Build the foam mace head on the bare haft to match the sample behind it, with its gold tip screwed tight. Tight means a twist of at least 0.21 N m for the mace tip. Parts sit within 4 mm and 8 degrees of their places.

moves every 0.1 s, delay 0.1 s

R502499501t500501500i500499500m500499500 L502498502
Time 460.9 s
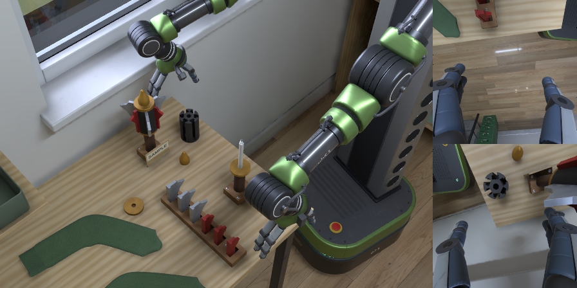C552 R466801541500600500415500447126t500425646i512574647m488574647e522715571 L538790411500600500585500553126t500575645i512426647m488426647e583705458

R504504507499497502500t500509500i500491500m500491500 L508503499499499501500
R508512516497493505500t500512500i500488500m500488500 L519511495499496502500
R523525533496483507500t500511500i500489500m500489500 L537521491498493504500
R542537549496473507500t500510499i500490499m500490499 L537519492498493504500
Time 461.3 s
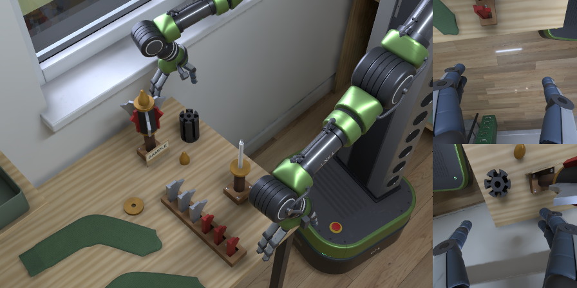C552 R467805545496600498419495441109t500436646i512562647m488562647e529721575 L543793409498600499583502556126t500575645i512426647m488426647e588709459

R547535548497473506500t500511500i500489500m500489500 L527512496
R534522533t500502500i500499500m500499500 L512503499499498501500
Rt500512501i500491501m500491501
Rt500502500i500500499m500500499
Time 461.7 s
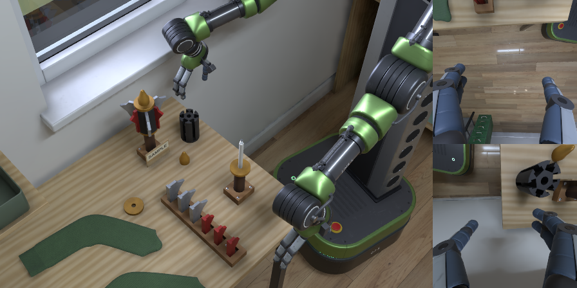C552 R480814557492599493436490424095t500444646i512556647m488556647e546733585 L550796408496600498581505559126t500575645i512426647m488426647e593714460

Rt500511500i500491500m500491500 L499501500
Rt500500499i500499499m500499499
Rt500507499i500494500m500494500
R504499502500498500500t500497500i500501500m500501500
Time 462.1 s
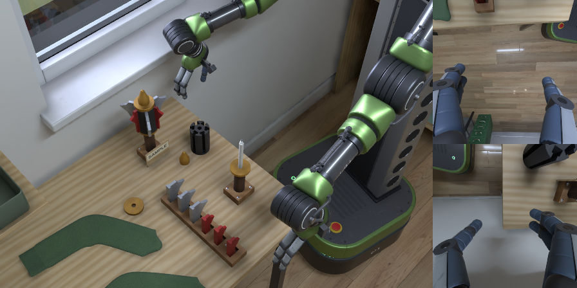C552 R479814557492599494436490424082t500451646i512550647m488550647e546733585 L549797408496600498581504559126t500575645i512426647m488426647e593714460

R511501504499490502500t500497500
R520505507498480504500
R536510512497466505500
R551512516498454506500
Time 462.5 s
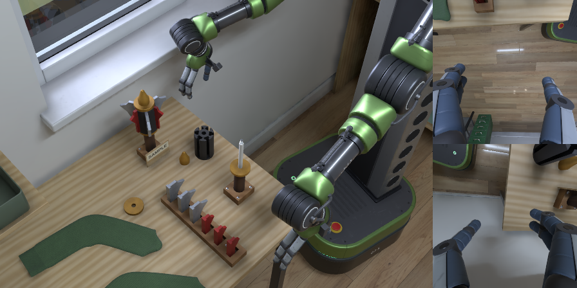C552 R483815558491599491447487416084t500449646i512550647m488550647e551735587 L549797408496600498581504559126t500575645i512426647m488426647e593714460

R564509521500445504500
R570503526503442503500
R570497531506441502500
R568493534508441501500
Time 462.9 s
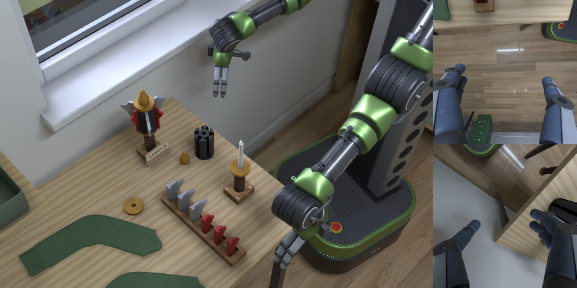C552 R503818564493599486504487401085t500448646i512550647m488550647e574740599 L549797408496600498581504559126t500575645i512426647m488426647e593714460

R564488537509441501500
R559484537510444500500
R549485533509452500500
R536488526508464500500
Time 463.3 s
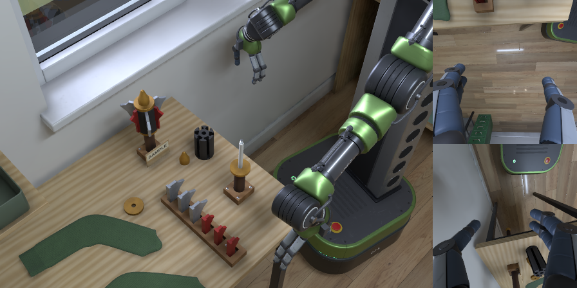C552 R526813577500600496569497428085t500448646i512550647m488550647e601736622 L549797408496600498581504559126t500575645i512426647m488426647e593714460

R521494516505478500500
R510497508
hold
hold
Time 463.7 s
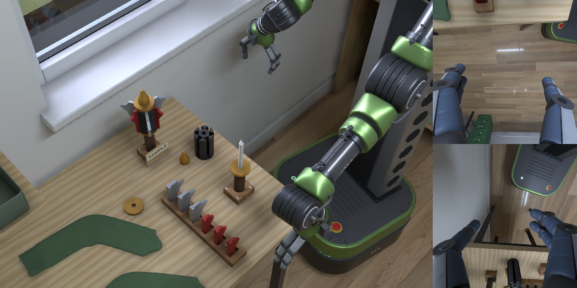C552 R531812581500600500582500443085t500448646i512550647m488550647e606733628 L549797408496600498581504559126t500575645i512426647m488426647e593713460

hold
hold
hold
hold
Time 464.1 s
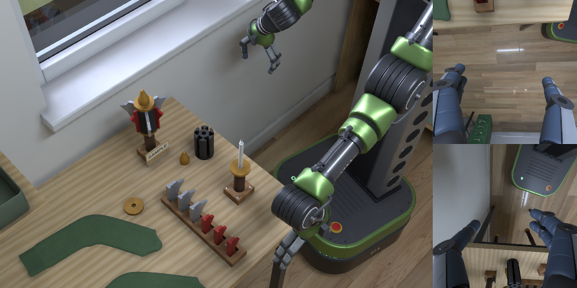C552 R531812581500600500582500443085t500448646i512550647m488550647e606733628 L549797408496600498581504559126t500575645i512426647m488426647e593714460

R501500501
R501500501
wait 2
B501500501
B505497509
L501499501 B513492522
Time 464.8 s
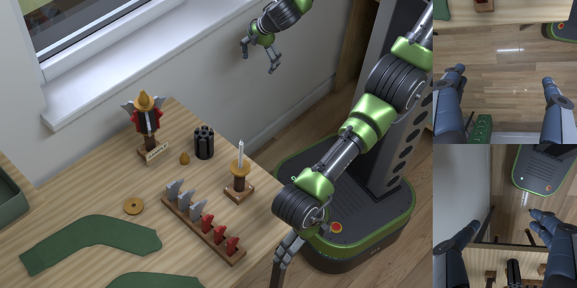C552 R531812581500600500582500443085t500448646i512550647m488550647e606733628 L549797408496600498580504559126t500575645i512426647m488426647e593714460

B523486537
B532481550
B538478561
B543476569
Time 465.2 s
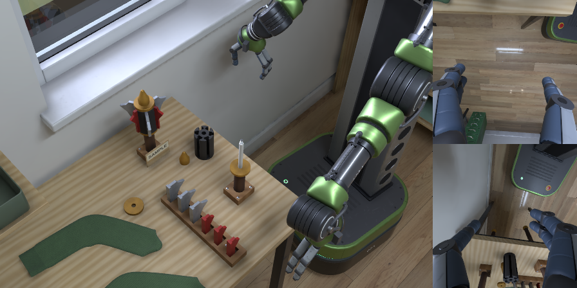C552 R521811571500600500587500451085t500448646i512550647m488550647e590733625 L556796401496600497574505567126t500575645i512426647m488426647e593713457

B546475573
B546475574
B544476572
B541478568
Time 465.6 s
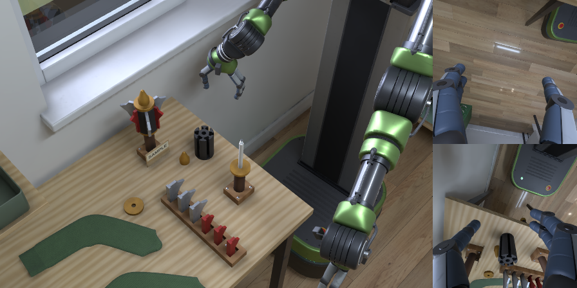C552 R497812544500600500596500473085t500448646i512550647m488550647e549733611 L572797387497600497556504583126t500575645i512426647m488426647e596714449

B536480559
B529483548
R502499502 B521488534
B512493519
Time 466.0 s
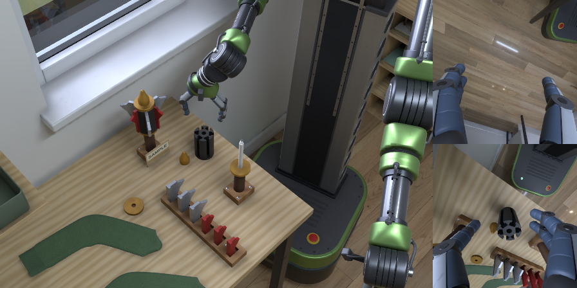C552 R487812523500600500599500488085t500448646i512550647m488550647e531733601 L584797379498600496543504590126t500575645i512426647m488426647e599714446

hold
hold
hold
hold
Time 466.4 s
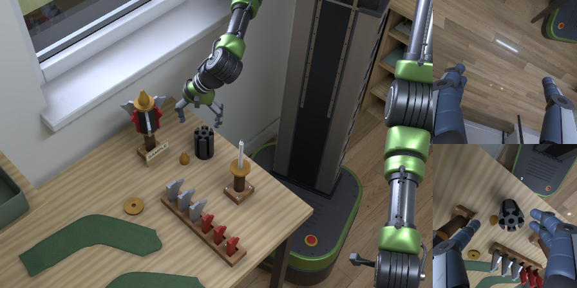C552 R486812520500600500600500491085t500448646i512550647m488550647e527732598 L588797379498600496540504591126t500575645i512426647m488426647e599714445

hold
hold
R499500500
hold
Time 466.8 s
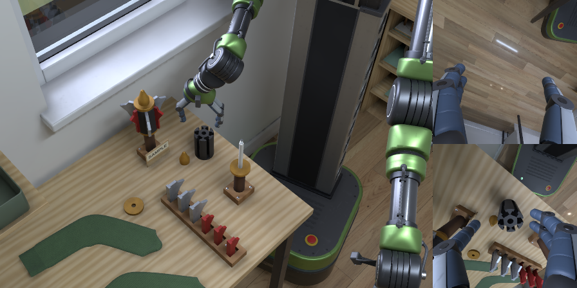C552 R485812519500600500600500491085t500448646i512550647m488550647e526733597 L587797378498600496540504591126t500575645i512426647m488426647e599714445

hold
R505495499499500500500
R508492495498500500500
R508495490
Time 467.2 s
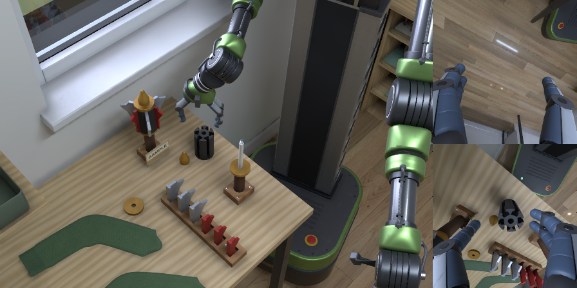C552 R486811519500600500600500491085t500448646i512550647m488550647e526732598 L587797379498600496540504591126t500575645i512426647m488426647e599714445

R507502488500500500500
R504510490
R502515494
R501512498
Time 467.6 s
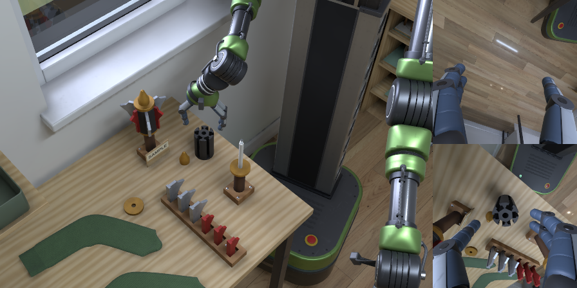C552 R488811515500600499600500491085t500448646i512550647m488550647e523733596 L587797378498600496540504591126t500575645i512426647m488426647e599714445

hold
hold
R500501501
hold
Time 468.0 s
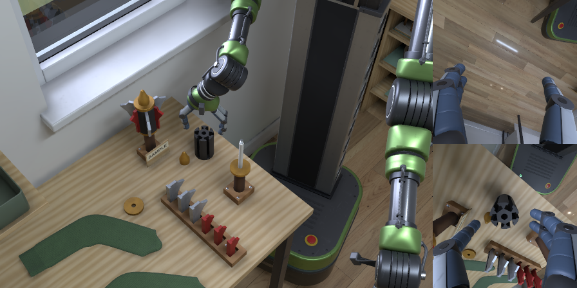C552 R488815515500600500600500491085t500448646i512550647m488550647e523734594 L587797378498600496540504591126t500575645i512426647m488426647e599714445

hold
R499508500t500508500i500492500m500492500
R499516500501501500500t500511500i500488500m500488500
R499523500t500511500
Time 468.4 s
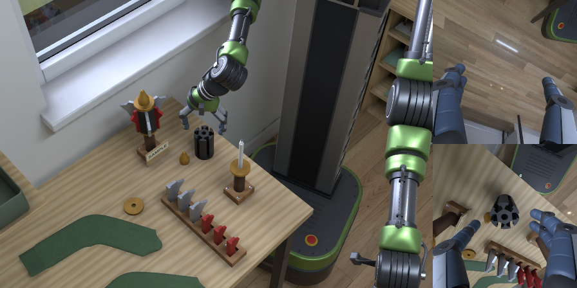C552 R488815515500600499600500491083t500449646i512550647m488550647e523734594 L587797378498600496540504591126t500575645i512426647m488426647e599714445

R500524501t500512500i500488500m500488500
R500521501t500502500i500499500m500499500
R500517502t500505499i500496499m500496499
R500510501t500505500i500495500m500495500
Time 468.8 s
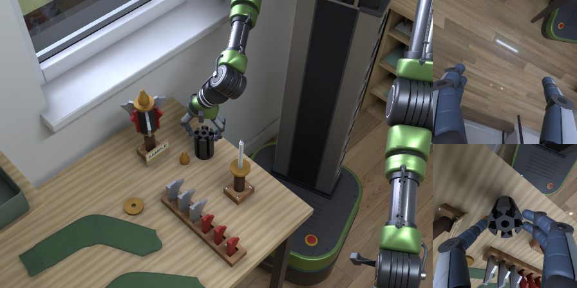C552 R488823514500600501600500490057t500462646i512537647m488537647e522735591 L587797378498600496540504591126t500575645i512426647m488426647e599714445

Rt500504500i500496500m500496500
Rt500506499i500495499m500495499
Rt500508498i500494499m500494499
hold
Rt500509498i500493499m500493499
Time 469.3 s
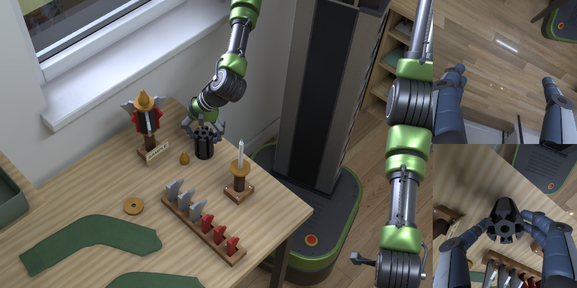C552 R488825514500600500600500490051t500466645i512534646m488534646e522736590 L587797378498600496540504591126t500575645i512426647m488426647e599714445

Rt500508499m500492499
R501498501499500500500
R502487501498505500500i500493499
R504475500495512498500
R508468497490526496500
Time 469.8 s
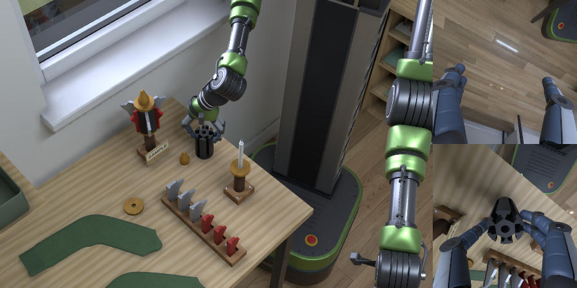C552 R488822514500600498599499485049t500467645i512533646m488533646e522735592 L587797378498600496540504591126t500575645i512426647m488426647e599714445

R512467495485539493500
R515469493481549491500t500507499
R517470492480554491500t500506499m500495499
R518472491481556491500i500495500
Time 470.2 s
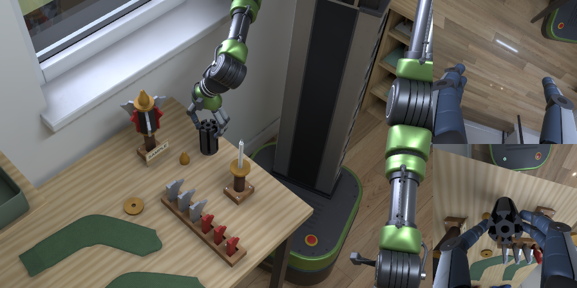C552 R492813512503598481584487448048t500468645i512532646m488532646e523734594 L587797378498600496540504591126t500575645i512426647m488426647e599714445

R518472490482557491500t500504500i500496500m500496500
R518472490484558490500i500497500m500497500
R518472490485559490500t500503500i500498500m500498500
R519471489487559490500t500502500
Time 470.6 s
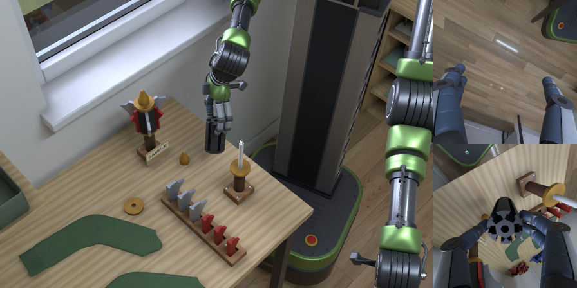C552 R499802507492591460527463411047t500467645i512532647m488532646e522733598 L587797378498600496540504591126t500575645i512426647m488426647e599714445

R520470488488559489500t500501500i500499500m500499500
R521468487489559489500
R522467486491559488500t500501500
R522466485493559487500t500501500i500500499
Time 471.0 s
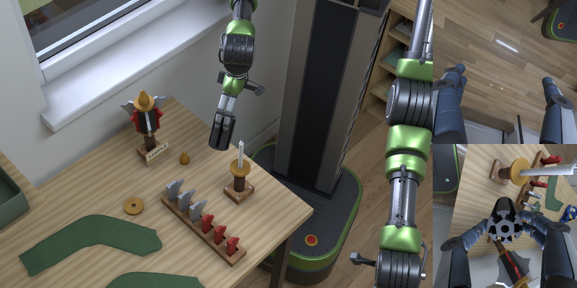C552 R505792503474588460462452421048t500467645i512532647m488532647e518733597 L587797378498600496540504591126t500575645i512426647m488426647e599714445

R522465485494559486500t500500499m500499500
R521463485495559485500t500500499m500500499
R520463485496559484500t500501500i500499500m500499500
R518463485497559483500t500504500i500497500m500497500
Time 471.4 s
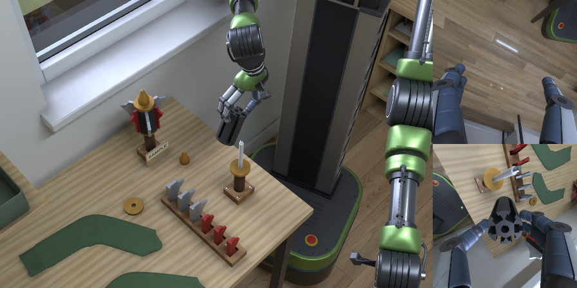C552 R512780497466591474415459466049t500466645i512533646m488533646e516736591 L587797378498600496540504591126t500575645i512426647m488426647e599714445

R517465485498559482500t500508499i500494500m500495499
R516467485499559481500m500494499
R516469483499558481500
R515471480499558480500t500504500i500496500m500496500
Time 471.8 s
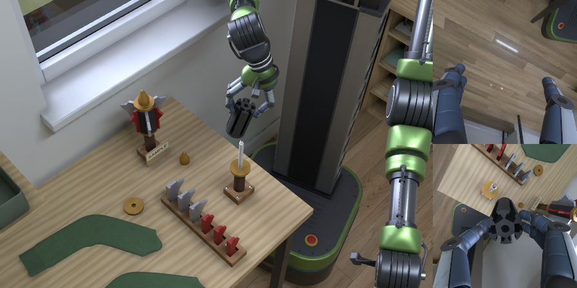C552 R517769492475597493407478529046t500468645i512532646m488532646e516738583 L587797378498600496540504591126t500575645i512426647m488426647e599714445

R514473478499556480500t500503500i500498500m500497500
R512477478498549481500t500502500m500498500
R510482481498539484500t500501500i500499500m500499500
R506489488498525489500
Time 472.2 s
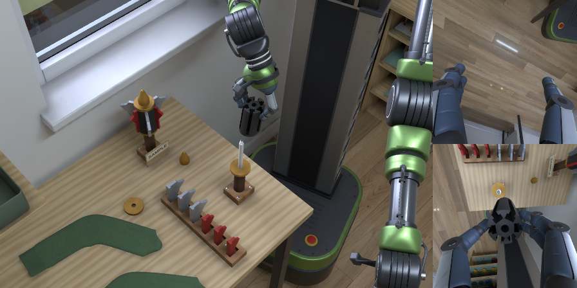C552 R522762485495600501435496576047t500467645i512532647m488532647e516739577 L587797378498600496540504591126t500575645i512426647m488426647e599714445

R503494494t500501500
Rt500501500
Rm500499500
hold
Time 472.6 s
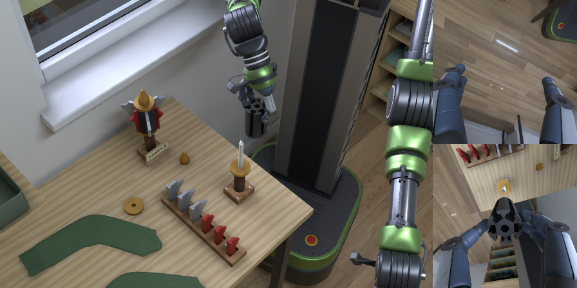C552 R523760483500600501444500583048t500467646i512532647m488532647e517739576 L587797378498600496540504591126t500575645i512426647m488426647e599714445

Rt500501500i500500499
R494500498m500500499
R485500492499500501500
R478501487498500502500
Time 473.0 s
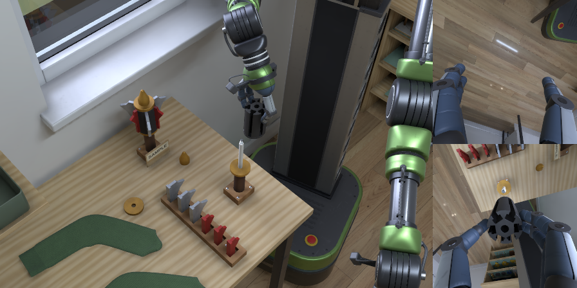C552 R522760482500600500444500583048t500467646i512532646m488532647e517739576 L587797378498600496540504591126t500575645i512426647m488426647e599714445

R476503486i500499500m500499500
R481508489499500502500t500502499i500498500m500498500
R488513494t500503499i500497500
R495518498
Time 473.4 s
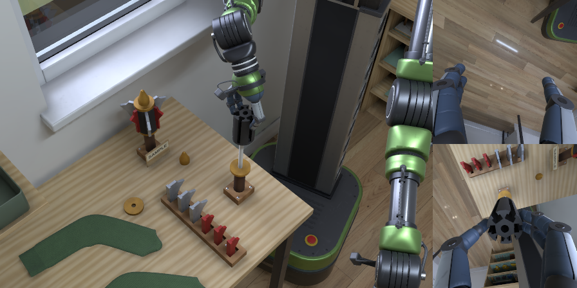C552 R514763477498600499444500583048t500467645i512532646m488532646e517740572 L587797378498600496540504591126t500575645i512426647m488426647e599714445

R499519501
R500516501
Ri500498500
hold
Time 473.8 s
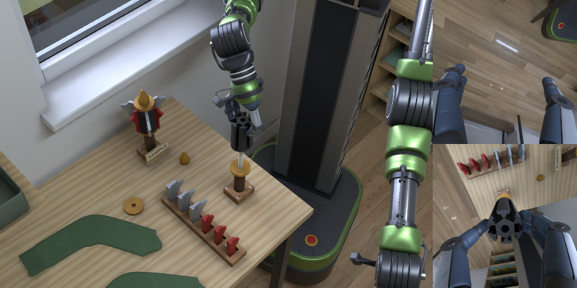C552 R514768477497600499444499583048t500467645i512532646m488532646e518740574 L587797378498600496540504591126t500575645i512426647m488426647e599714445

Rt500502500
hold
hold
R500512502
R500525502
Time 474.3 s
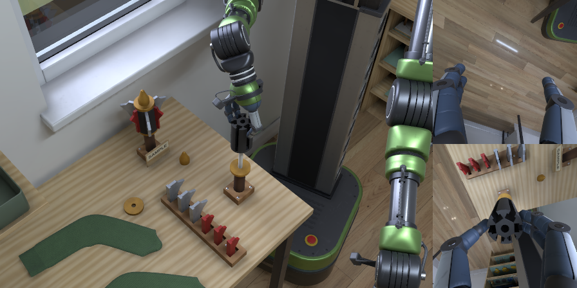C552 R514768477497600499444499583048t500467645i512532646m488532646e518740574 L587797378498600496540504591126t500575645i512426647m488426647e599714445

R500538502
R500543501t500501500
R500544501
R500542501i500499500m500499500
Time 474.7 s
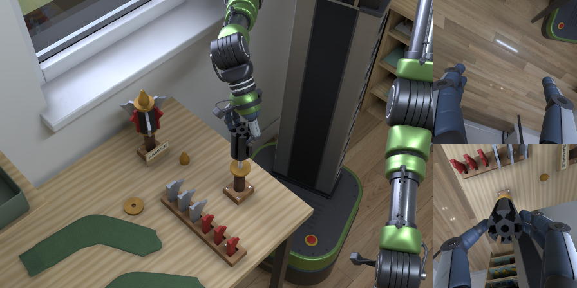C552 R514780477497600499444499583048t500467645i512532646m488532646e518739577 L587797378498600496540504591126t500575645i512426647m488426647e599714445

R500534502
R500525502
R500514501
hold
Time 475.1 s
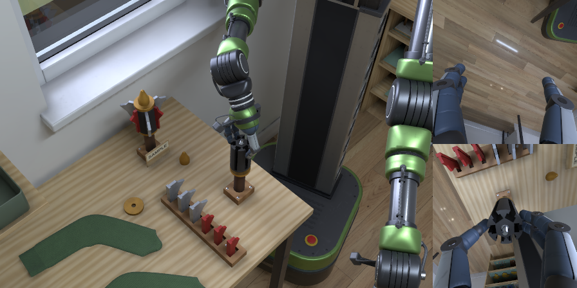C552 R514791477497600499444499583048t500467646i512532647m488532646e518739578 L587797378498600496540504591126t500575645i512426647m488426647e599714445

hold
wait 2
Rt500501500i500499500m500499500
R500498501t500501500i500499500m500499500
Rt500498500i500502500m500502500
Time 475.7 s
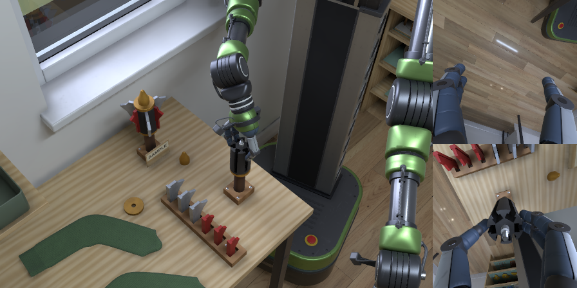C552 R514792477497600499444500583049t500467646i512532647m488533646e518739578 L587797378498600496540504591126t500575645i512426647m488426647e599714445

R500497501t500497500i500503500m500503500
R500495501t500495500i500505500m500505500
R500492501t500492500i500508500m500508500
R500486502t500492500i500508500m500508500
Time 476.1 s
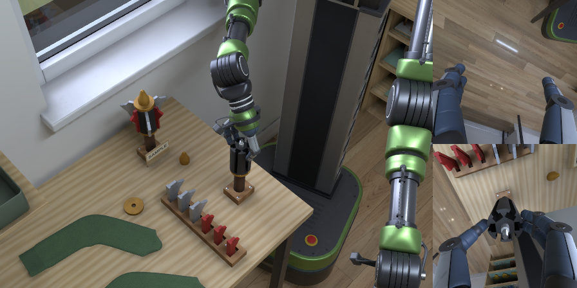C552 R514791477497600499444500583055t500463646i512536647m488536646e518739578 L587797378498600496540504591126t500575645i512426647m488426647e599714445

R500480501
R500475502
R500473501
R500480502
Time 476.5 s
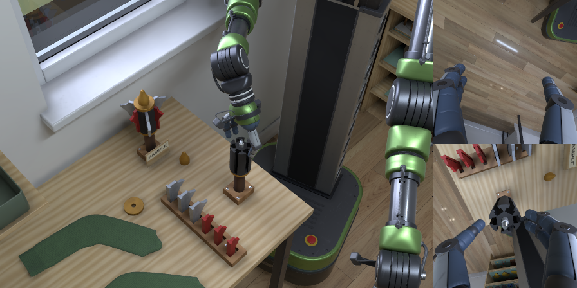C552 R514784477497600499444500583069t500456646i512542647m488543646e518739578 L587797378498600496540504591126t500575645i512426647m488426647e599714445

R500488501
hold
hold
hold
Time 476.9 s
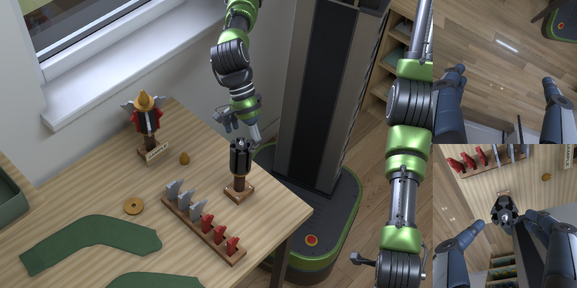C552 R514781477497600499444500583069t500456646i512542647m488543646e518739577 L587797378498600496540504591126t500575645i512426647m488426647e599714445

R493495497501498504500t500504500i500496500m500496500
R486492491501496507500t500512500i500488500m500488500
R480499479501495510500m500488500
R477511469501494511500t500512500i500488500m500488500
R475528458500494510500t500512500i500488500m500488500
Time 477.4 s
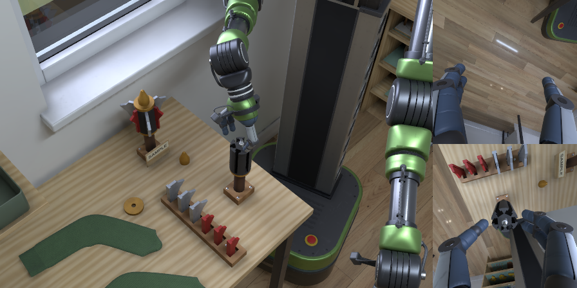C552 R509780473490599500441494581049t500466646i512533647m488533647e517740570 L587797378498600496540504591126t500575645i512426647m488426647e599714445

R474541452500494509500t500504499i500497499m500497499
R474551449500494506500t500512497i500491498m500491498
R473555450500495504500t500501500i500499500m500499500
R473556454499495502500t500510498i500492499m500493499
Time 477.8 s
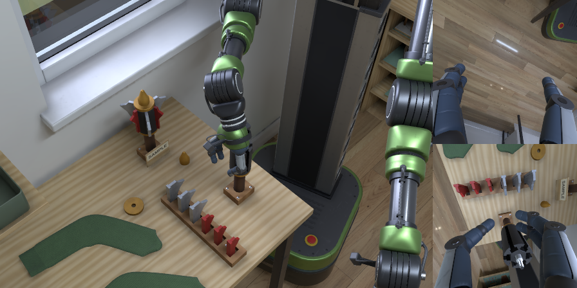C552 R502791460481598500437488577034t500474645i512526646m488526646e515740559 L587797378498600496540504591126t500575645i512426647m488426647e599714445

R475554460t500499501i500499501m500499501
R482548472499498500500t500505499i500496500m500496500
R489540484t500497501i500501501m500500501
R495526494t500497501
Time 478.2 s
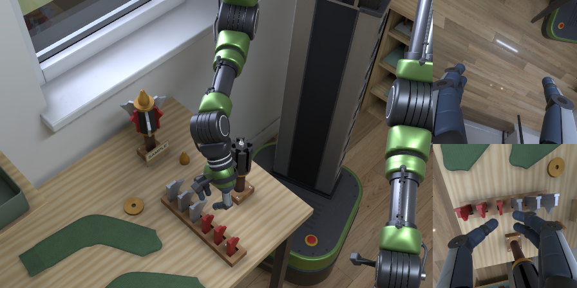C552 R493809445480598499434487574025t500480644i512521646m488522646e512739543 L587797378498600496540504591126t500575645i512426647m488426647e599714445

R498513499
Rm500501500
hold
hold
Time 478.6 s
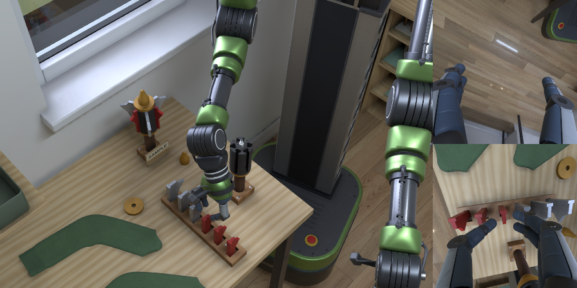C552 R492816444480598499434487574027t500477645i512521647m488521646e511738539 L587797378498600496540504591126t500575645i512426647m488426647e599714445

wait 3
R500499501
hold
hold
R500510500500498499500t500505500i500495500m500496500
R500521500500496499500
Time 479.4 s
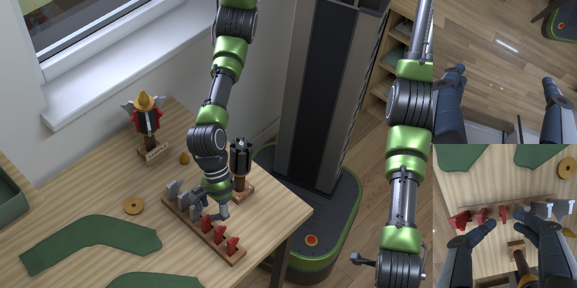C552 R492816444480598499434487574028t500477645i512522647m488522646e511738539 L587797378498600496540504591126t500575645i512426647m488426647e599714445

R499527500i500495500m500496500
R500525501t500505500i500495500m500495500
R500516501t500505500i500495500
Ri500495500m500496500
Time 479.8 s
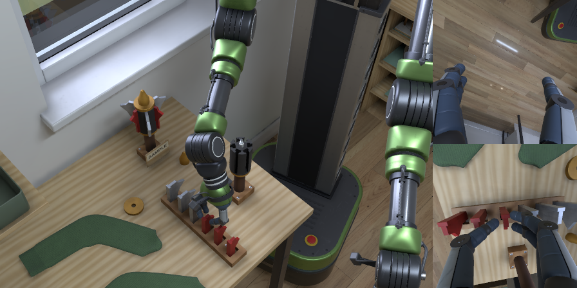C552 R492824443481598498431488571018t500482645i512516647m488518646e510737536 L587797378498600496540504591126t500575645i512426647m488426647e599714445

Rt500505500i500495500m500495500
R500500502t500505500i500495500
Rt500502500i500499500m500495500
Rt500499500m500495500
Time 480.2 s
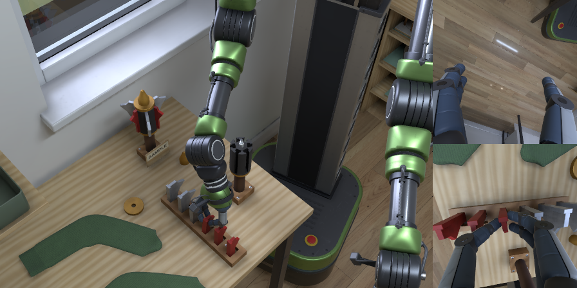C552 R492825443481598498431488571008t500487646i512512647m488513646e510737535 L587797378498600496540504591126t500575645i512426647m488426647e599714445

Rm500495500
R500497501t500504499i500496499m500499500
R500484502t500509497i500494498m500499499
R501467504500499500500
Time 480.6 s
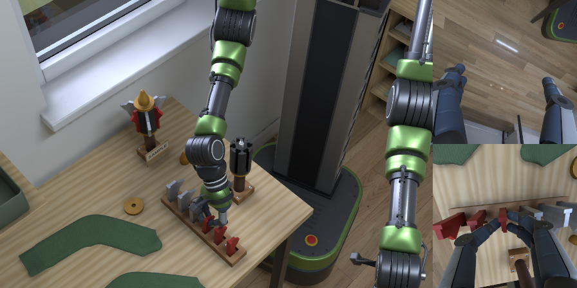C552 R492825443481598498431488571006t500487646i512511647m488510647e510737536 L587797378498600496540504591126t500575645i512426647m488426647e599714445

R504450514499497500500i500494498m500497498
R508439525499495500500t500505498m500496498
R512433537498493500500
R515429544497492499500
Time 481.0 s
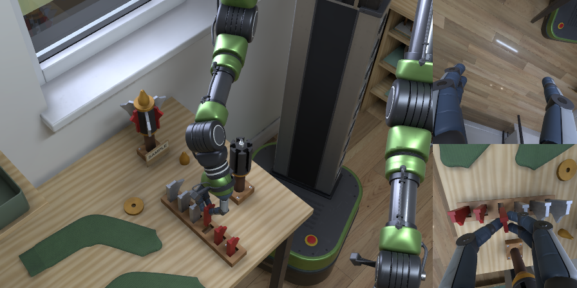C552 R493812446481598497429488570004t500489645i512511647m488511646e512739543 L587797378498600496540504591126t500575645i512426647m488426647e599714445

R516427547497491498500
R516426547496491498500
R517426548497491499500
R519429550497492498500
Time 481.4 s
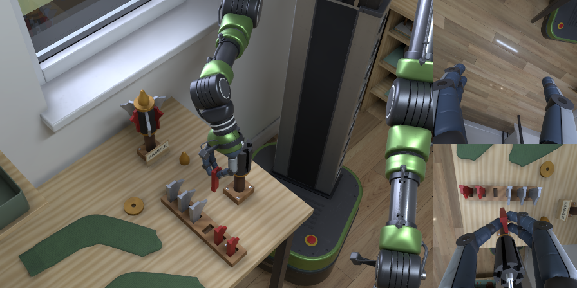C552 R498789460483598491423492563004t500489645i512510647m488510646e516740560 L587797378498600496540504591126t500575645i512426647m488426647e599714445

R523437552498491497500
R528447553499491495500
R531465546499491492500
R530483537500491491500
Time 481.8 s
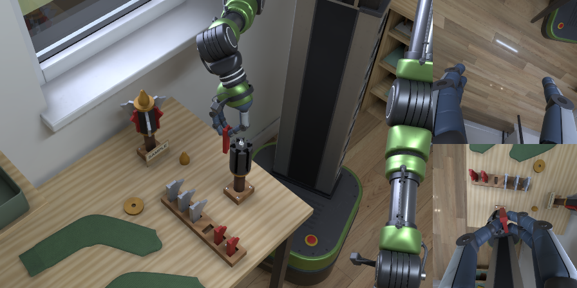C552 R506767476486598486417496555004t500489645i512510647m488510646e519740573 L587797378498600496540504591126t500575645i512426647m488426647e599714445

R523504524500493492500
R515516514500496494500
R508516507
R504510503500499498500
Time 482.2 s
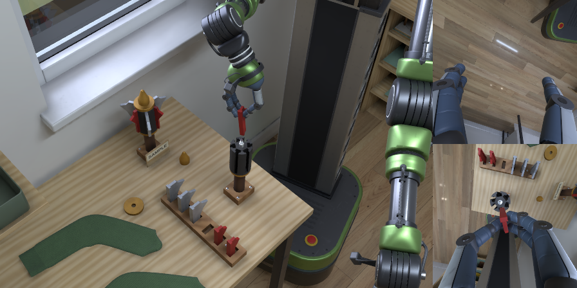C552 R515766486497599485412505548004t500489645i512510647m488510646e522738583 L587797378498600496540504591126t500575645i512426647m488426647e599714445

hold
hold
hold
hold
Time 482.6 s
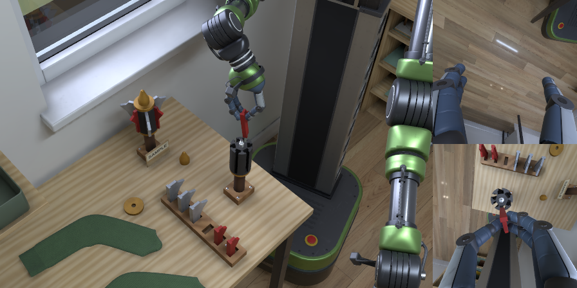C552 R515768486498599484412506547004t500489645i512510647m488510646e522737584 L587797378498600496540504591126t500575645i512426647m488426647e599714445

R499501501499504498500
R498503501498507497500
R498505501498507497500
R499505501
R499504501
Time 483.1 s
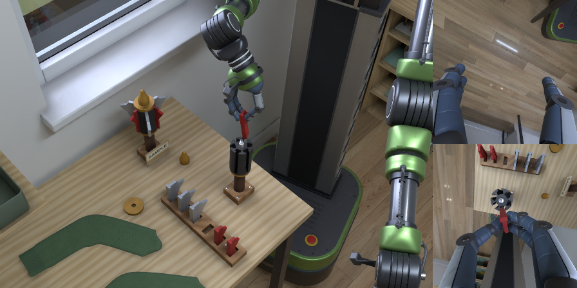C552 R515769486500599483415508552004t500489645i512510647m488510646e523737585 L587797378498600496540504591126t500575645i512426647m488426647e599714445

R498504502
R497504503
R497504503
R500504501501500502500
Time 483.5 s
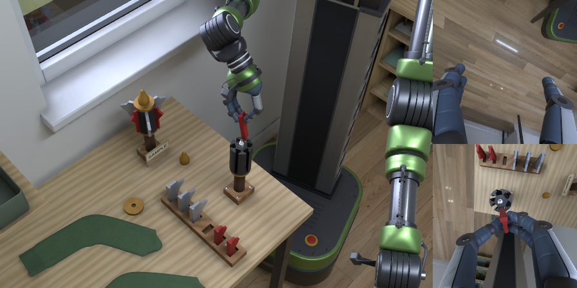C552 R514770486500599483416509553004t500489645i512510647m488510646e523737586 L587797378498600496540504591126t500575645i512426647m488426647e599714445

R503504499502500504500
R504503499
hold
hold
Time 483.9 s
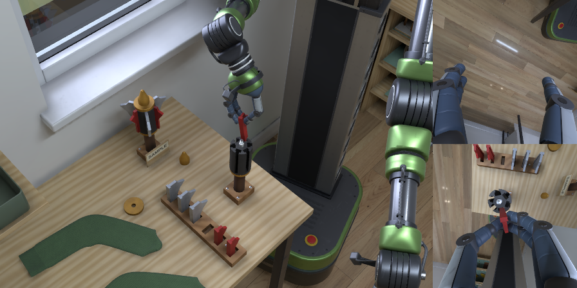C552 R515772486497599485415505553004t500489645i512510647m488510646e522737586 L587797378498600496540504591126t500575645i512426647m488426647e599714445

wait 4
R500500502
hold
hold
R504505499502500505500t500503499
R508510497505500510500m500497499
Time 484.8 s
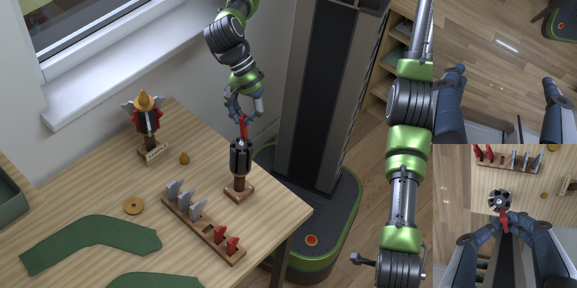C552 R515772486496599485415505553004t500489645i512510647m488510646e522737586 L587797378498600496540504591126t500575645i512426647m488426647e599714445

R509516497505500511500
R507520497504500508500t500503499m500498499
R504526499i500496498
R502530501501500502500
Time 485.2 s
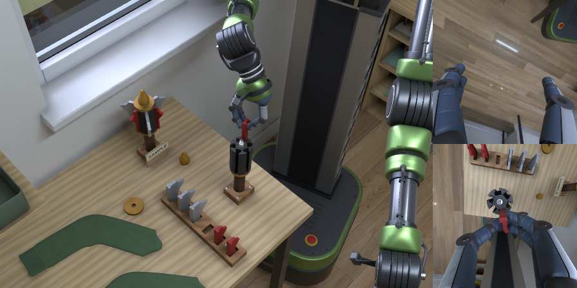C552 R517777485486599490416494553004t500489645i512510647m488510646e518737585 L587797378498600496540504591126t500575645i512426647m488426647e599714445

R502524506t500503499
R503513509
R505505513
R506502514t500503499
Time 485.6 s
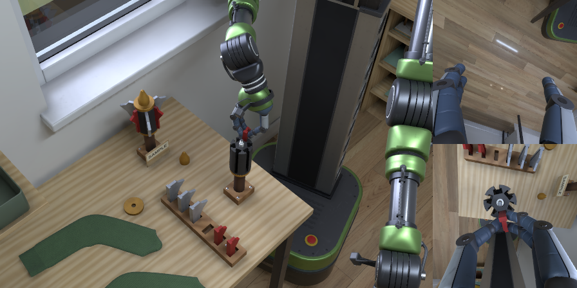C552 R518784486485598491416492553004t500489645i512510646m488511646e518737586 L587797378498600496540504591126t500575645i512426647m488426647e599714445

Ri500498499
R503503505i500498499m500499500
R501512502
R500522502
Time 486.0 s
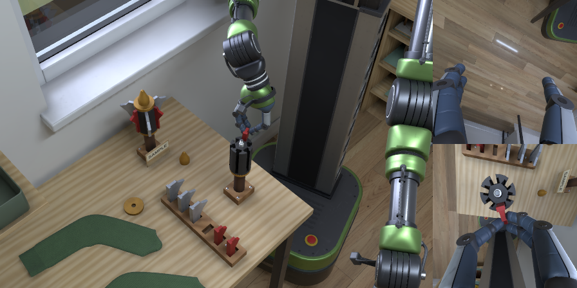C552 R519786489485598491416492553002t500490645i512509646m488509646e517736590 L587797378498600496540504591126t500575645i512426647m488426647e599714445

R500526502500499500500i500497499
R498523502500496500500
R495515503499486500500
R490507505499475500500
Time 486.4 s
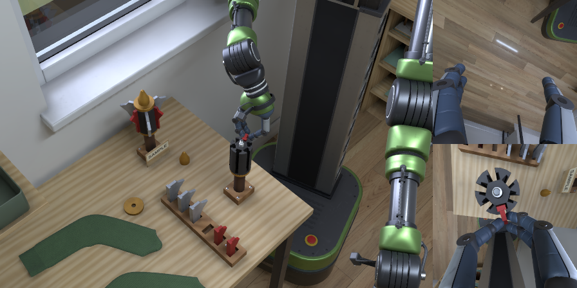C552 R519793489485598490414492551002t500490645i512510646m488509646e518736590 L587797378498600496540504591126t500575645i512426647m488426647e599714445

R485502505499465500500
R482500504500460500500
R482500502500461500500
R485500500500465499500
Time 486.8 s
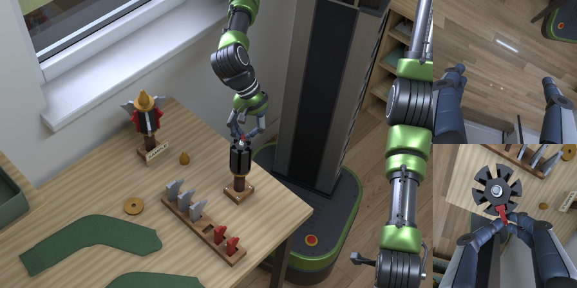C552 R514794490489598485402492516002t500490645i512509646m488509646e521737585 L587797378498600496540504591126t500575645i512426647m488426647e599714445

R490500500500476499500
hold
hold
hold
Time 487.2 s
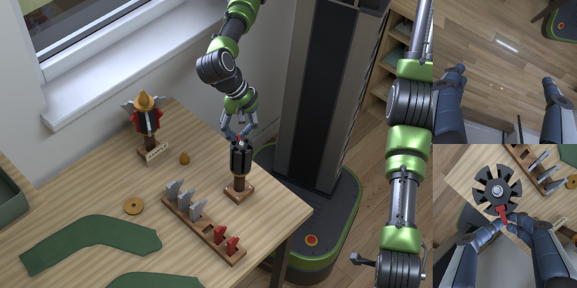C552 R511794490495598482401493490002t500490645i512509646m488509646e522738581 L587797378498600496540504591126t500575645i512426647m488426647e599714445

hold
Rt500501500i500498500
R500499501i500499500
R500498501t500499500i500501500m500501500
R500495501t500498500i500502500m500503500
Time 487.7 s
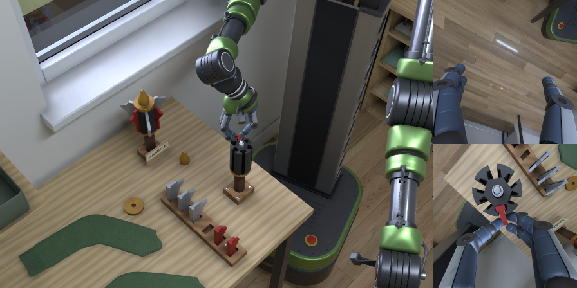C552 R511794490494598483401493489002t500490645i512510646m488509646e522738581 L587797378498600496540504591126t500575645i512426647m488426647e599714445

R500483501t500496500i500503500m500504500
R500470501t500495500i500505500m500505500
R499464500500501501500t500489500i500510500m500510500
R496467498500502501500m500509501
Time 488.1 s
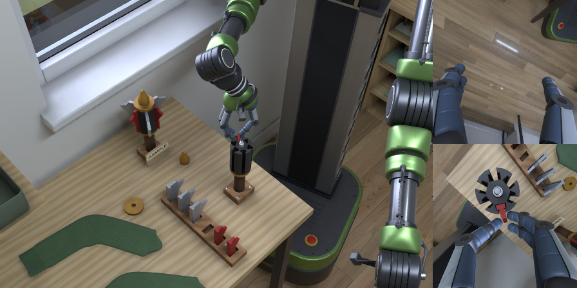C552 R511790490494598483401493489009t500486645i512513646m488512646e522738580 L587797378498600496540504591126t500575645i512426647m488426647e599714445

R488476490499508502500i500507500
R478485480497515503500
R466496467495524504500m500502500
R458506456494531505500
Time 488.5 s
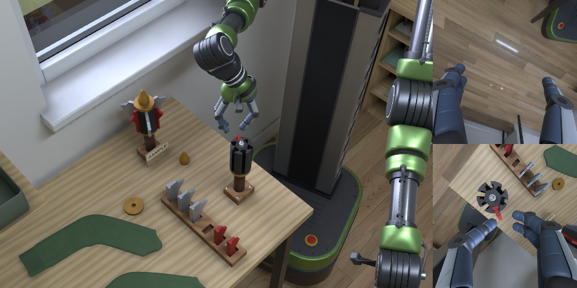C552 R507781486490598482401490500027t500477645i512521646m488521647e521739576 L587797378498600496540504591126t500575645i512426647m488426647e599714445

R456518451494534505500
R460529451495534504500
R468542455498534502500
R476554460501534500500
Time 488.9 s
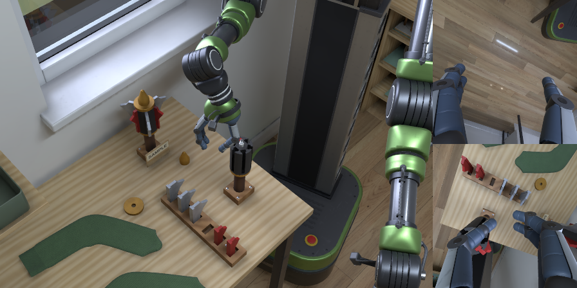C552 R494785472480596482406486532027t500477645i512522646m488522646e518740568 L587797378498600496540504591126t500575645i512426647m488426647e599714445

R485562464504534497500
R491566469505532495500
R495560477504524495500
R498549487502515496500
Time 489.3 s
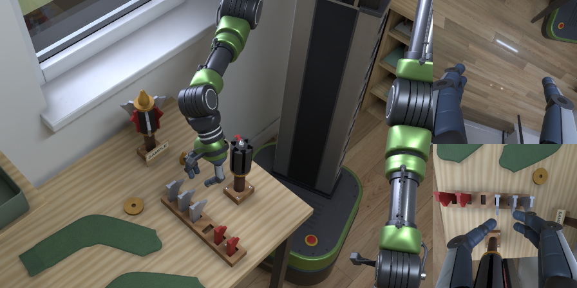C552 R487804459477597494425486565028t500477645i512522646m488522646e514740556 L587797378498600496540504591126t500575645i512426647m488426647e599714445

R500531495
R501516500
hold
hold
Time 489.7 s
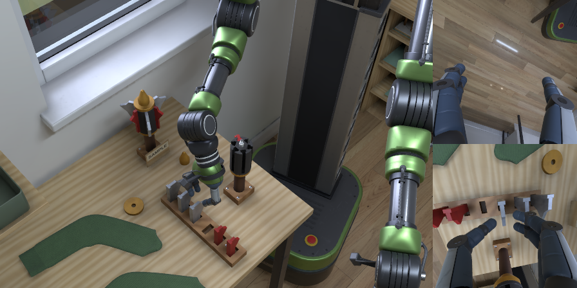C552 R487817455480598499434487574028t500477645i512522646m488522646e512740549 L587797378498600496540504591126t500575645i512426647m488426647e599714445

hold
hold
hold
hold
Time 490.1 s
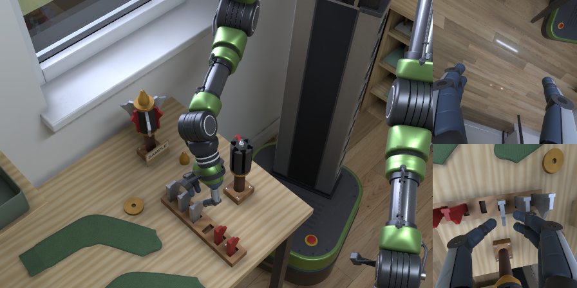C552 R487817456480598499434488574028t500477645i512522646m488522646e512740549 L587797378498600496540504591126t500575645i512426647m488426647e599714445

R500499500
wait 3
R499510500t500504500i500496500m500496500
R499520500m500495500
R499526500t500504500i500495500
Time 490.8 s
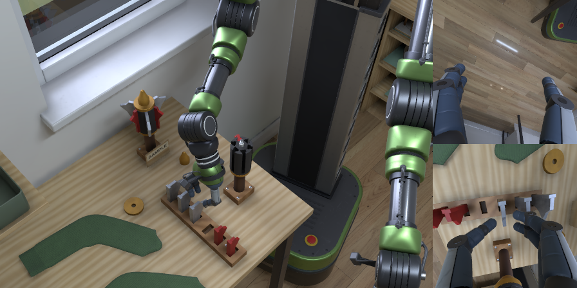C552 R487818455480598499433488574027t500478645i512521646m488521646e512740549 L587797378498600496540504591126t500575645i512426647m488426647e599714445

R499523500t500504500i500495500m500495500
R500515501t500504500i500495500m500495500
R500508501t500504500i500495500m500495500
Rt500504500i500495500m500495500
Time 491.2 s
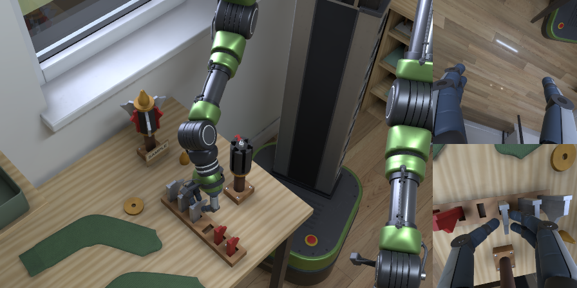C552 R486826455480598499433487574016t500483645i512516646m488516647e511739546 L587797378498600496540504591126t500575645i512426647m488426647e599714445

R500500501t500504500i500495500m500495500
Rt500504500i500495500m500495500
Rt500504500i500495500m500495500
Rt500501500i500499500m500499500
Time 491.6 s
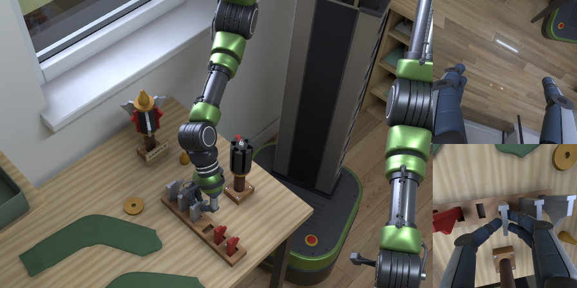C552 R486826455480598499433488574005t500487646i512510647m488510647e511739546 L587797378498600496540504591126t500575645i512426647m488426647e599714445

R500497501t500503499i500498499m500498499
R501484501500501500500t500505497i500497498m500496498
R502467500499501500500
R507447499496502498500t500506498i500495498m500495498
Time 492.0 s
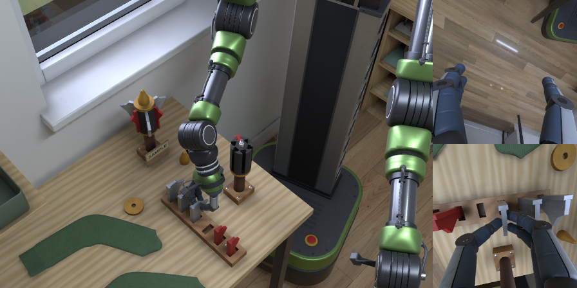C552 R487824455480598499434488574004t500488645i512509647m488509647e511739546 L587797378498600496540504591126t500575645i512426647m488426647e599714445

R514433500493503497500
R522423503490502498500
R529420508489501500500
R535421517488499501500
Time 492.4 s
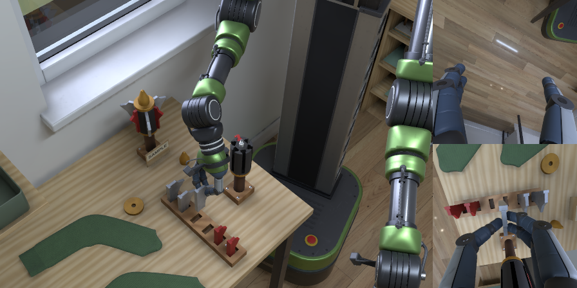C552 R491803455482598491435495576003t500489645i512509646m488509646e514740554 L587797378498600496540504591126t500575645i512426647m488426647e599714445

R540425525489498500500
R544432535491498497500
R546438543494499494500
R546447552499500491500
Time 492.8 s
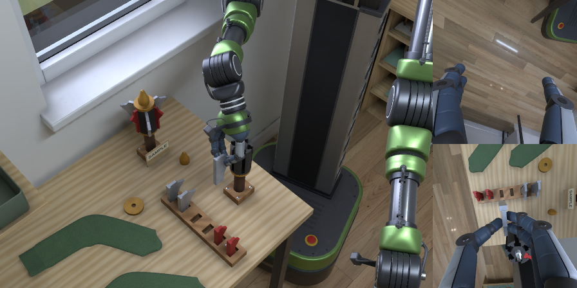C552 R504779462483596479434504575003t500489645i512509646m488509646e517740569 L587797378498600496540504591126t500575645i512426647m488426647e599714445

R545456558503501491500
R537470557506501493500
R528485551507502496500
R517503537506502498500
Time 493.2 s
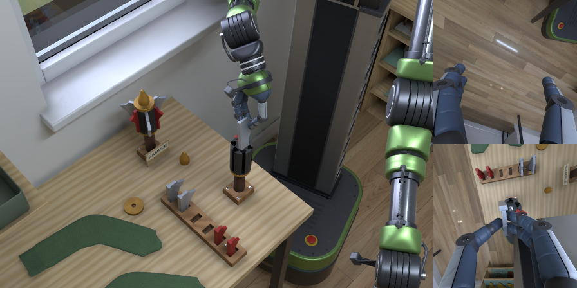C552 R519765482491598483436508576003t500489645i512509646m488509646e517737587 L587797378498600496540504591126t500575645i512426647m488426647e599714445

R510515523505501499500
R504516512503501500500
hold
hold
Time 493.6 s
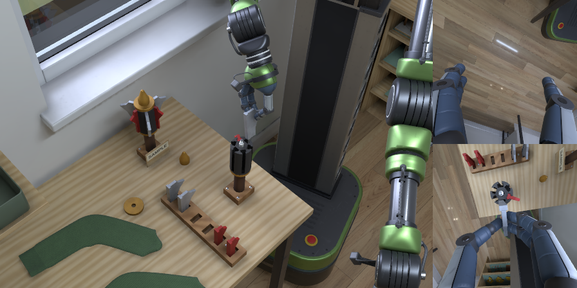C552 R522769488492599487437505577003t500489645i512509646m488509646e516735592 L587797378498600496540504591126t500575645i512426647m488426647e599714445

hold
hold
R499501502499497499500
R498503503498495498500
R498504503497495498500
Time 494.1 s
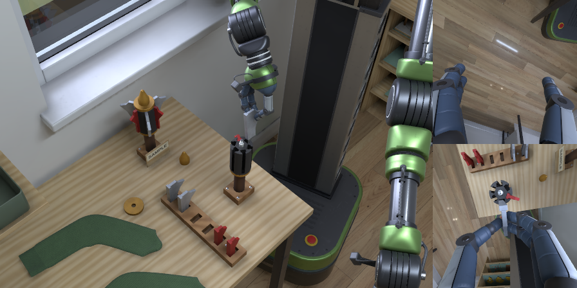C552 R522769488492599487436505577003t500489645i512509646m488509646e516735593 L587797378498600496540504591126t500575645i512426647m488426647e599714445

R499505502
R499504502
R498504503
R498504504
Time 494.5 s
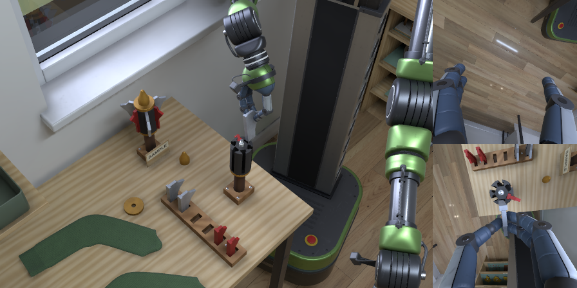C552 R521771488494599484433508574003t500489645i512509646m488509646e518734595 L587797378498600496540504591126t500575645i512426647m488426647e599714445

R498504504
R500505501502500501500
R502505499504500503500
R503503498
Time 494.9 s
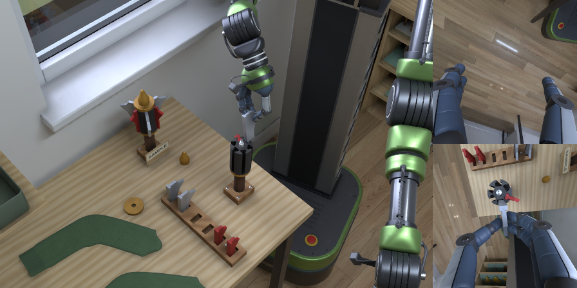C552 R521772489494599485433507574003t500489645i512509646m488509646e518734595 L587797378498600496540504591126t500575645i512426647m488426647e599714445

hold
hold
hold
hold
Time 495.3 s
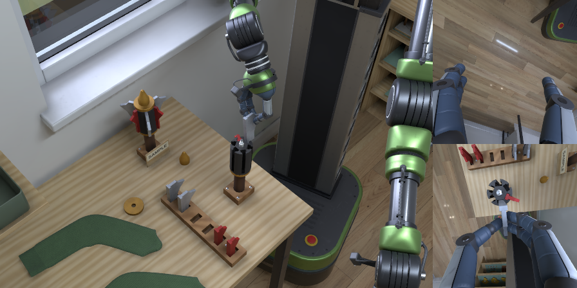C552 R521773488491599488433503574003t500489645i512509646m488509646e517735593 L587797378498600496540504591126t500575645i512426647m488426647e599714445

hold
R503505498504500504500
R506511494508500508500t500504498i500497499
R506519493509500508500m500496499
R505526495506500506500t500503499i500498500m500497499
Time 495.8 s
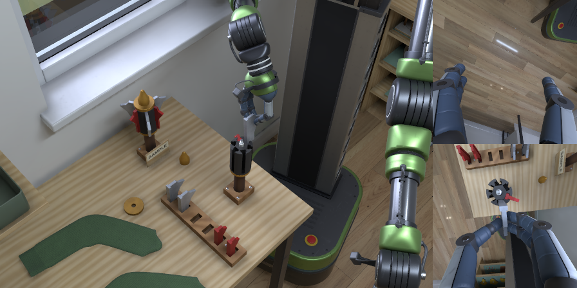C552 R522775487487599493433496574003t500489645i512509646m488509646e514737588 L587797378498600496540504591126t500575645i512426647m488426647e599714445

R503532498503500503500
R501537501
R500537502
R499535503500498500500
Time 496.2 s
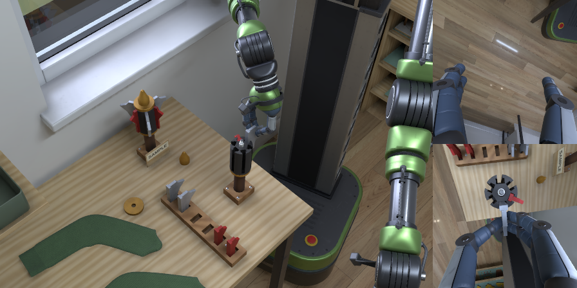C552 R523784486483598497433491574003t500488645i512509647m488509647e513737586 L587797378498600496540504591126t500575645i512426647m488426647e599714445

R496524505500489500500
R492514508500477500500
R487505510500464500500
R483501511500455500500
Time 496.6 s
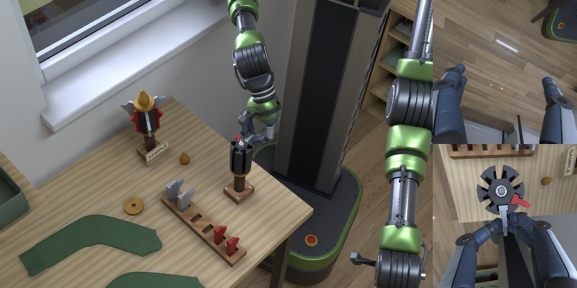C552 R521794487483598495423490563003t500488645i512509647m488509647e516736588 L587797378498600496540504591126t500575645i512426647m488426647e599714445

R480500509499449500500
R478500507499447499500
R479500503500450499500
R482500501500457499500
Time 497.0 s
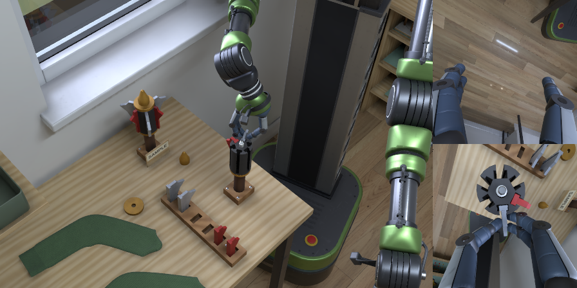C552 R516794490487598487402490520003t500488645i512509647m488509646e520737586 L587797378498600496540504591126t500575645i512426647m488426647e599714445

R487499500500471500500
R493499500500484500500
hold
R500500501
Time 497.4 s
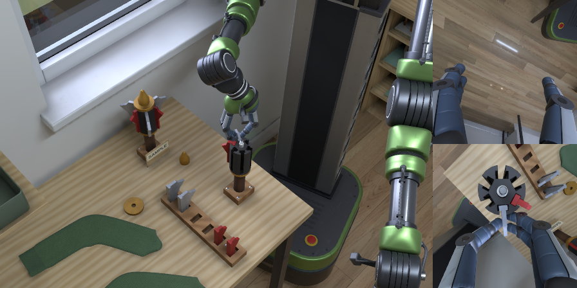C552 R511794490494598483402491481003t500488645i512509647m488508646e521739579 L587797378498600496540504591126t500575645i512426647m488426647e599714445

hold
hold
R500499501t500502499i500499499m500499499
R500498501t500499500i500499500m500500501
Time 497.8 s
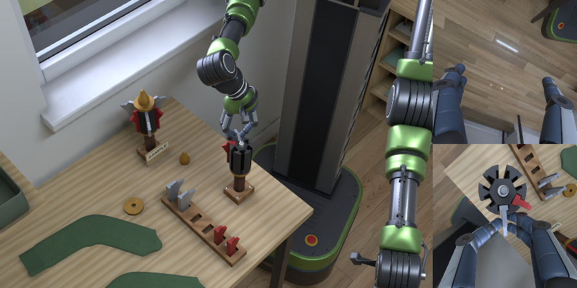C552 R511794490494598483403490479003t500488645i512509647m488508646e521739579 L587797378498600496540504591126t500575645i512426647m488426647e599714445

Rt500498500i500501500m500502500
R500495501t500497500i500503500m500503500
R500482501t500496500i500504500m500504500
R500469501t500493500i500509500m500509500
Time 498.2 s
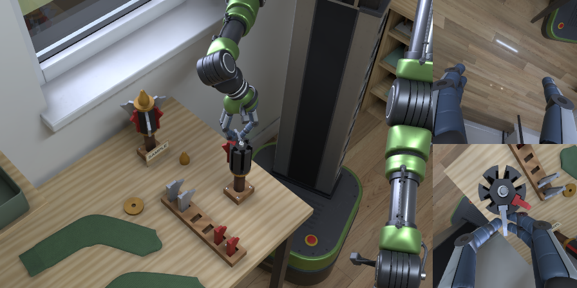C552 R511793490494598483403490479008t500486645i512511647m488511647e521739579 L587797378498600496540504591126t500575645i512426647m488426647e599714445

R502464497499501501500t500492500i500511500m500511500
R504467490498504501500
R508474473495510502500t500496500
R510481456493517502500m500502500
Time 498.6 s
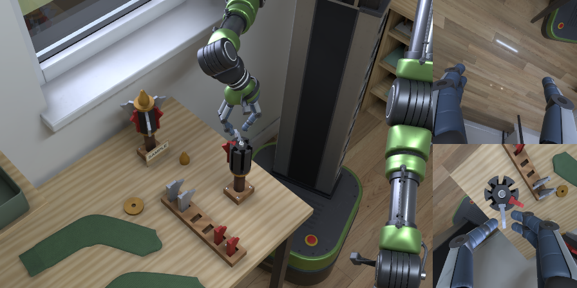C552 R512782488493598482402489482025t500478645i512521647m488521647e520739577 L587797378498600496540504591126t500575645i512426647m488426647e599714445

R506493441492525503500
R498505433493531504500
R488521430496536504500
R480534431499539503500
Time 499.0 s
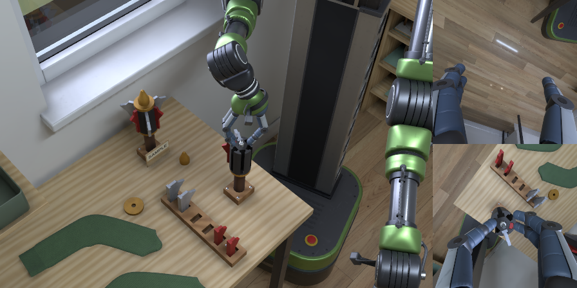C552 R513780471485596478401485506028t500477645i512522647m488522647e517740569 L587797378498600496540504591126t500575645i512426647m488426647e599714445

R477546434501540501500
R477554438502539498500
R479559443502537495500
R481561450502534493500
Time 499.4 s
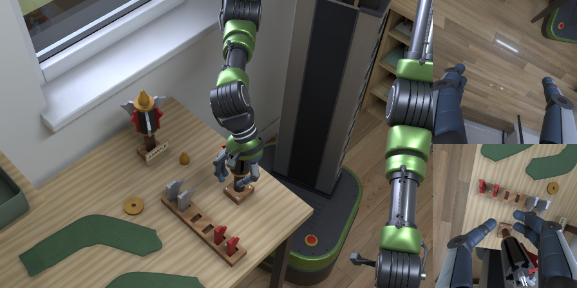C552 R506793449475596489413483547028t500477645i512522647m488522647e515740550 L587797378498600496540504591126t500575645i512426647m488426647e599714445

R485557465501525494500
R490549480500516496500
R495532493
R497517500
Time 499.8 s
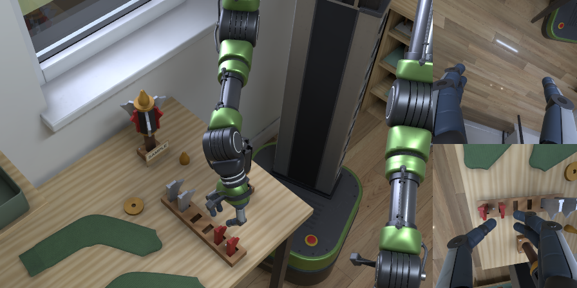C552 R501813435480598499432487572028t500477645i512522647m488522647e512736532 L587797378498600496540504591126t500575645i512426647m488426647e599714445

hold
R499501502
hold
hold
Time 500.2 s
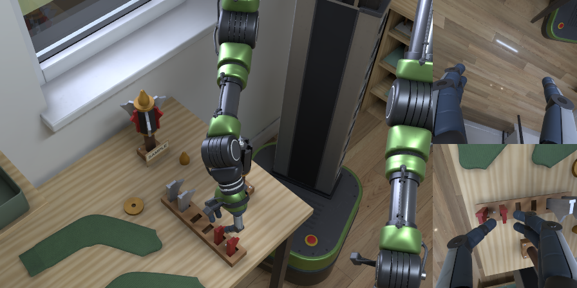C552 R501816435480598498433488573028t500477645i512522647m488522647e512736532 L587797378498600496540504591126t500575645i512426647m488426647e599714445

R499511501500501500500t500505500i500494500m500495500
R498522500500503500500
R498528501t500505500i500494500m500495500
R499524500t500505500i500494500m500495500
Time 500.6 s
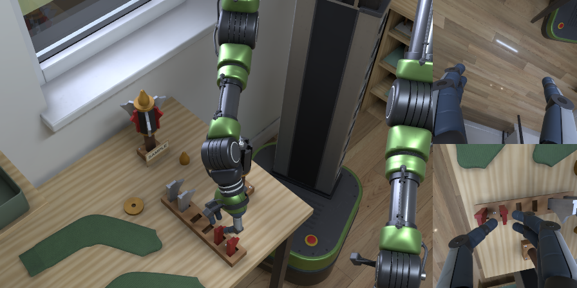C552 R501819435480598499434487574022t500480646i512519647m488519647e512735530 L587797378498600496540504591126t500575645i512426647m488426647e599714445

R500516501t500505500i500494500m500495500
Rt500505500i500494500m500495500
Rt500505500i500494500m500495500
Rt500505500i500494500m500495500
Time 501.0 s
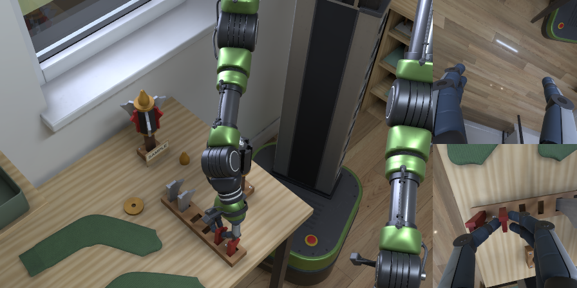C552 R501826435480598499435487575010t500486646i512513647m488514647e511734527 L587797378498600496540504591126t500575645i512426647m488426647e599714445

Rt500501500i500499499m500495500
Rt500502499i500497498m500499499
Rt500505497i500495497m500497498
R499497501t500507497i500494498m500497498
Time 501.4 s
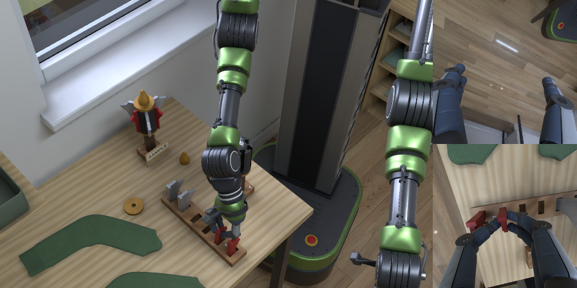C552 R501826435480598499435488575007t500487646i512511647m488510647e511734527 L587797378498600496540504591126t500575645i512426647m488426647e599714445

R500484501
R501468503500500499500
R507452511498501496500
R513442521496502493500
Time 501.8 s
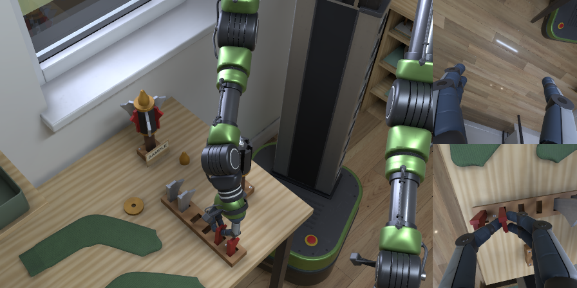C552 R501820435481598499435488575004t500489645i512510647m488510646e512736532 L587797378498600496540504591126t500575645i512426647m488426647e599714445

R519435530491503494500
R522430536487502495500
R523428540485502497500
R523427542485502497500
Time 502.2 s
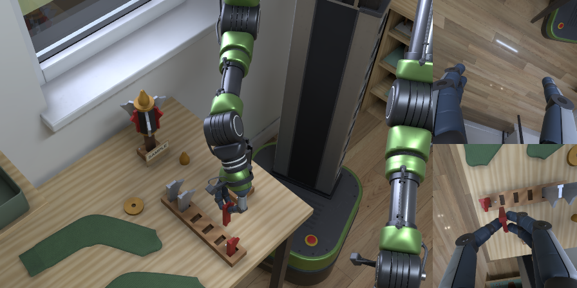C552 R506802442486599491436498577004t500489645i512510647m488510646e514739546 L587797378498600496540504591126t500575645i512426647m488426647e599714445

R524431547488502494500
R525437552493502491500
R524446561499501490500
R522456567505501493500
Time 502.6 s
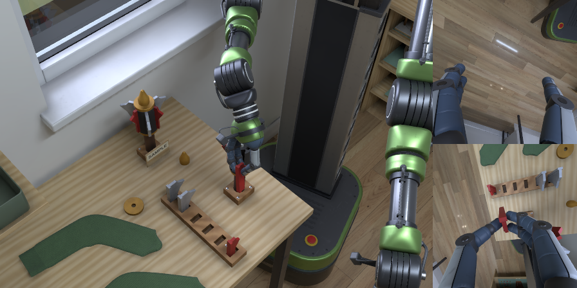C552 R515777458493597476439514578004t500489645i512510647m488510646e517740572 L587797378498600496540504591126t500575645i512426647m488426647e599714445

R514468568508501498500
R507479563510502503500
R500493547508502505500
R498503530505502505500
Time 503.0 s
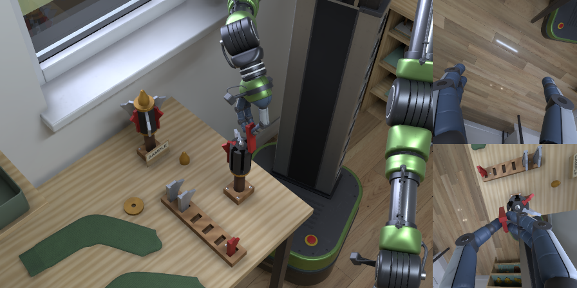C552 R520767477495598483440511579004t500489645i512510647m488510646e517738584 L587797378498600496540504591126t500575645i512426647m488426647e599714445

R498506515
hold
hold
R500501501
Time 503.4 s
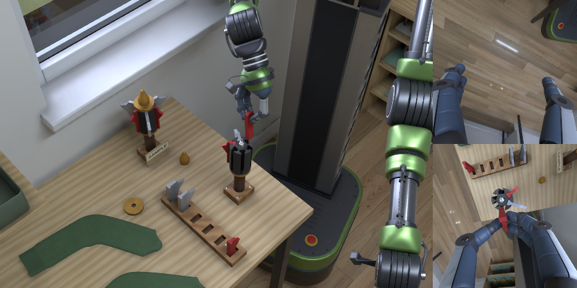C552 R519768484491599487441505581004t500489645i512510647m488510646e517736590 L587797378498600496540504591126t500575645i512426647m488426647e599714445

hold
Rm500496498
R500500502500504498500
R499500503499510495500
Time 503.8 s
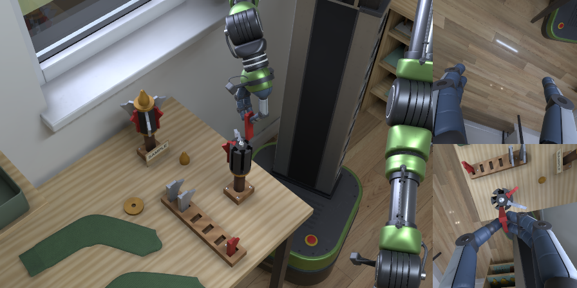C552 R519768484491599487441505581004t500489645i512510647m488510646e517736590 L587797378498600496540504591126t500575645i512426647m488426647e599714445

R498500503498512495500
R498500503498509496500
hold
hold
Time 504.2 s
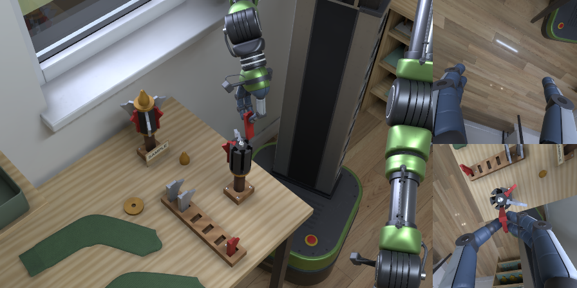C552 R519768485494599487451509587004t500489645i512510647m488510646e517735592 L587797378498600496540504591126t500575645i512426647m488426647e599714445

hold
R500500501499499501500
R500501500497498502500
R500503501
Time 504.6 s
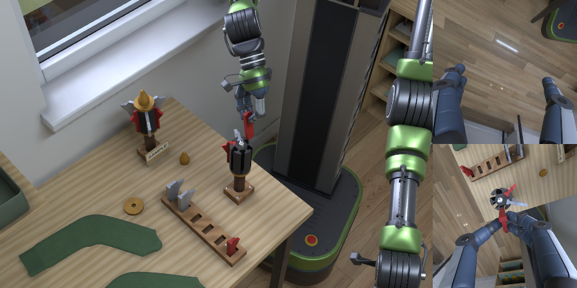C552 R518768485494599485451510586004t500489645i512510647m488510646e517735592 L587797378498600496540504591126t500575645i512426647m488426647e599714445

R500505501498499502500
R500505502
R499504503
R498503504
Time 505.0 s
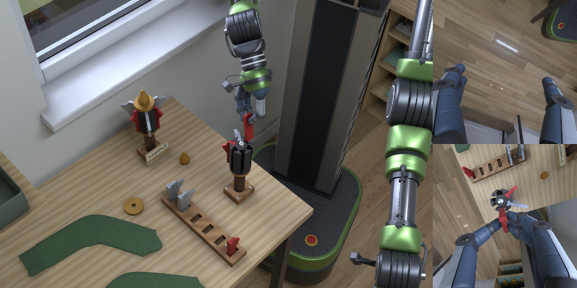C552 R518770485492598484450510586004t500489645i512510647m488510646e517734594 L587797378498600496540504591126t500575645i512426647m488426647e599714445

R498503504
R500504501502500501500
R502505499504500503500
R503504498
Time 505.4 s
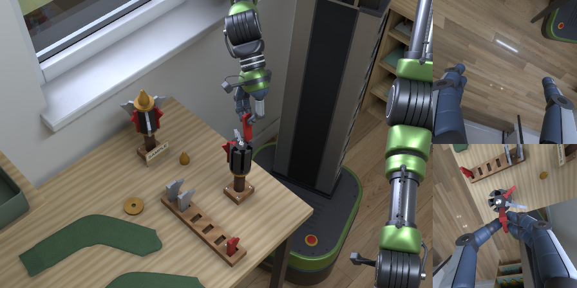C552 R518771486492598485450509586004t500489645i512510647m488510646e517734595 L587797378498600496540504591126t500575645i512426647m488426647e599714445

hold
hold
hold
hold
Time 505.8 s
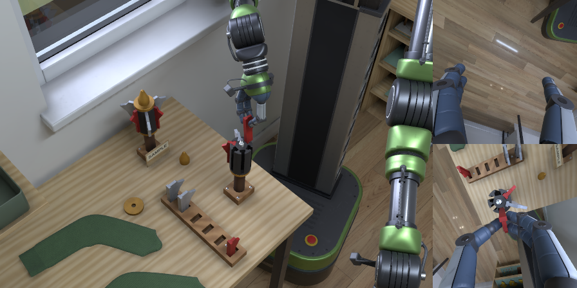C552 R519772485490599487449506586004t500489645i512510647m488510646e516735592 L587797378498600496540504591126t500575645i512426647m488426647e599714445

hold
R502504497504500503500
R505510494508500506500t500504499m500497500
R506516492509500507500t500503499m500498500
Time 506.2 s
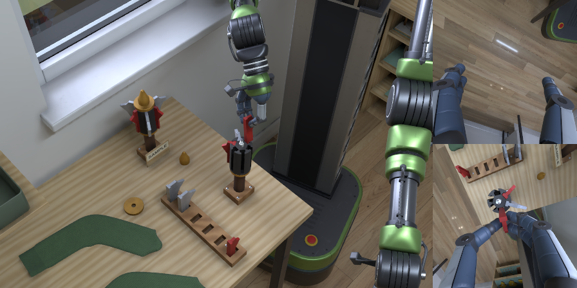C552 R519773485488599489449503586004t500489645i512510647m488510646e516735591 L587797379498600496540504591126t500575645i512426647m488426647e599714445

R505521494507500506500i500496499
R503526498
R502529501502500502500
R503523505
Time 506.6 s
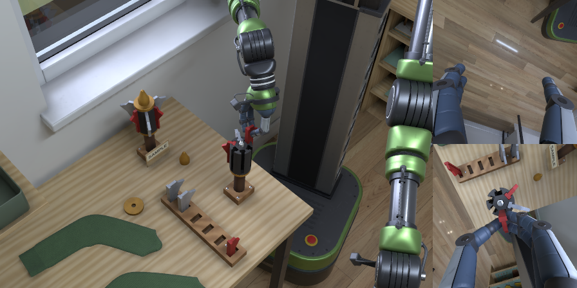C552 R520780482482598497449494586004t500488645i512510647m488510647e514737585 L587797378498600496540504591126t500575645i512426647m488426647e599714445

R506513507t500503499
R509505508
R511502509
R508501507i500497499
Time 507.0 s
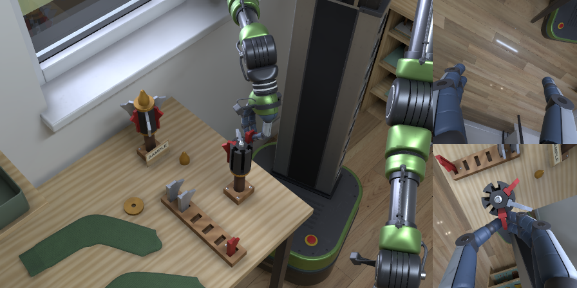C552 R522785484482598497450493586004t500488645i512508647m488510647e513737586 L587797378498600496540504591126t500575645i512426647m488426647e599714445

R504504505i500499499
R501513502
R500524502500499500500
R499526502500496500500
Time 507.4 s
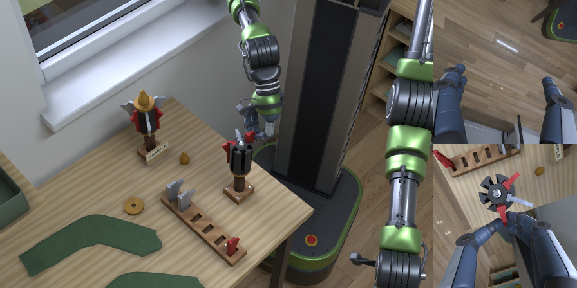C552 R523787485482598498450493586003t500489645i512509647m488509646e512737587 L587797378498600496540504591126t500575645i512426647m488426647e599714445

R497522504500492500500
R493513507500480500500
R489506511500467500500
R485502512500457499500
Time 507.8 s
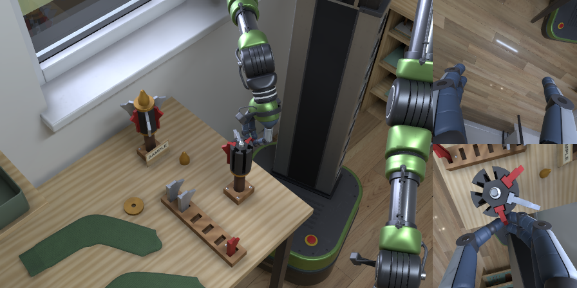C552 R522794486482598496439492578002t500490645i512509647m488509646e513736588 L587797378498600496540504591126t500575645i512426647m488426647e599714445

R482500511499451499500
R480500508499449499500
R479499505499449499500
R480499502499453499500
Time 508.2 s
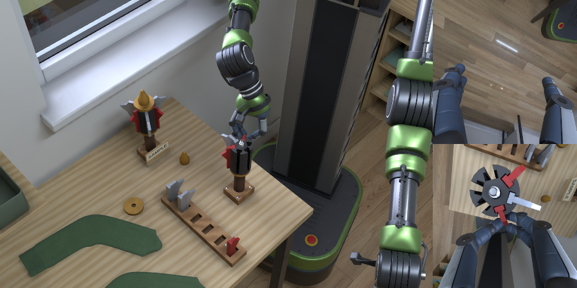C552 R516794490487598487407493536002t500490645i512509646m488508646e519736589 L587797378498600496540504591126t500575645i512426647m488426647e599714445

R483499501500459499500
R488499500500472500500
hold
hold
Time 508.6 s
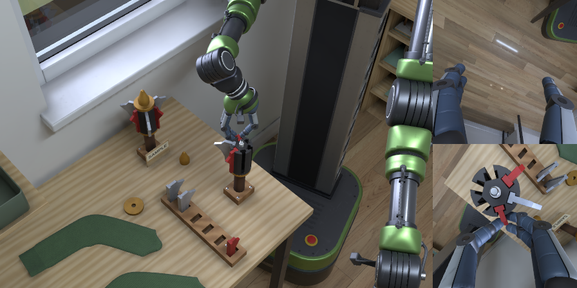C552 R511794490495598483400493494002t500490645i512509647m488508646e522738582 L587797378498600496540504591126t500575645i512426647m488426647e599714445

Ri500497500
hold
Ri500497499
Rt500501500i500498499
R500499501t500501500i500500499
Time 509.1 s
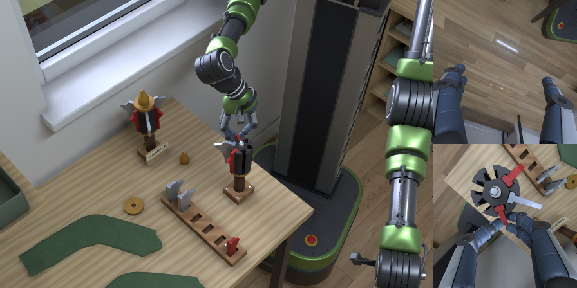C552 R511794490495598483401493492002t500490645i512509647m488508646e522738581 L587797378498600496540504591126t500575645i512426647m488426647e599714445

R500498501t500498500i500502500m500502500
Rt500497500i500503500m500503500
R500490501t500495500i500504500m500505500
R500476501t500492500i500509500m500509500
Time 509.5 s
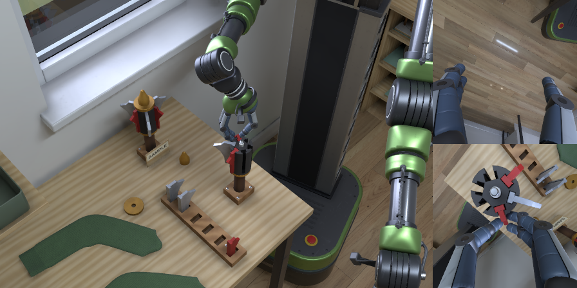C552 R511793490495598483401493492007t500487645i512512647m488511646e522738581 L587797378498600496540504591126t500575645i512426647m488426647e599714445

R500466501t500491500i500510499m500511500
R499464500i500508500m500509501
R494471495499504501500t500495501i500505500
R486480486498509502500t500498500
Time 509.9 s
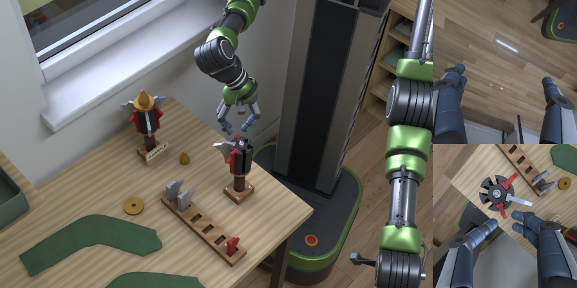C552 R510782489494598482401493492025t500478645i512521647m488521647e522738579 L587797378498600496540504591126t500575645i512426647m488426647e599714445

R473491475496517504500
R460501465494525506500t500499500
R451513461494531507500
R449523463495534506500
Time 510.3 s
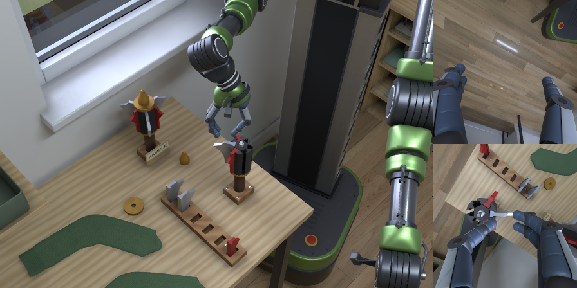C552 R499782479484597480402488517027t500477645i512522647m488521647e520740573 L587797378498600496540504591126t500575645i512426647m488426647e599714445

R452536468498535504500
R458548474502536501500
R464559476504536498500
R471565477505535495500
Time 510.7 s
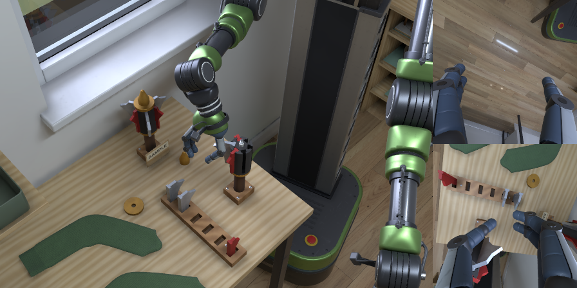C552 R486793470476596488414485550027t500477645i512522647m488521647e518740567 L587797378498600496540504591126t500575645i512426647m488426647e599714445

R479563481503529494500
R487555487502519496500
R493540494500510498500
R498523499
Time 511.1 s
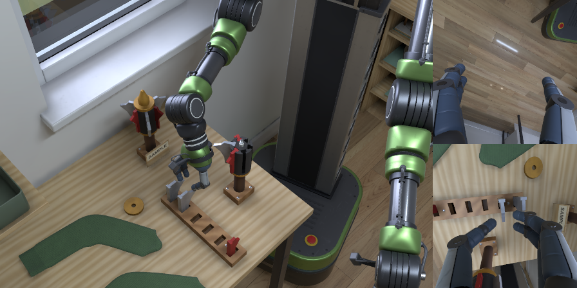C552 R479814464480598499433487573027t500477645i512522647m488521647e513740555 L587797378498600496540504591126t500575645i512426647m488426647e599714445

hold
hold
R500500501500500500500
R500500501
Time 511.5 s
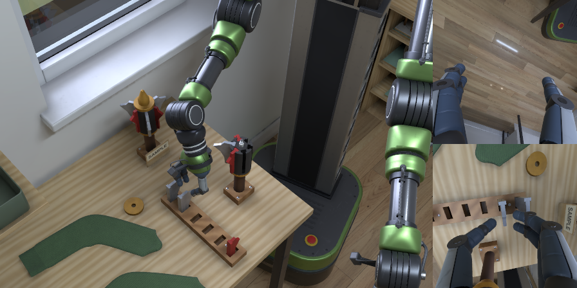C552 R479817464480598499434487574027t500477645i512522647m488521647e513740555 L587797378498600496540504591126t500575645i512426647m488426647e599714445

R500502501t500504500i500496500m500495500
R499511501t500505500i500495500
R499522501t500505500i500495500m500494500
R499527501t500505500i500495500m500494500
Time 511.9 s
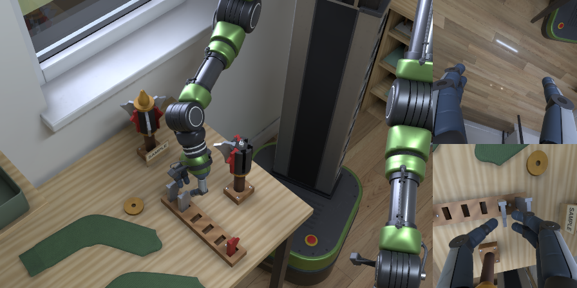C552 R478819464480598499434487574021t500480645i512519647m488518647e513740554 L587797378498600496540504591126t500575645i512426647m488426647e599714445

R500525500t500505500i500495500m500494500
R500516501t500505500i500495500m500494500
R501508501t500505500i500495500m500494500
R500502501t500505500i500495500m500494500
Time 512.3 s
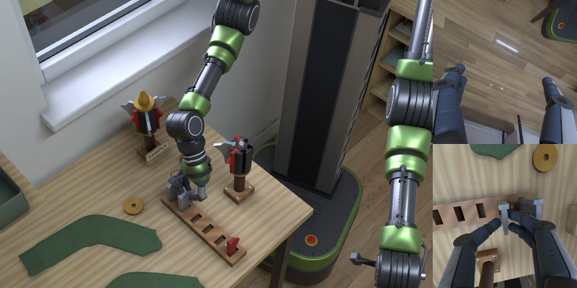C552 R478826464480598499434487574009t500486645i512513647m488511647e511740552 L587797378498600496540504591126t500575645i512426647m488426647e599714445

Rt500505500i500495500m500494500
Rt500500499i500497500m500499500
Rt500504498i500497498m500496498
Rt500506497i500496498m500495497
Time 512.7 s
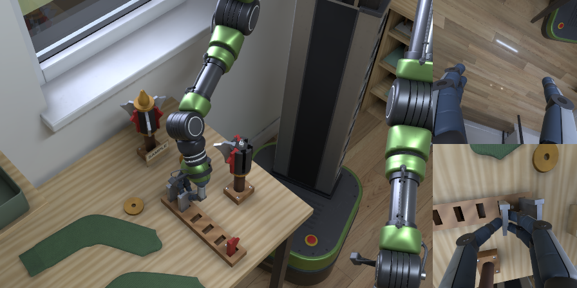C552 R478827464480598499434487574005t500487646i512510647m488509648e511740551 L587797378498600496540504591126t500575645i512426647m488426647e599714445

R500497501i500497498
R500482501
R501464503
R506445510497501500500i500496499
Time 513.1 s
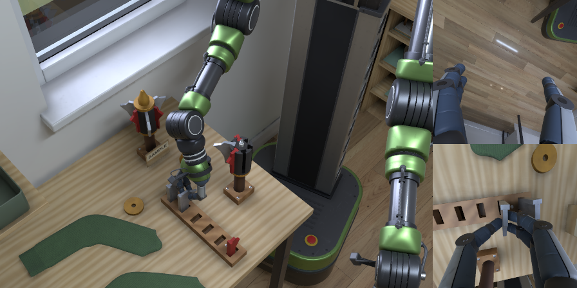C552 R478824464480598499434487574003t500489645i512510646m488508647e512740552 L587797378498600496540504591126t500575645i512426647m488426647e599714445

R512432518495503500500
R518425526492505500500
R523423530490505501500
R528425534490505501500
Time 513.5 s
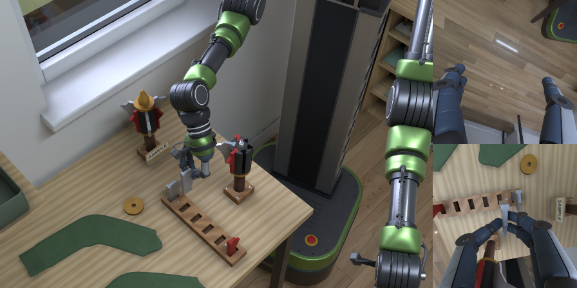C552 R482802469480598493436492577003t500489645i512510647m488508647e517740563 L587797378498600496540504591126t500575645i512426647m488426647e599714445

R533427535491504501500
R541433536493502499500
R548439535496500497500
R558447533500497494500
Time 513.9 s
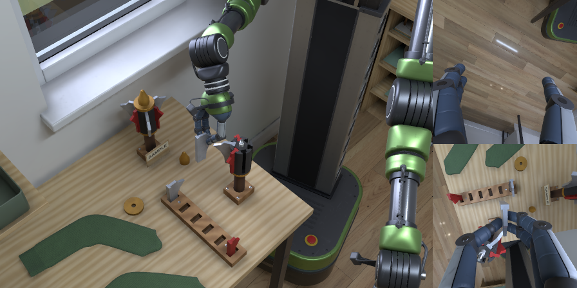C552 R493779479479596484439499579003t500489645i512509647m488508647e523738581 L587797378498600496540504591126t500575645i512426647m488426647e599714445

R563456528503496491500
R561470520504494491500
R553485512504494491500
R538502505
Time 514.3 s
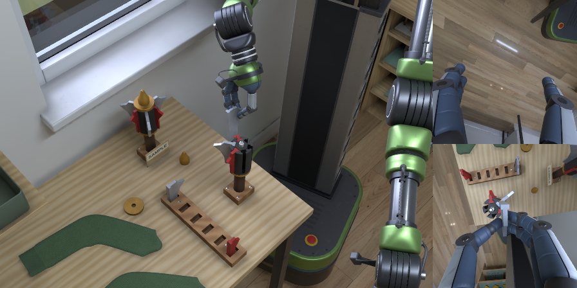C552 R515765488488598486435503576003t500489645i512509647m488508647e519735592 L587797378498600496540504591126t500575645i512426647m488426647e599714445

R524513501501497495500
R512514500
hold
hold
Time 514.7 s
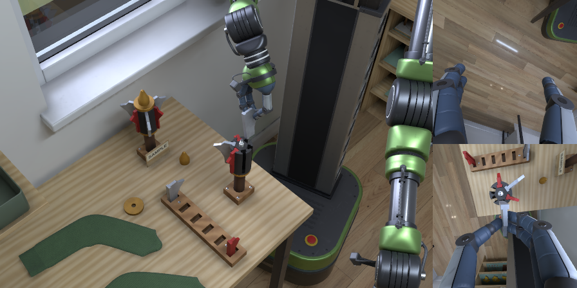C552 R521769488493599487433505574003t500489645i512509647m488508647e517735592 L587797378498600496540504591126t500575645i512426647m488426647e599714445

hold
hold
R499501503499494502500
R499503504498490503500
R499504504498490503500
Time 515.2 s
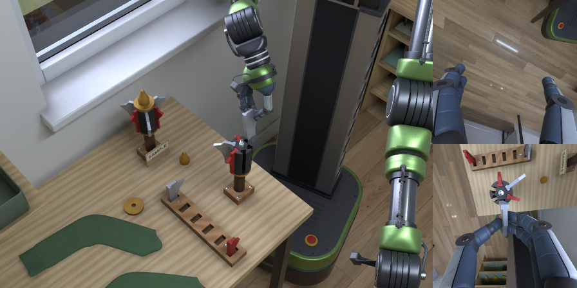C552 R521769488493599486432505573003t500489645i512509647m488508647e517735593 L587797378498600496540504591126t500575645i512426647m488426647e599714445

R499505503498494501500
R499505502
R498504503
R498504503
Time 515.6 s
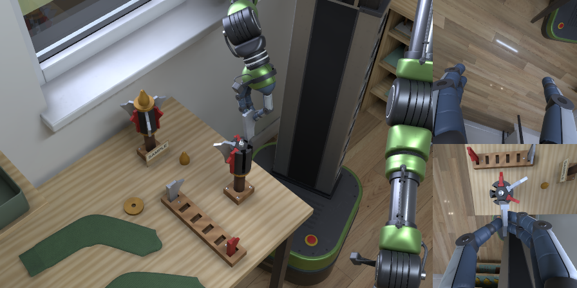C552 R521771489492598484426505567003t500489645i512509647m488508647e518734594 L587797378498600496540504591126t500575645i512426647m488426647e599714445

R498504504
R500505501502500502500
R502505499503500504500
hold
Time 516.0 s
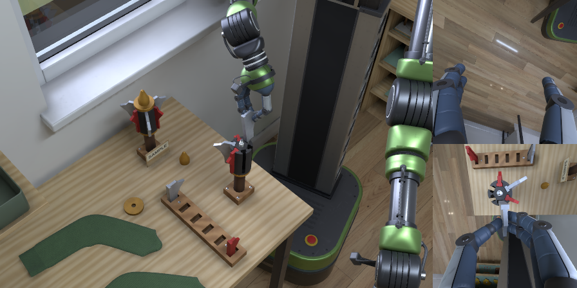C552 R520772489491598484426504567003t500489645i512509647m488508647e518734594 L587797378498600496540504591126t500575645i512426647m488426647e599714445

R502501499502500502500
hold
hold
hold
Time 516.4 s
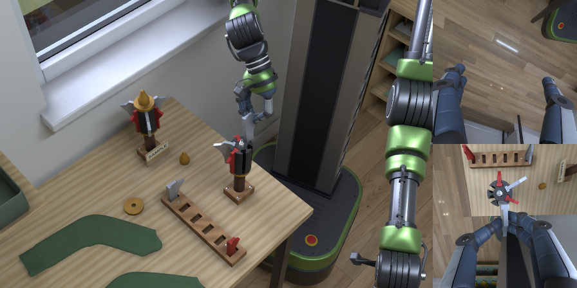C552 R521773488488598487426500567003t500489645i512509647m488508647e517735593 L587797378498600496540504591126t500575645i512426647m488426647e599714445

hold
hold
R503505498504500504500m500497499
R506511495507500508500t500504499
R507519494508500508500i500497498m500498499
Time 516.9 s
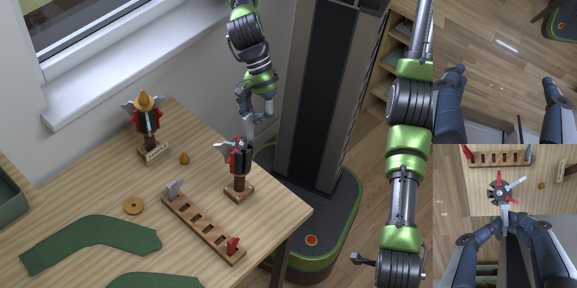C552 R521775488485598490426495567003t500489645i512509647m488508647e515736590 L587797378498600496540504591126t500575645i512426647m488426647e599714445

R505525495506500506500
R503531498t500503499i500498499
R501536501
R500537502
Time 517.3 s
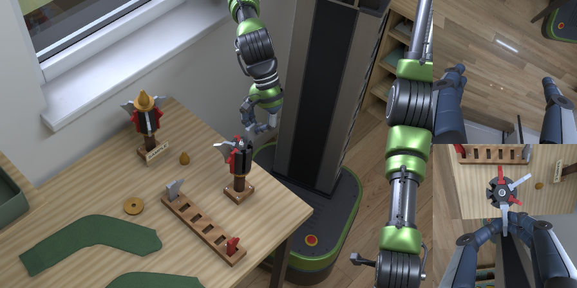C552 R523782486480598496426488567003t500489645i512510646m488508647e514737586 L587797378498600496540504591126t500575645i512426647m488426647e599714445

R499535503500498500500
R496525505500490500500
R493514507500479500500
R487505510500466500500
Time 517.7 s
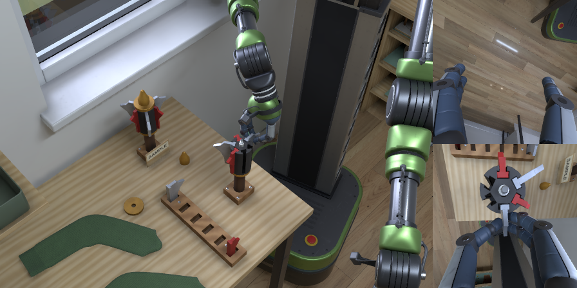C552 R522793487480598495423487562003t500489645i512510646m488509647e514737587 L587797378498600496540504591126t500575645i512426647m488426647e599714445

R483501511500456500500
R480499509500451500500
R479499506499449499500
R479499503500451499500
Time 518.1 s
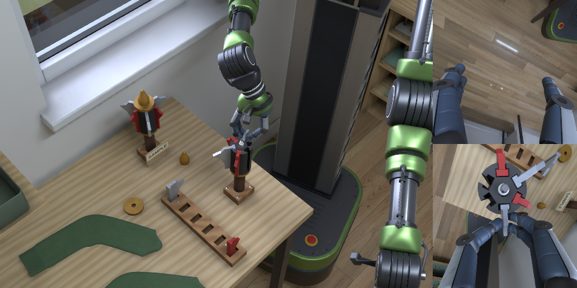C552 R516794490485598485402487512003t500489645i512510646m488509647e520737586 L587797378498600496540504591126t500575645i512426647m488426647e599714445

R482499501500457499500
R488499500500471500500
R494500501500485500500
hold
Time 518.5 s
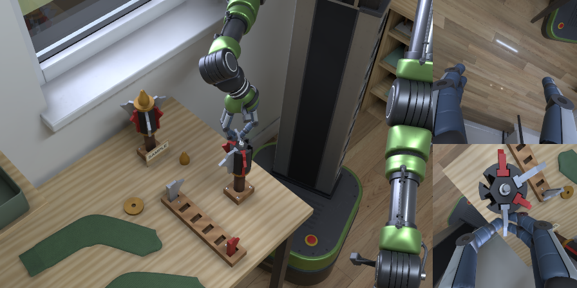C552 R511794490493598481404488476003t500489645i512510647m488509647e521738581 L587797378498600496540504591126t500575645i512426647m488426647e599714445

hold
R500499501
hold
Rt500501500i500498500m500499500
R500499501t500501500i500499500m500499500
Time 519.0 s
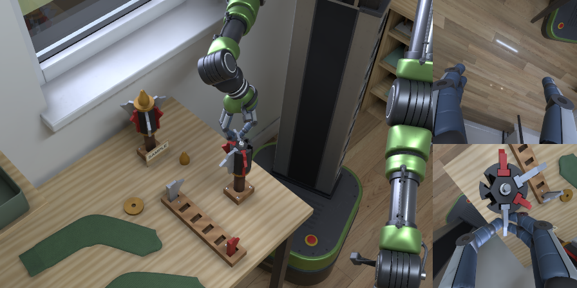C552 R511794490493598481404488474003t500489645i512510647m488509647e521738580 L587797378498600496540504591126t500575645i512426647m488426647e599714445

R500498501t500498500i500502500m500502500
R500497501t500497500i500503500m500503500
R500489501t500496500i500504500m500504500
R500475501t500492500i500508500m500509500
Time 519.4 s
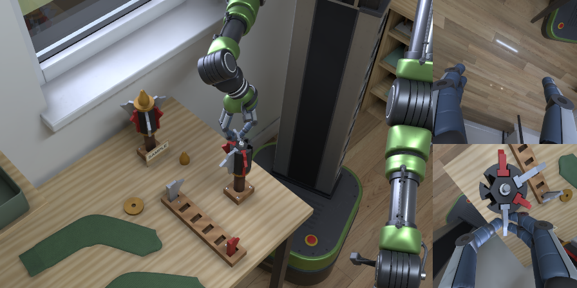C552 R511793490493598481404488474008t500486646i512512647m488511647e521738580 L587797378498600496540504591126t500575645i512426647m488426647e599714445

R498467499500501500500t500491500i500509500m500511500
R496467497499503500500
R488474487498510501500
R477482473497520502500
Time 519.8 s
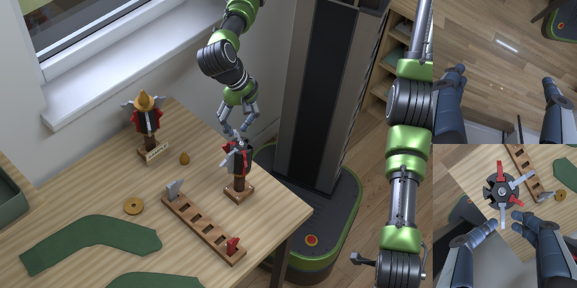C552 R510784489492598480404488476026t500478646i512521647m488521647e521739578 L587797378498600496540504591126t500575645i512426647m488426647e599714445

R470491458497529502500
R470501447497534500500
R478513440498535498500
R490525435499535496500
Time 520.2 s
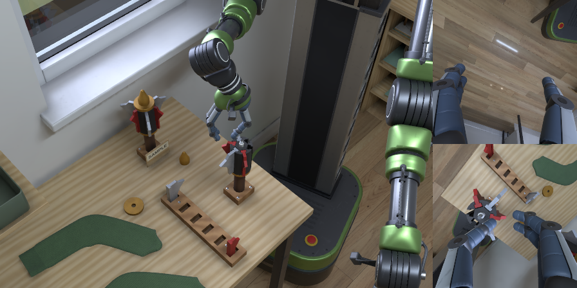C552 R501781475485597481401486507028t500477646i512522647m488522647e517740566 L587797378498600496540504591126t500575645i512426647m488426647e599714445

R503534433501534496500
R513541433502532496500
R519545433503530497500
R521546432503530499500
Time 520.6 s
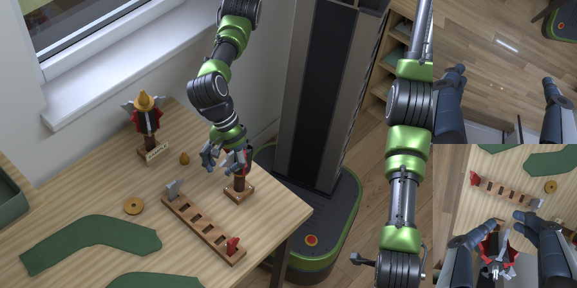C552 R500791456483598488409489539028t500477646i512522647m488522647e514740554 L587797378498600496540504591126t500575645i512426647m488426647e599714445

R521544435502528501500
R519542440501525502500
R516539454499518502500
R510536471498511501500
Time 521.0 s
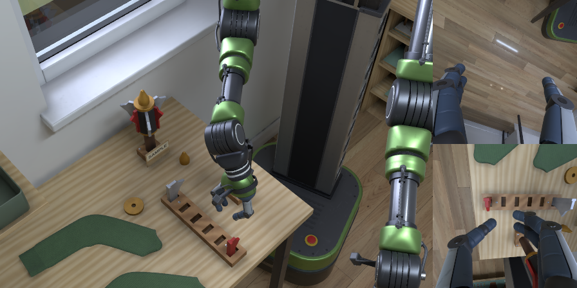C552 R506806434481598498426487566028t500477646i512522647m488522647e513736533 L587797378498600496540504591126t500575645i512426647m488426647e599714445

R506528487498505501500
R502517497
hold
R500502502
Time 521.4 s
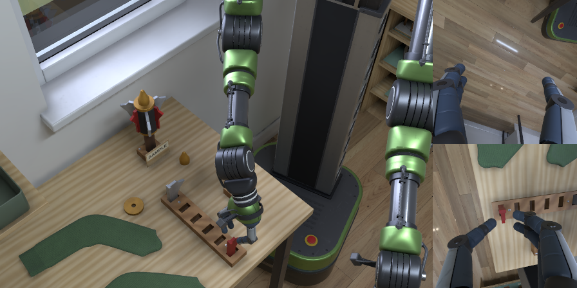C552 R509816426480598499433487573028t500477646i512522647m488522647e513732523 L587797378498600496540504591126t500575645i512426647m488426647e599714445

R500500502500500500500
hold
hold
R500511500t500505500i500495500m500495500
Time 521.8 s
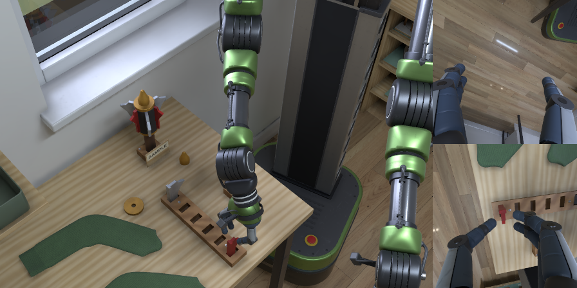C552 R509816427480598499433487573028t500477646i512522647m488522647e513732523 L587797378498600496540504591126t500575645i512426647m488426647e599714445

R500521499499501499500t500506500i500494500m500494500
R500526499
R499523500t500506500i500494500m500494500
R499516501500500500500t500506500i500494500m500494500
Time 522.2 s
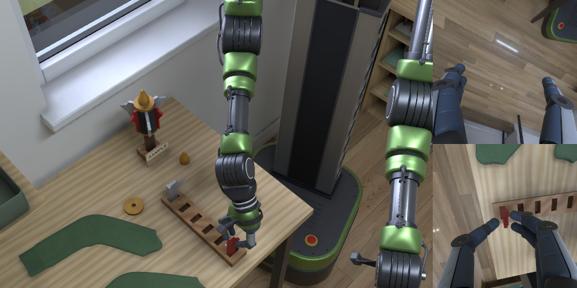C552 R509823426480598499434488574017t500482646i512517647m488517647e513731520 L587797378498600496540504591126t500575645i512426647m488426647e599714445

Rt500506500i500494500m500494500
R500502502t500506500i500494500m500494500
Rt500501500i500498500m500494500
Rt500502499i500497499m500498499
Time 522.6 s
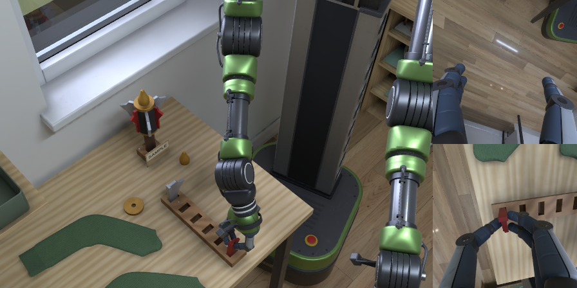C552 R509826426480598499434487574007t500488646i512512648m488511648e513729517 L587797378498600496540504591126t500575645i512426647m488426647e599714445

Rt500505498i500495498m500496498
Rt500508497i500494498
R500497501i500494498m500496498
R500484502
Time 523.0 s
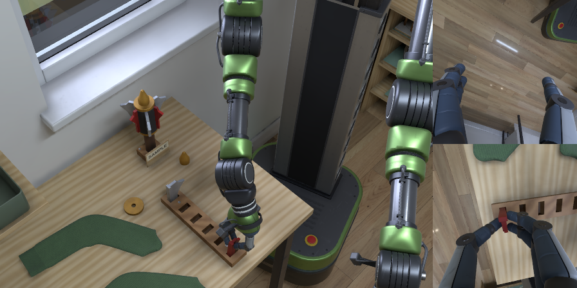C552 R509826426480598499434488574005t500488646i512511647m488510647e513730517 L587797378498600496540504591126t500575645i512426647m488426647e599714445

R501469504m500495498
R504454515498501497500
R509445528496502495500
R513438542492502493500
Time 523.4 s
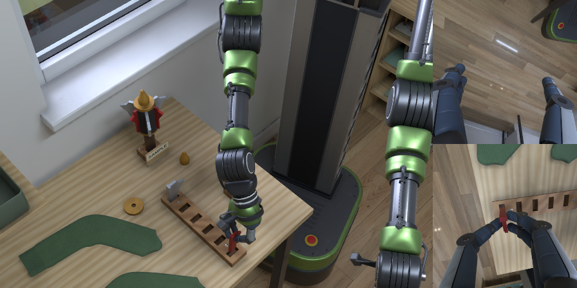C552 R510816428482598498434489574004t500489646i512510647m488510647e513732523 L587797378498600496540504591126t500575645i512426647m488426647e599714445

R516434550489502492500
R519431554487502492500
R519430555487503492500
R519432557490502492500
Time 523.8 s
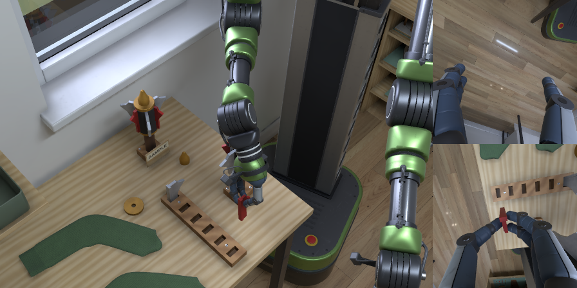C552 R516792445491598484436507576004t500489646i512510647m488510647e515740554 L587797378498600496540504591126t500575645i512426647m488426647e599714445

R517436561494502492500
R512443567499501495500
R506451573503500498500
R499462573506500501500
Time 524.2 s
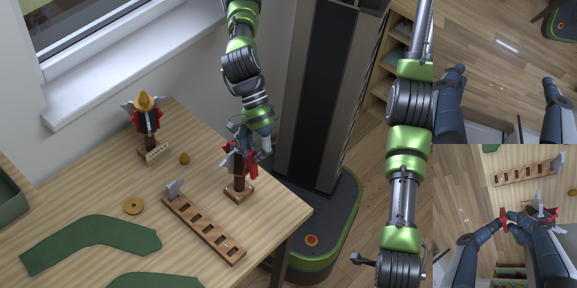C552 R521774462497598479438514577004t500489646i512510647m488510647e516740570 L587797378498600496540504591126t500575645i512426647m488426647e599714445

R494475567507500504500
R493491550506500504500
R494503531504500504500
R496507515
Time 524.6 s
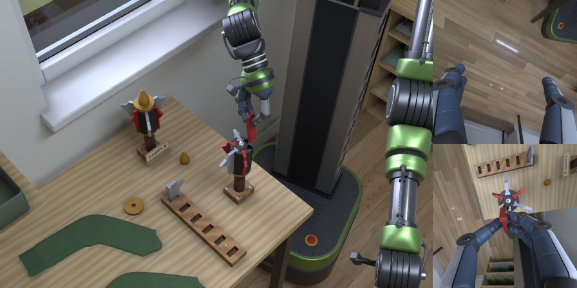C552 R520766483493599485437508577004t500489646i512510647m488510647e517737586 L587797379498600496540504591126t500575645i512426647m488426647e599714445

hold
R500502503501500500500
R500500502
hold
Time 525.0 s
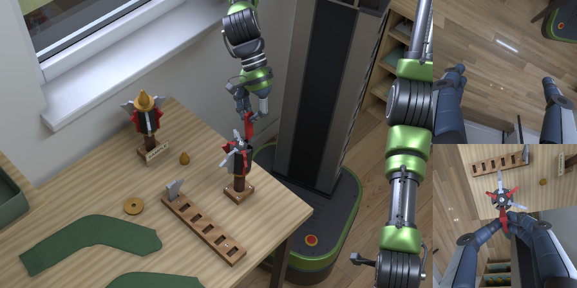C552 R519768485492599487437505577004t500489646i512510647m488510647e518736590 L587797378498600496540504591126t500575645i512426647m488426647e599714445

hold
R499501502498502499500
R497503503495504497500
R497504503
R498504502
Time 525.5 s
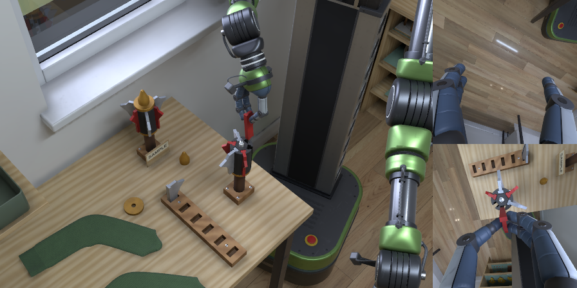C552 R518769485493599484439508579004t500489646i512510647m488510647e519735592 L587797378498600496540504591126t500575645i512426647m488426647e599714445

R499504502
R498504503
R498504504
R498504504
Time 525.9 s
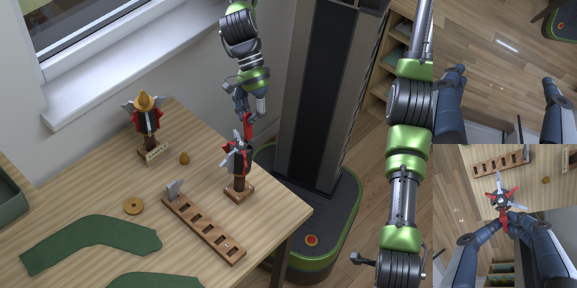C552 R518770485494598483440510579004t500489646i512510647m488510647e519735593 L587797378498600496540504591126t500575645i512426647m488426647e599714445

R500505501501500501500
R502505499503500503500
R503504498
hold
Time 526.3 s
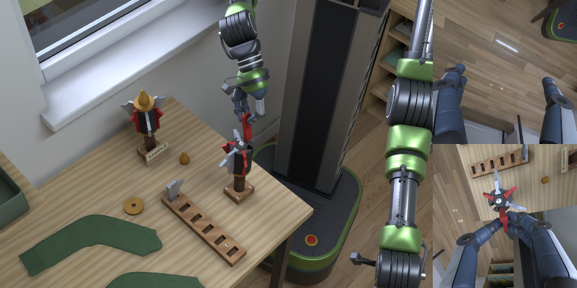C552 R518772486493598484440509579003t500489645i512510647m488510647e519735593 L587797378498600496540504591126t500575645i512426647m488426647e599714445

hold
hold
hold
hold
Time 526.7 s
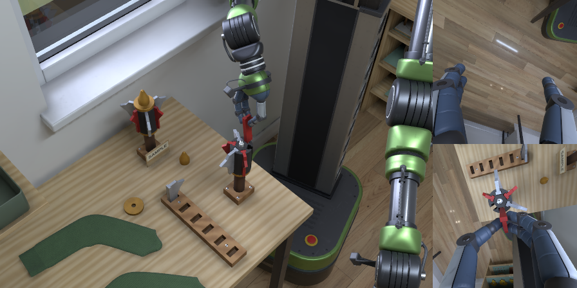C552 R518772485492599486440506580003t500489645i512510647m488510647e518735592 L587797378498600496540504591126t500575645i512426647m488426647e599714445

hold
R503505497504500504500t500505498m500497499
R505510494508500507500t500504498
R506516493509500508500
R505520495507500506500i500496498
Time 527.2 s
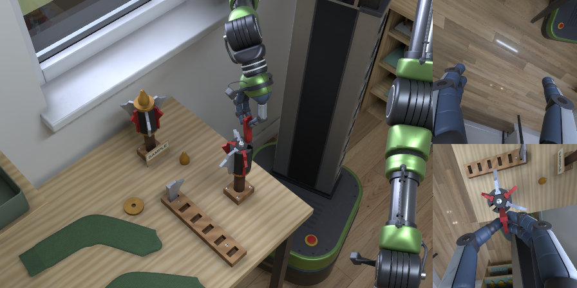C552 R519773485488599489439502580004t500489645i512510647m488510647e516736589 L587797378498600496540504591126t500575645i512426647m488426647e599714445

R503526498t500504499m500498499
R502529501501500502500
R504523505
R506513507
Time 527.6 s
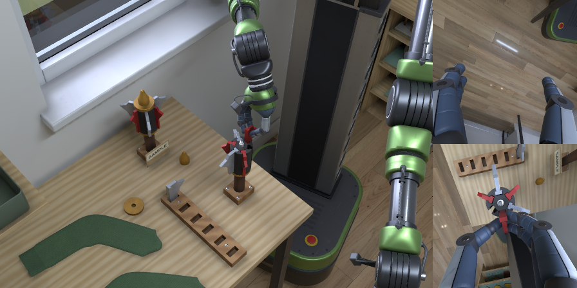C552 R520782483483598496440493580004t500489646i512510647m488510647e514737586 L587797378498600496540504591126t500575645i512426647m488426647e599714445

R509505509
R510502510
hold
R504503505i500498499m500497499
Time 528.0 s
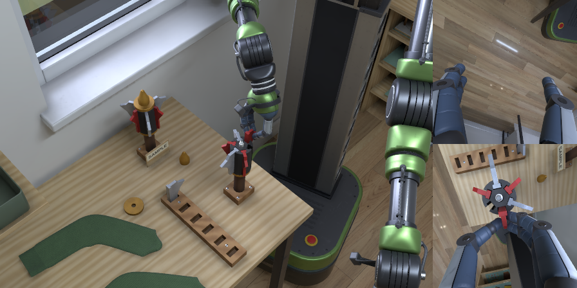C552 R522785485482598495440493580003t500489646i512509646m488510647e513737588 L587797378498600496540504591126t500575645i512426647m488426647e599714445

R501513503
R500523502
R499526502500498500500
R498522503500494500500
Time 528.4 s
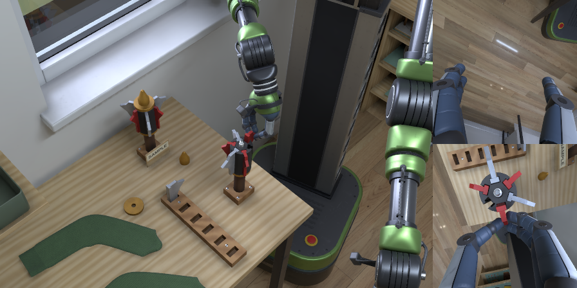C552 R523789486483598495440493579002t500490645i512510646m488509646e513736589 L587797378498600496540504591126t500575645i512426647m488426647e599714445

R494514506500482500500
R490507510500470500500
R485502511500460500500
R483500510500455499500
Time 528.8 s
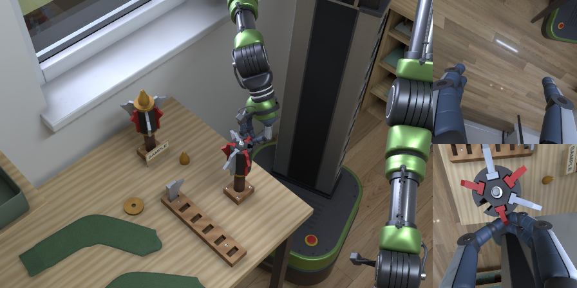C552 R521794488484598492424493565001t500491645i512510646m488508646e516736590 L587797378498600496540504591126t500575645i512426647m488426647e599714445

R481500508500452499500
R480500505500451499500
R481500503499455499500
R483499501500461499500
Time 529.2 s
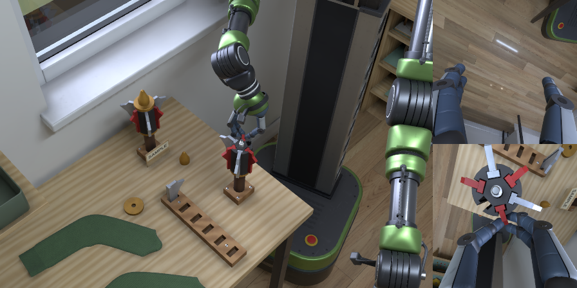C552 R515794490489598486403493524001t500491645i512510646m488508646e521737587 L587797378498600496540504591126t500575645i512426647m488426647e599714445

R489499500500474500500
hold
hold
hold
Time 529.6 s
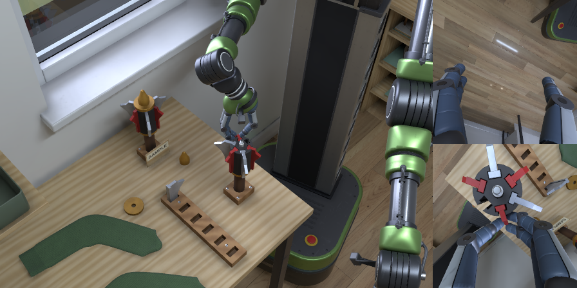C552 R511794490496598483401494489001t500491645i512510646m488508646e522738580 L587797378498600496540504591126t500575645i512426647m488426647e599714445

hold
R500499502t500501499
Rt500501500i500499500
R499498501t500499500i500501500m500501500
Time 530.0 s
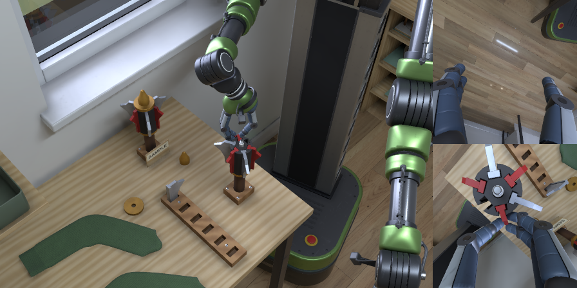C552 R511794490495598483401493488001t500490645i512510646m488508646e522738580 L587797378498600496540504591126t500575645i512426647m488426647e599714445

R499495501t500498500i500502500m500503500
R500482501t500496500i500504500m500504500
R500470501t500495500i500505500m500505500
R499464500t500489500i500510500m500511500
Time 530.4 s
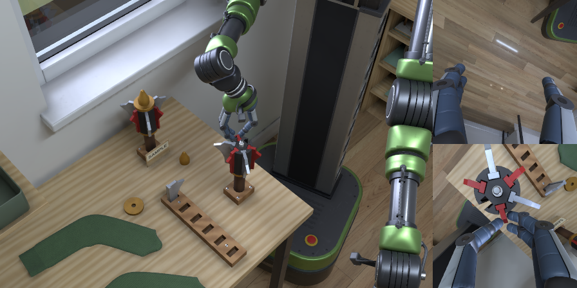C552 R511791490495598483401493488006t500488645i512513647m488510646e522738580 L587797378498600496540504591126t500575645i512426647m488426647e599714445

R496468498500503500500m500511501
R487478491499510501500
R474488483498519502500
R458500476498529503500t500498500
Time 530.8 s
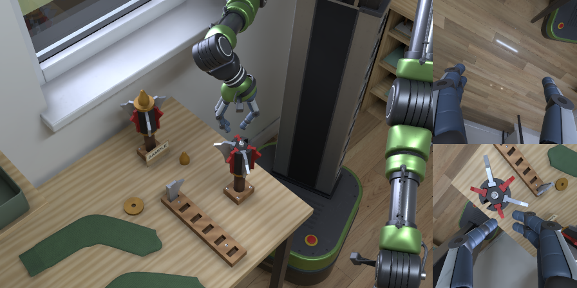C552 R509781488494598483400493494026t500478645i512521647m488521647e521739579 L587797378498600496540504591126t500575645i512426647m488426647e599714445

R445510473498535502500t500499500
R441524475500535502500
R442536478501533501500
R448549482503531501500
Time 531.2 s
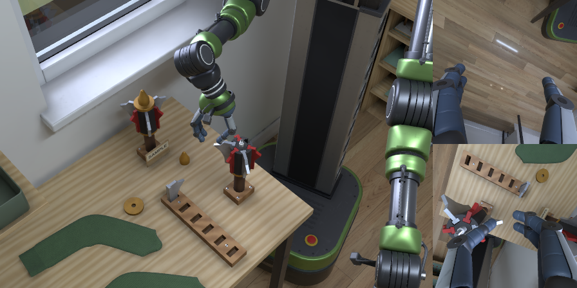C552 R489787479485598487407491535028t500477645i512522647m488522647e520740569 L587797378498600496540504591126t500575645i512426647m488426647e599714445

R453558484504531501500
R458561487503531502500
R462558488502530502500
R473550492500523502500
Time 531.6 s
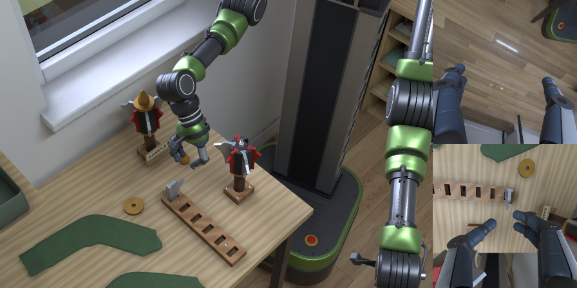C552 R476804474482598496422488561028t500477645i512522647m488522647e517740563 L587797378498600496540504591126t500575645i512426647m488426647e599714445

R483540496499514502500
R493526500
R498513501499502501500
hold
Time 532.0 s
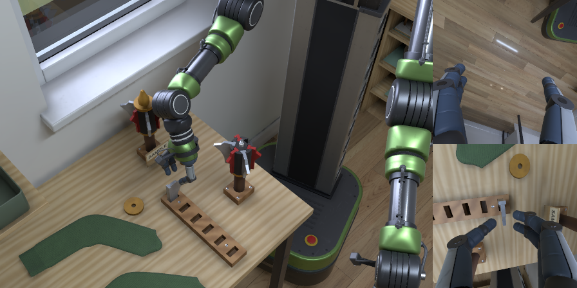C552 R470816472480598499433487573028t500477645i512522647m488522647e514740558 L587797378498600496540504591126t500575645i512426647m488426647e599714445

hold
hold
R500500501500500500500
R500506501t500504500i500495500m500495500
R499517500
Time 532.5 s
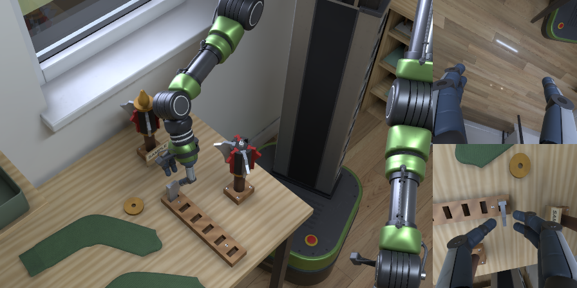C552 R470817472480598499433487573027t500477645i512522647m488522647e514740558 L587797378498600496540504591126t500575645i512426647m488426647e599714445

R499524500t500504500i500495500m500495500
R500526500t500504500i500495500m500495500
R500520500t500504500i500495500m500495500
R500512501t500504500i500495500m500495500
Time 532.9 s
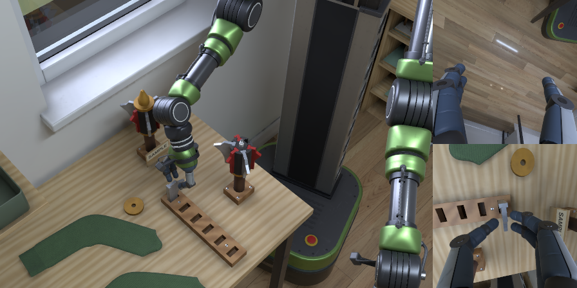C552 R470824472480598499433487573018t500481645i512517647m488516647e513740556 L587797378498600496540504591126t500575645i512426647m488426647e599714445

Rt500504500i500495500m500495500
Rt500504500i500495500m500495500
Rt500504500i500495500m500495500
Rt500504500i500495500m500494500
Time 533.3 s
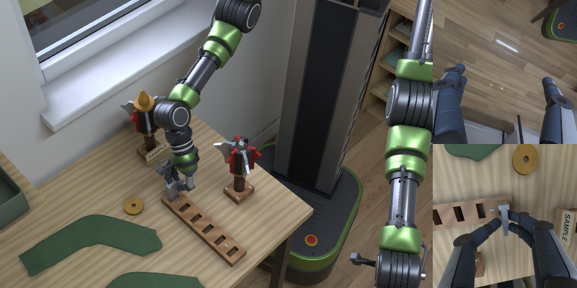C552 R470827472480598499433487573008t500486645i512511647m488511647e512740555 L587797378498600496540504591126t500575645i512426647m488426647e599714445

Rt500501500i500499500m500499500
Rt500504498i500497498m500497498
R501492501500501500500t500506497i500496497m500496497
R501477501i500496498
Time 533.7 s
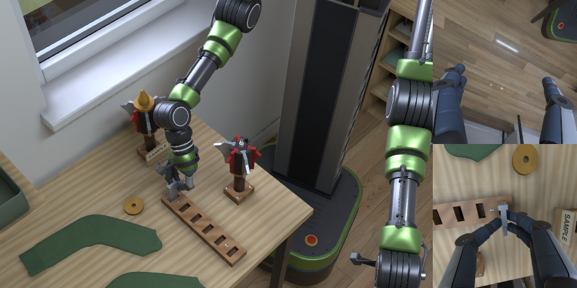C552 R470827472480598499433487573004t500487645i512509647m488509647e512740555 L587797378498600496540504591126t500575645i512426647m488426647e599714445

R507460505499501500500i500495498m500495498
R516446512497502500500i500495499
R526437519495503501500
R533431525492504502500
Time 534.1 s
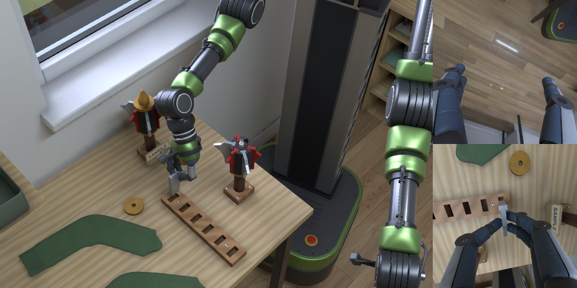C552 R473814474480598497435489575003t500488645i512508646m488508646e515740560 L587797378498600496540504591126t500575645i512426647m488426647e599714445

R538428527491505502500
R540426527490505502500
R544428527492504500500
R549433528494503498500
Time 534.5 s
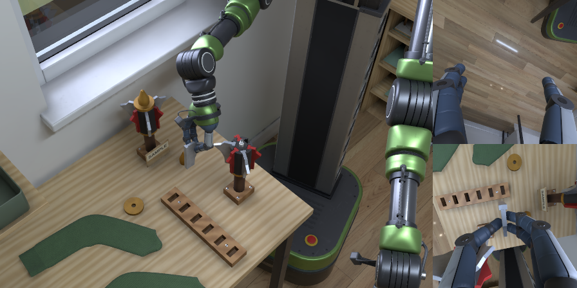C552 R487788483477596488439496579002t500488645i512508647m488508646e526738582 L587797378498600496540504591126t500575645i512426647m488426647e599714445

R557441526497501495500
R565451523500499492500
R568462514502497490500
R566474504503495490500
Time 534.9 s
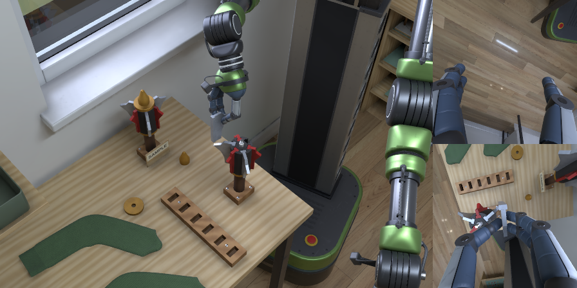C552 R504772489482597485439501579002t500488645i512508647m488508646e525735593 L587797378498600496540504591126t500575645i512426647m488426647e599714445

R554487496502495491500
R537500493
R520507494
R509507497500499498500
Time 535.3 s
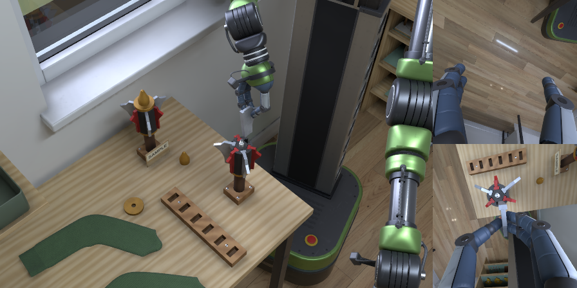C552 R521768488491599487436504577002t500488645i512508647m488508646e516735593 L587797378498600496540504591126t500575645i512426647m488426647e599714445

hold
hold
hold
hold
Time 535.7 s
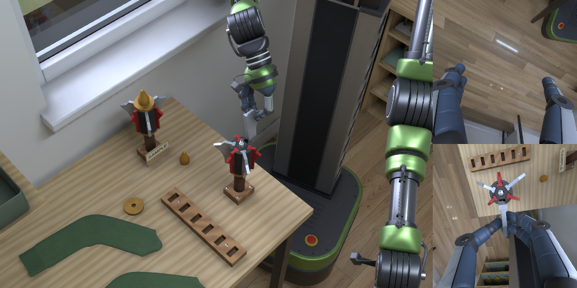C552 R522769488492599487435505576002t500488645i512508647m488508646e516735592 L587797378498600496540504591126t500575645i512426647m488426647e599714445

R499501502498497501500
R497502504496495502500
R497504504
R498505504
R499505503499499501500
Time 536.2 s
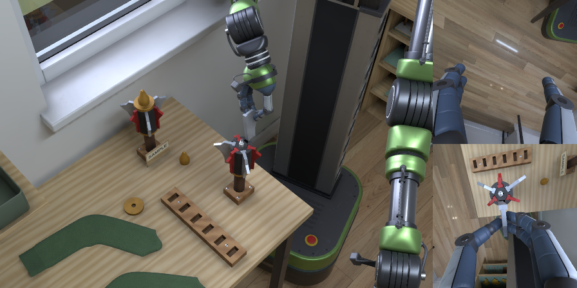C552 R521770488491598484432506574002t500488645i512508647m488508646e517734595 L587797378498600496540504591126t500575645i512426647m488426647e599714445

R498504503
R498504503
R498504503
R500505501502500502500
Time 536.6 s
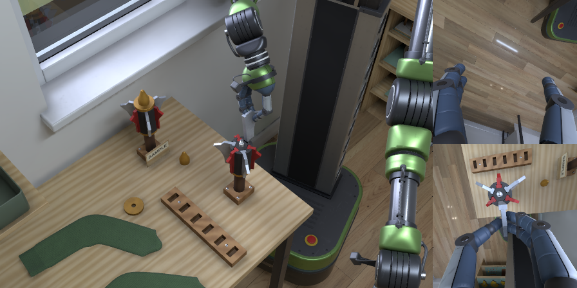C552 R521771489491598483432506573002t500488645i512508647m488508646e517734596 L587797378498600496540504591126t500575645i512426647m488426647e599714445

R502504499503500503500i500495498m500497500
R503503498503500503500
hold
hold
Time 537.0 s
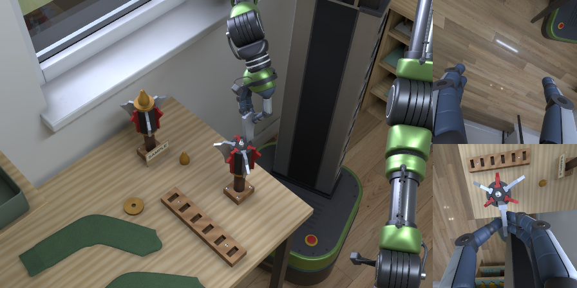C552 R521773488488598486432503573003t500488645i512508647m488508647e516734594 L587797378498600496540504591126t500575645i512426647m488426647e599714445

hold
hold
R503504498504500504500t500504499i500496498m500496498
R505509495507500507500m500497498
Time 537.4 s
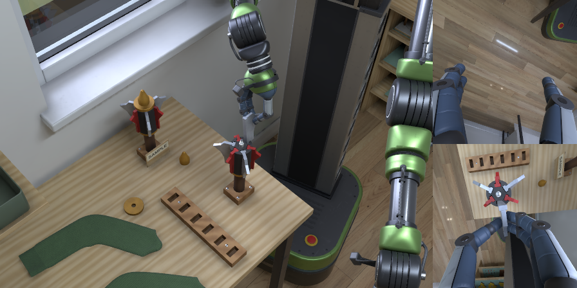C552 R521773488487598487432501573003t500488645i512508646m488508647e515735593 L587797378498600496540504591126t500575645i512426647m488426647e599714445

R506516494508500508500i500497498
R505521496507500506500t500504499i500497499m500498499
R503527499
R502531500t500503499i500497499
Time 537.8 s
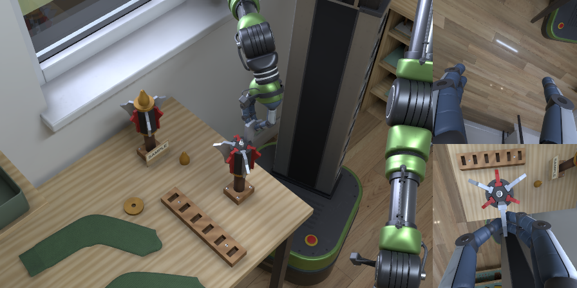C552 R522779486480598495432490573003t500488645i512508646m488508646e513737588 L587797378498600496540504591126t500575645i512426647m488426647e599714445

R500534502
R500534502
R499529502500498500500
R499521502499496500500
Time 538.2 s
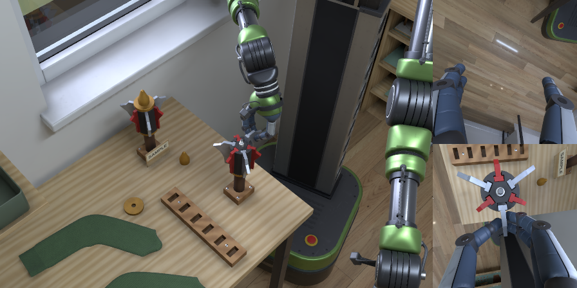C552 R523790486479598496432489573003t500488645i512508647m488508647e513737587 L587797378498600496540504591126t500575645i512426647m488426647e599714445

R500512501499498500500
R501505501499501500500
R501501500
R501500501500502500500
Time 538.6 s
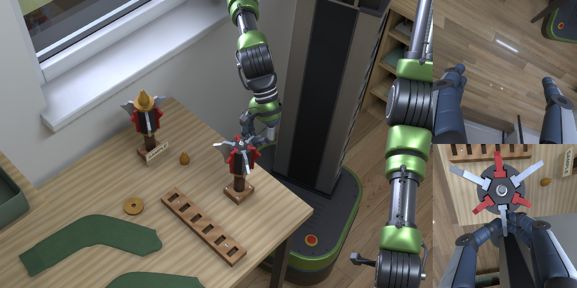C552 R523794486479598495431489572003t500488645i512508647m488508647e513736588 L587797378498600496540504591126t500575645i512426647m488426647e599714445

hold
R500499501
hold
hold
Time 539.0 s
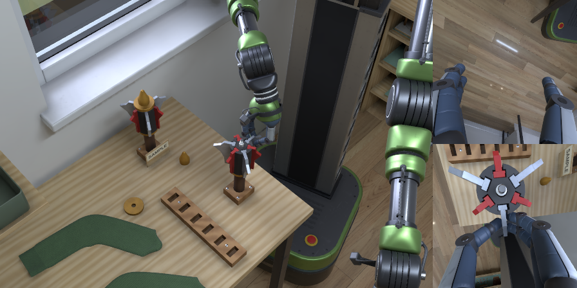C552 R523794486479598495432489572003t500488645i512508647m488508647e513737588 L587797378498600496540504591126t500575645i512426647m488426647e599714445

R500499501t500502500i500499500m500499500
R500498501t500501500i500499500m500499500
Rt500498500i500502500m500502500
R500495501t500497500i500503500m500503500
R500482501t500496500i500504500m500504500
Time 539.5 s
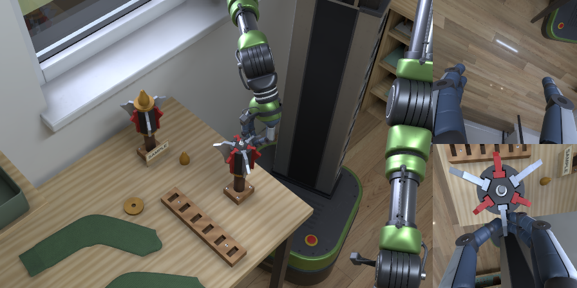C552 R523793486479598495432489572006t500487646i512509647m488509647e513737588 L587797378498600496540504591126t500575645i512426647m488426647e599714445

R499469501500500501500t500492500i500509500m500509500
R497464499499497503500t500485500i500517500m500517500
R492467495497492507500t500478500i500521500m500521500
R479473487493481515500t500474500i500525500m500527500
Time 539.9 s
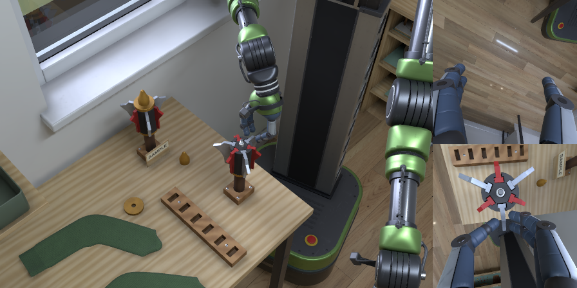C552 R522785486478597494431488571027t500476646i512520647m488521647e513737587 L587797378498600496540504591126t500575645i512426647m488426647e599714445

R467479480489470525500t500476500i500526500m500526500
R456484475488461533500m500519499
R451489473489456538500t500492499
R450493474492454541500
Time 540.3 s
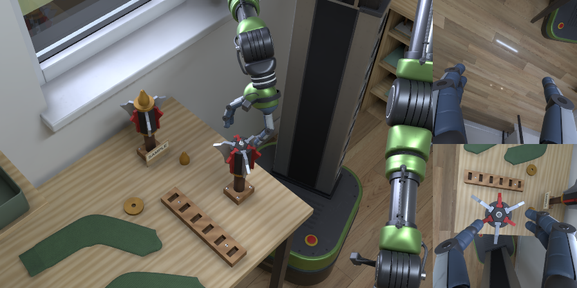C552 R513778480461589477418477552077t500451646i512545647m488546647e514737587 L587797378498600496540504591126t500575645i512426647m488426647e599714445

R451497475495454542500
R454502477498453543500
R457507480502453543500
R461513482505452542500
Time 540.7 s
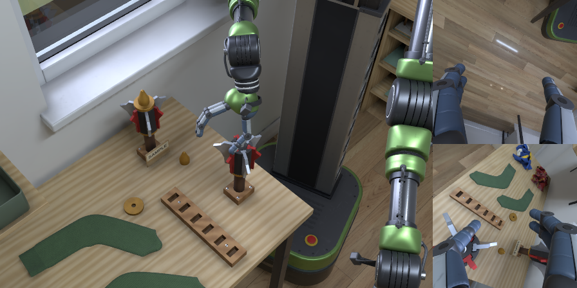C552 R496776471445563446421440511084t500449645i512550647m488550646e517736589 L587797378498600496540504591126t500575645i512426647m488426647e599714445

R464517484508452541500
R467522485510452540500
R469526487512452539500
R470529488514451538500
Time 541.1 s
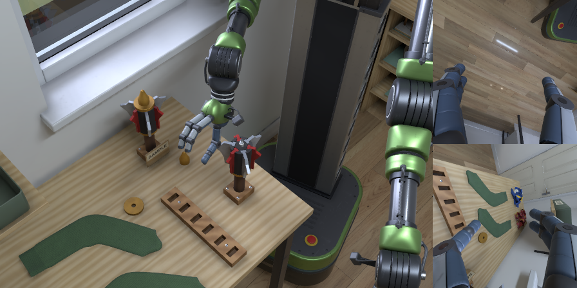C552 R483781464456544422462412472084t500449645i512550647m488550646e522737587 L587797378498600496540504591126t500575645i512426647m488426647e599714445

R471531489516451537500
R471532489518451536500
R470533491519451535500
R469534493521451534500
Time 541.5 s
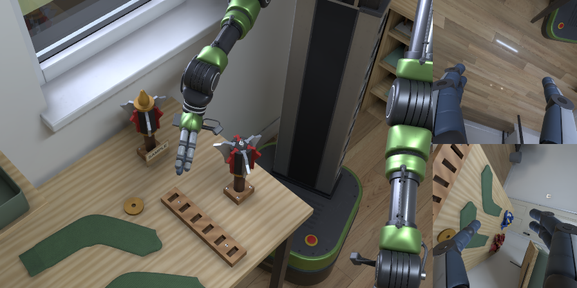C552 R474791459485545412522415452084t500449645i512550647m488550646e524739577 L587797378498600496540504591126t500575645i512426647m488426647e599714445

R468534496522451534500
R467534499523451533500
R465535502524451532500
R463535505526451531500
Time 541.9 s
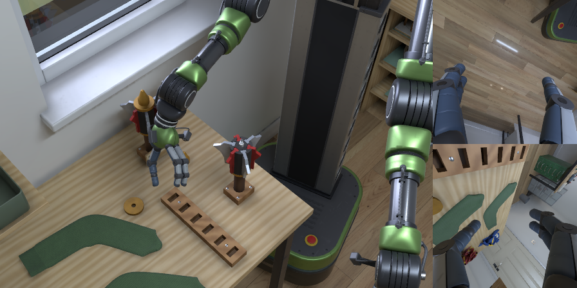C552 R463804457513568427580449467084t500449645i512550647m488550646e516740561 L587797378498600496540504591126t500575645i512426647m488426647e599714445

R461535507527451530500
R460534510529451529500
R460535511529452528500
R461536512529453527500
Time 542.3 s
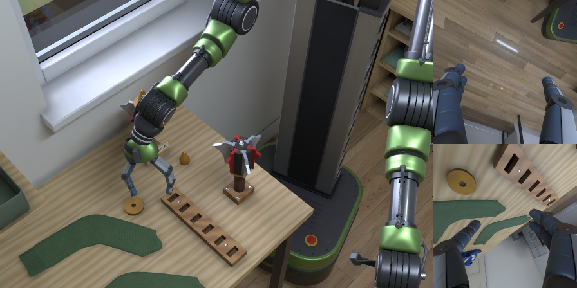C552 R452815459519588457598481503084t500449645i512550647m488550646e509740551 L587797378498600496540504591126t500575645i512426647m488426647e599714445

R465539512528456524500
R474539511522466518500
R484536508514478512500
R493525505507489506500
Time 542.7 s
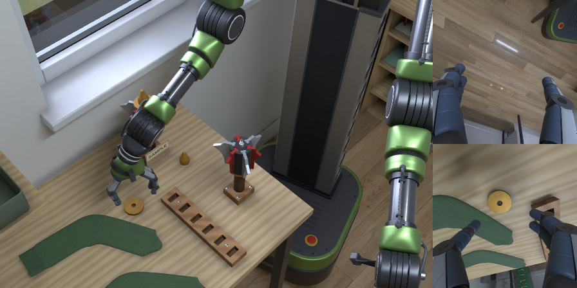C552 R440828464505600493588498547084t500449645i512550647m488550646e500736539 L587797378498600496540504591126t500575645i512426647m488426647e599714445

R498513503503495503500
hold
hold
hold
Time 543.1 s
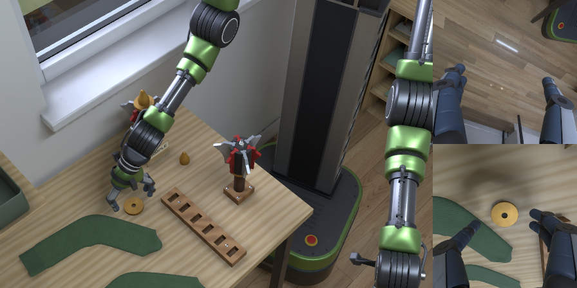C552 R438835465500600500583500556084t500449645i512550647m488550646e497735535 L587797378498600496540504591126t500575645i512426647m488426647e599714445

hold
R500505501t500509500i500493499m500491500
R499511500t500513500i500489499m500487500
R499514500499500500500t500513500i500489499m500487500
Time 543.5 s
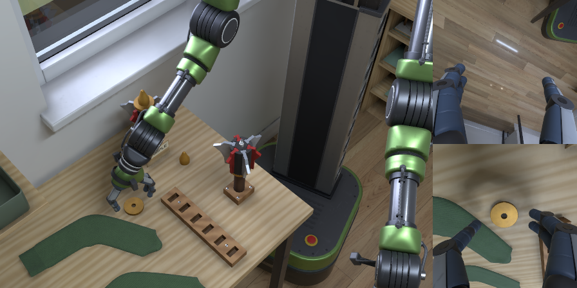C552 R438836465500600500583500556077t500452645i512547647m488547646e497735535 L587797378498600496540504591126t500575645i512426647m488426647e599714445

R499515500t500512500i500488500m500488500
R500512501t500503500i500497500m500498500
R501510501t500506499i500495500m500495500
Rt500501500i500500501m500500501
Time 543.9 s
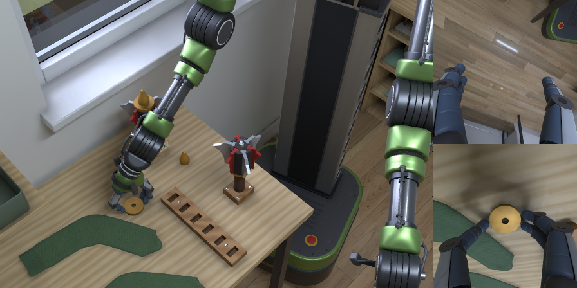C552 R438841465500600500583500556054t500464645i512536646m488535646e494733531 L587797378498600496540504591126t500575645i512426647m488426647e599714445

Rt500504500i500497500m500497500
Rt500506499i500495499m500494499
Rt500509499i500493499m500492499
hold
Rt500509499i500493500m500492499
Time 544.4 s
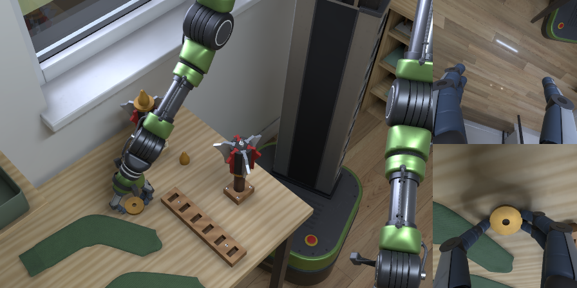C552 R438842465500600499583500556049t500467645i512534646m488534647e493732530 L587797378498600496540504591126t500575645i512426647m488426647e599714445

Rm500492499
R500497502t500507499i500494499
R502486502t500505499i500495499m500495499
R506471502t500503499i500497499m500496499
R520456503499497501500t500502500i500499500m500498500
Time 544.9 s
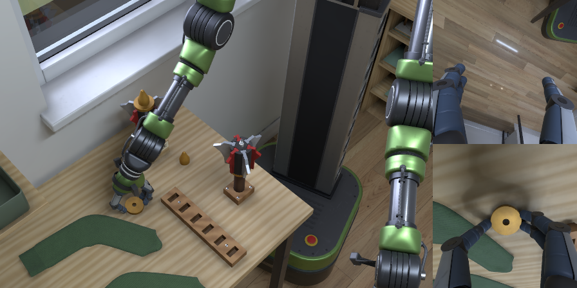C552 R438841465500600500583500556047t500468645i512533646m488532646e493733531 L587797378498600496540504591126t500575645i512426647m488426647e599714445

R536447505498495502500t500501500i500500501m500499500
R550442508497493503500t500501500
R558439511496493504500t500501500
R561438512496492504500i500499499m500499500
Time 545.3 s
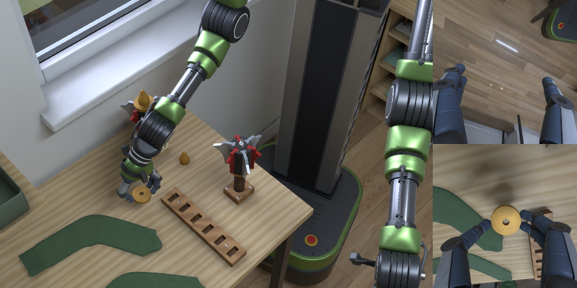C552 R449823466497600497580504560048t500468645i512533647m488533647e509740550 L587797378498600496540504591126t500575645i512426647m488426647e599714445

R562437513496493504500t500501500
R561436512496492503500t500501500i500500499
R560436510496492502500
R561436508496491501500t500502500i500499500m500498500
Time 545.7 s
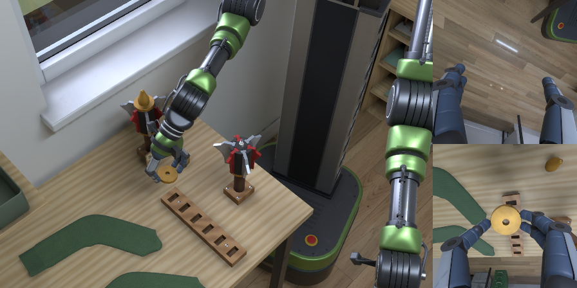C552 R467805469493600493575510566049t500467645i512533646m488533647e517740564 L587797378498600496540504591126t500575645i512426647m488426647e599714445

R563439507497490500500i500498500m500497499
R568444505499488498500t500503499
R572452504501485497500t500504499i500497500m500496499
R578466503504483496500m500497500
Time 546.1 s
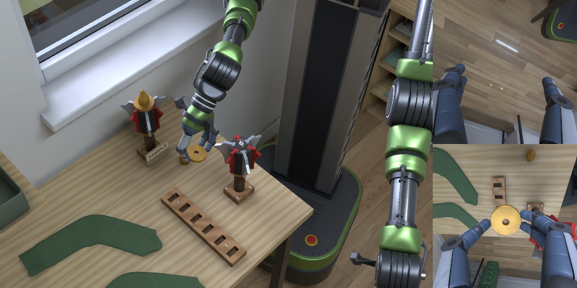C552 R487785471493599488567513573049t500467646i512533646m488533646e518739575 L587797378498600496540504591126t500575645i512426647m488426647e599714445

R581480504507481496500
R575492505509482496500
R562500505509485497500
R541503505507490498500t500502500i500498500
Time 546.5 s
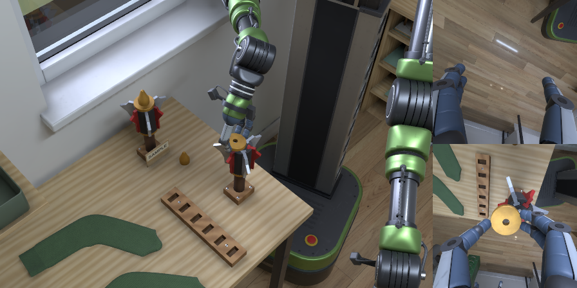C552 R515776472499600495550505587048t500468645i512533647m488533647e514740574 L587797378498600496540504591126t500575645i512426647m488426647e599714445

R522503503
Ri500499500
Rt500502500m500498500
hold
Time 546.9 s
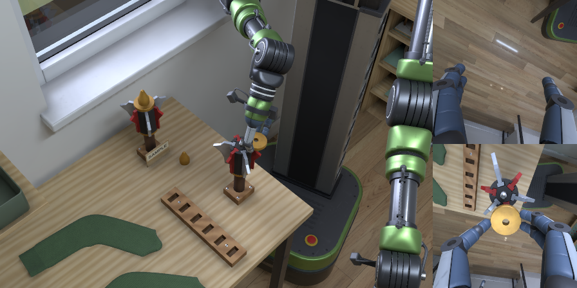C552 R523777473500600500544500590048t500467645i512533647m488532647e514740572 L587797378498600496540504591126t500575645i512426647m488426647e599714445

Rm500499500
R494500503500500499500t500501500i500500499
R483501508499500498500
R475503512499500497500
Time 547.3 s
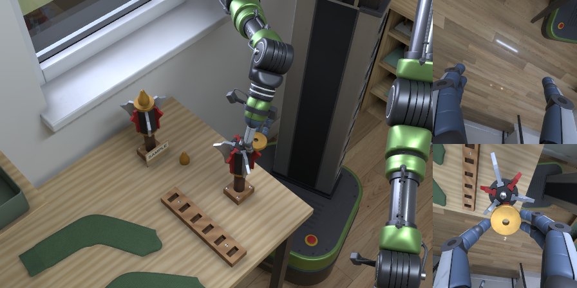C552 R522777473501600500544500590049t500467646i512533646m488533647e514740572 L587797378498600496540504591126t500575645i512426647m488426647e599714445

R474506513499500496500t500502499i500499500m500498499
R479510510t500503499m500497499
R488515507t500504499i500498500
R495518503t500505499i500497500m500496499
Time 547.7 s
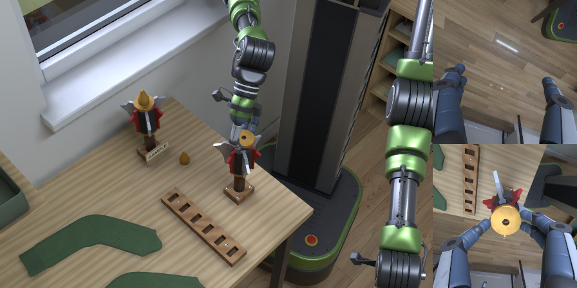C552 R514780477504600499544499590049t500467645i512533646m488533646e515739578 L587797378498600496540504591126t500575645i512426647m488426647e599714445

R499518502i500496500
R500514501
R500508501i500497500m500496500
Rt500504500i500498500
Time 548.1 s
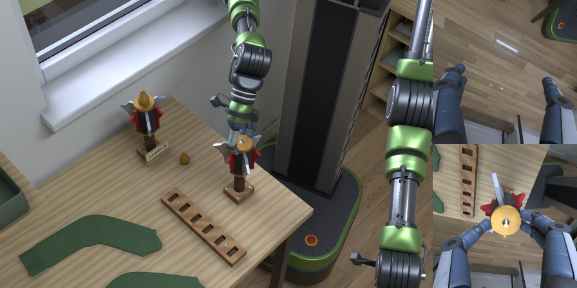C552 R514785477504600499544499590047t500468645i512533646m488532646e515739579 L587797378498600496540504591126t500575645i512426647m488426647e599714445

Rt500503500m500497500
hold
Rt500502500i500499500m500498500
Rt500501500
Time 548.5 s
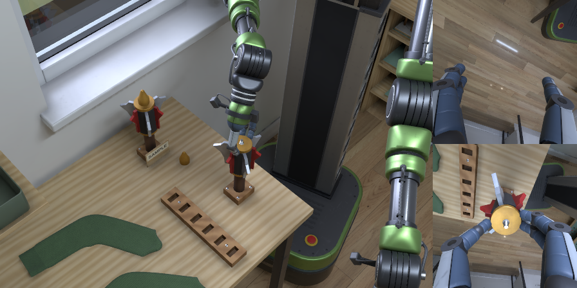C552 R513785477504600499544499590047t500468645i512533647m488532647e515739579 L587797378498600496540504591126t500575645i512426647m488426647e599714445

R500499501m500499500
Rt500499500i500501500m500501500
R500498501t500498500i500502500m500502500
R500496501t500497500i500504500m500503500
R500487501t500496500i500505500m500505500
R500477502t500493500i500507500m500506500
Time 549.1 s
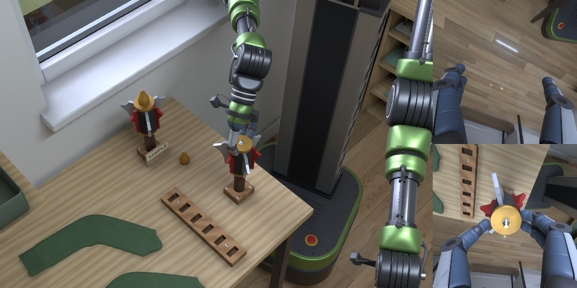C552 R513785477504600499544499590051t500466645i512535647m488534647e515739579 L587797378498600496540504591126t500575645i512426647m488426647e599714445

R496477506501502500500i500504500
R490485511502504501500t500495500i500503500
R478501522504509503500
R466516533506515504500
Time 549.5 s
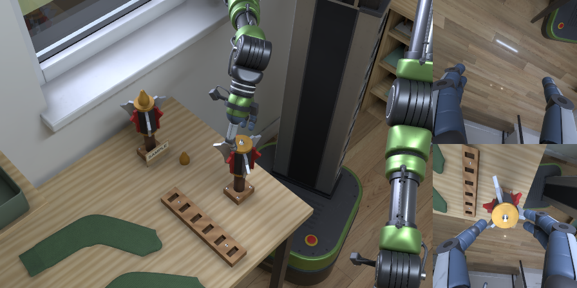C552 R512779478504600500546498589063t500460645i512540647m488540647e515739579 L587797378498600496540504591126t500575645i512426647m488426647e599714445

R455530539507520506500
R450540541506523507500
R450549538505524507500
R452557533503524506500
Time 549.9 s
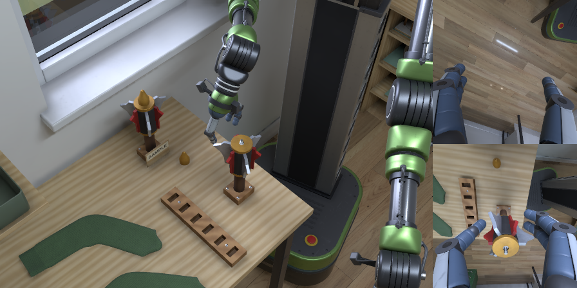C552 R500787489500600506562495578064t500459645i512540647m488540647e518737586 L587797378498600496540504591126t500575645i512426647m488426647e599714445

R455563529502523505500
R457566526501523504500
R458565524500522503500
R461563522499520503500
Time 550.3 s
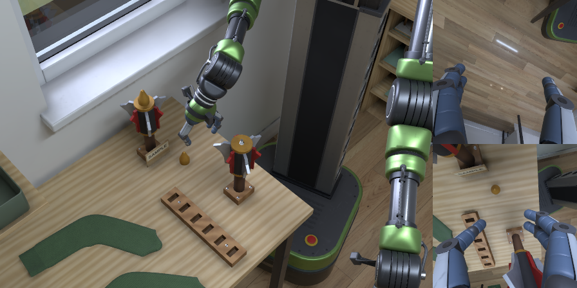C552 R484806499497599510581497559065t500459645i512540647m488540647e523737587 L587797378498600496540504591126t500575645i512426647m488426647e599714445

R470555518498515502500
R482546511498509502500
R492530506
hold
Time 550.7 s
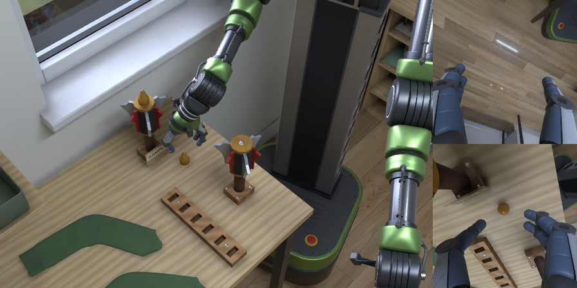C552 R473827506497599509591499542065t500459645i512540647m488540647e525738580 L587797378498600496540504591126t500575645i512426647m488426647e599714445

hold
hold
R500500501500500500500
hold
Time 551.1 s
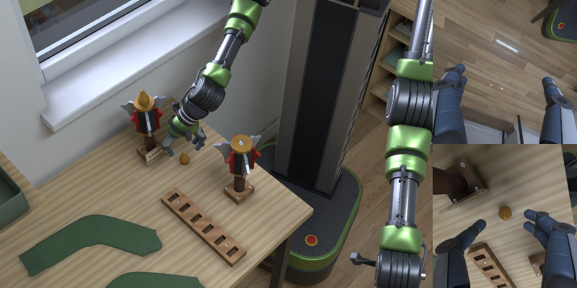C552 R473829506496600509591500541065t500459645i512540647m488540647e524738580 L587797378498600496540504591126t500575645i512426647m488426647e599714445

R499504501t500508500i500492500m500492500
R499513501t500512500i500488500m500488500
R499522501t500512500i500488500m500488500
R499527501t500512500i500488500m500488500
R499526501t500511500i500488500m500489500
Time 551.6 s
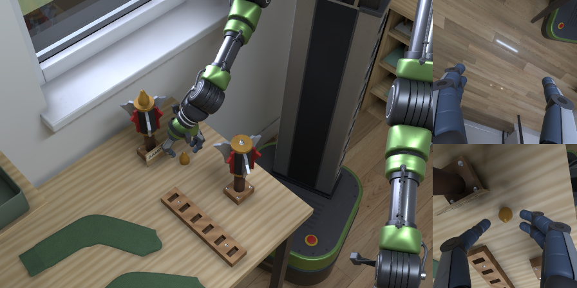C552 R473832506496599509591500541046t500468645i512531647m488531647e524739578 L587797378498600496540504591126t500575645i512426647m488426647e599714445

R500522501t500503499i500497499m500497499
R501516501500501500500t500502500i500498500m500497500
Rt500502500i500499500m500498500
Rt500507499i500494499m500494499
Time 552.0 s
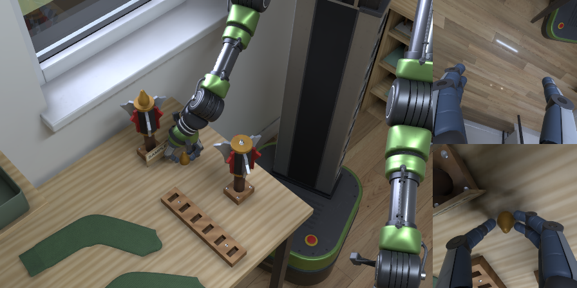C552 R473841506496599510591500541030t500476645i512524646m488523647e522739574 L587797378498600496540504591126t500575645i512426647m488426647e599714445

R500501501t500501500i500499500m500499500
Rt500504499i500497499m500496499
Rt500508497i500494498m500492497
Rt500512496i500491498m500490497
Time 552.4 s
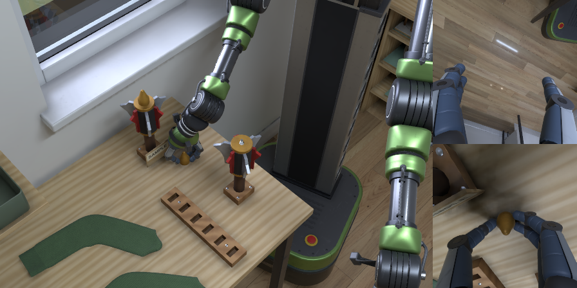C552 R473841506496599510591500540026t500478645i512521646m488521647e522739574 L587797378498600496540504591126t500575645i512426647m488426647e599714445

Ri500492498
Ri500492498m500490498
Rm500490497
R501493500500499500500
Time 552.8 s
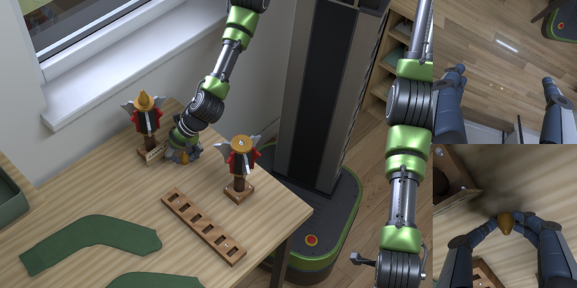C552 R472841506496599510591500540024t500480644i512520646m488520646e522739574 L587797378498600496540504591126t500575645i512426647m488426647e599714445

R502479499500498500500
R507461496501495501500
R515445490503489502500
R524435485505483502500
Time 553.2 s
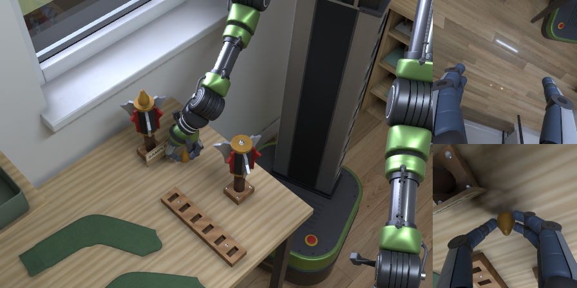C552 R474834505495599510590500543023t500479644i512520646m488520646e523738579 L587797378498600496540504591126t500575645i512426647m488426647e599714445

R529430483507477503500
R532429482508475503500
R533428482508474502500
R535429481506475501500
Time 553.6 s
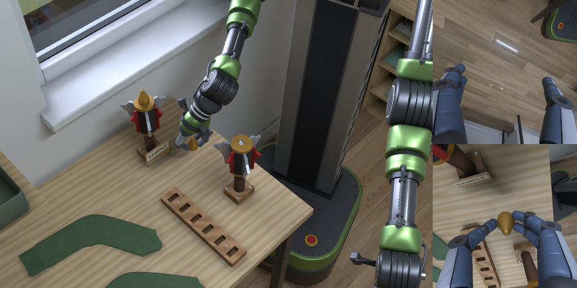C552 R483811499488598515577499564023t500479644i512520646m488520646e520737585 L587797378498600496540504591126t500575645i512426647m488426647e599714445

R537431480504475499500
R541436477501475497500
R547442474498473495500
R552451470496472494500
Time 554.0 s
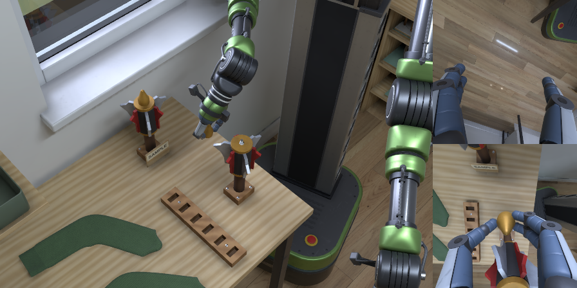C552 R493791493484597516559496581023t500479644i512520646m488520646e517737585 L587797378498600496540504591126t500575645i512426647m488426647e599714445

R558463466495471493500
R557475466495473493500
R551487469495478494500
R539495477496484496500
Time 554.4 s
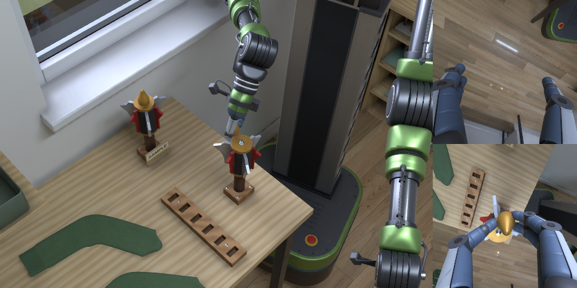C552 R513777481488599506527498596023t500479644i512520646m488520646e513739578 L587797378498600496540504591126t500575645i512426647m488426647e599714445

R523500487
hold
hold
R500500501500499499500
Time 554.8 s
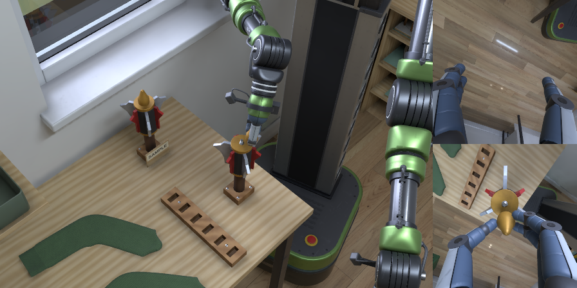C552 R521777476489599502516500599023t500479644i512520646m488520646e513739575 L587797378498600496540504591126t500575645i512426647m488426647e599714445

hold
hold
hold
R490500502
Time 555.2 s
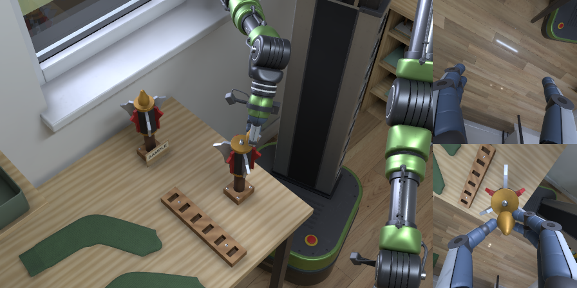C552 R521777476490599502515500599023t500479644i512520646m488520646e513739575 L587797378498600496540504591126t500575645i512426647m488426647e599714445

R481501504501500500500
R479505505
R484508504
R491511503
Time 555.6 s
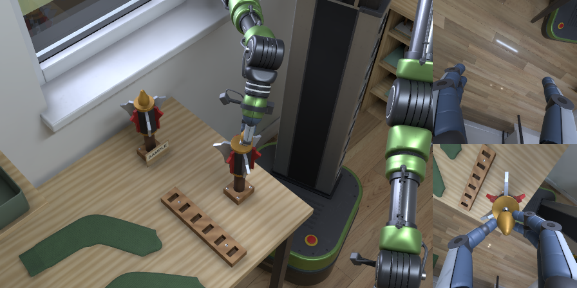C552 R516778476490599503515499599023t500479644i512520646m488520646e514739577 L587797378498600496540504591126t500575645i512426647m488426647e599714445

R496511502
R499508501
hold
hold
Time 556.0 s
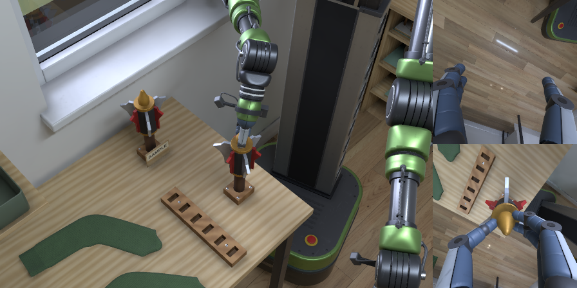C552 R514781477490599503515498599023t500480644i512520646m488520646e514739578 L587797378498600496540504591126t500575645i512426647m488426647e599714445

hold
R500500501500517500500
R500500501500535500500
R499500500500553500500
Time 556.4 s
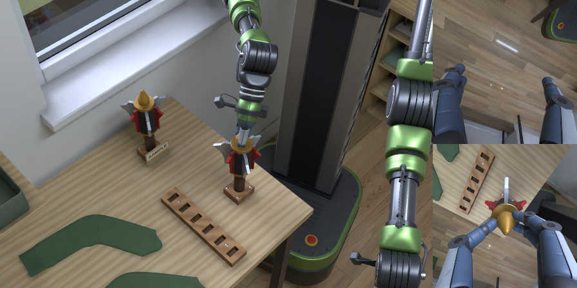C552 R514781477491599504524498597023t500480644i512520646m488520646e514739576 L587797378498600496540504591126t500575645i512426647m488426647e599714445

R499500500500564500500
R498500500500571500500
R498500501499573501500
R498500501500566501500
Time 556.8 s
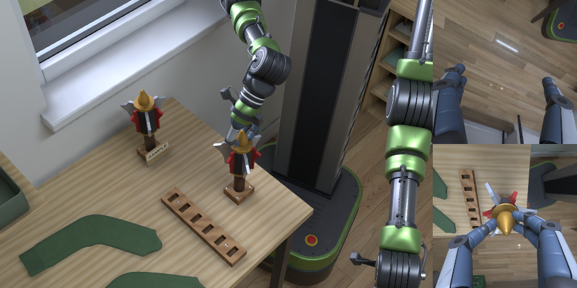C552 R514781477496599509574497567023t500480644i512520646m488520646e515740568 L587797378498600496540504591126t500575645i512426647m488426647e599714445

R499500501500555501500
R499500501500536501500
hold
hold
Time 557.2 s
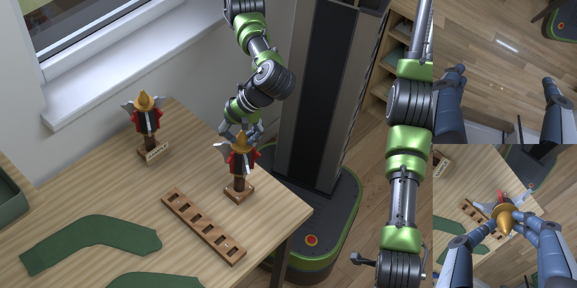C552 R513781477501600510600498508023t500480644i512520646m488520646e516740557 L587797378498600496540504591126t500575645i512426647m488426647e599714445

hold
hold
R501500501t500507498i500494498m500493498
R502500502t500502499i500498499m500498499
R503501502500498499500t500499500i500501500m500501500
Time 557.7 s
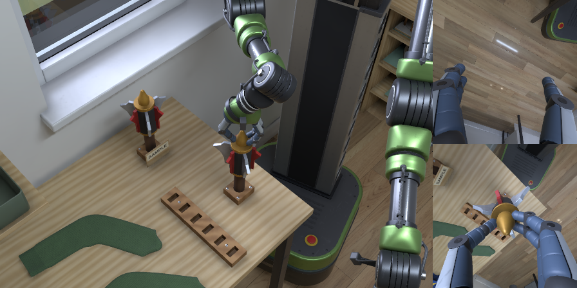C552 R513781477501600510600499502024t500479645i512520646m488520646e517740556 L587797378498600496540504591126t500575645i512426647m488426647e599714445

R503502502499495499500t500498500i500503500m500502500
R503502502499491499500t500498500i500504500m500504500
R503502502498486499500t500497500i500505500m500505500
R503501503497482499500t500488500i500512500m500513500
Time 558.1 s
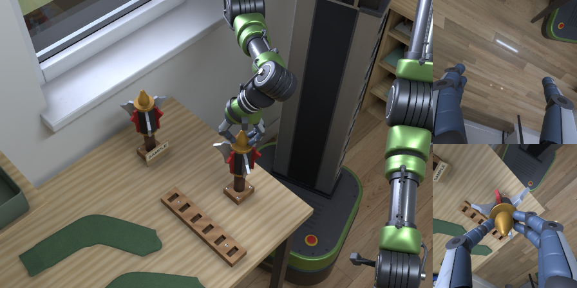C552 R514782477501600509599498510031t500475645i512523646m488523646e516740558 L587797378498600496540504591126t500575645i512426647m488426647e599714445

R503501503496479499500t500477500i500520501m500520501
R502500504496477499500t500477500m500518501
R502500504496475499500t500488500i500512500m500512500
R502499505496475499500t500498500
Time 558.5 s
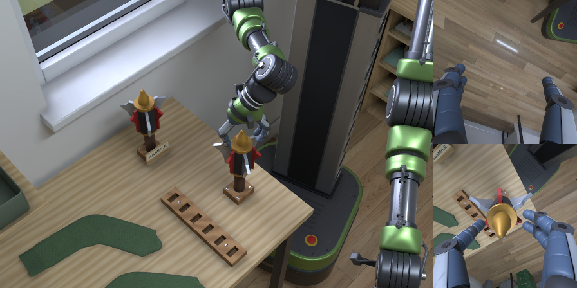C552 R515782478501600506595497532069t500454645i512540647m488540647e515740563 L587797378498600496540504591126t500575645i512426647m488426647e599714445

R502499505496476500500
R502500506496478500500i500501500m500501500
R503500505497481500500
R503500505497485500500
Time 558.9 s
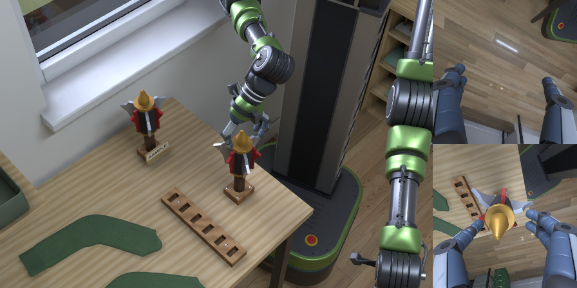C552 R516782479500600502583499556072t500454645i512543646m488543647e514740571 L587797378498600496540504591126t500575645i512426647m488426647e599714445

R503500505498489500500
R502499504
R502499503
hold
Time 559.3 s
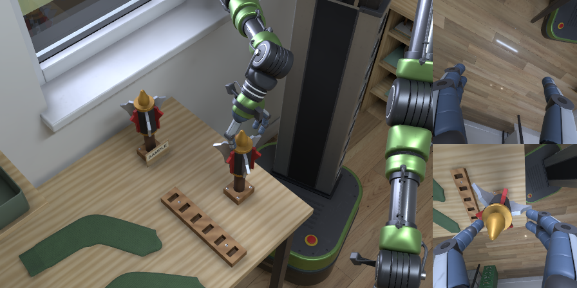C552 R517782480500600500576500565072t500454645i512544647m488544647e513739575 L587797378498600496540504591126t500575645i512426647m488426647e599714445

hold
hold
R501500503
R501500507
R500500516
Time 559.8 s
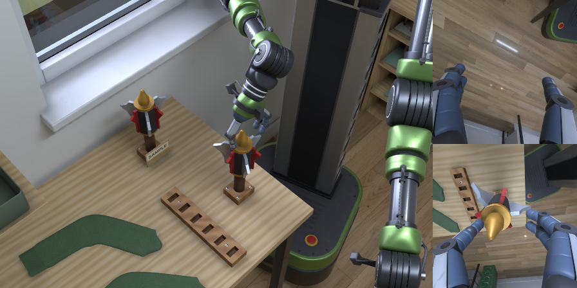C552 R517782481500600500575500566072t500454645i512544647m488544647e512739576 L587797378498600496540504591126t500575645i512426647m488426647e599714445

R499500525
R505500530
R514500529
R526499518t500504500
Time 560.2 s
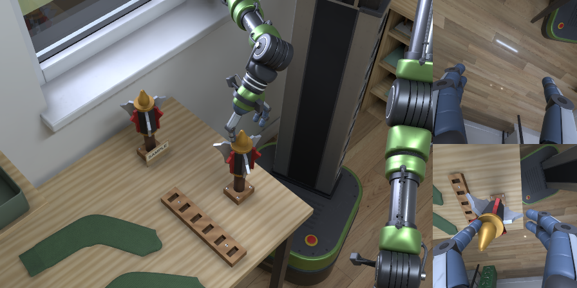C552 R518782488500600500576501565075t500451645i512544647m488544647e510738583 L587797378498600496540504591126t500575645i512426647m488426647e599714445

R532499504t500505501
R529499485t500506501
R519499471
R502500467
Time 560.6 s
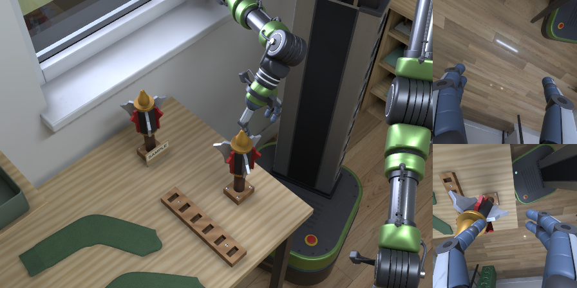C552 R526782489500600499576501565067t500460646i512544647m488544647e508738581 L587796379498600496540504591126t500575645i512426647m488426647e599714445

R485500471t500495500
R473500485t500493500
R467501500t500489500
R471500517t500488499
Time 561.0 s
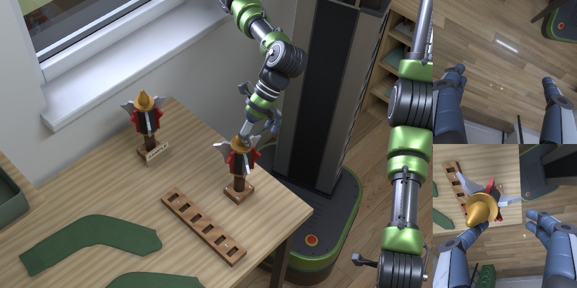C552 R524782479500600499575500566065t500462646i512544647m488544647e512740574 L588797378498600496540504592126t500575645i512426647m488426647e599714445

R479501531t500492499
R497500534
R513499530t500501500
R526499516t500503500
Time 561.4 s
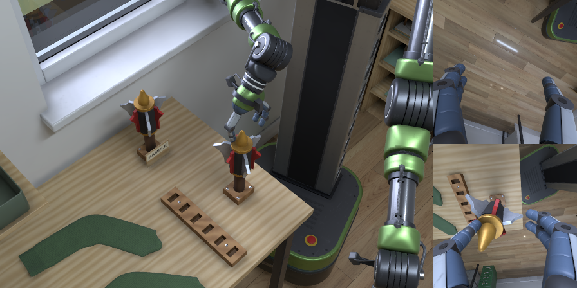C552 R518782488500600500575500566077t500450645i512544647m488544647e511738582 L587796379498600496540504591126t500575645i512426647m488426647e599714445

R532500501t500504500
R527500484t500505501
R518499471500499499500
R500499468
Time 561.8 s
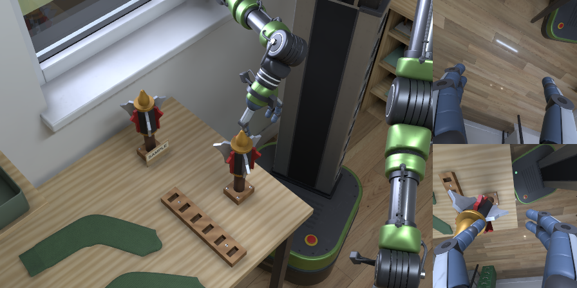C552 R527782487500600499576501565067t500460646i512544647m488544647e509739578 L587797379498600496540504591126t500575645i512426647m488426647e599714445

R484500472
R472500485t500493500
R466501500t500490500
R470501517t500489500
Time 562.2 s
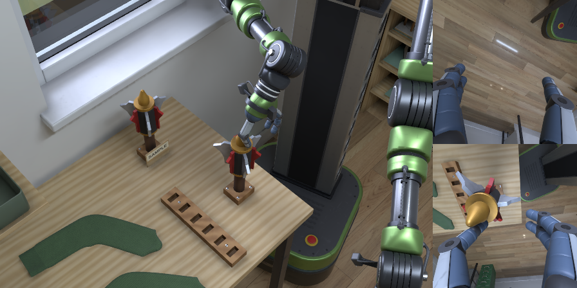C552 R524782479501600499575500566066t500460646i512544647m488544647e512740574 L588797378498600496540504592126t500575645i512426647m488426647e599714445

R479501530t500493499
R497500534
R513499530t500501500
R526499516t500503500
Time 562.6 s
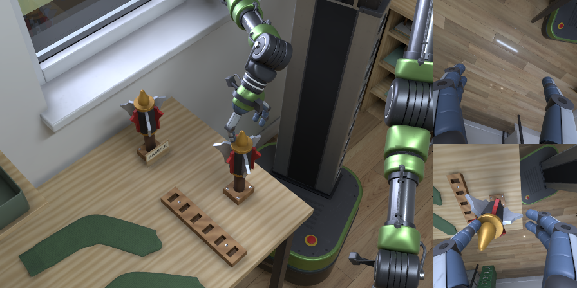C552 R519782489500600500575500566077t500450645i512544647m488544647e510738583 L587796379498600496540504591126t500575645i512426647m488426647e599714445

R531500501t500505500
R527500484t500505500
R518499470t500503500
R500499468
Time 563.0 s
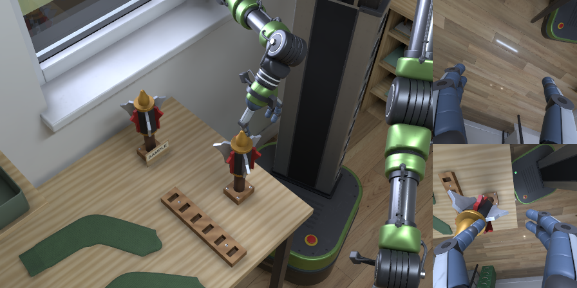C552 R527782487500600500576500565067t500460645i512544647m488544647e509739578 L587797379498600496540504591126t500575645i512426647m488426647e599714445

R484500472
R470500484t500494501
R464501496t500490501
R470500504t500490501
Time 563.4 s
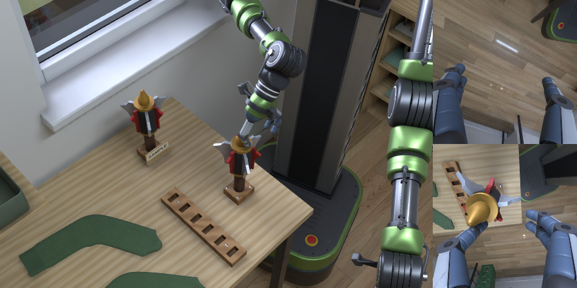C552 R524782479501600500575500566067t500460645i512544647m488544647e512740574 L588797378498600496540504592126t500575645i512426647m488426647e599714445

R481500507t500494500
Rt500499500
Rt500502500
R500500499
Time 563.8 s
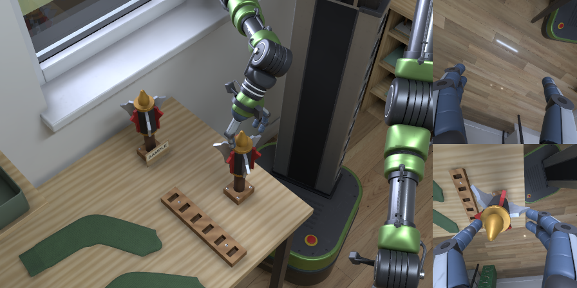C552 R517782481500600500575500566074t500452646i512544647m488544647e512739576 L587797379498600496540504591126t500575645i512426647m488426647e599714445

R500500499
R501500500
R502500501
R502500508
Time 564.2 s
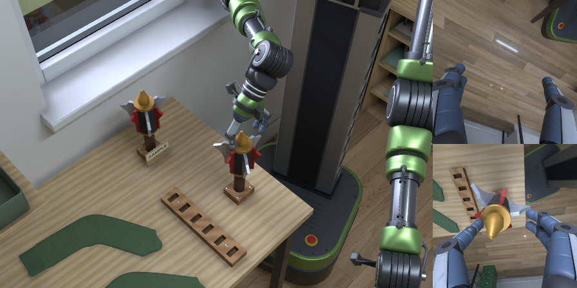C552 R517782480500600500575500566072t500454646i512544647m488544647e513739576 L587797378498600496540504591126t500575645i512426647m488426647e599714445

R499499518
R502499527
R510499530t500501499
R521500524t500504499
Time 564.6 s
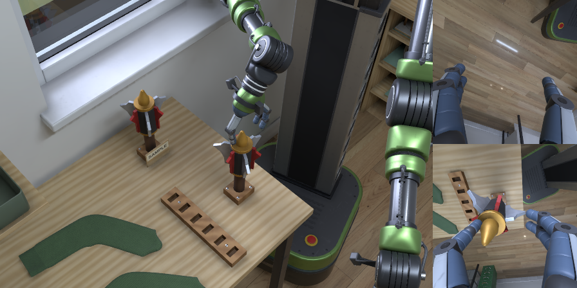C552 R518782487500600500575500566077t500449646i512544647m488544647e511738582 L587797378498600496540504591126t500575645i512426647m488426647e599714445

R531500511t500507500
R532499494t500509500
R527499475t500508500
R513499466500498500500t500503500
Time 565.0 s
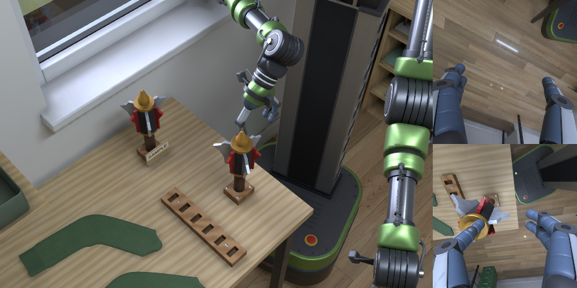C552 R525782490500600500576500564068t500458645i512544647m488544647e508738581 L587796379498600496540504591126t500575645i512426647m488426647e599714445

R494500467t500498500
R479500478t500496500
R470500494t500495500
R471499510t500494501
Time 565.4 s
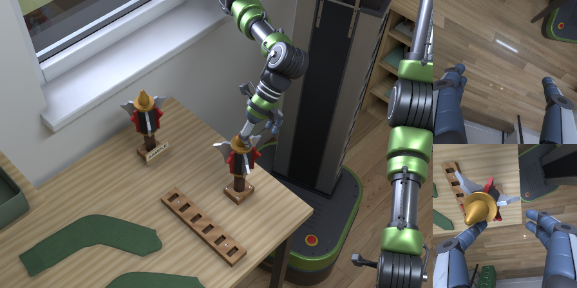C552 R524782479500600500575500566067t500460645i512544647m488544647e512740573 L588797378498600497540504592126t500575645i512426647m488426647e599714445

R477499524t500495501
R491499531t500498500
R506500532t500501500
R521500524t500503500
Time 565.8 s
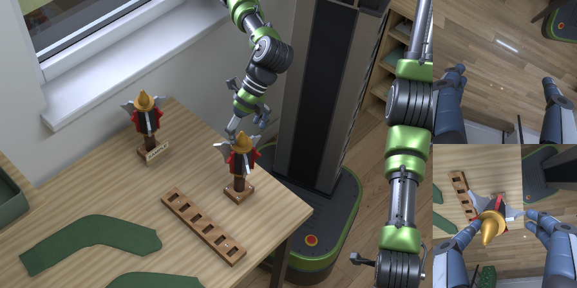C552 R517782485500600500575500566076t500450646i512544647m488544647e511739579 L587797378498600496540504591126t500575645i512426647m488426647e599714445

R531500511t500506500
R532500494t500507500
R527499476t500507500
R513499464t500502500
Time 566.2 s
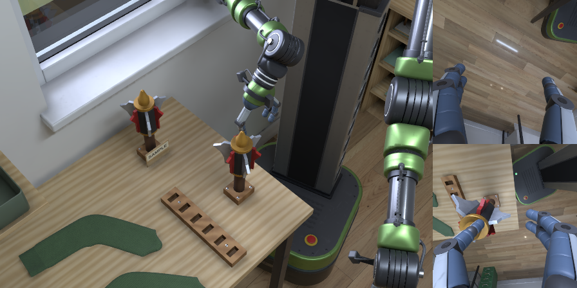C552 R526782488499600500576501564067t500460645i512544647m488544647e509739579 L587796379498600496540504591126t500575645i512426647m488426647e599714445

R496500461t500497500
R479500471t500495500
R468500491t500494500
R469499506t500497500
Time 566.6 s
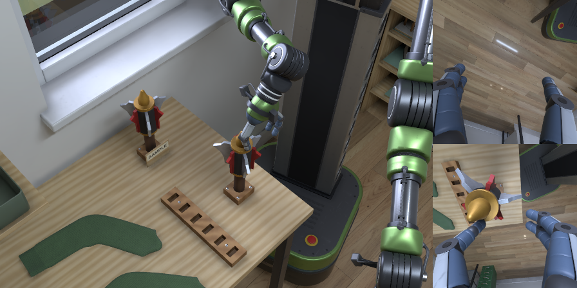C552 R524782477500600501576500565069t500457645i512544647m488544647e512740571 L588797378498600497540504591126t500575645i512426647m488426647e599713445

R479499510
hold
R498499502
hold
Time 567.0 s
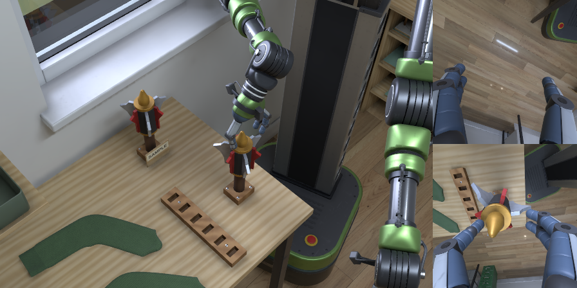C552 R517782480500600500575500566071t500455645i512544647m488544647e513739575 L587796379498600496540504591126t500575645i512426647m488426647e599714445

hold
R499500501500497500500t500505500i500496500m500496500
R498500502500494500500t500512500i500488500m500488500
R497499502500488500500t500512500i500488500
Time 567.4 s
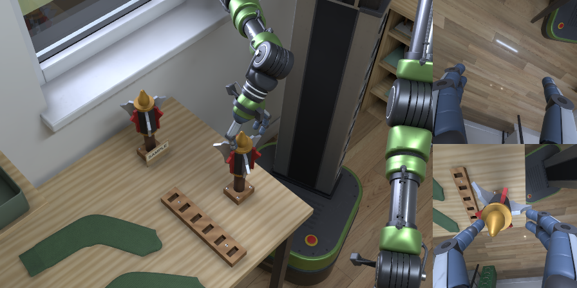C552 R517782479500600500574500567068t500457645i512542647m488542647e513739575 L587797378498600496540504591126t500575645i512426647m488426647e599714445

R496499500499483500500t500512500i500488500m500488500
R495499499500479500500t500499500i500488500m500488500
R495499498500475500500t500497500i500488500m500488500
R495499497500473500500i500488500m500488500
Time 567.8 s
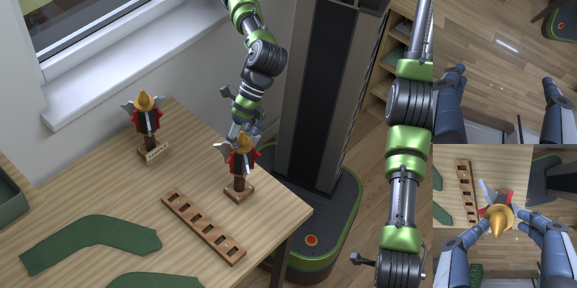C552 R515782479500600501557500582045t500464646i512526647m488526647e513739578 L587797378498600496540504591126t500575645i512426647m488426647e599714445

R495500496499472500500t500504500i500500499m500500499
R496500496499474499500t500512499i500498499m500498499
R497500496499477499500t500507500i500495500m500495500
R498499497499482500500t500512500i500496501m500496501
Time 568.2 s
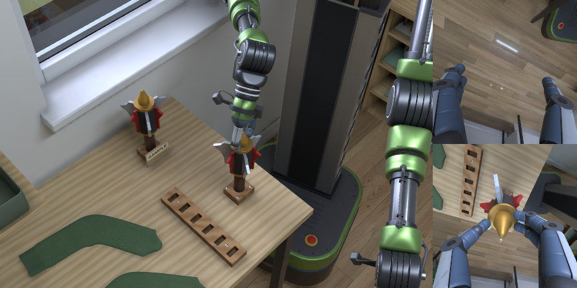C552 R514782478500600500533500594036t500469645i512522646m488522646e514739580 L587797378498600496540504591126t500575645i512426647m488426647e599714445

R498499498499487500500t500511500i500496500m500496500
Rt500512500i500501500m500500499
Rt500502498i500494498m500494498
R500500500500499500500t500506496i500488496m500488496
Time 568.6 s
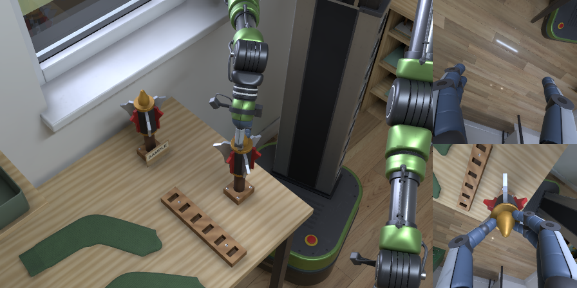C552 R514782477500600500520500598025t500479646i512521647m488520647e515738580 L587797378498600496540504591126t500575645i512426647m488426647e599714445

Rt500510494i500483494m500484494
Ri500485495m500485495
R499498500500502500500t500512496i500485495m500485495
R499497500500512500500
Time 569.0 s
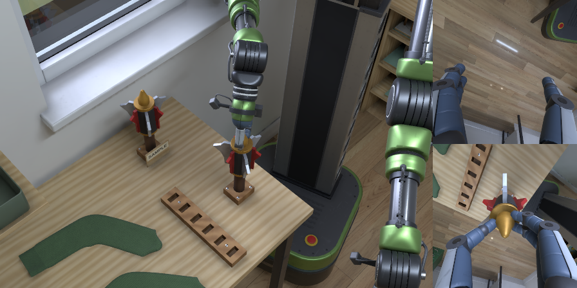C552 R514783477500600500519500598022t500478644i512518646m488518646e515739580 L587797378498600496540504591126t500575645i512426647m488426647e599714445

R499496500500524500500
R499496500499535500500
R499496500499542501500
R499496500499546501500
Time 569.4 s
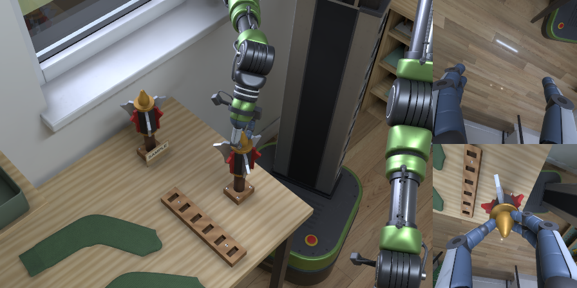C552 R514782477501600501544499590022t500478644i512517646m488517646e515739579 L587797378498600496540504591126t500575645i512426647m488426647e599714445

R499496500499548501500
R498496500499548501500
R498496500499548501500
R498496500500548501500
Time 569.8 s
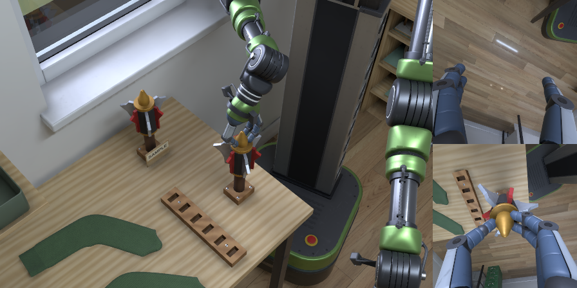C552 R514782477501600500586499550022t500478644i512517647m488517646e514740571 L587797378498600496540504591126t500575645i512426647m488426647e599714445

R498496501500548501500
R498496501500544501500
R498496501500538501500
R498496501500525501500
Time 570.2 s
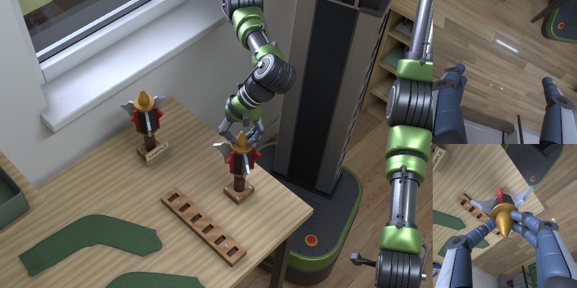C552 R514782477501600500600499509022t500478644i512517647m488517647e515740564 L587797378498600496540504591126t500575645i512426647m488426647e599714445

R498496501499514501500
hold
hold
hold
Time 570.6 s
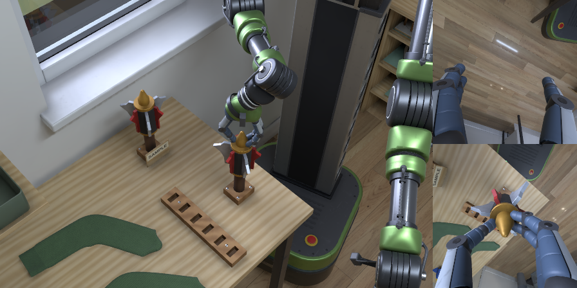C552 R514782477500600500600500492022t500478644i512517647m488518647e516740560 L587797378498600496540504591126t500575645i512426647m488426647e599714445

R498496501500501500500
hold
hold
Rt500506498i500493498m500493498
R498497501t500499500i500499500m500499500
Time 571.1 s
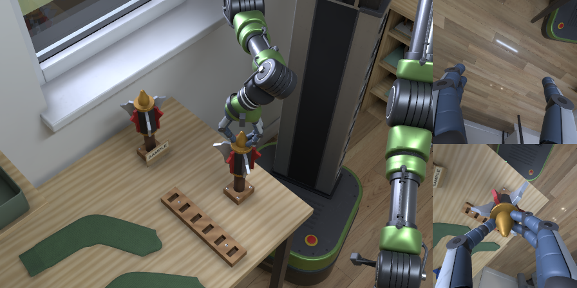C552 R514782477501600500600499492023t500478644i512518647m488518647e516740560 L587797378498600496540504591126t500575645i512426647m488426647e599714445

Rt500498500i500501500m500501500
Rt500497500i500502499m500502499
Rt500497500i500503499m500503499
Rt500498500
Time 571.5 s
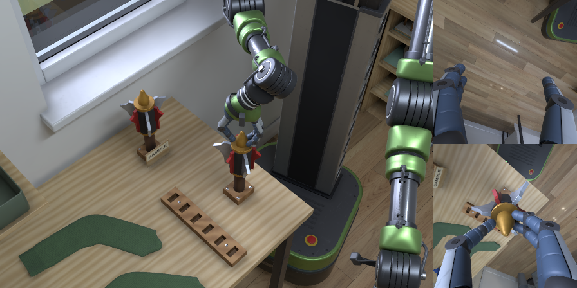C552 R513782477500600500600500492028t500476644i512521647m488521647e516740560 L587797378498600496540504591126t500575645i512426647m488426647e599714445

Rt500501500
Rt500502500
hold
R500500502
R500501502500491500500
R500502501500475500500
R500501501500456500500
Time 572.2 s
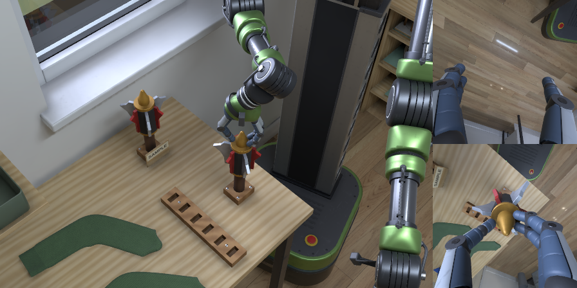C552 R513782477500600500600500493029t500476644i512522647m488522646e516740560 L587797378498600496540504591126t500575645i512426647m488426647e599714445

R500500501500441500500t500499500i500503500m500503500
R500500501499431500500t500498501
R500500501499426500500
R500499501498430500500
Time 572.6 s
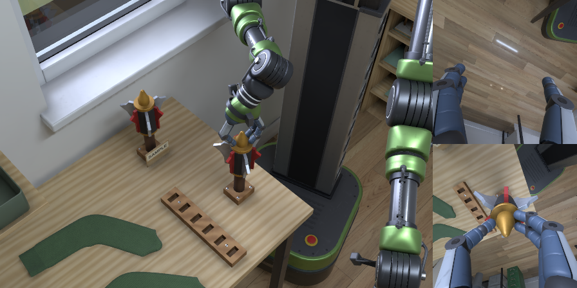C552 R514782477500600501587499549031t500476644i512524647m488524646e514740569 L587797378498600496540504591126t500575645i512426647m488426647e599714445

R500498500498440500500
R500498499498457500500t500499500
R500499499498475500500
hold
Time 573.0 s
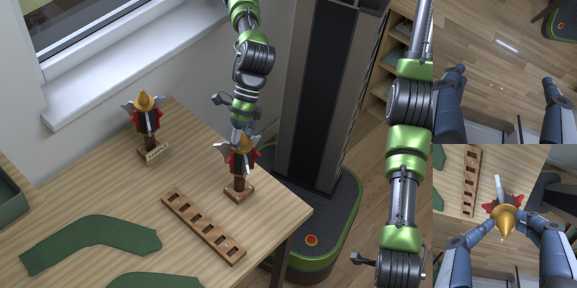C552 R514782477500600501534499594034t500474645i512525647m488525646e515739579 L587797378498600496540504591126t500575645i512426647m488426647e599714445

hold
hold
hold
hold
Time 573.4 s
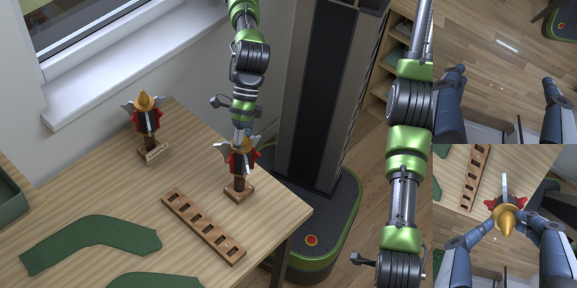C552 R514782477500600500525500597035t500473645i512525647m488525646e515739580 L587797378498600496540504591126t500575645i512426647m488426647e599714445

hold
R500499502
hold
R500500502
R500500502
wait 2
Rt500503500i500496500m500496500
Rt500509500i500495500m500495500
Ri500495500
Rt500504500i500495500m500495500
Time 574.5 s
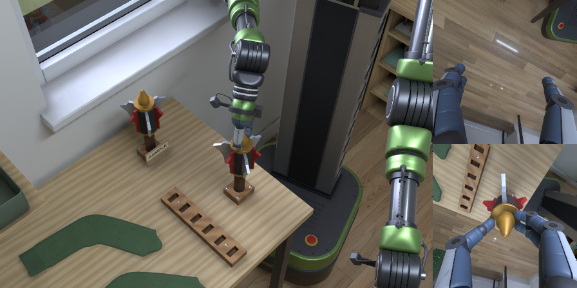C552 R514782477500600500525500597027t500478645i512522647m488522646e515738580 L587797378498600496540504591126t500575645i512426647m488426647e599714445

Rt500501500i500499500m500499500
Rt500506497i500495498m500495498
Rt500513495i500490497m500490497
Rt500518492i500487495m500487495
R500499501500502500500t500517493i500488496m500488496
R500498502500511500500t500517494m500488496
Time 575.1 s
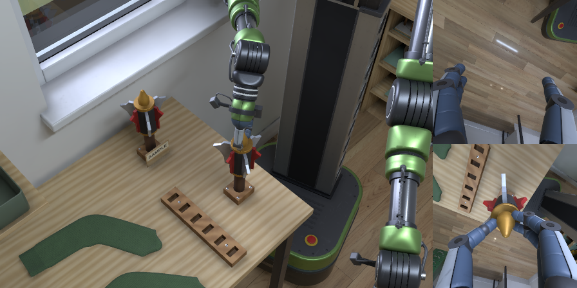C552 R514783477500600500525500597023t500479645i512519646m488520646e515739580 L587797378498600496540504591126t500575645i512426647m488426647e599714445

R500496502500523500500
R500496502500534500500
R500496502500541500500
R500496502500544500500
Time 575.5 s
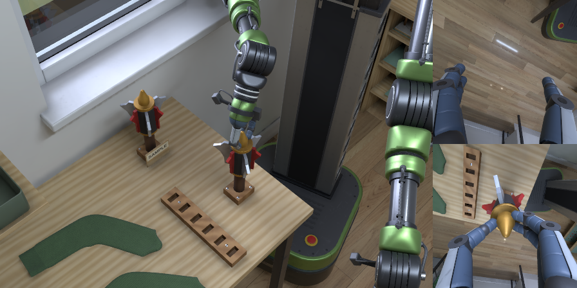C552 R514782477500600500548500588023t500479645i512519646m488520646e514739579 L587797378498600496540504591126t500575645i512426647m488426647e599714445

R500496502500545500500
R500496502500546501500
R500496502500546501500
R500497502500546501500
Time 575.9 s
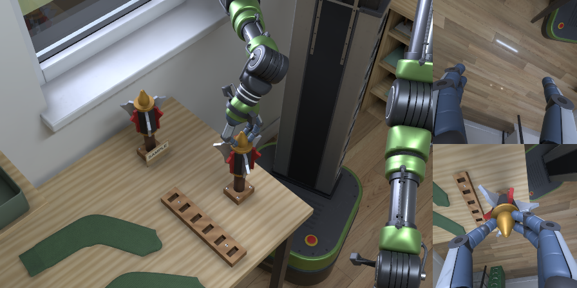C552 R513782477500600500585499553023t500479645i512519646m488520646e514740572 L587797378498600496540504591126t500575645i512426647m488426647e599714445

R500496501500545500500
R500496502500541500500
R500497501500535500500
R500497501500523501500
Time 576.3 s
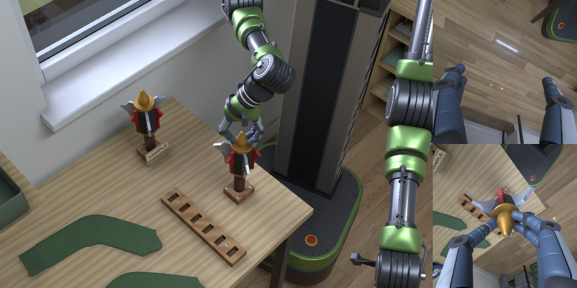C552 R513782477500600500600500502023t500480645i512519646m488521646e516740562 L587797378498600496540504591126t500575645i512426647m488426647e599714445

hold
hold
R500497501500501500500
hold
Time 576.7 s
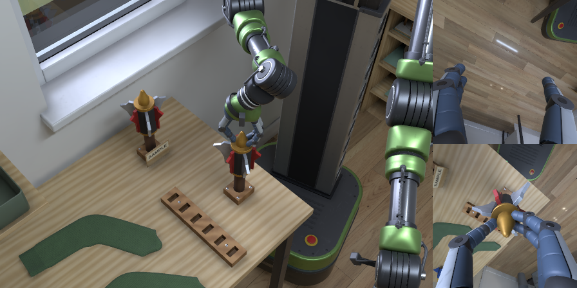C552 R513782478500600500600500492023t500480645i512519646m488521646e516740560 L587797378498600496540504591126t500575645i512426647m488426647e599714445

hold
Rt500508497i500494498m500493498
Rt500499500i500499500m500499500
R500498501t500498500i500501500m500501500
Rt500497500i500503500m500503500
Rt500497500i500504500m500504500
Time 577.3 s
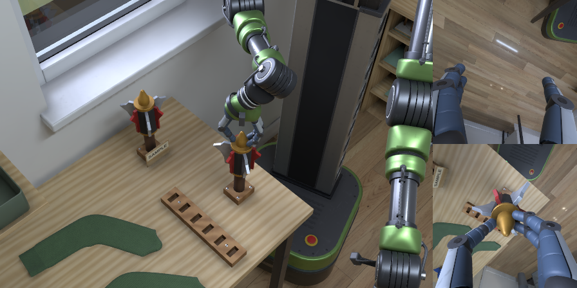C552 R513782477500600500600500492028t500477645i512521647m488522647e516740560 L587797378498600496540504591126t500575645i512426647m488426647e599714445

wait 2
Rt500499500i500502500
hold
R500500502t500499501
R500501502500493500500
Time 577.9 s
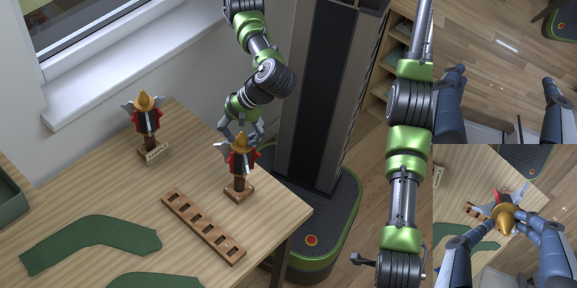C552 R513782477500600500600500492034t500474645i512525647m488525647e516740560 L587797378498600496540504591126t500575645i512426647m488426647e599714445

R500501501500481500500
R500501501500465500500t500499500
R500500501500451500500
R500500501499441499500
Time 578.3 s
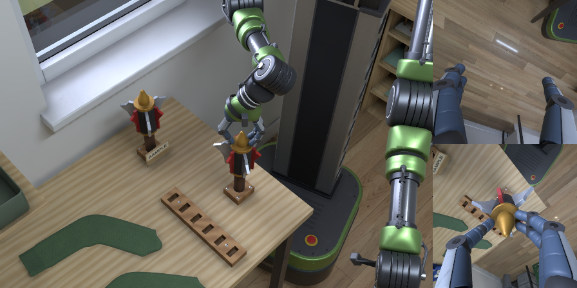C552 R513782477500600501599500516035t500474646i512525647m488525647e515740563 L587797378498600496540504591126t500575645i512426647m488426647e599714445

R500499501499437499500
R500499501499441500500
R500499500498451500500
R499499500498465501500
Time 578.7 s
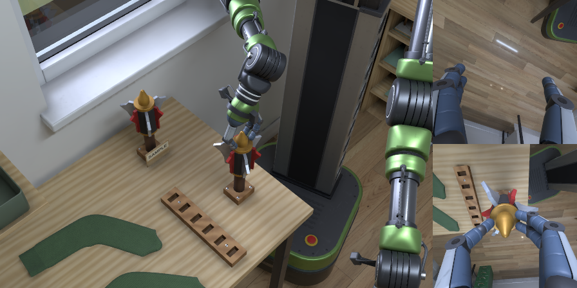C552 R514782477500600501567499574035t500473646i512526647m488526647e514740574 L587797378498600496540504591126t500575645i512426647m488426647e599714445

R499499500499480500500
R500499501
hold
hold
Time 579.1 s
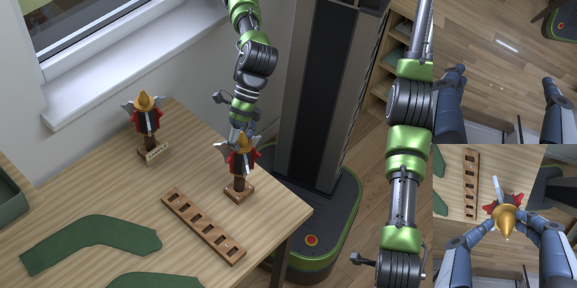C552 R513782477500600500547500588035t500473646i512526647m488526647e514739578 L587797378498600496540504591126t500575645i512426647m488426647e599714445

hold
Rt500505500i500495500m500495500
Rt500506500i500494500m500494500
hold
Rt500506500i500494500m500494500
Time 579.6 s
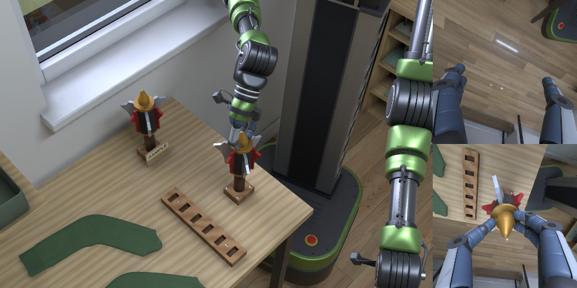C552 R514782477500600500547500588026t500477646i512521647m488521647e514739578 L587797378498600496540504591126t500575645i512426647m488426647e599714445

Rt500504499i500497499m500497499
Rt500510496i500493497m500492497
Rt500516493i500488495m500487495
Rt500517493m500486495
R500499501499502500500t500517493i500488496m500486495
R500497501500509500500
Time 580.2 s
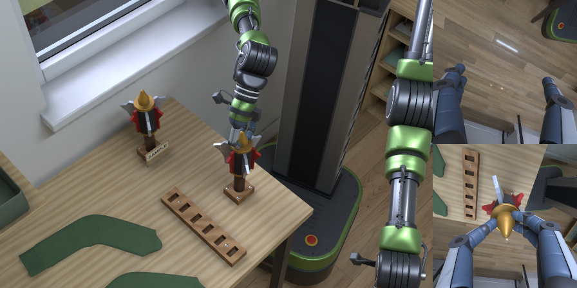C552 R514783477500600500547500588022t500480645i512519646m488520647e514739578 L587797378498600496540504591126t500575645i512426647m488426647e599714445

R500496502500518500500
R500496502500525500500
R500496502500528501500
R500496502500530501500
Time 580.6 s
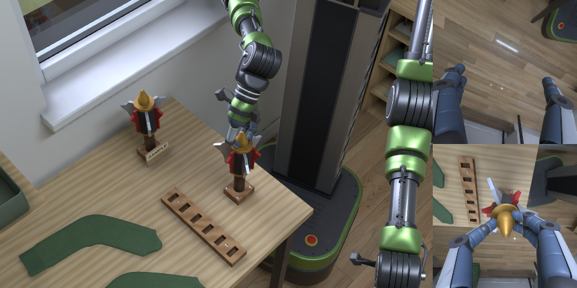C552 R513782477501600500563499577022t500480645i512519646m488520647e514739576 L587797378498600496540504591126t500575645i512426647m488426647e599714445

R500496502500530501500
R500496502499530500500
R500497502499530500500
R500497502500530500500
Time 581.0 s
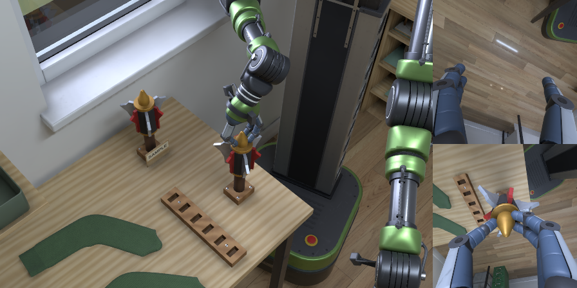C552 R513782477500600500588500548022t500480645i512519646m488520647e514740570 L587797378498600496540504591126t500575645i512426647m488426647e599714445

R500496502500530500500
R500496502500530500500
R500497502500530500500
R500497502500529500500
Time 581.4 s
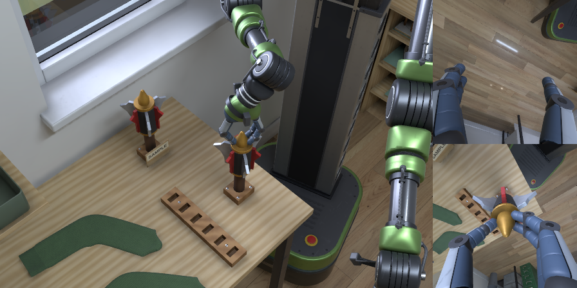C552 R513782477500600500599500516022t500480645i512519646m488520647e515740565 L587797378498600496540504591126t500575645i512426647m488426647e599714445

R500496501501526500500
R500497501501518500500
hold
R500497501500504501500
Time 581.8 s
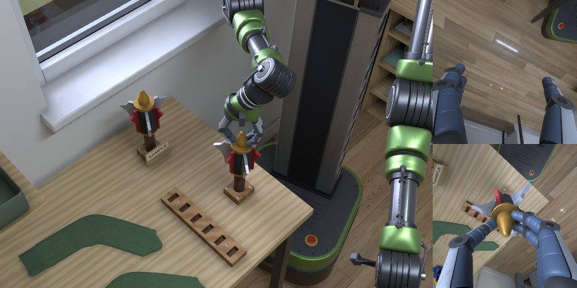C552 R513782477500600500600500493022t500480645i512519646m488520647e516740561 L587797378498600496540504591126t500575645i512426647m488426647e599714445

hold
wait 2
Rt500508497i500493498m500493498
Rt500499500i500499500m500499500
Rt500498500i500501500m500502500
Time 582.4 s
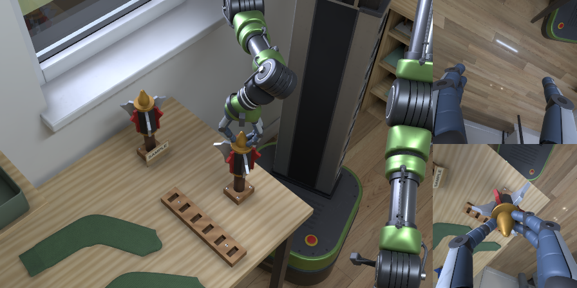C552 R513782477500600500600500491023t500480645i512519646m488520647e516740560 L587797378498600496540504591126t500575645i512426647m488426647e599714445

R499498502t500498500i500503500m500503500
Rt500497500i500504500m500504500
Rt500497500
Rt500498500
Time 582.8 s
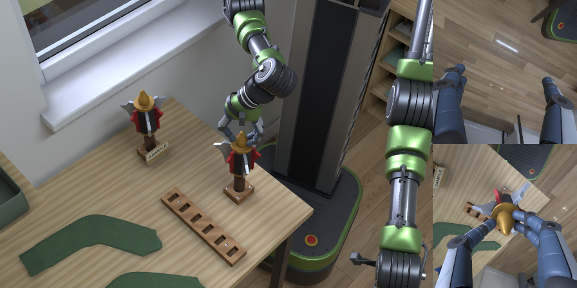C552 R513782477500600500600500491030t500476645i512523647m488523647e516740560 L587797378498600496540504591126t500575645i512426647m488426647e599714445

R500500501t500499500i500502499
Rt500499500
hold
Ri500501500
R500500502
R500501502500493499500
R500501501500481499500
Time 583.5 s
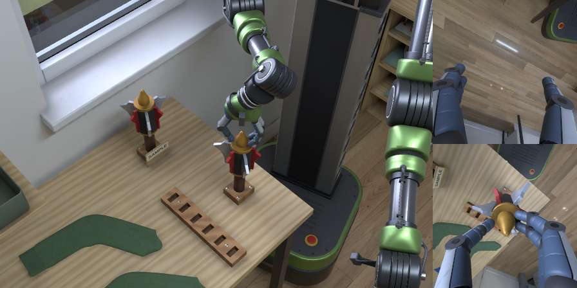C552 R513782477500600500600500491034t500474645i512525646m488525647e516740560 L587797378498600496540504591126t500575645i512426647m488426647e599714445

R500501501500465499500
R500500501499452500500
R500500501499443500500
R500500501499439500500
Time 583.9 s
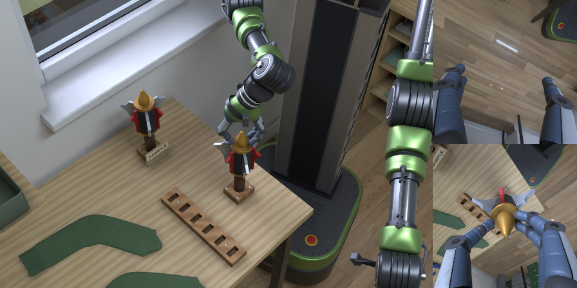C552 R513782477501600501595499531034t500474645i512525646m488525647e515740568 L587797378498600496540504591126t500575645i512426647m488426647e599714445

R500499501499443500500
R500499501499452500500
R499499500498466500500
R499499500498481500500
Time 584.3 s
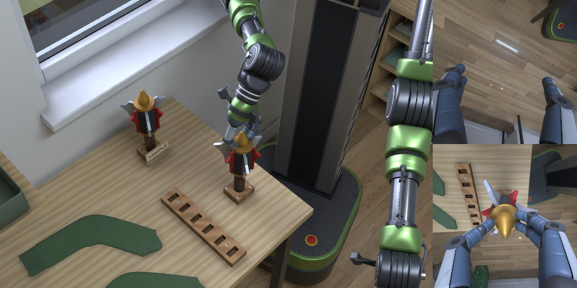C552 R514782477500600501564499577034t500474645i512525646m488525647e514739575 L587797378498600496540504591126t500575645i512426647m488426647e599714445

R499499501499492500500
R500499501
hold
hold
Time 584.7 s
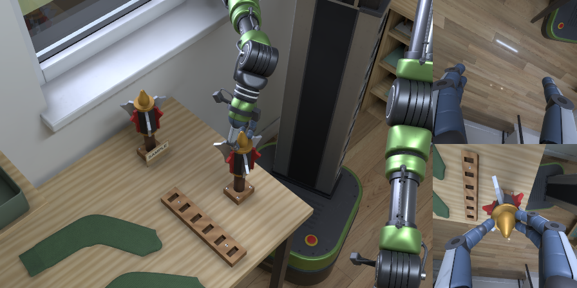C552 R513782477500600500550500587034t500474645i512525646m488525647e514739578 L587797378498600496540504591126t500575645i512426647m488426647e599714445

Rt500504500i500497500m500494499
Ri500491500
Rt500504500i500494500m500494499
Rt500504500m500499500
Rt500504500i500501500
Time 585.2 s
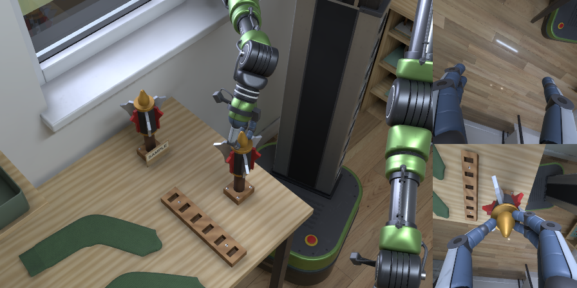C552 R513782477500600500550500586026t500478645i512520647m488521647e514739578 L587797378498600496540504591126t500575645i512426647m488426647e599714445

Rt500505499i500496499m500495499
Rt500511496i500490497m500490497
Rt500516493i500485495m500485495
R500499502500501500500
R500498502500510500500m500485495
R500496502500520500500t500515494
R500496502500529500500
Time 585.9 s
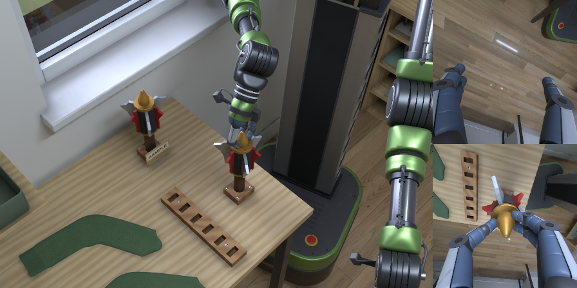C552 R513782477500600500555500584022t500480645i512518646m488520646e514739577 L587797378498600496540504591126t500575645i512426647m488426647e599714445

R500496501500532501500t500516494m500486495
R500496501500534501500
R500497501499534501500
R500497500499535500500
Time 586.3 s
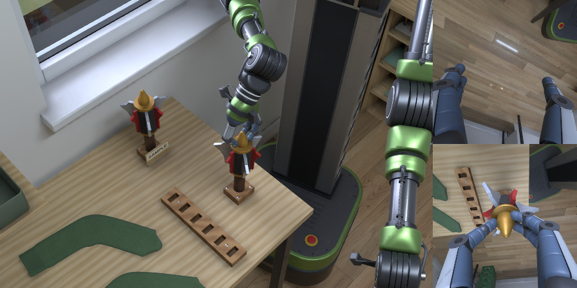C552 R513782478500600501580500560022t500480645i512517646m488521647e514740572 L587797378498600496540504591126t500575645i512426647m488426647e599714445

R501497500499535500500i500491497m500483494
R501497499500535500500
R501497498500535500500
R501497497500534500500i500494498m500480493
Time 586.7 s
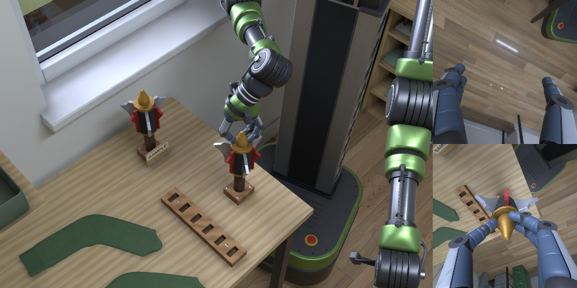C552 R513782479500600500596500530020t500481644i512513645m488522647e515740568 L587797379498600496540504591126t500575645i512426647m488426647e599714445

R501497496500531500500
R501497495499522500500i500496498m500478492
hold
hold
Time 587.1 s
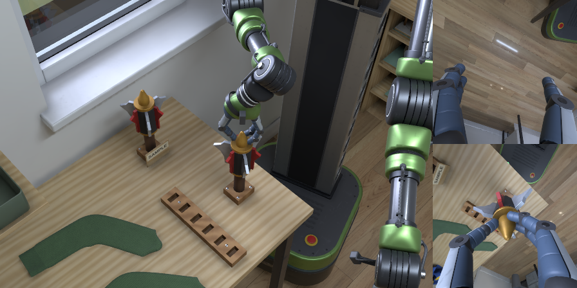C552 R513782479500600501600500495018t500482644i512512645m488523647e516740561 L587797379498600496540504591126t500575645i512426647m488426647e599714445

R500497495499503500500
hold
hold
Ri500498499
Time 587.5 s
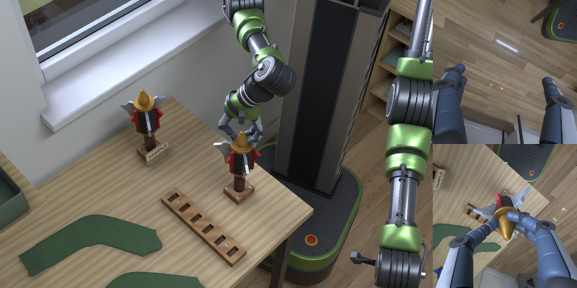C552 R513782479500600501600500492018t500482644i512511645m488523647e516740561 L587797379498600496540504591126t500575645i512426647m488426647e599714445

Rt500507498i500499500m500488497
R500498495t500501500i500500499m500499500
Rt500498500i500502500m500501500
R500499495t500497500i500503500m500502500
Rt500496500i500504500m500503500
Rt500495500i500510500m500503499
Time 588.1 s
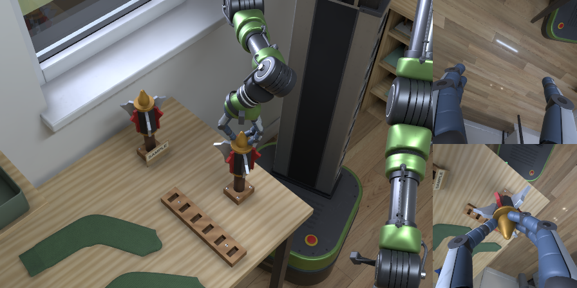C552 R513782479500600501600500491024t500478644i512514645m488526648e516740561 L587797379498600496540504591126t500575645i512426647m488426647e599713445

Ri500513501m500502499
Rt500497501i500513501m500499499
Ri500508501
Rt500499501i500502501m500498500
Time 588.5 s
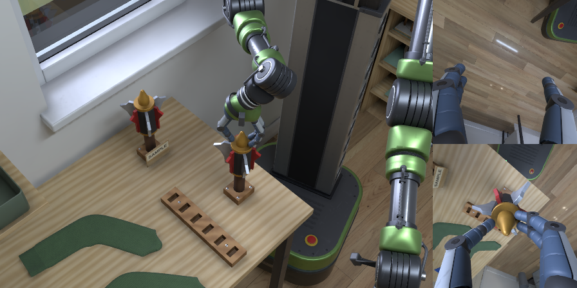C552 R513782477500600500600500491035t500474645i512526646m488527647e516740560 L587797378498600496540504591126t500575645i512426647m488426647e599714445

Ri500498500
R500500502i500497500
R500501501500492500500
R500501500500479500500
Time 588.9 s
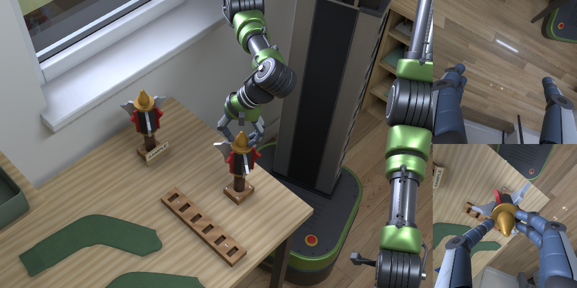C552 R513782477500600500600500493035t500474646i512526646m488526647e516740560 L587797378498600496540504591126t500575645i512426647m488426647e599714445

R500501501500468500500
R499500501500463500500
R499500501500469500500
R499499501499481500500
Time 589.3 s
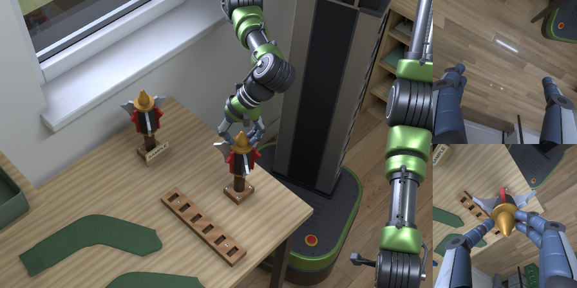C552 R513782477500600501596500529035t500474646i512525646m488526647e515740566 L587797378498600496540504591126t500575645i512426647m488426647e599714445

hold
hold
hold
R500500501500500500500
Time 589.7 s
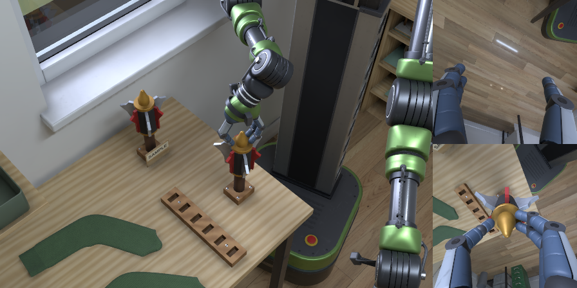C552 R513782477500600500593500536035t500474646i512525646m488526647e515740568 L587797378498600496540504591126t500575645i512426647m488426647e599714445

Rt500504500i500496500m500495500
Rt500505500
Rt500505500i500496500m500495500
Rt500505500i500496500m500494500
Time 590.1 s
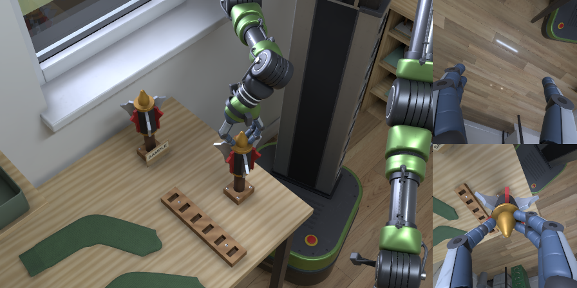C552 R513782477500600500593500536028t500477646i512522646m488523647e515740568 L587797378498600496540504591126t500575645i512426647m488426647e599714445

Rt500505500i500496500m500499500
Rt500501500i500495500
Rt500509497i500494498m500492497
Rt500517493i500488496m500484495
Rt500518492i500488495m500484494
Ri500487496m500484495
hold
Ri500487496
hold
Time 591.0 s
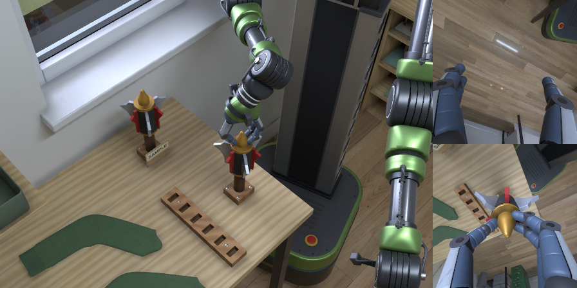C552 R513783477500600500593500536022t500481645i512520646m488521647e515740568 L587797378498600496540504591126t500575645i512426647m488426647e599714445

R500497502500505500500
R500496502500510500500
R500496502500514500500t500518493i500486495m500483494
R501496502500516500500t500520491i500485494m500481493
R501496501500516500500t500522490i500483493m500479492
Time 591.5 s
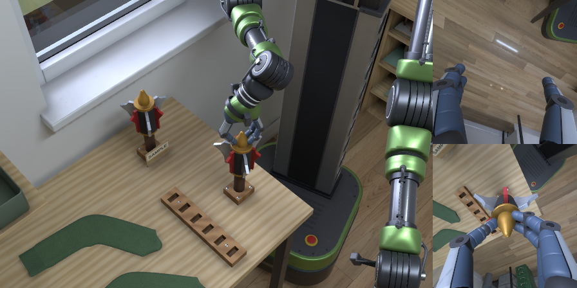C552 R513782477500600500596500528022t500481645i512519646m488521647e515740566 L587797378498600496540504591126t500575645i512426647m488426647e599714445

R501496501500516500500t500524489i500483493m500478492
R501496500499517500500
R500497500499517500500i500485494m500477491
R500497499499517500500
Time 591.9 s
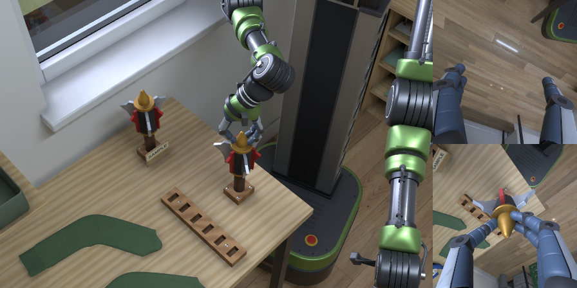C552 R513782478500600500599500511021t500481645i512517646m488522647e515740564 L587797378498600496540504591126t500575645i512426647m488426647e599714445

R500497499500516500500
R500497499500512500500
hold
hold
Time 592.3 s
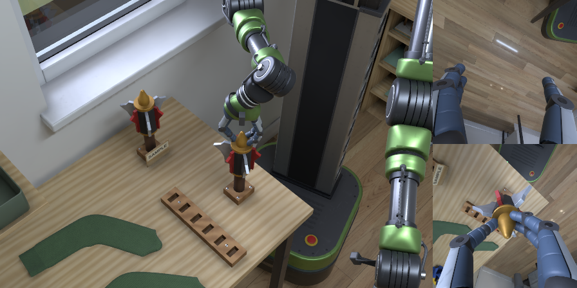C552 R513782478500600500600500495021t500482645i512517646m488522647e516740561 L587797378498600496540504591126t500575645i512426647m488426647e599714445

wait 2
R500496498t500512496i500493498m500487496
R500495498t500500501i500500501m500499500
Rt500498500i500502500m500501500
R500492498499501500500t500497500i500503500m500502500
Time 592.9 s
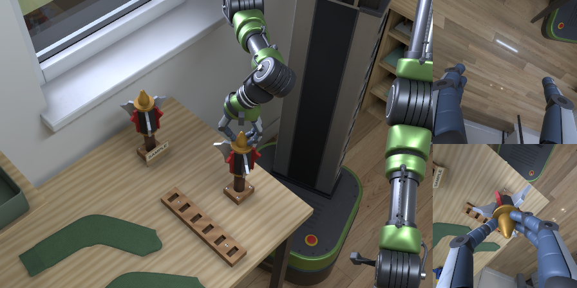C552 R513782478500600501600500493023t500480645i512518647m488524648e516740561 L587797378498600496540504591126t500575645i512426647m488426647e599714445

R500481499500495500500t500497499i500503499m500503500
R500469501500489500500t500492500i500507499m500507500
R500465504500486500500t500484500i500517499m500514499
R500469510499487500500t500485501i500516500
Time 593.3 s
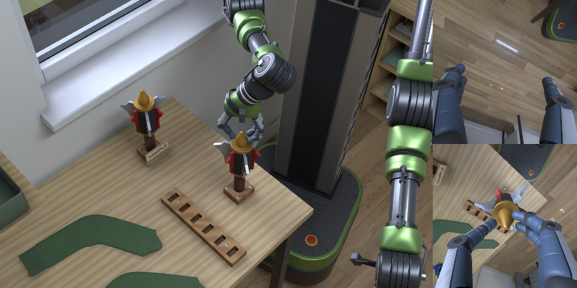C552 R513777477500600500600500497030t500477645i512522646m488526648e516740560 L587797378498600496540504591126t500575645i512426647m488426647e599714445

R499479526499489500500
R498486543499490501500t500495500
R497490561500489501500m500501500
R497491572500488500500
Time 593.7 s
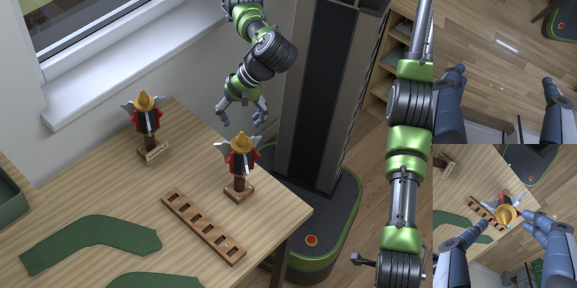C552 R513769484500600499599500511058t500462646i512537646m488538647e515740567 L587797378498600496540504591126t500575645i512426647m488426647e599714445

R496491570501489500500
R497492559501490500500
R498495538
hold
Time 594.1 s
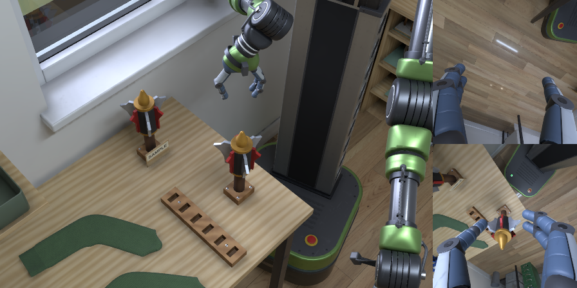C552 R512766507500600499597500524059t500461645i512537646m488538647e507734593 L587797379498600496540504591126t500575645i512426647m488426647e599714445

hold
hold
hold
hold
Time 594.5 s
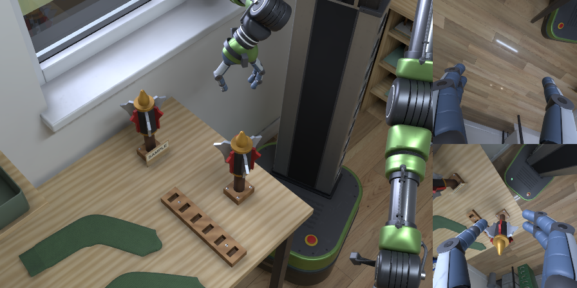C552 R512765510500600500597500526059t500461645i512537646m488538647e506734594 L587797378498600496540504591126t500575645i512426647m488426647e599714445

hold
hold
hold
hold
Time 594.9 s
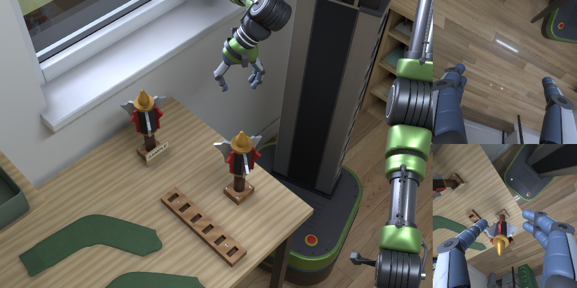C552 R512765510500600500597500526059t500461645i512537646m488538647e506734594 L587797378498600496540504591126t500575645i512426647m488426647e599714445

hold
hold
hold
hold
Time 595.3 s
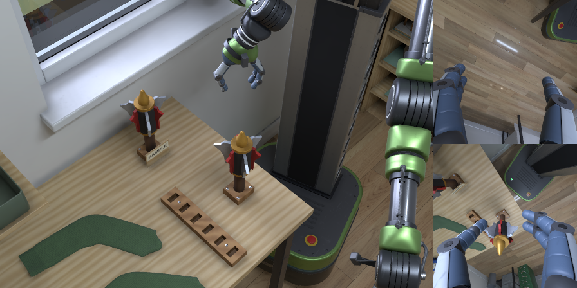C552 R512765510500600500597500526059t500461645i512537646m488538647e506734594 L587797378498600496540504591126t500575645i512426647m488426647e599714445

hold
hold
hold
hold
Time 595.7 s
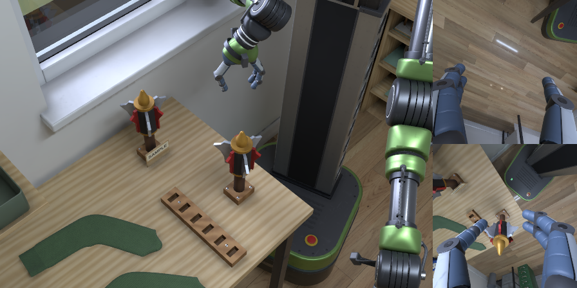C552 R512765510500600500597500526059t500461645i512537646m488538647e506734594 L587797378498600496540504591126t500575645i512426647m488426647e599714445

done
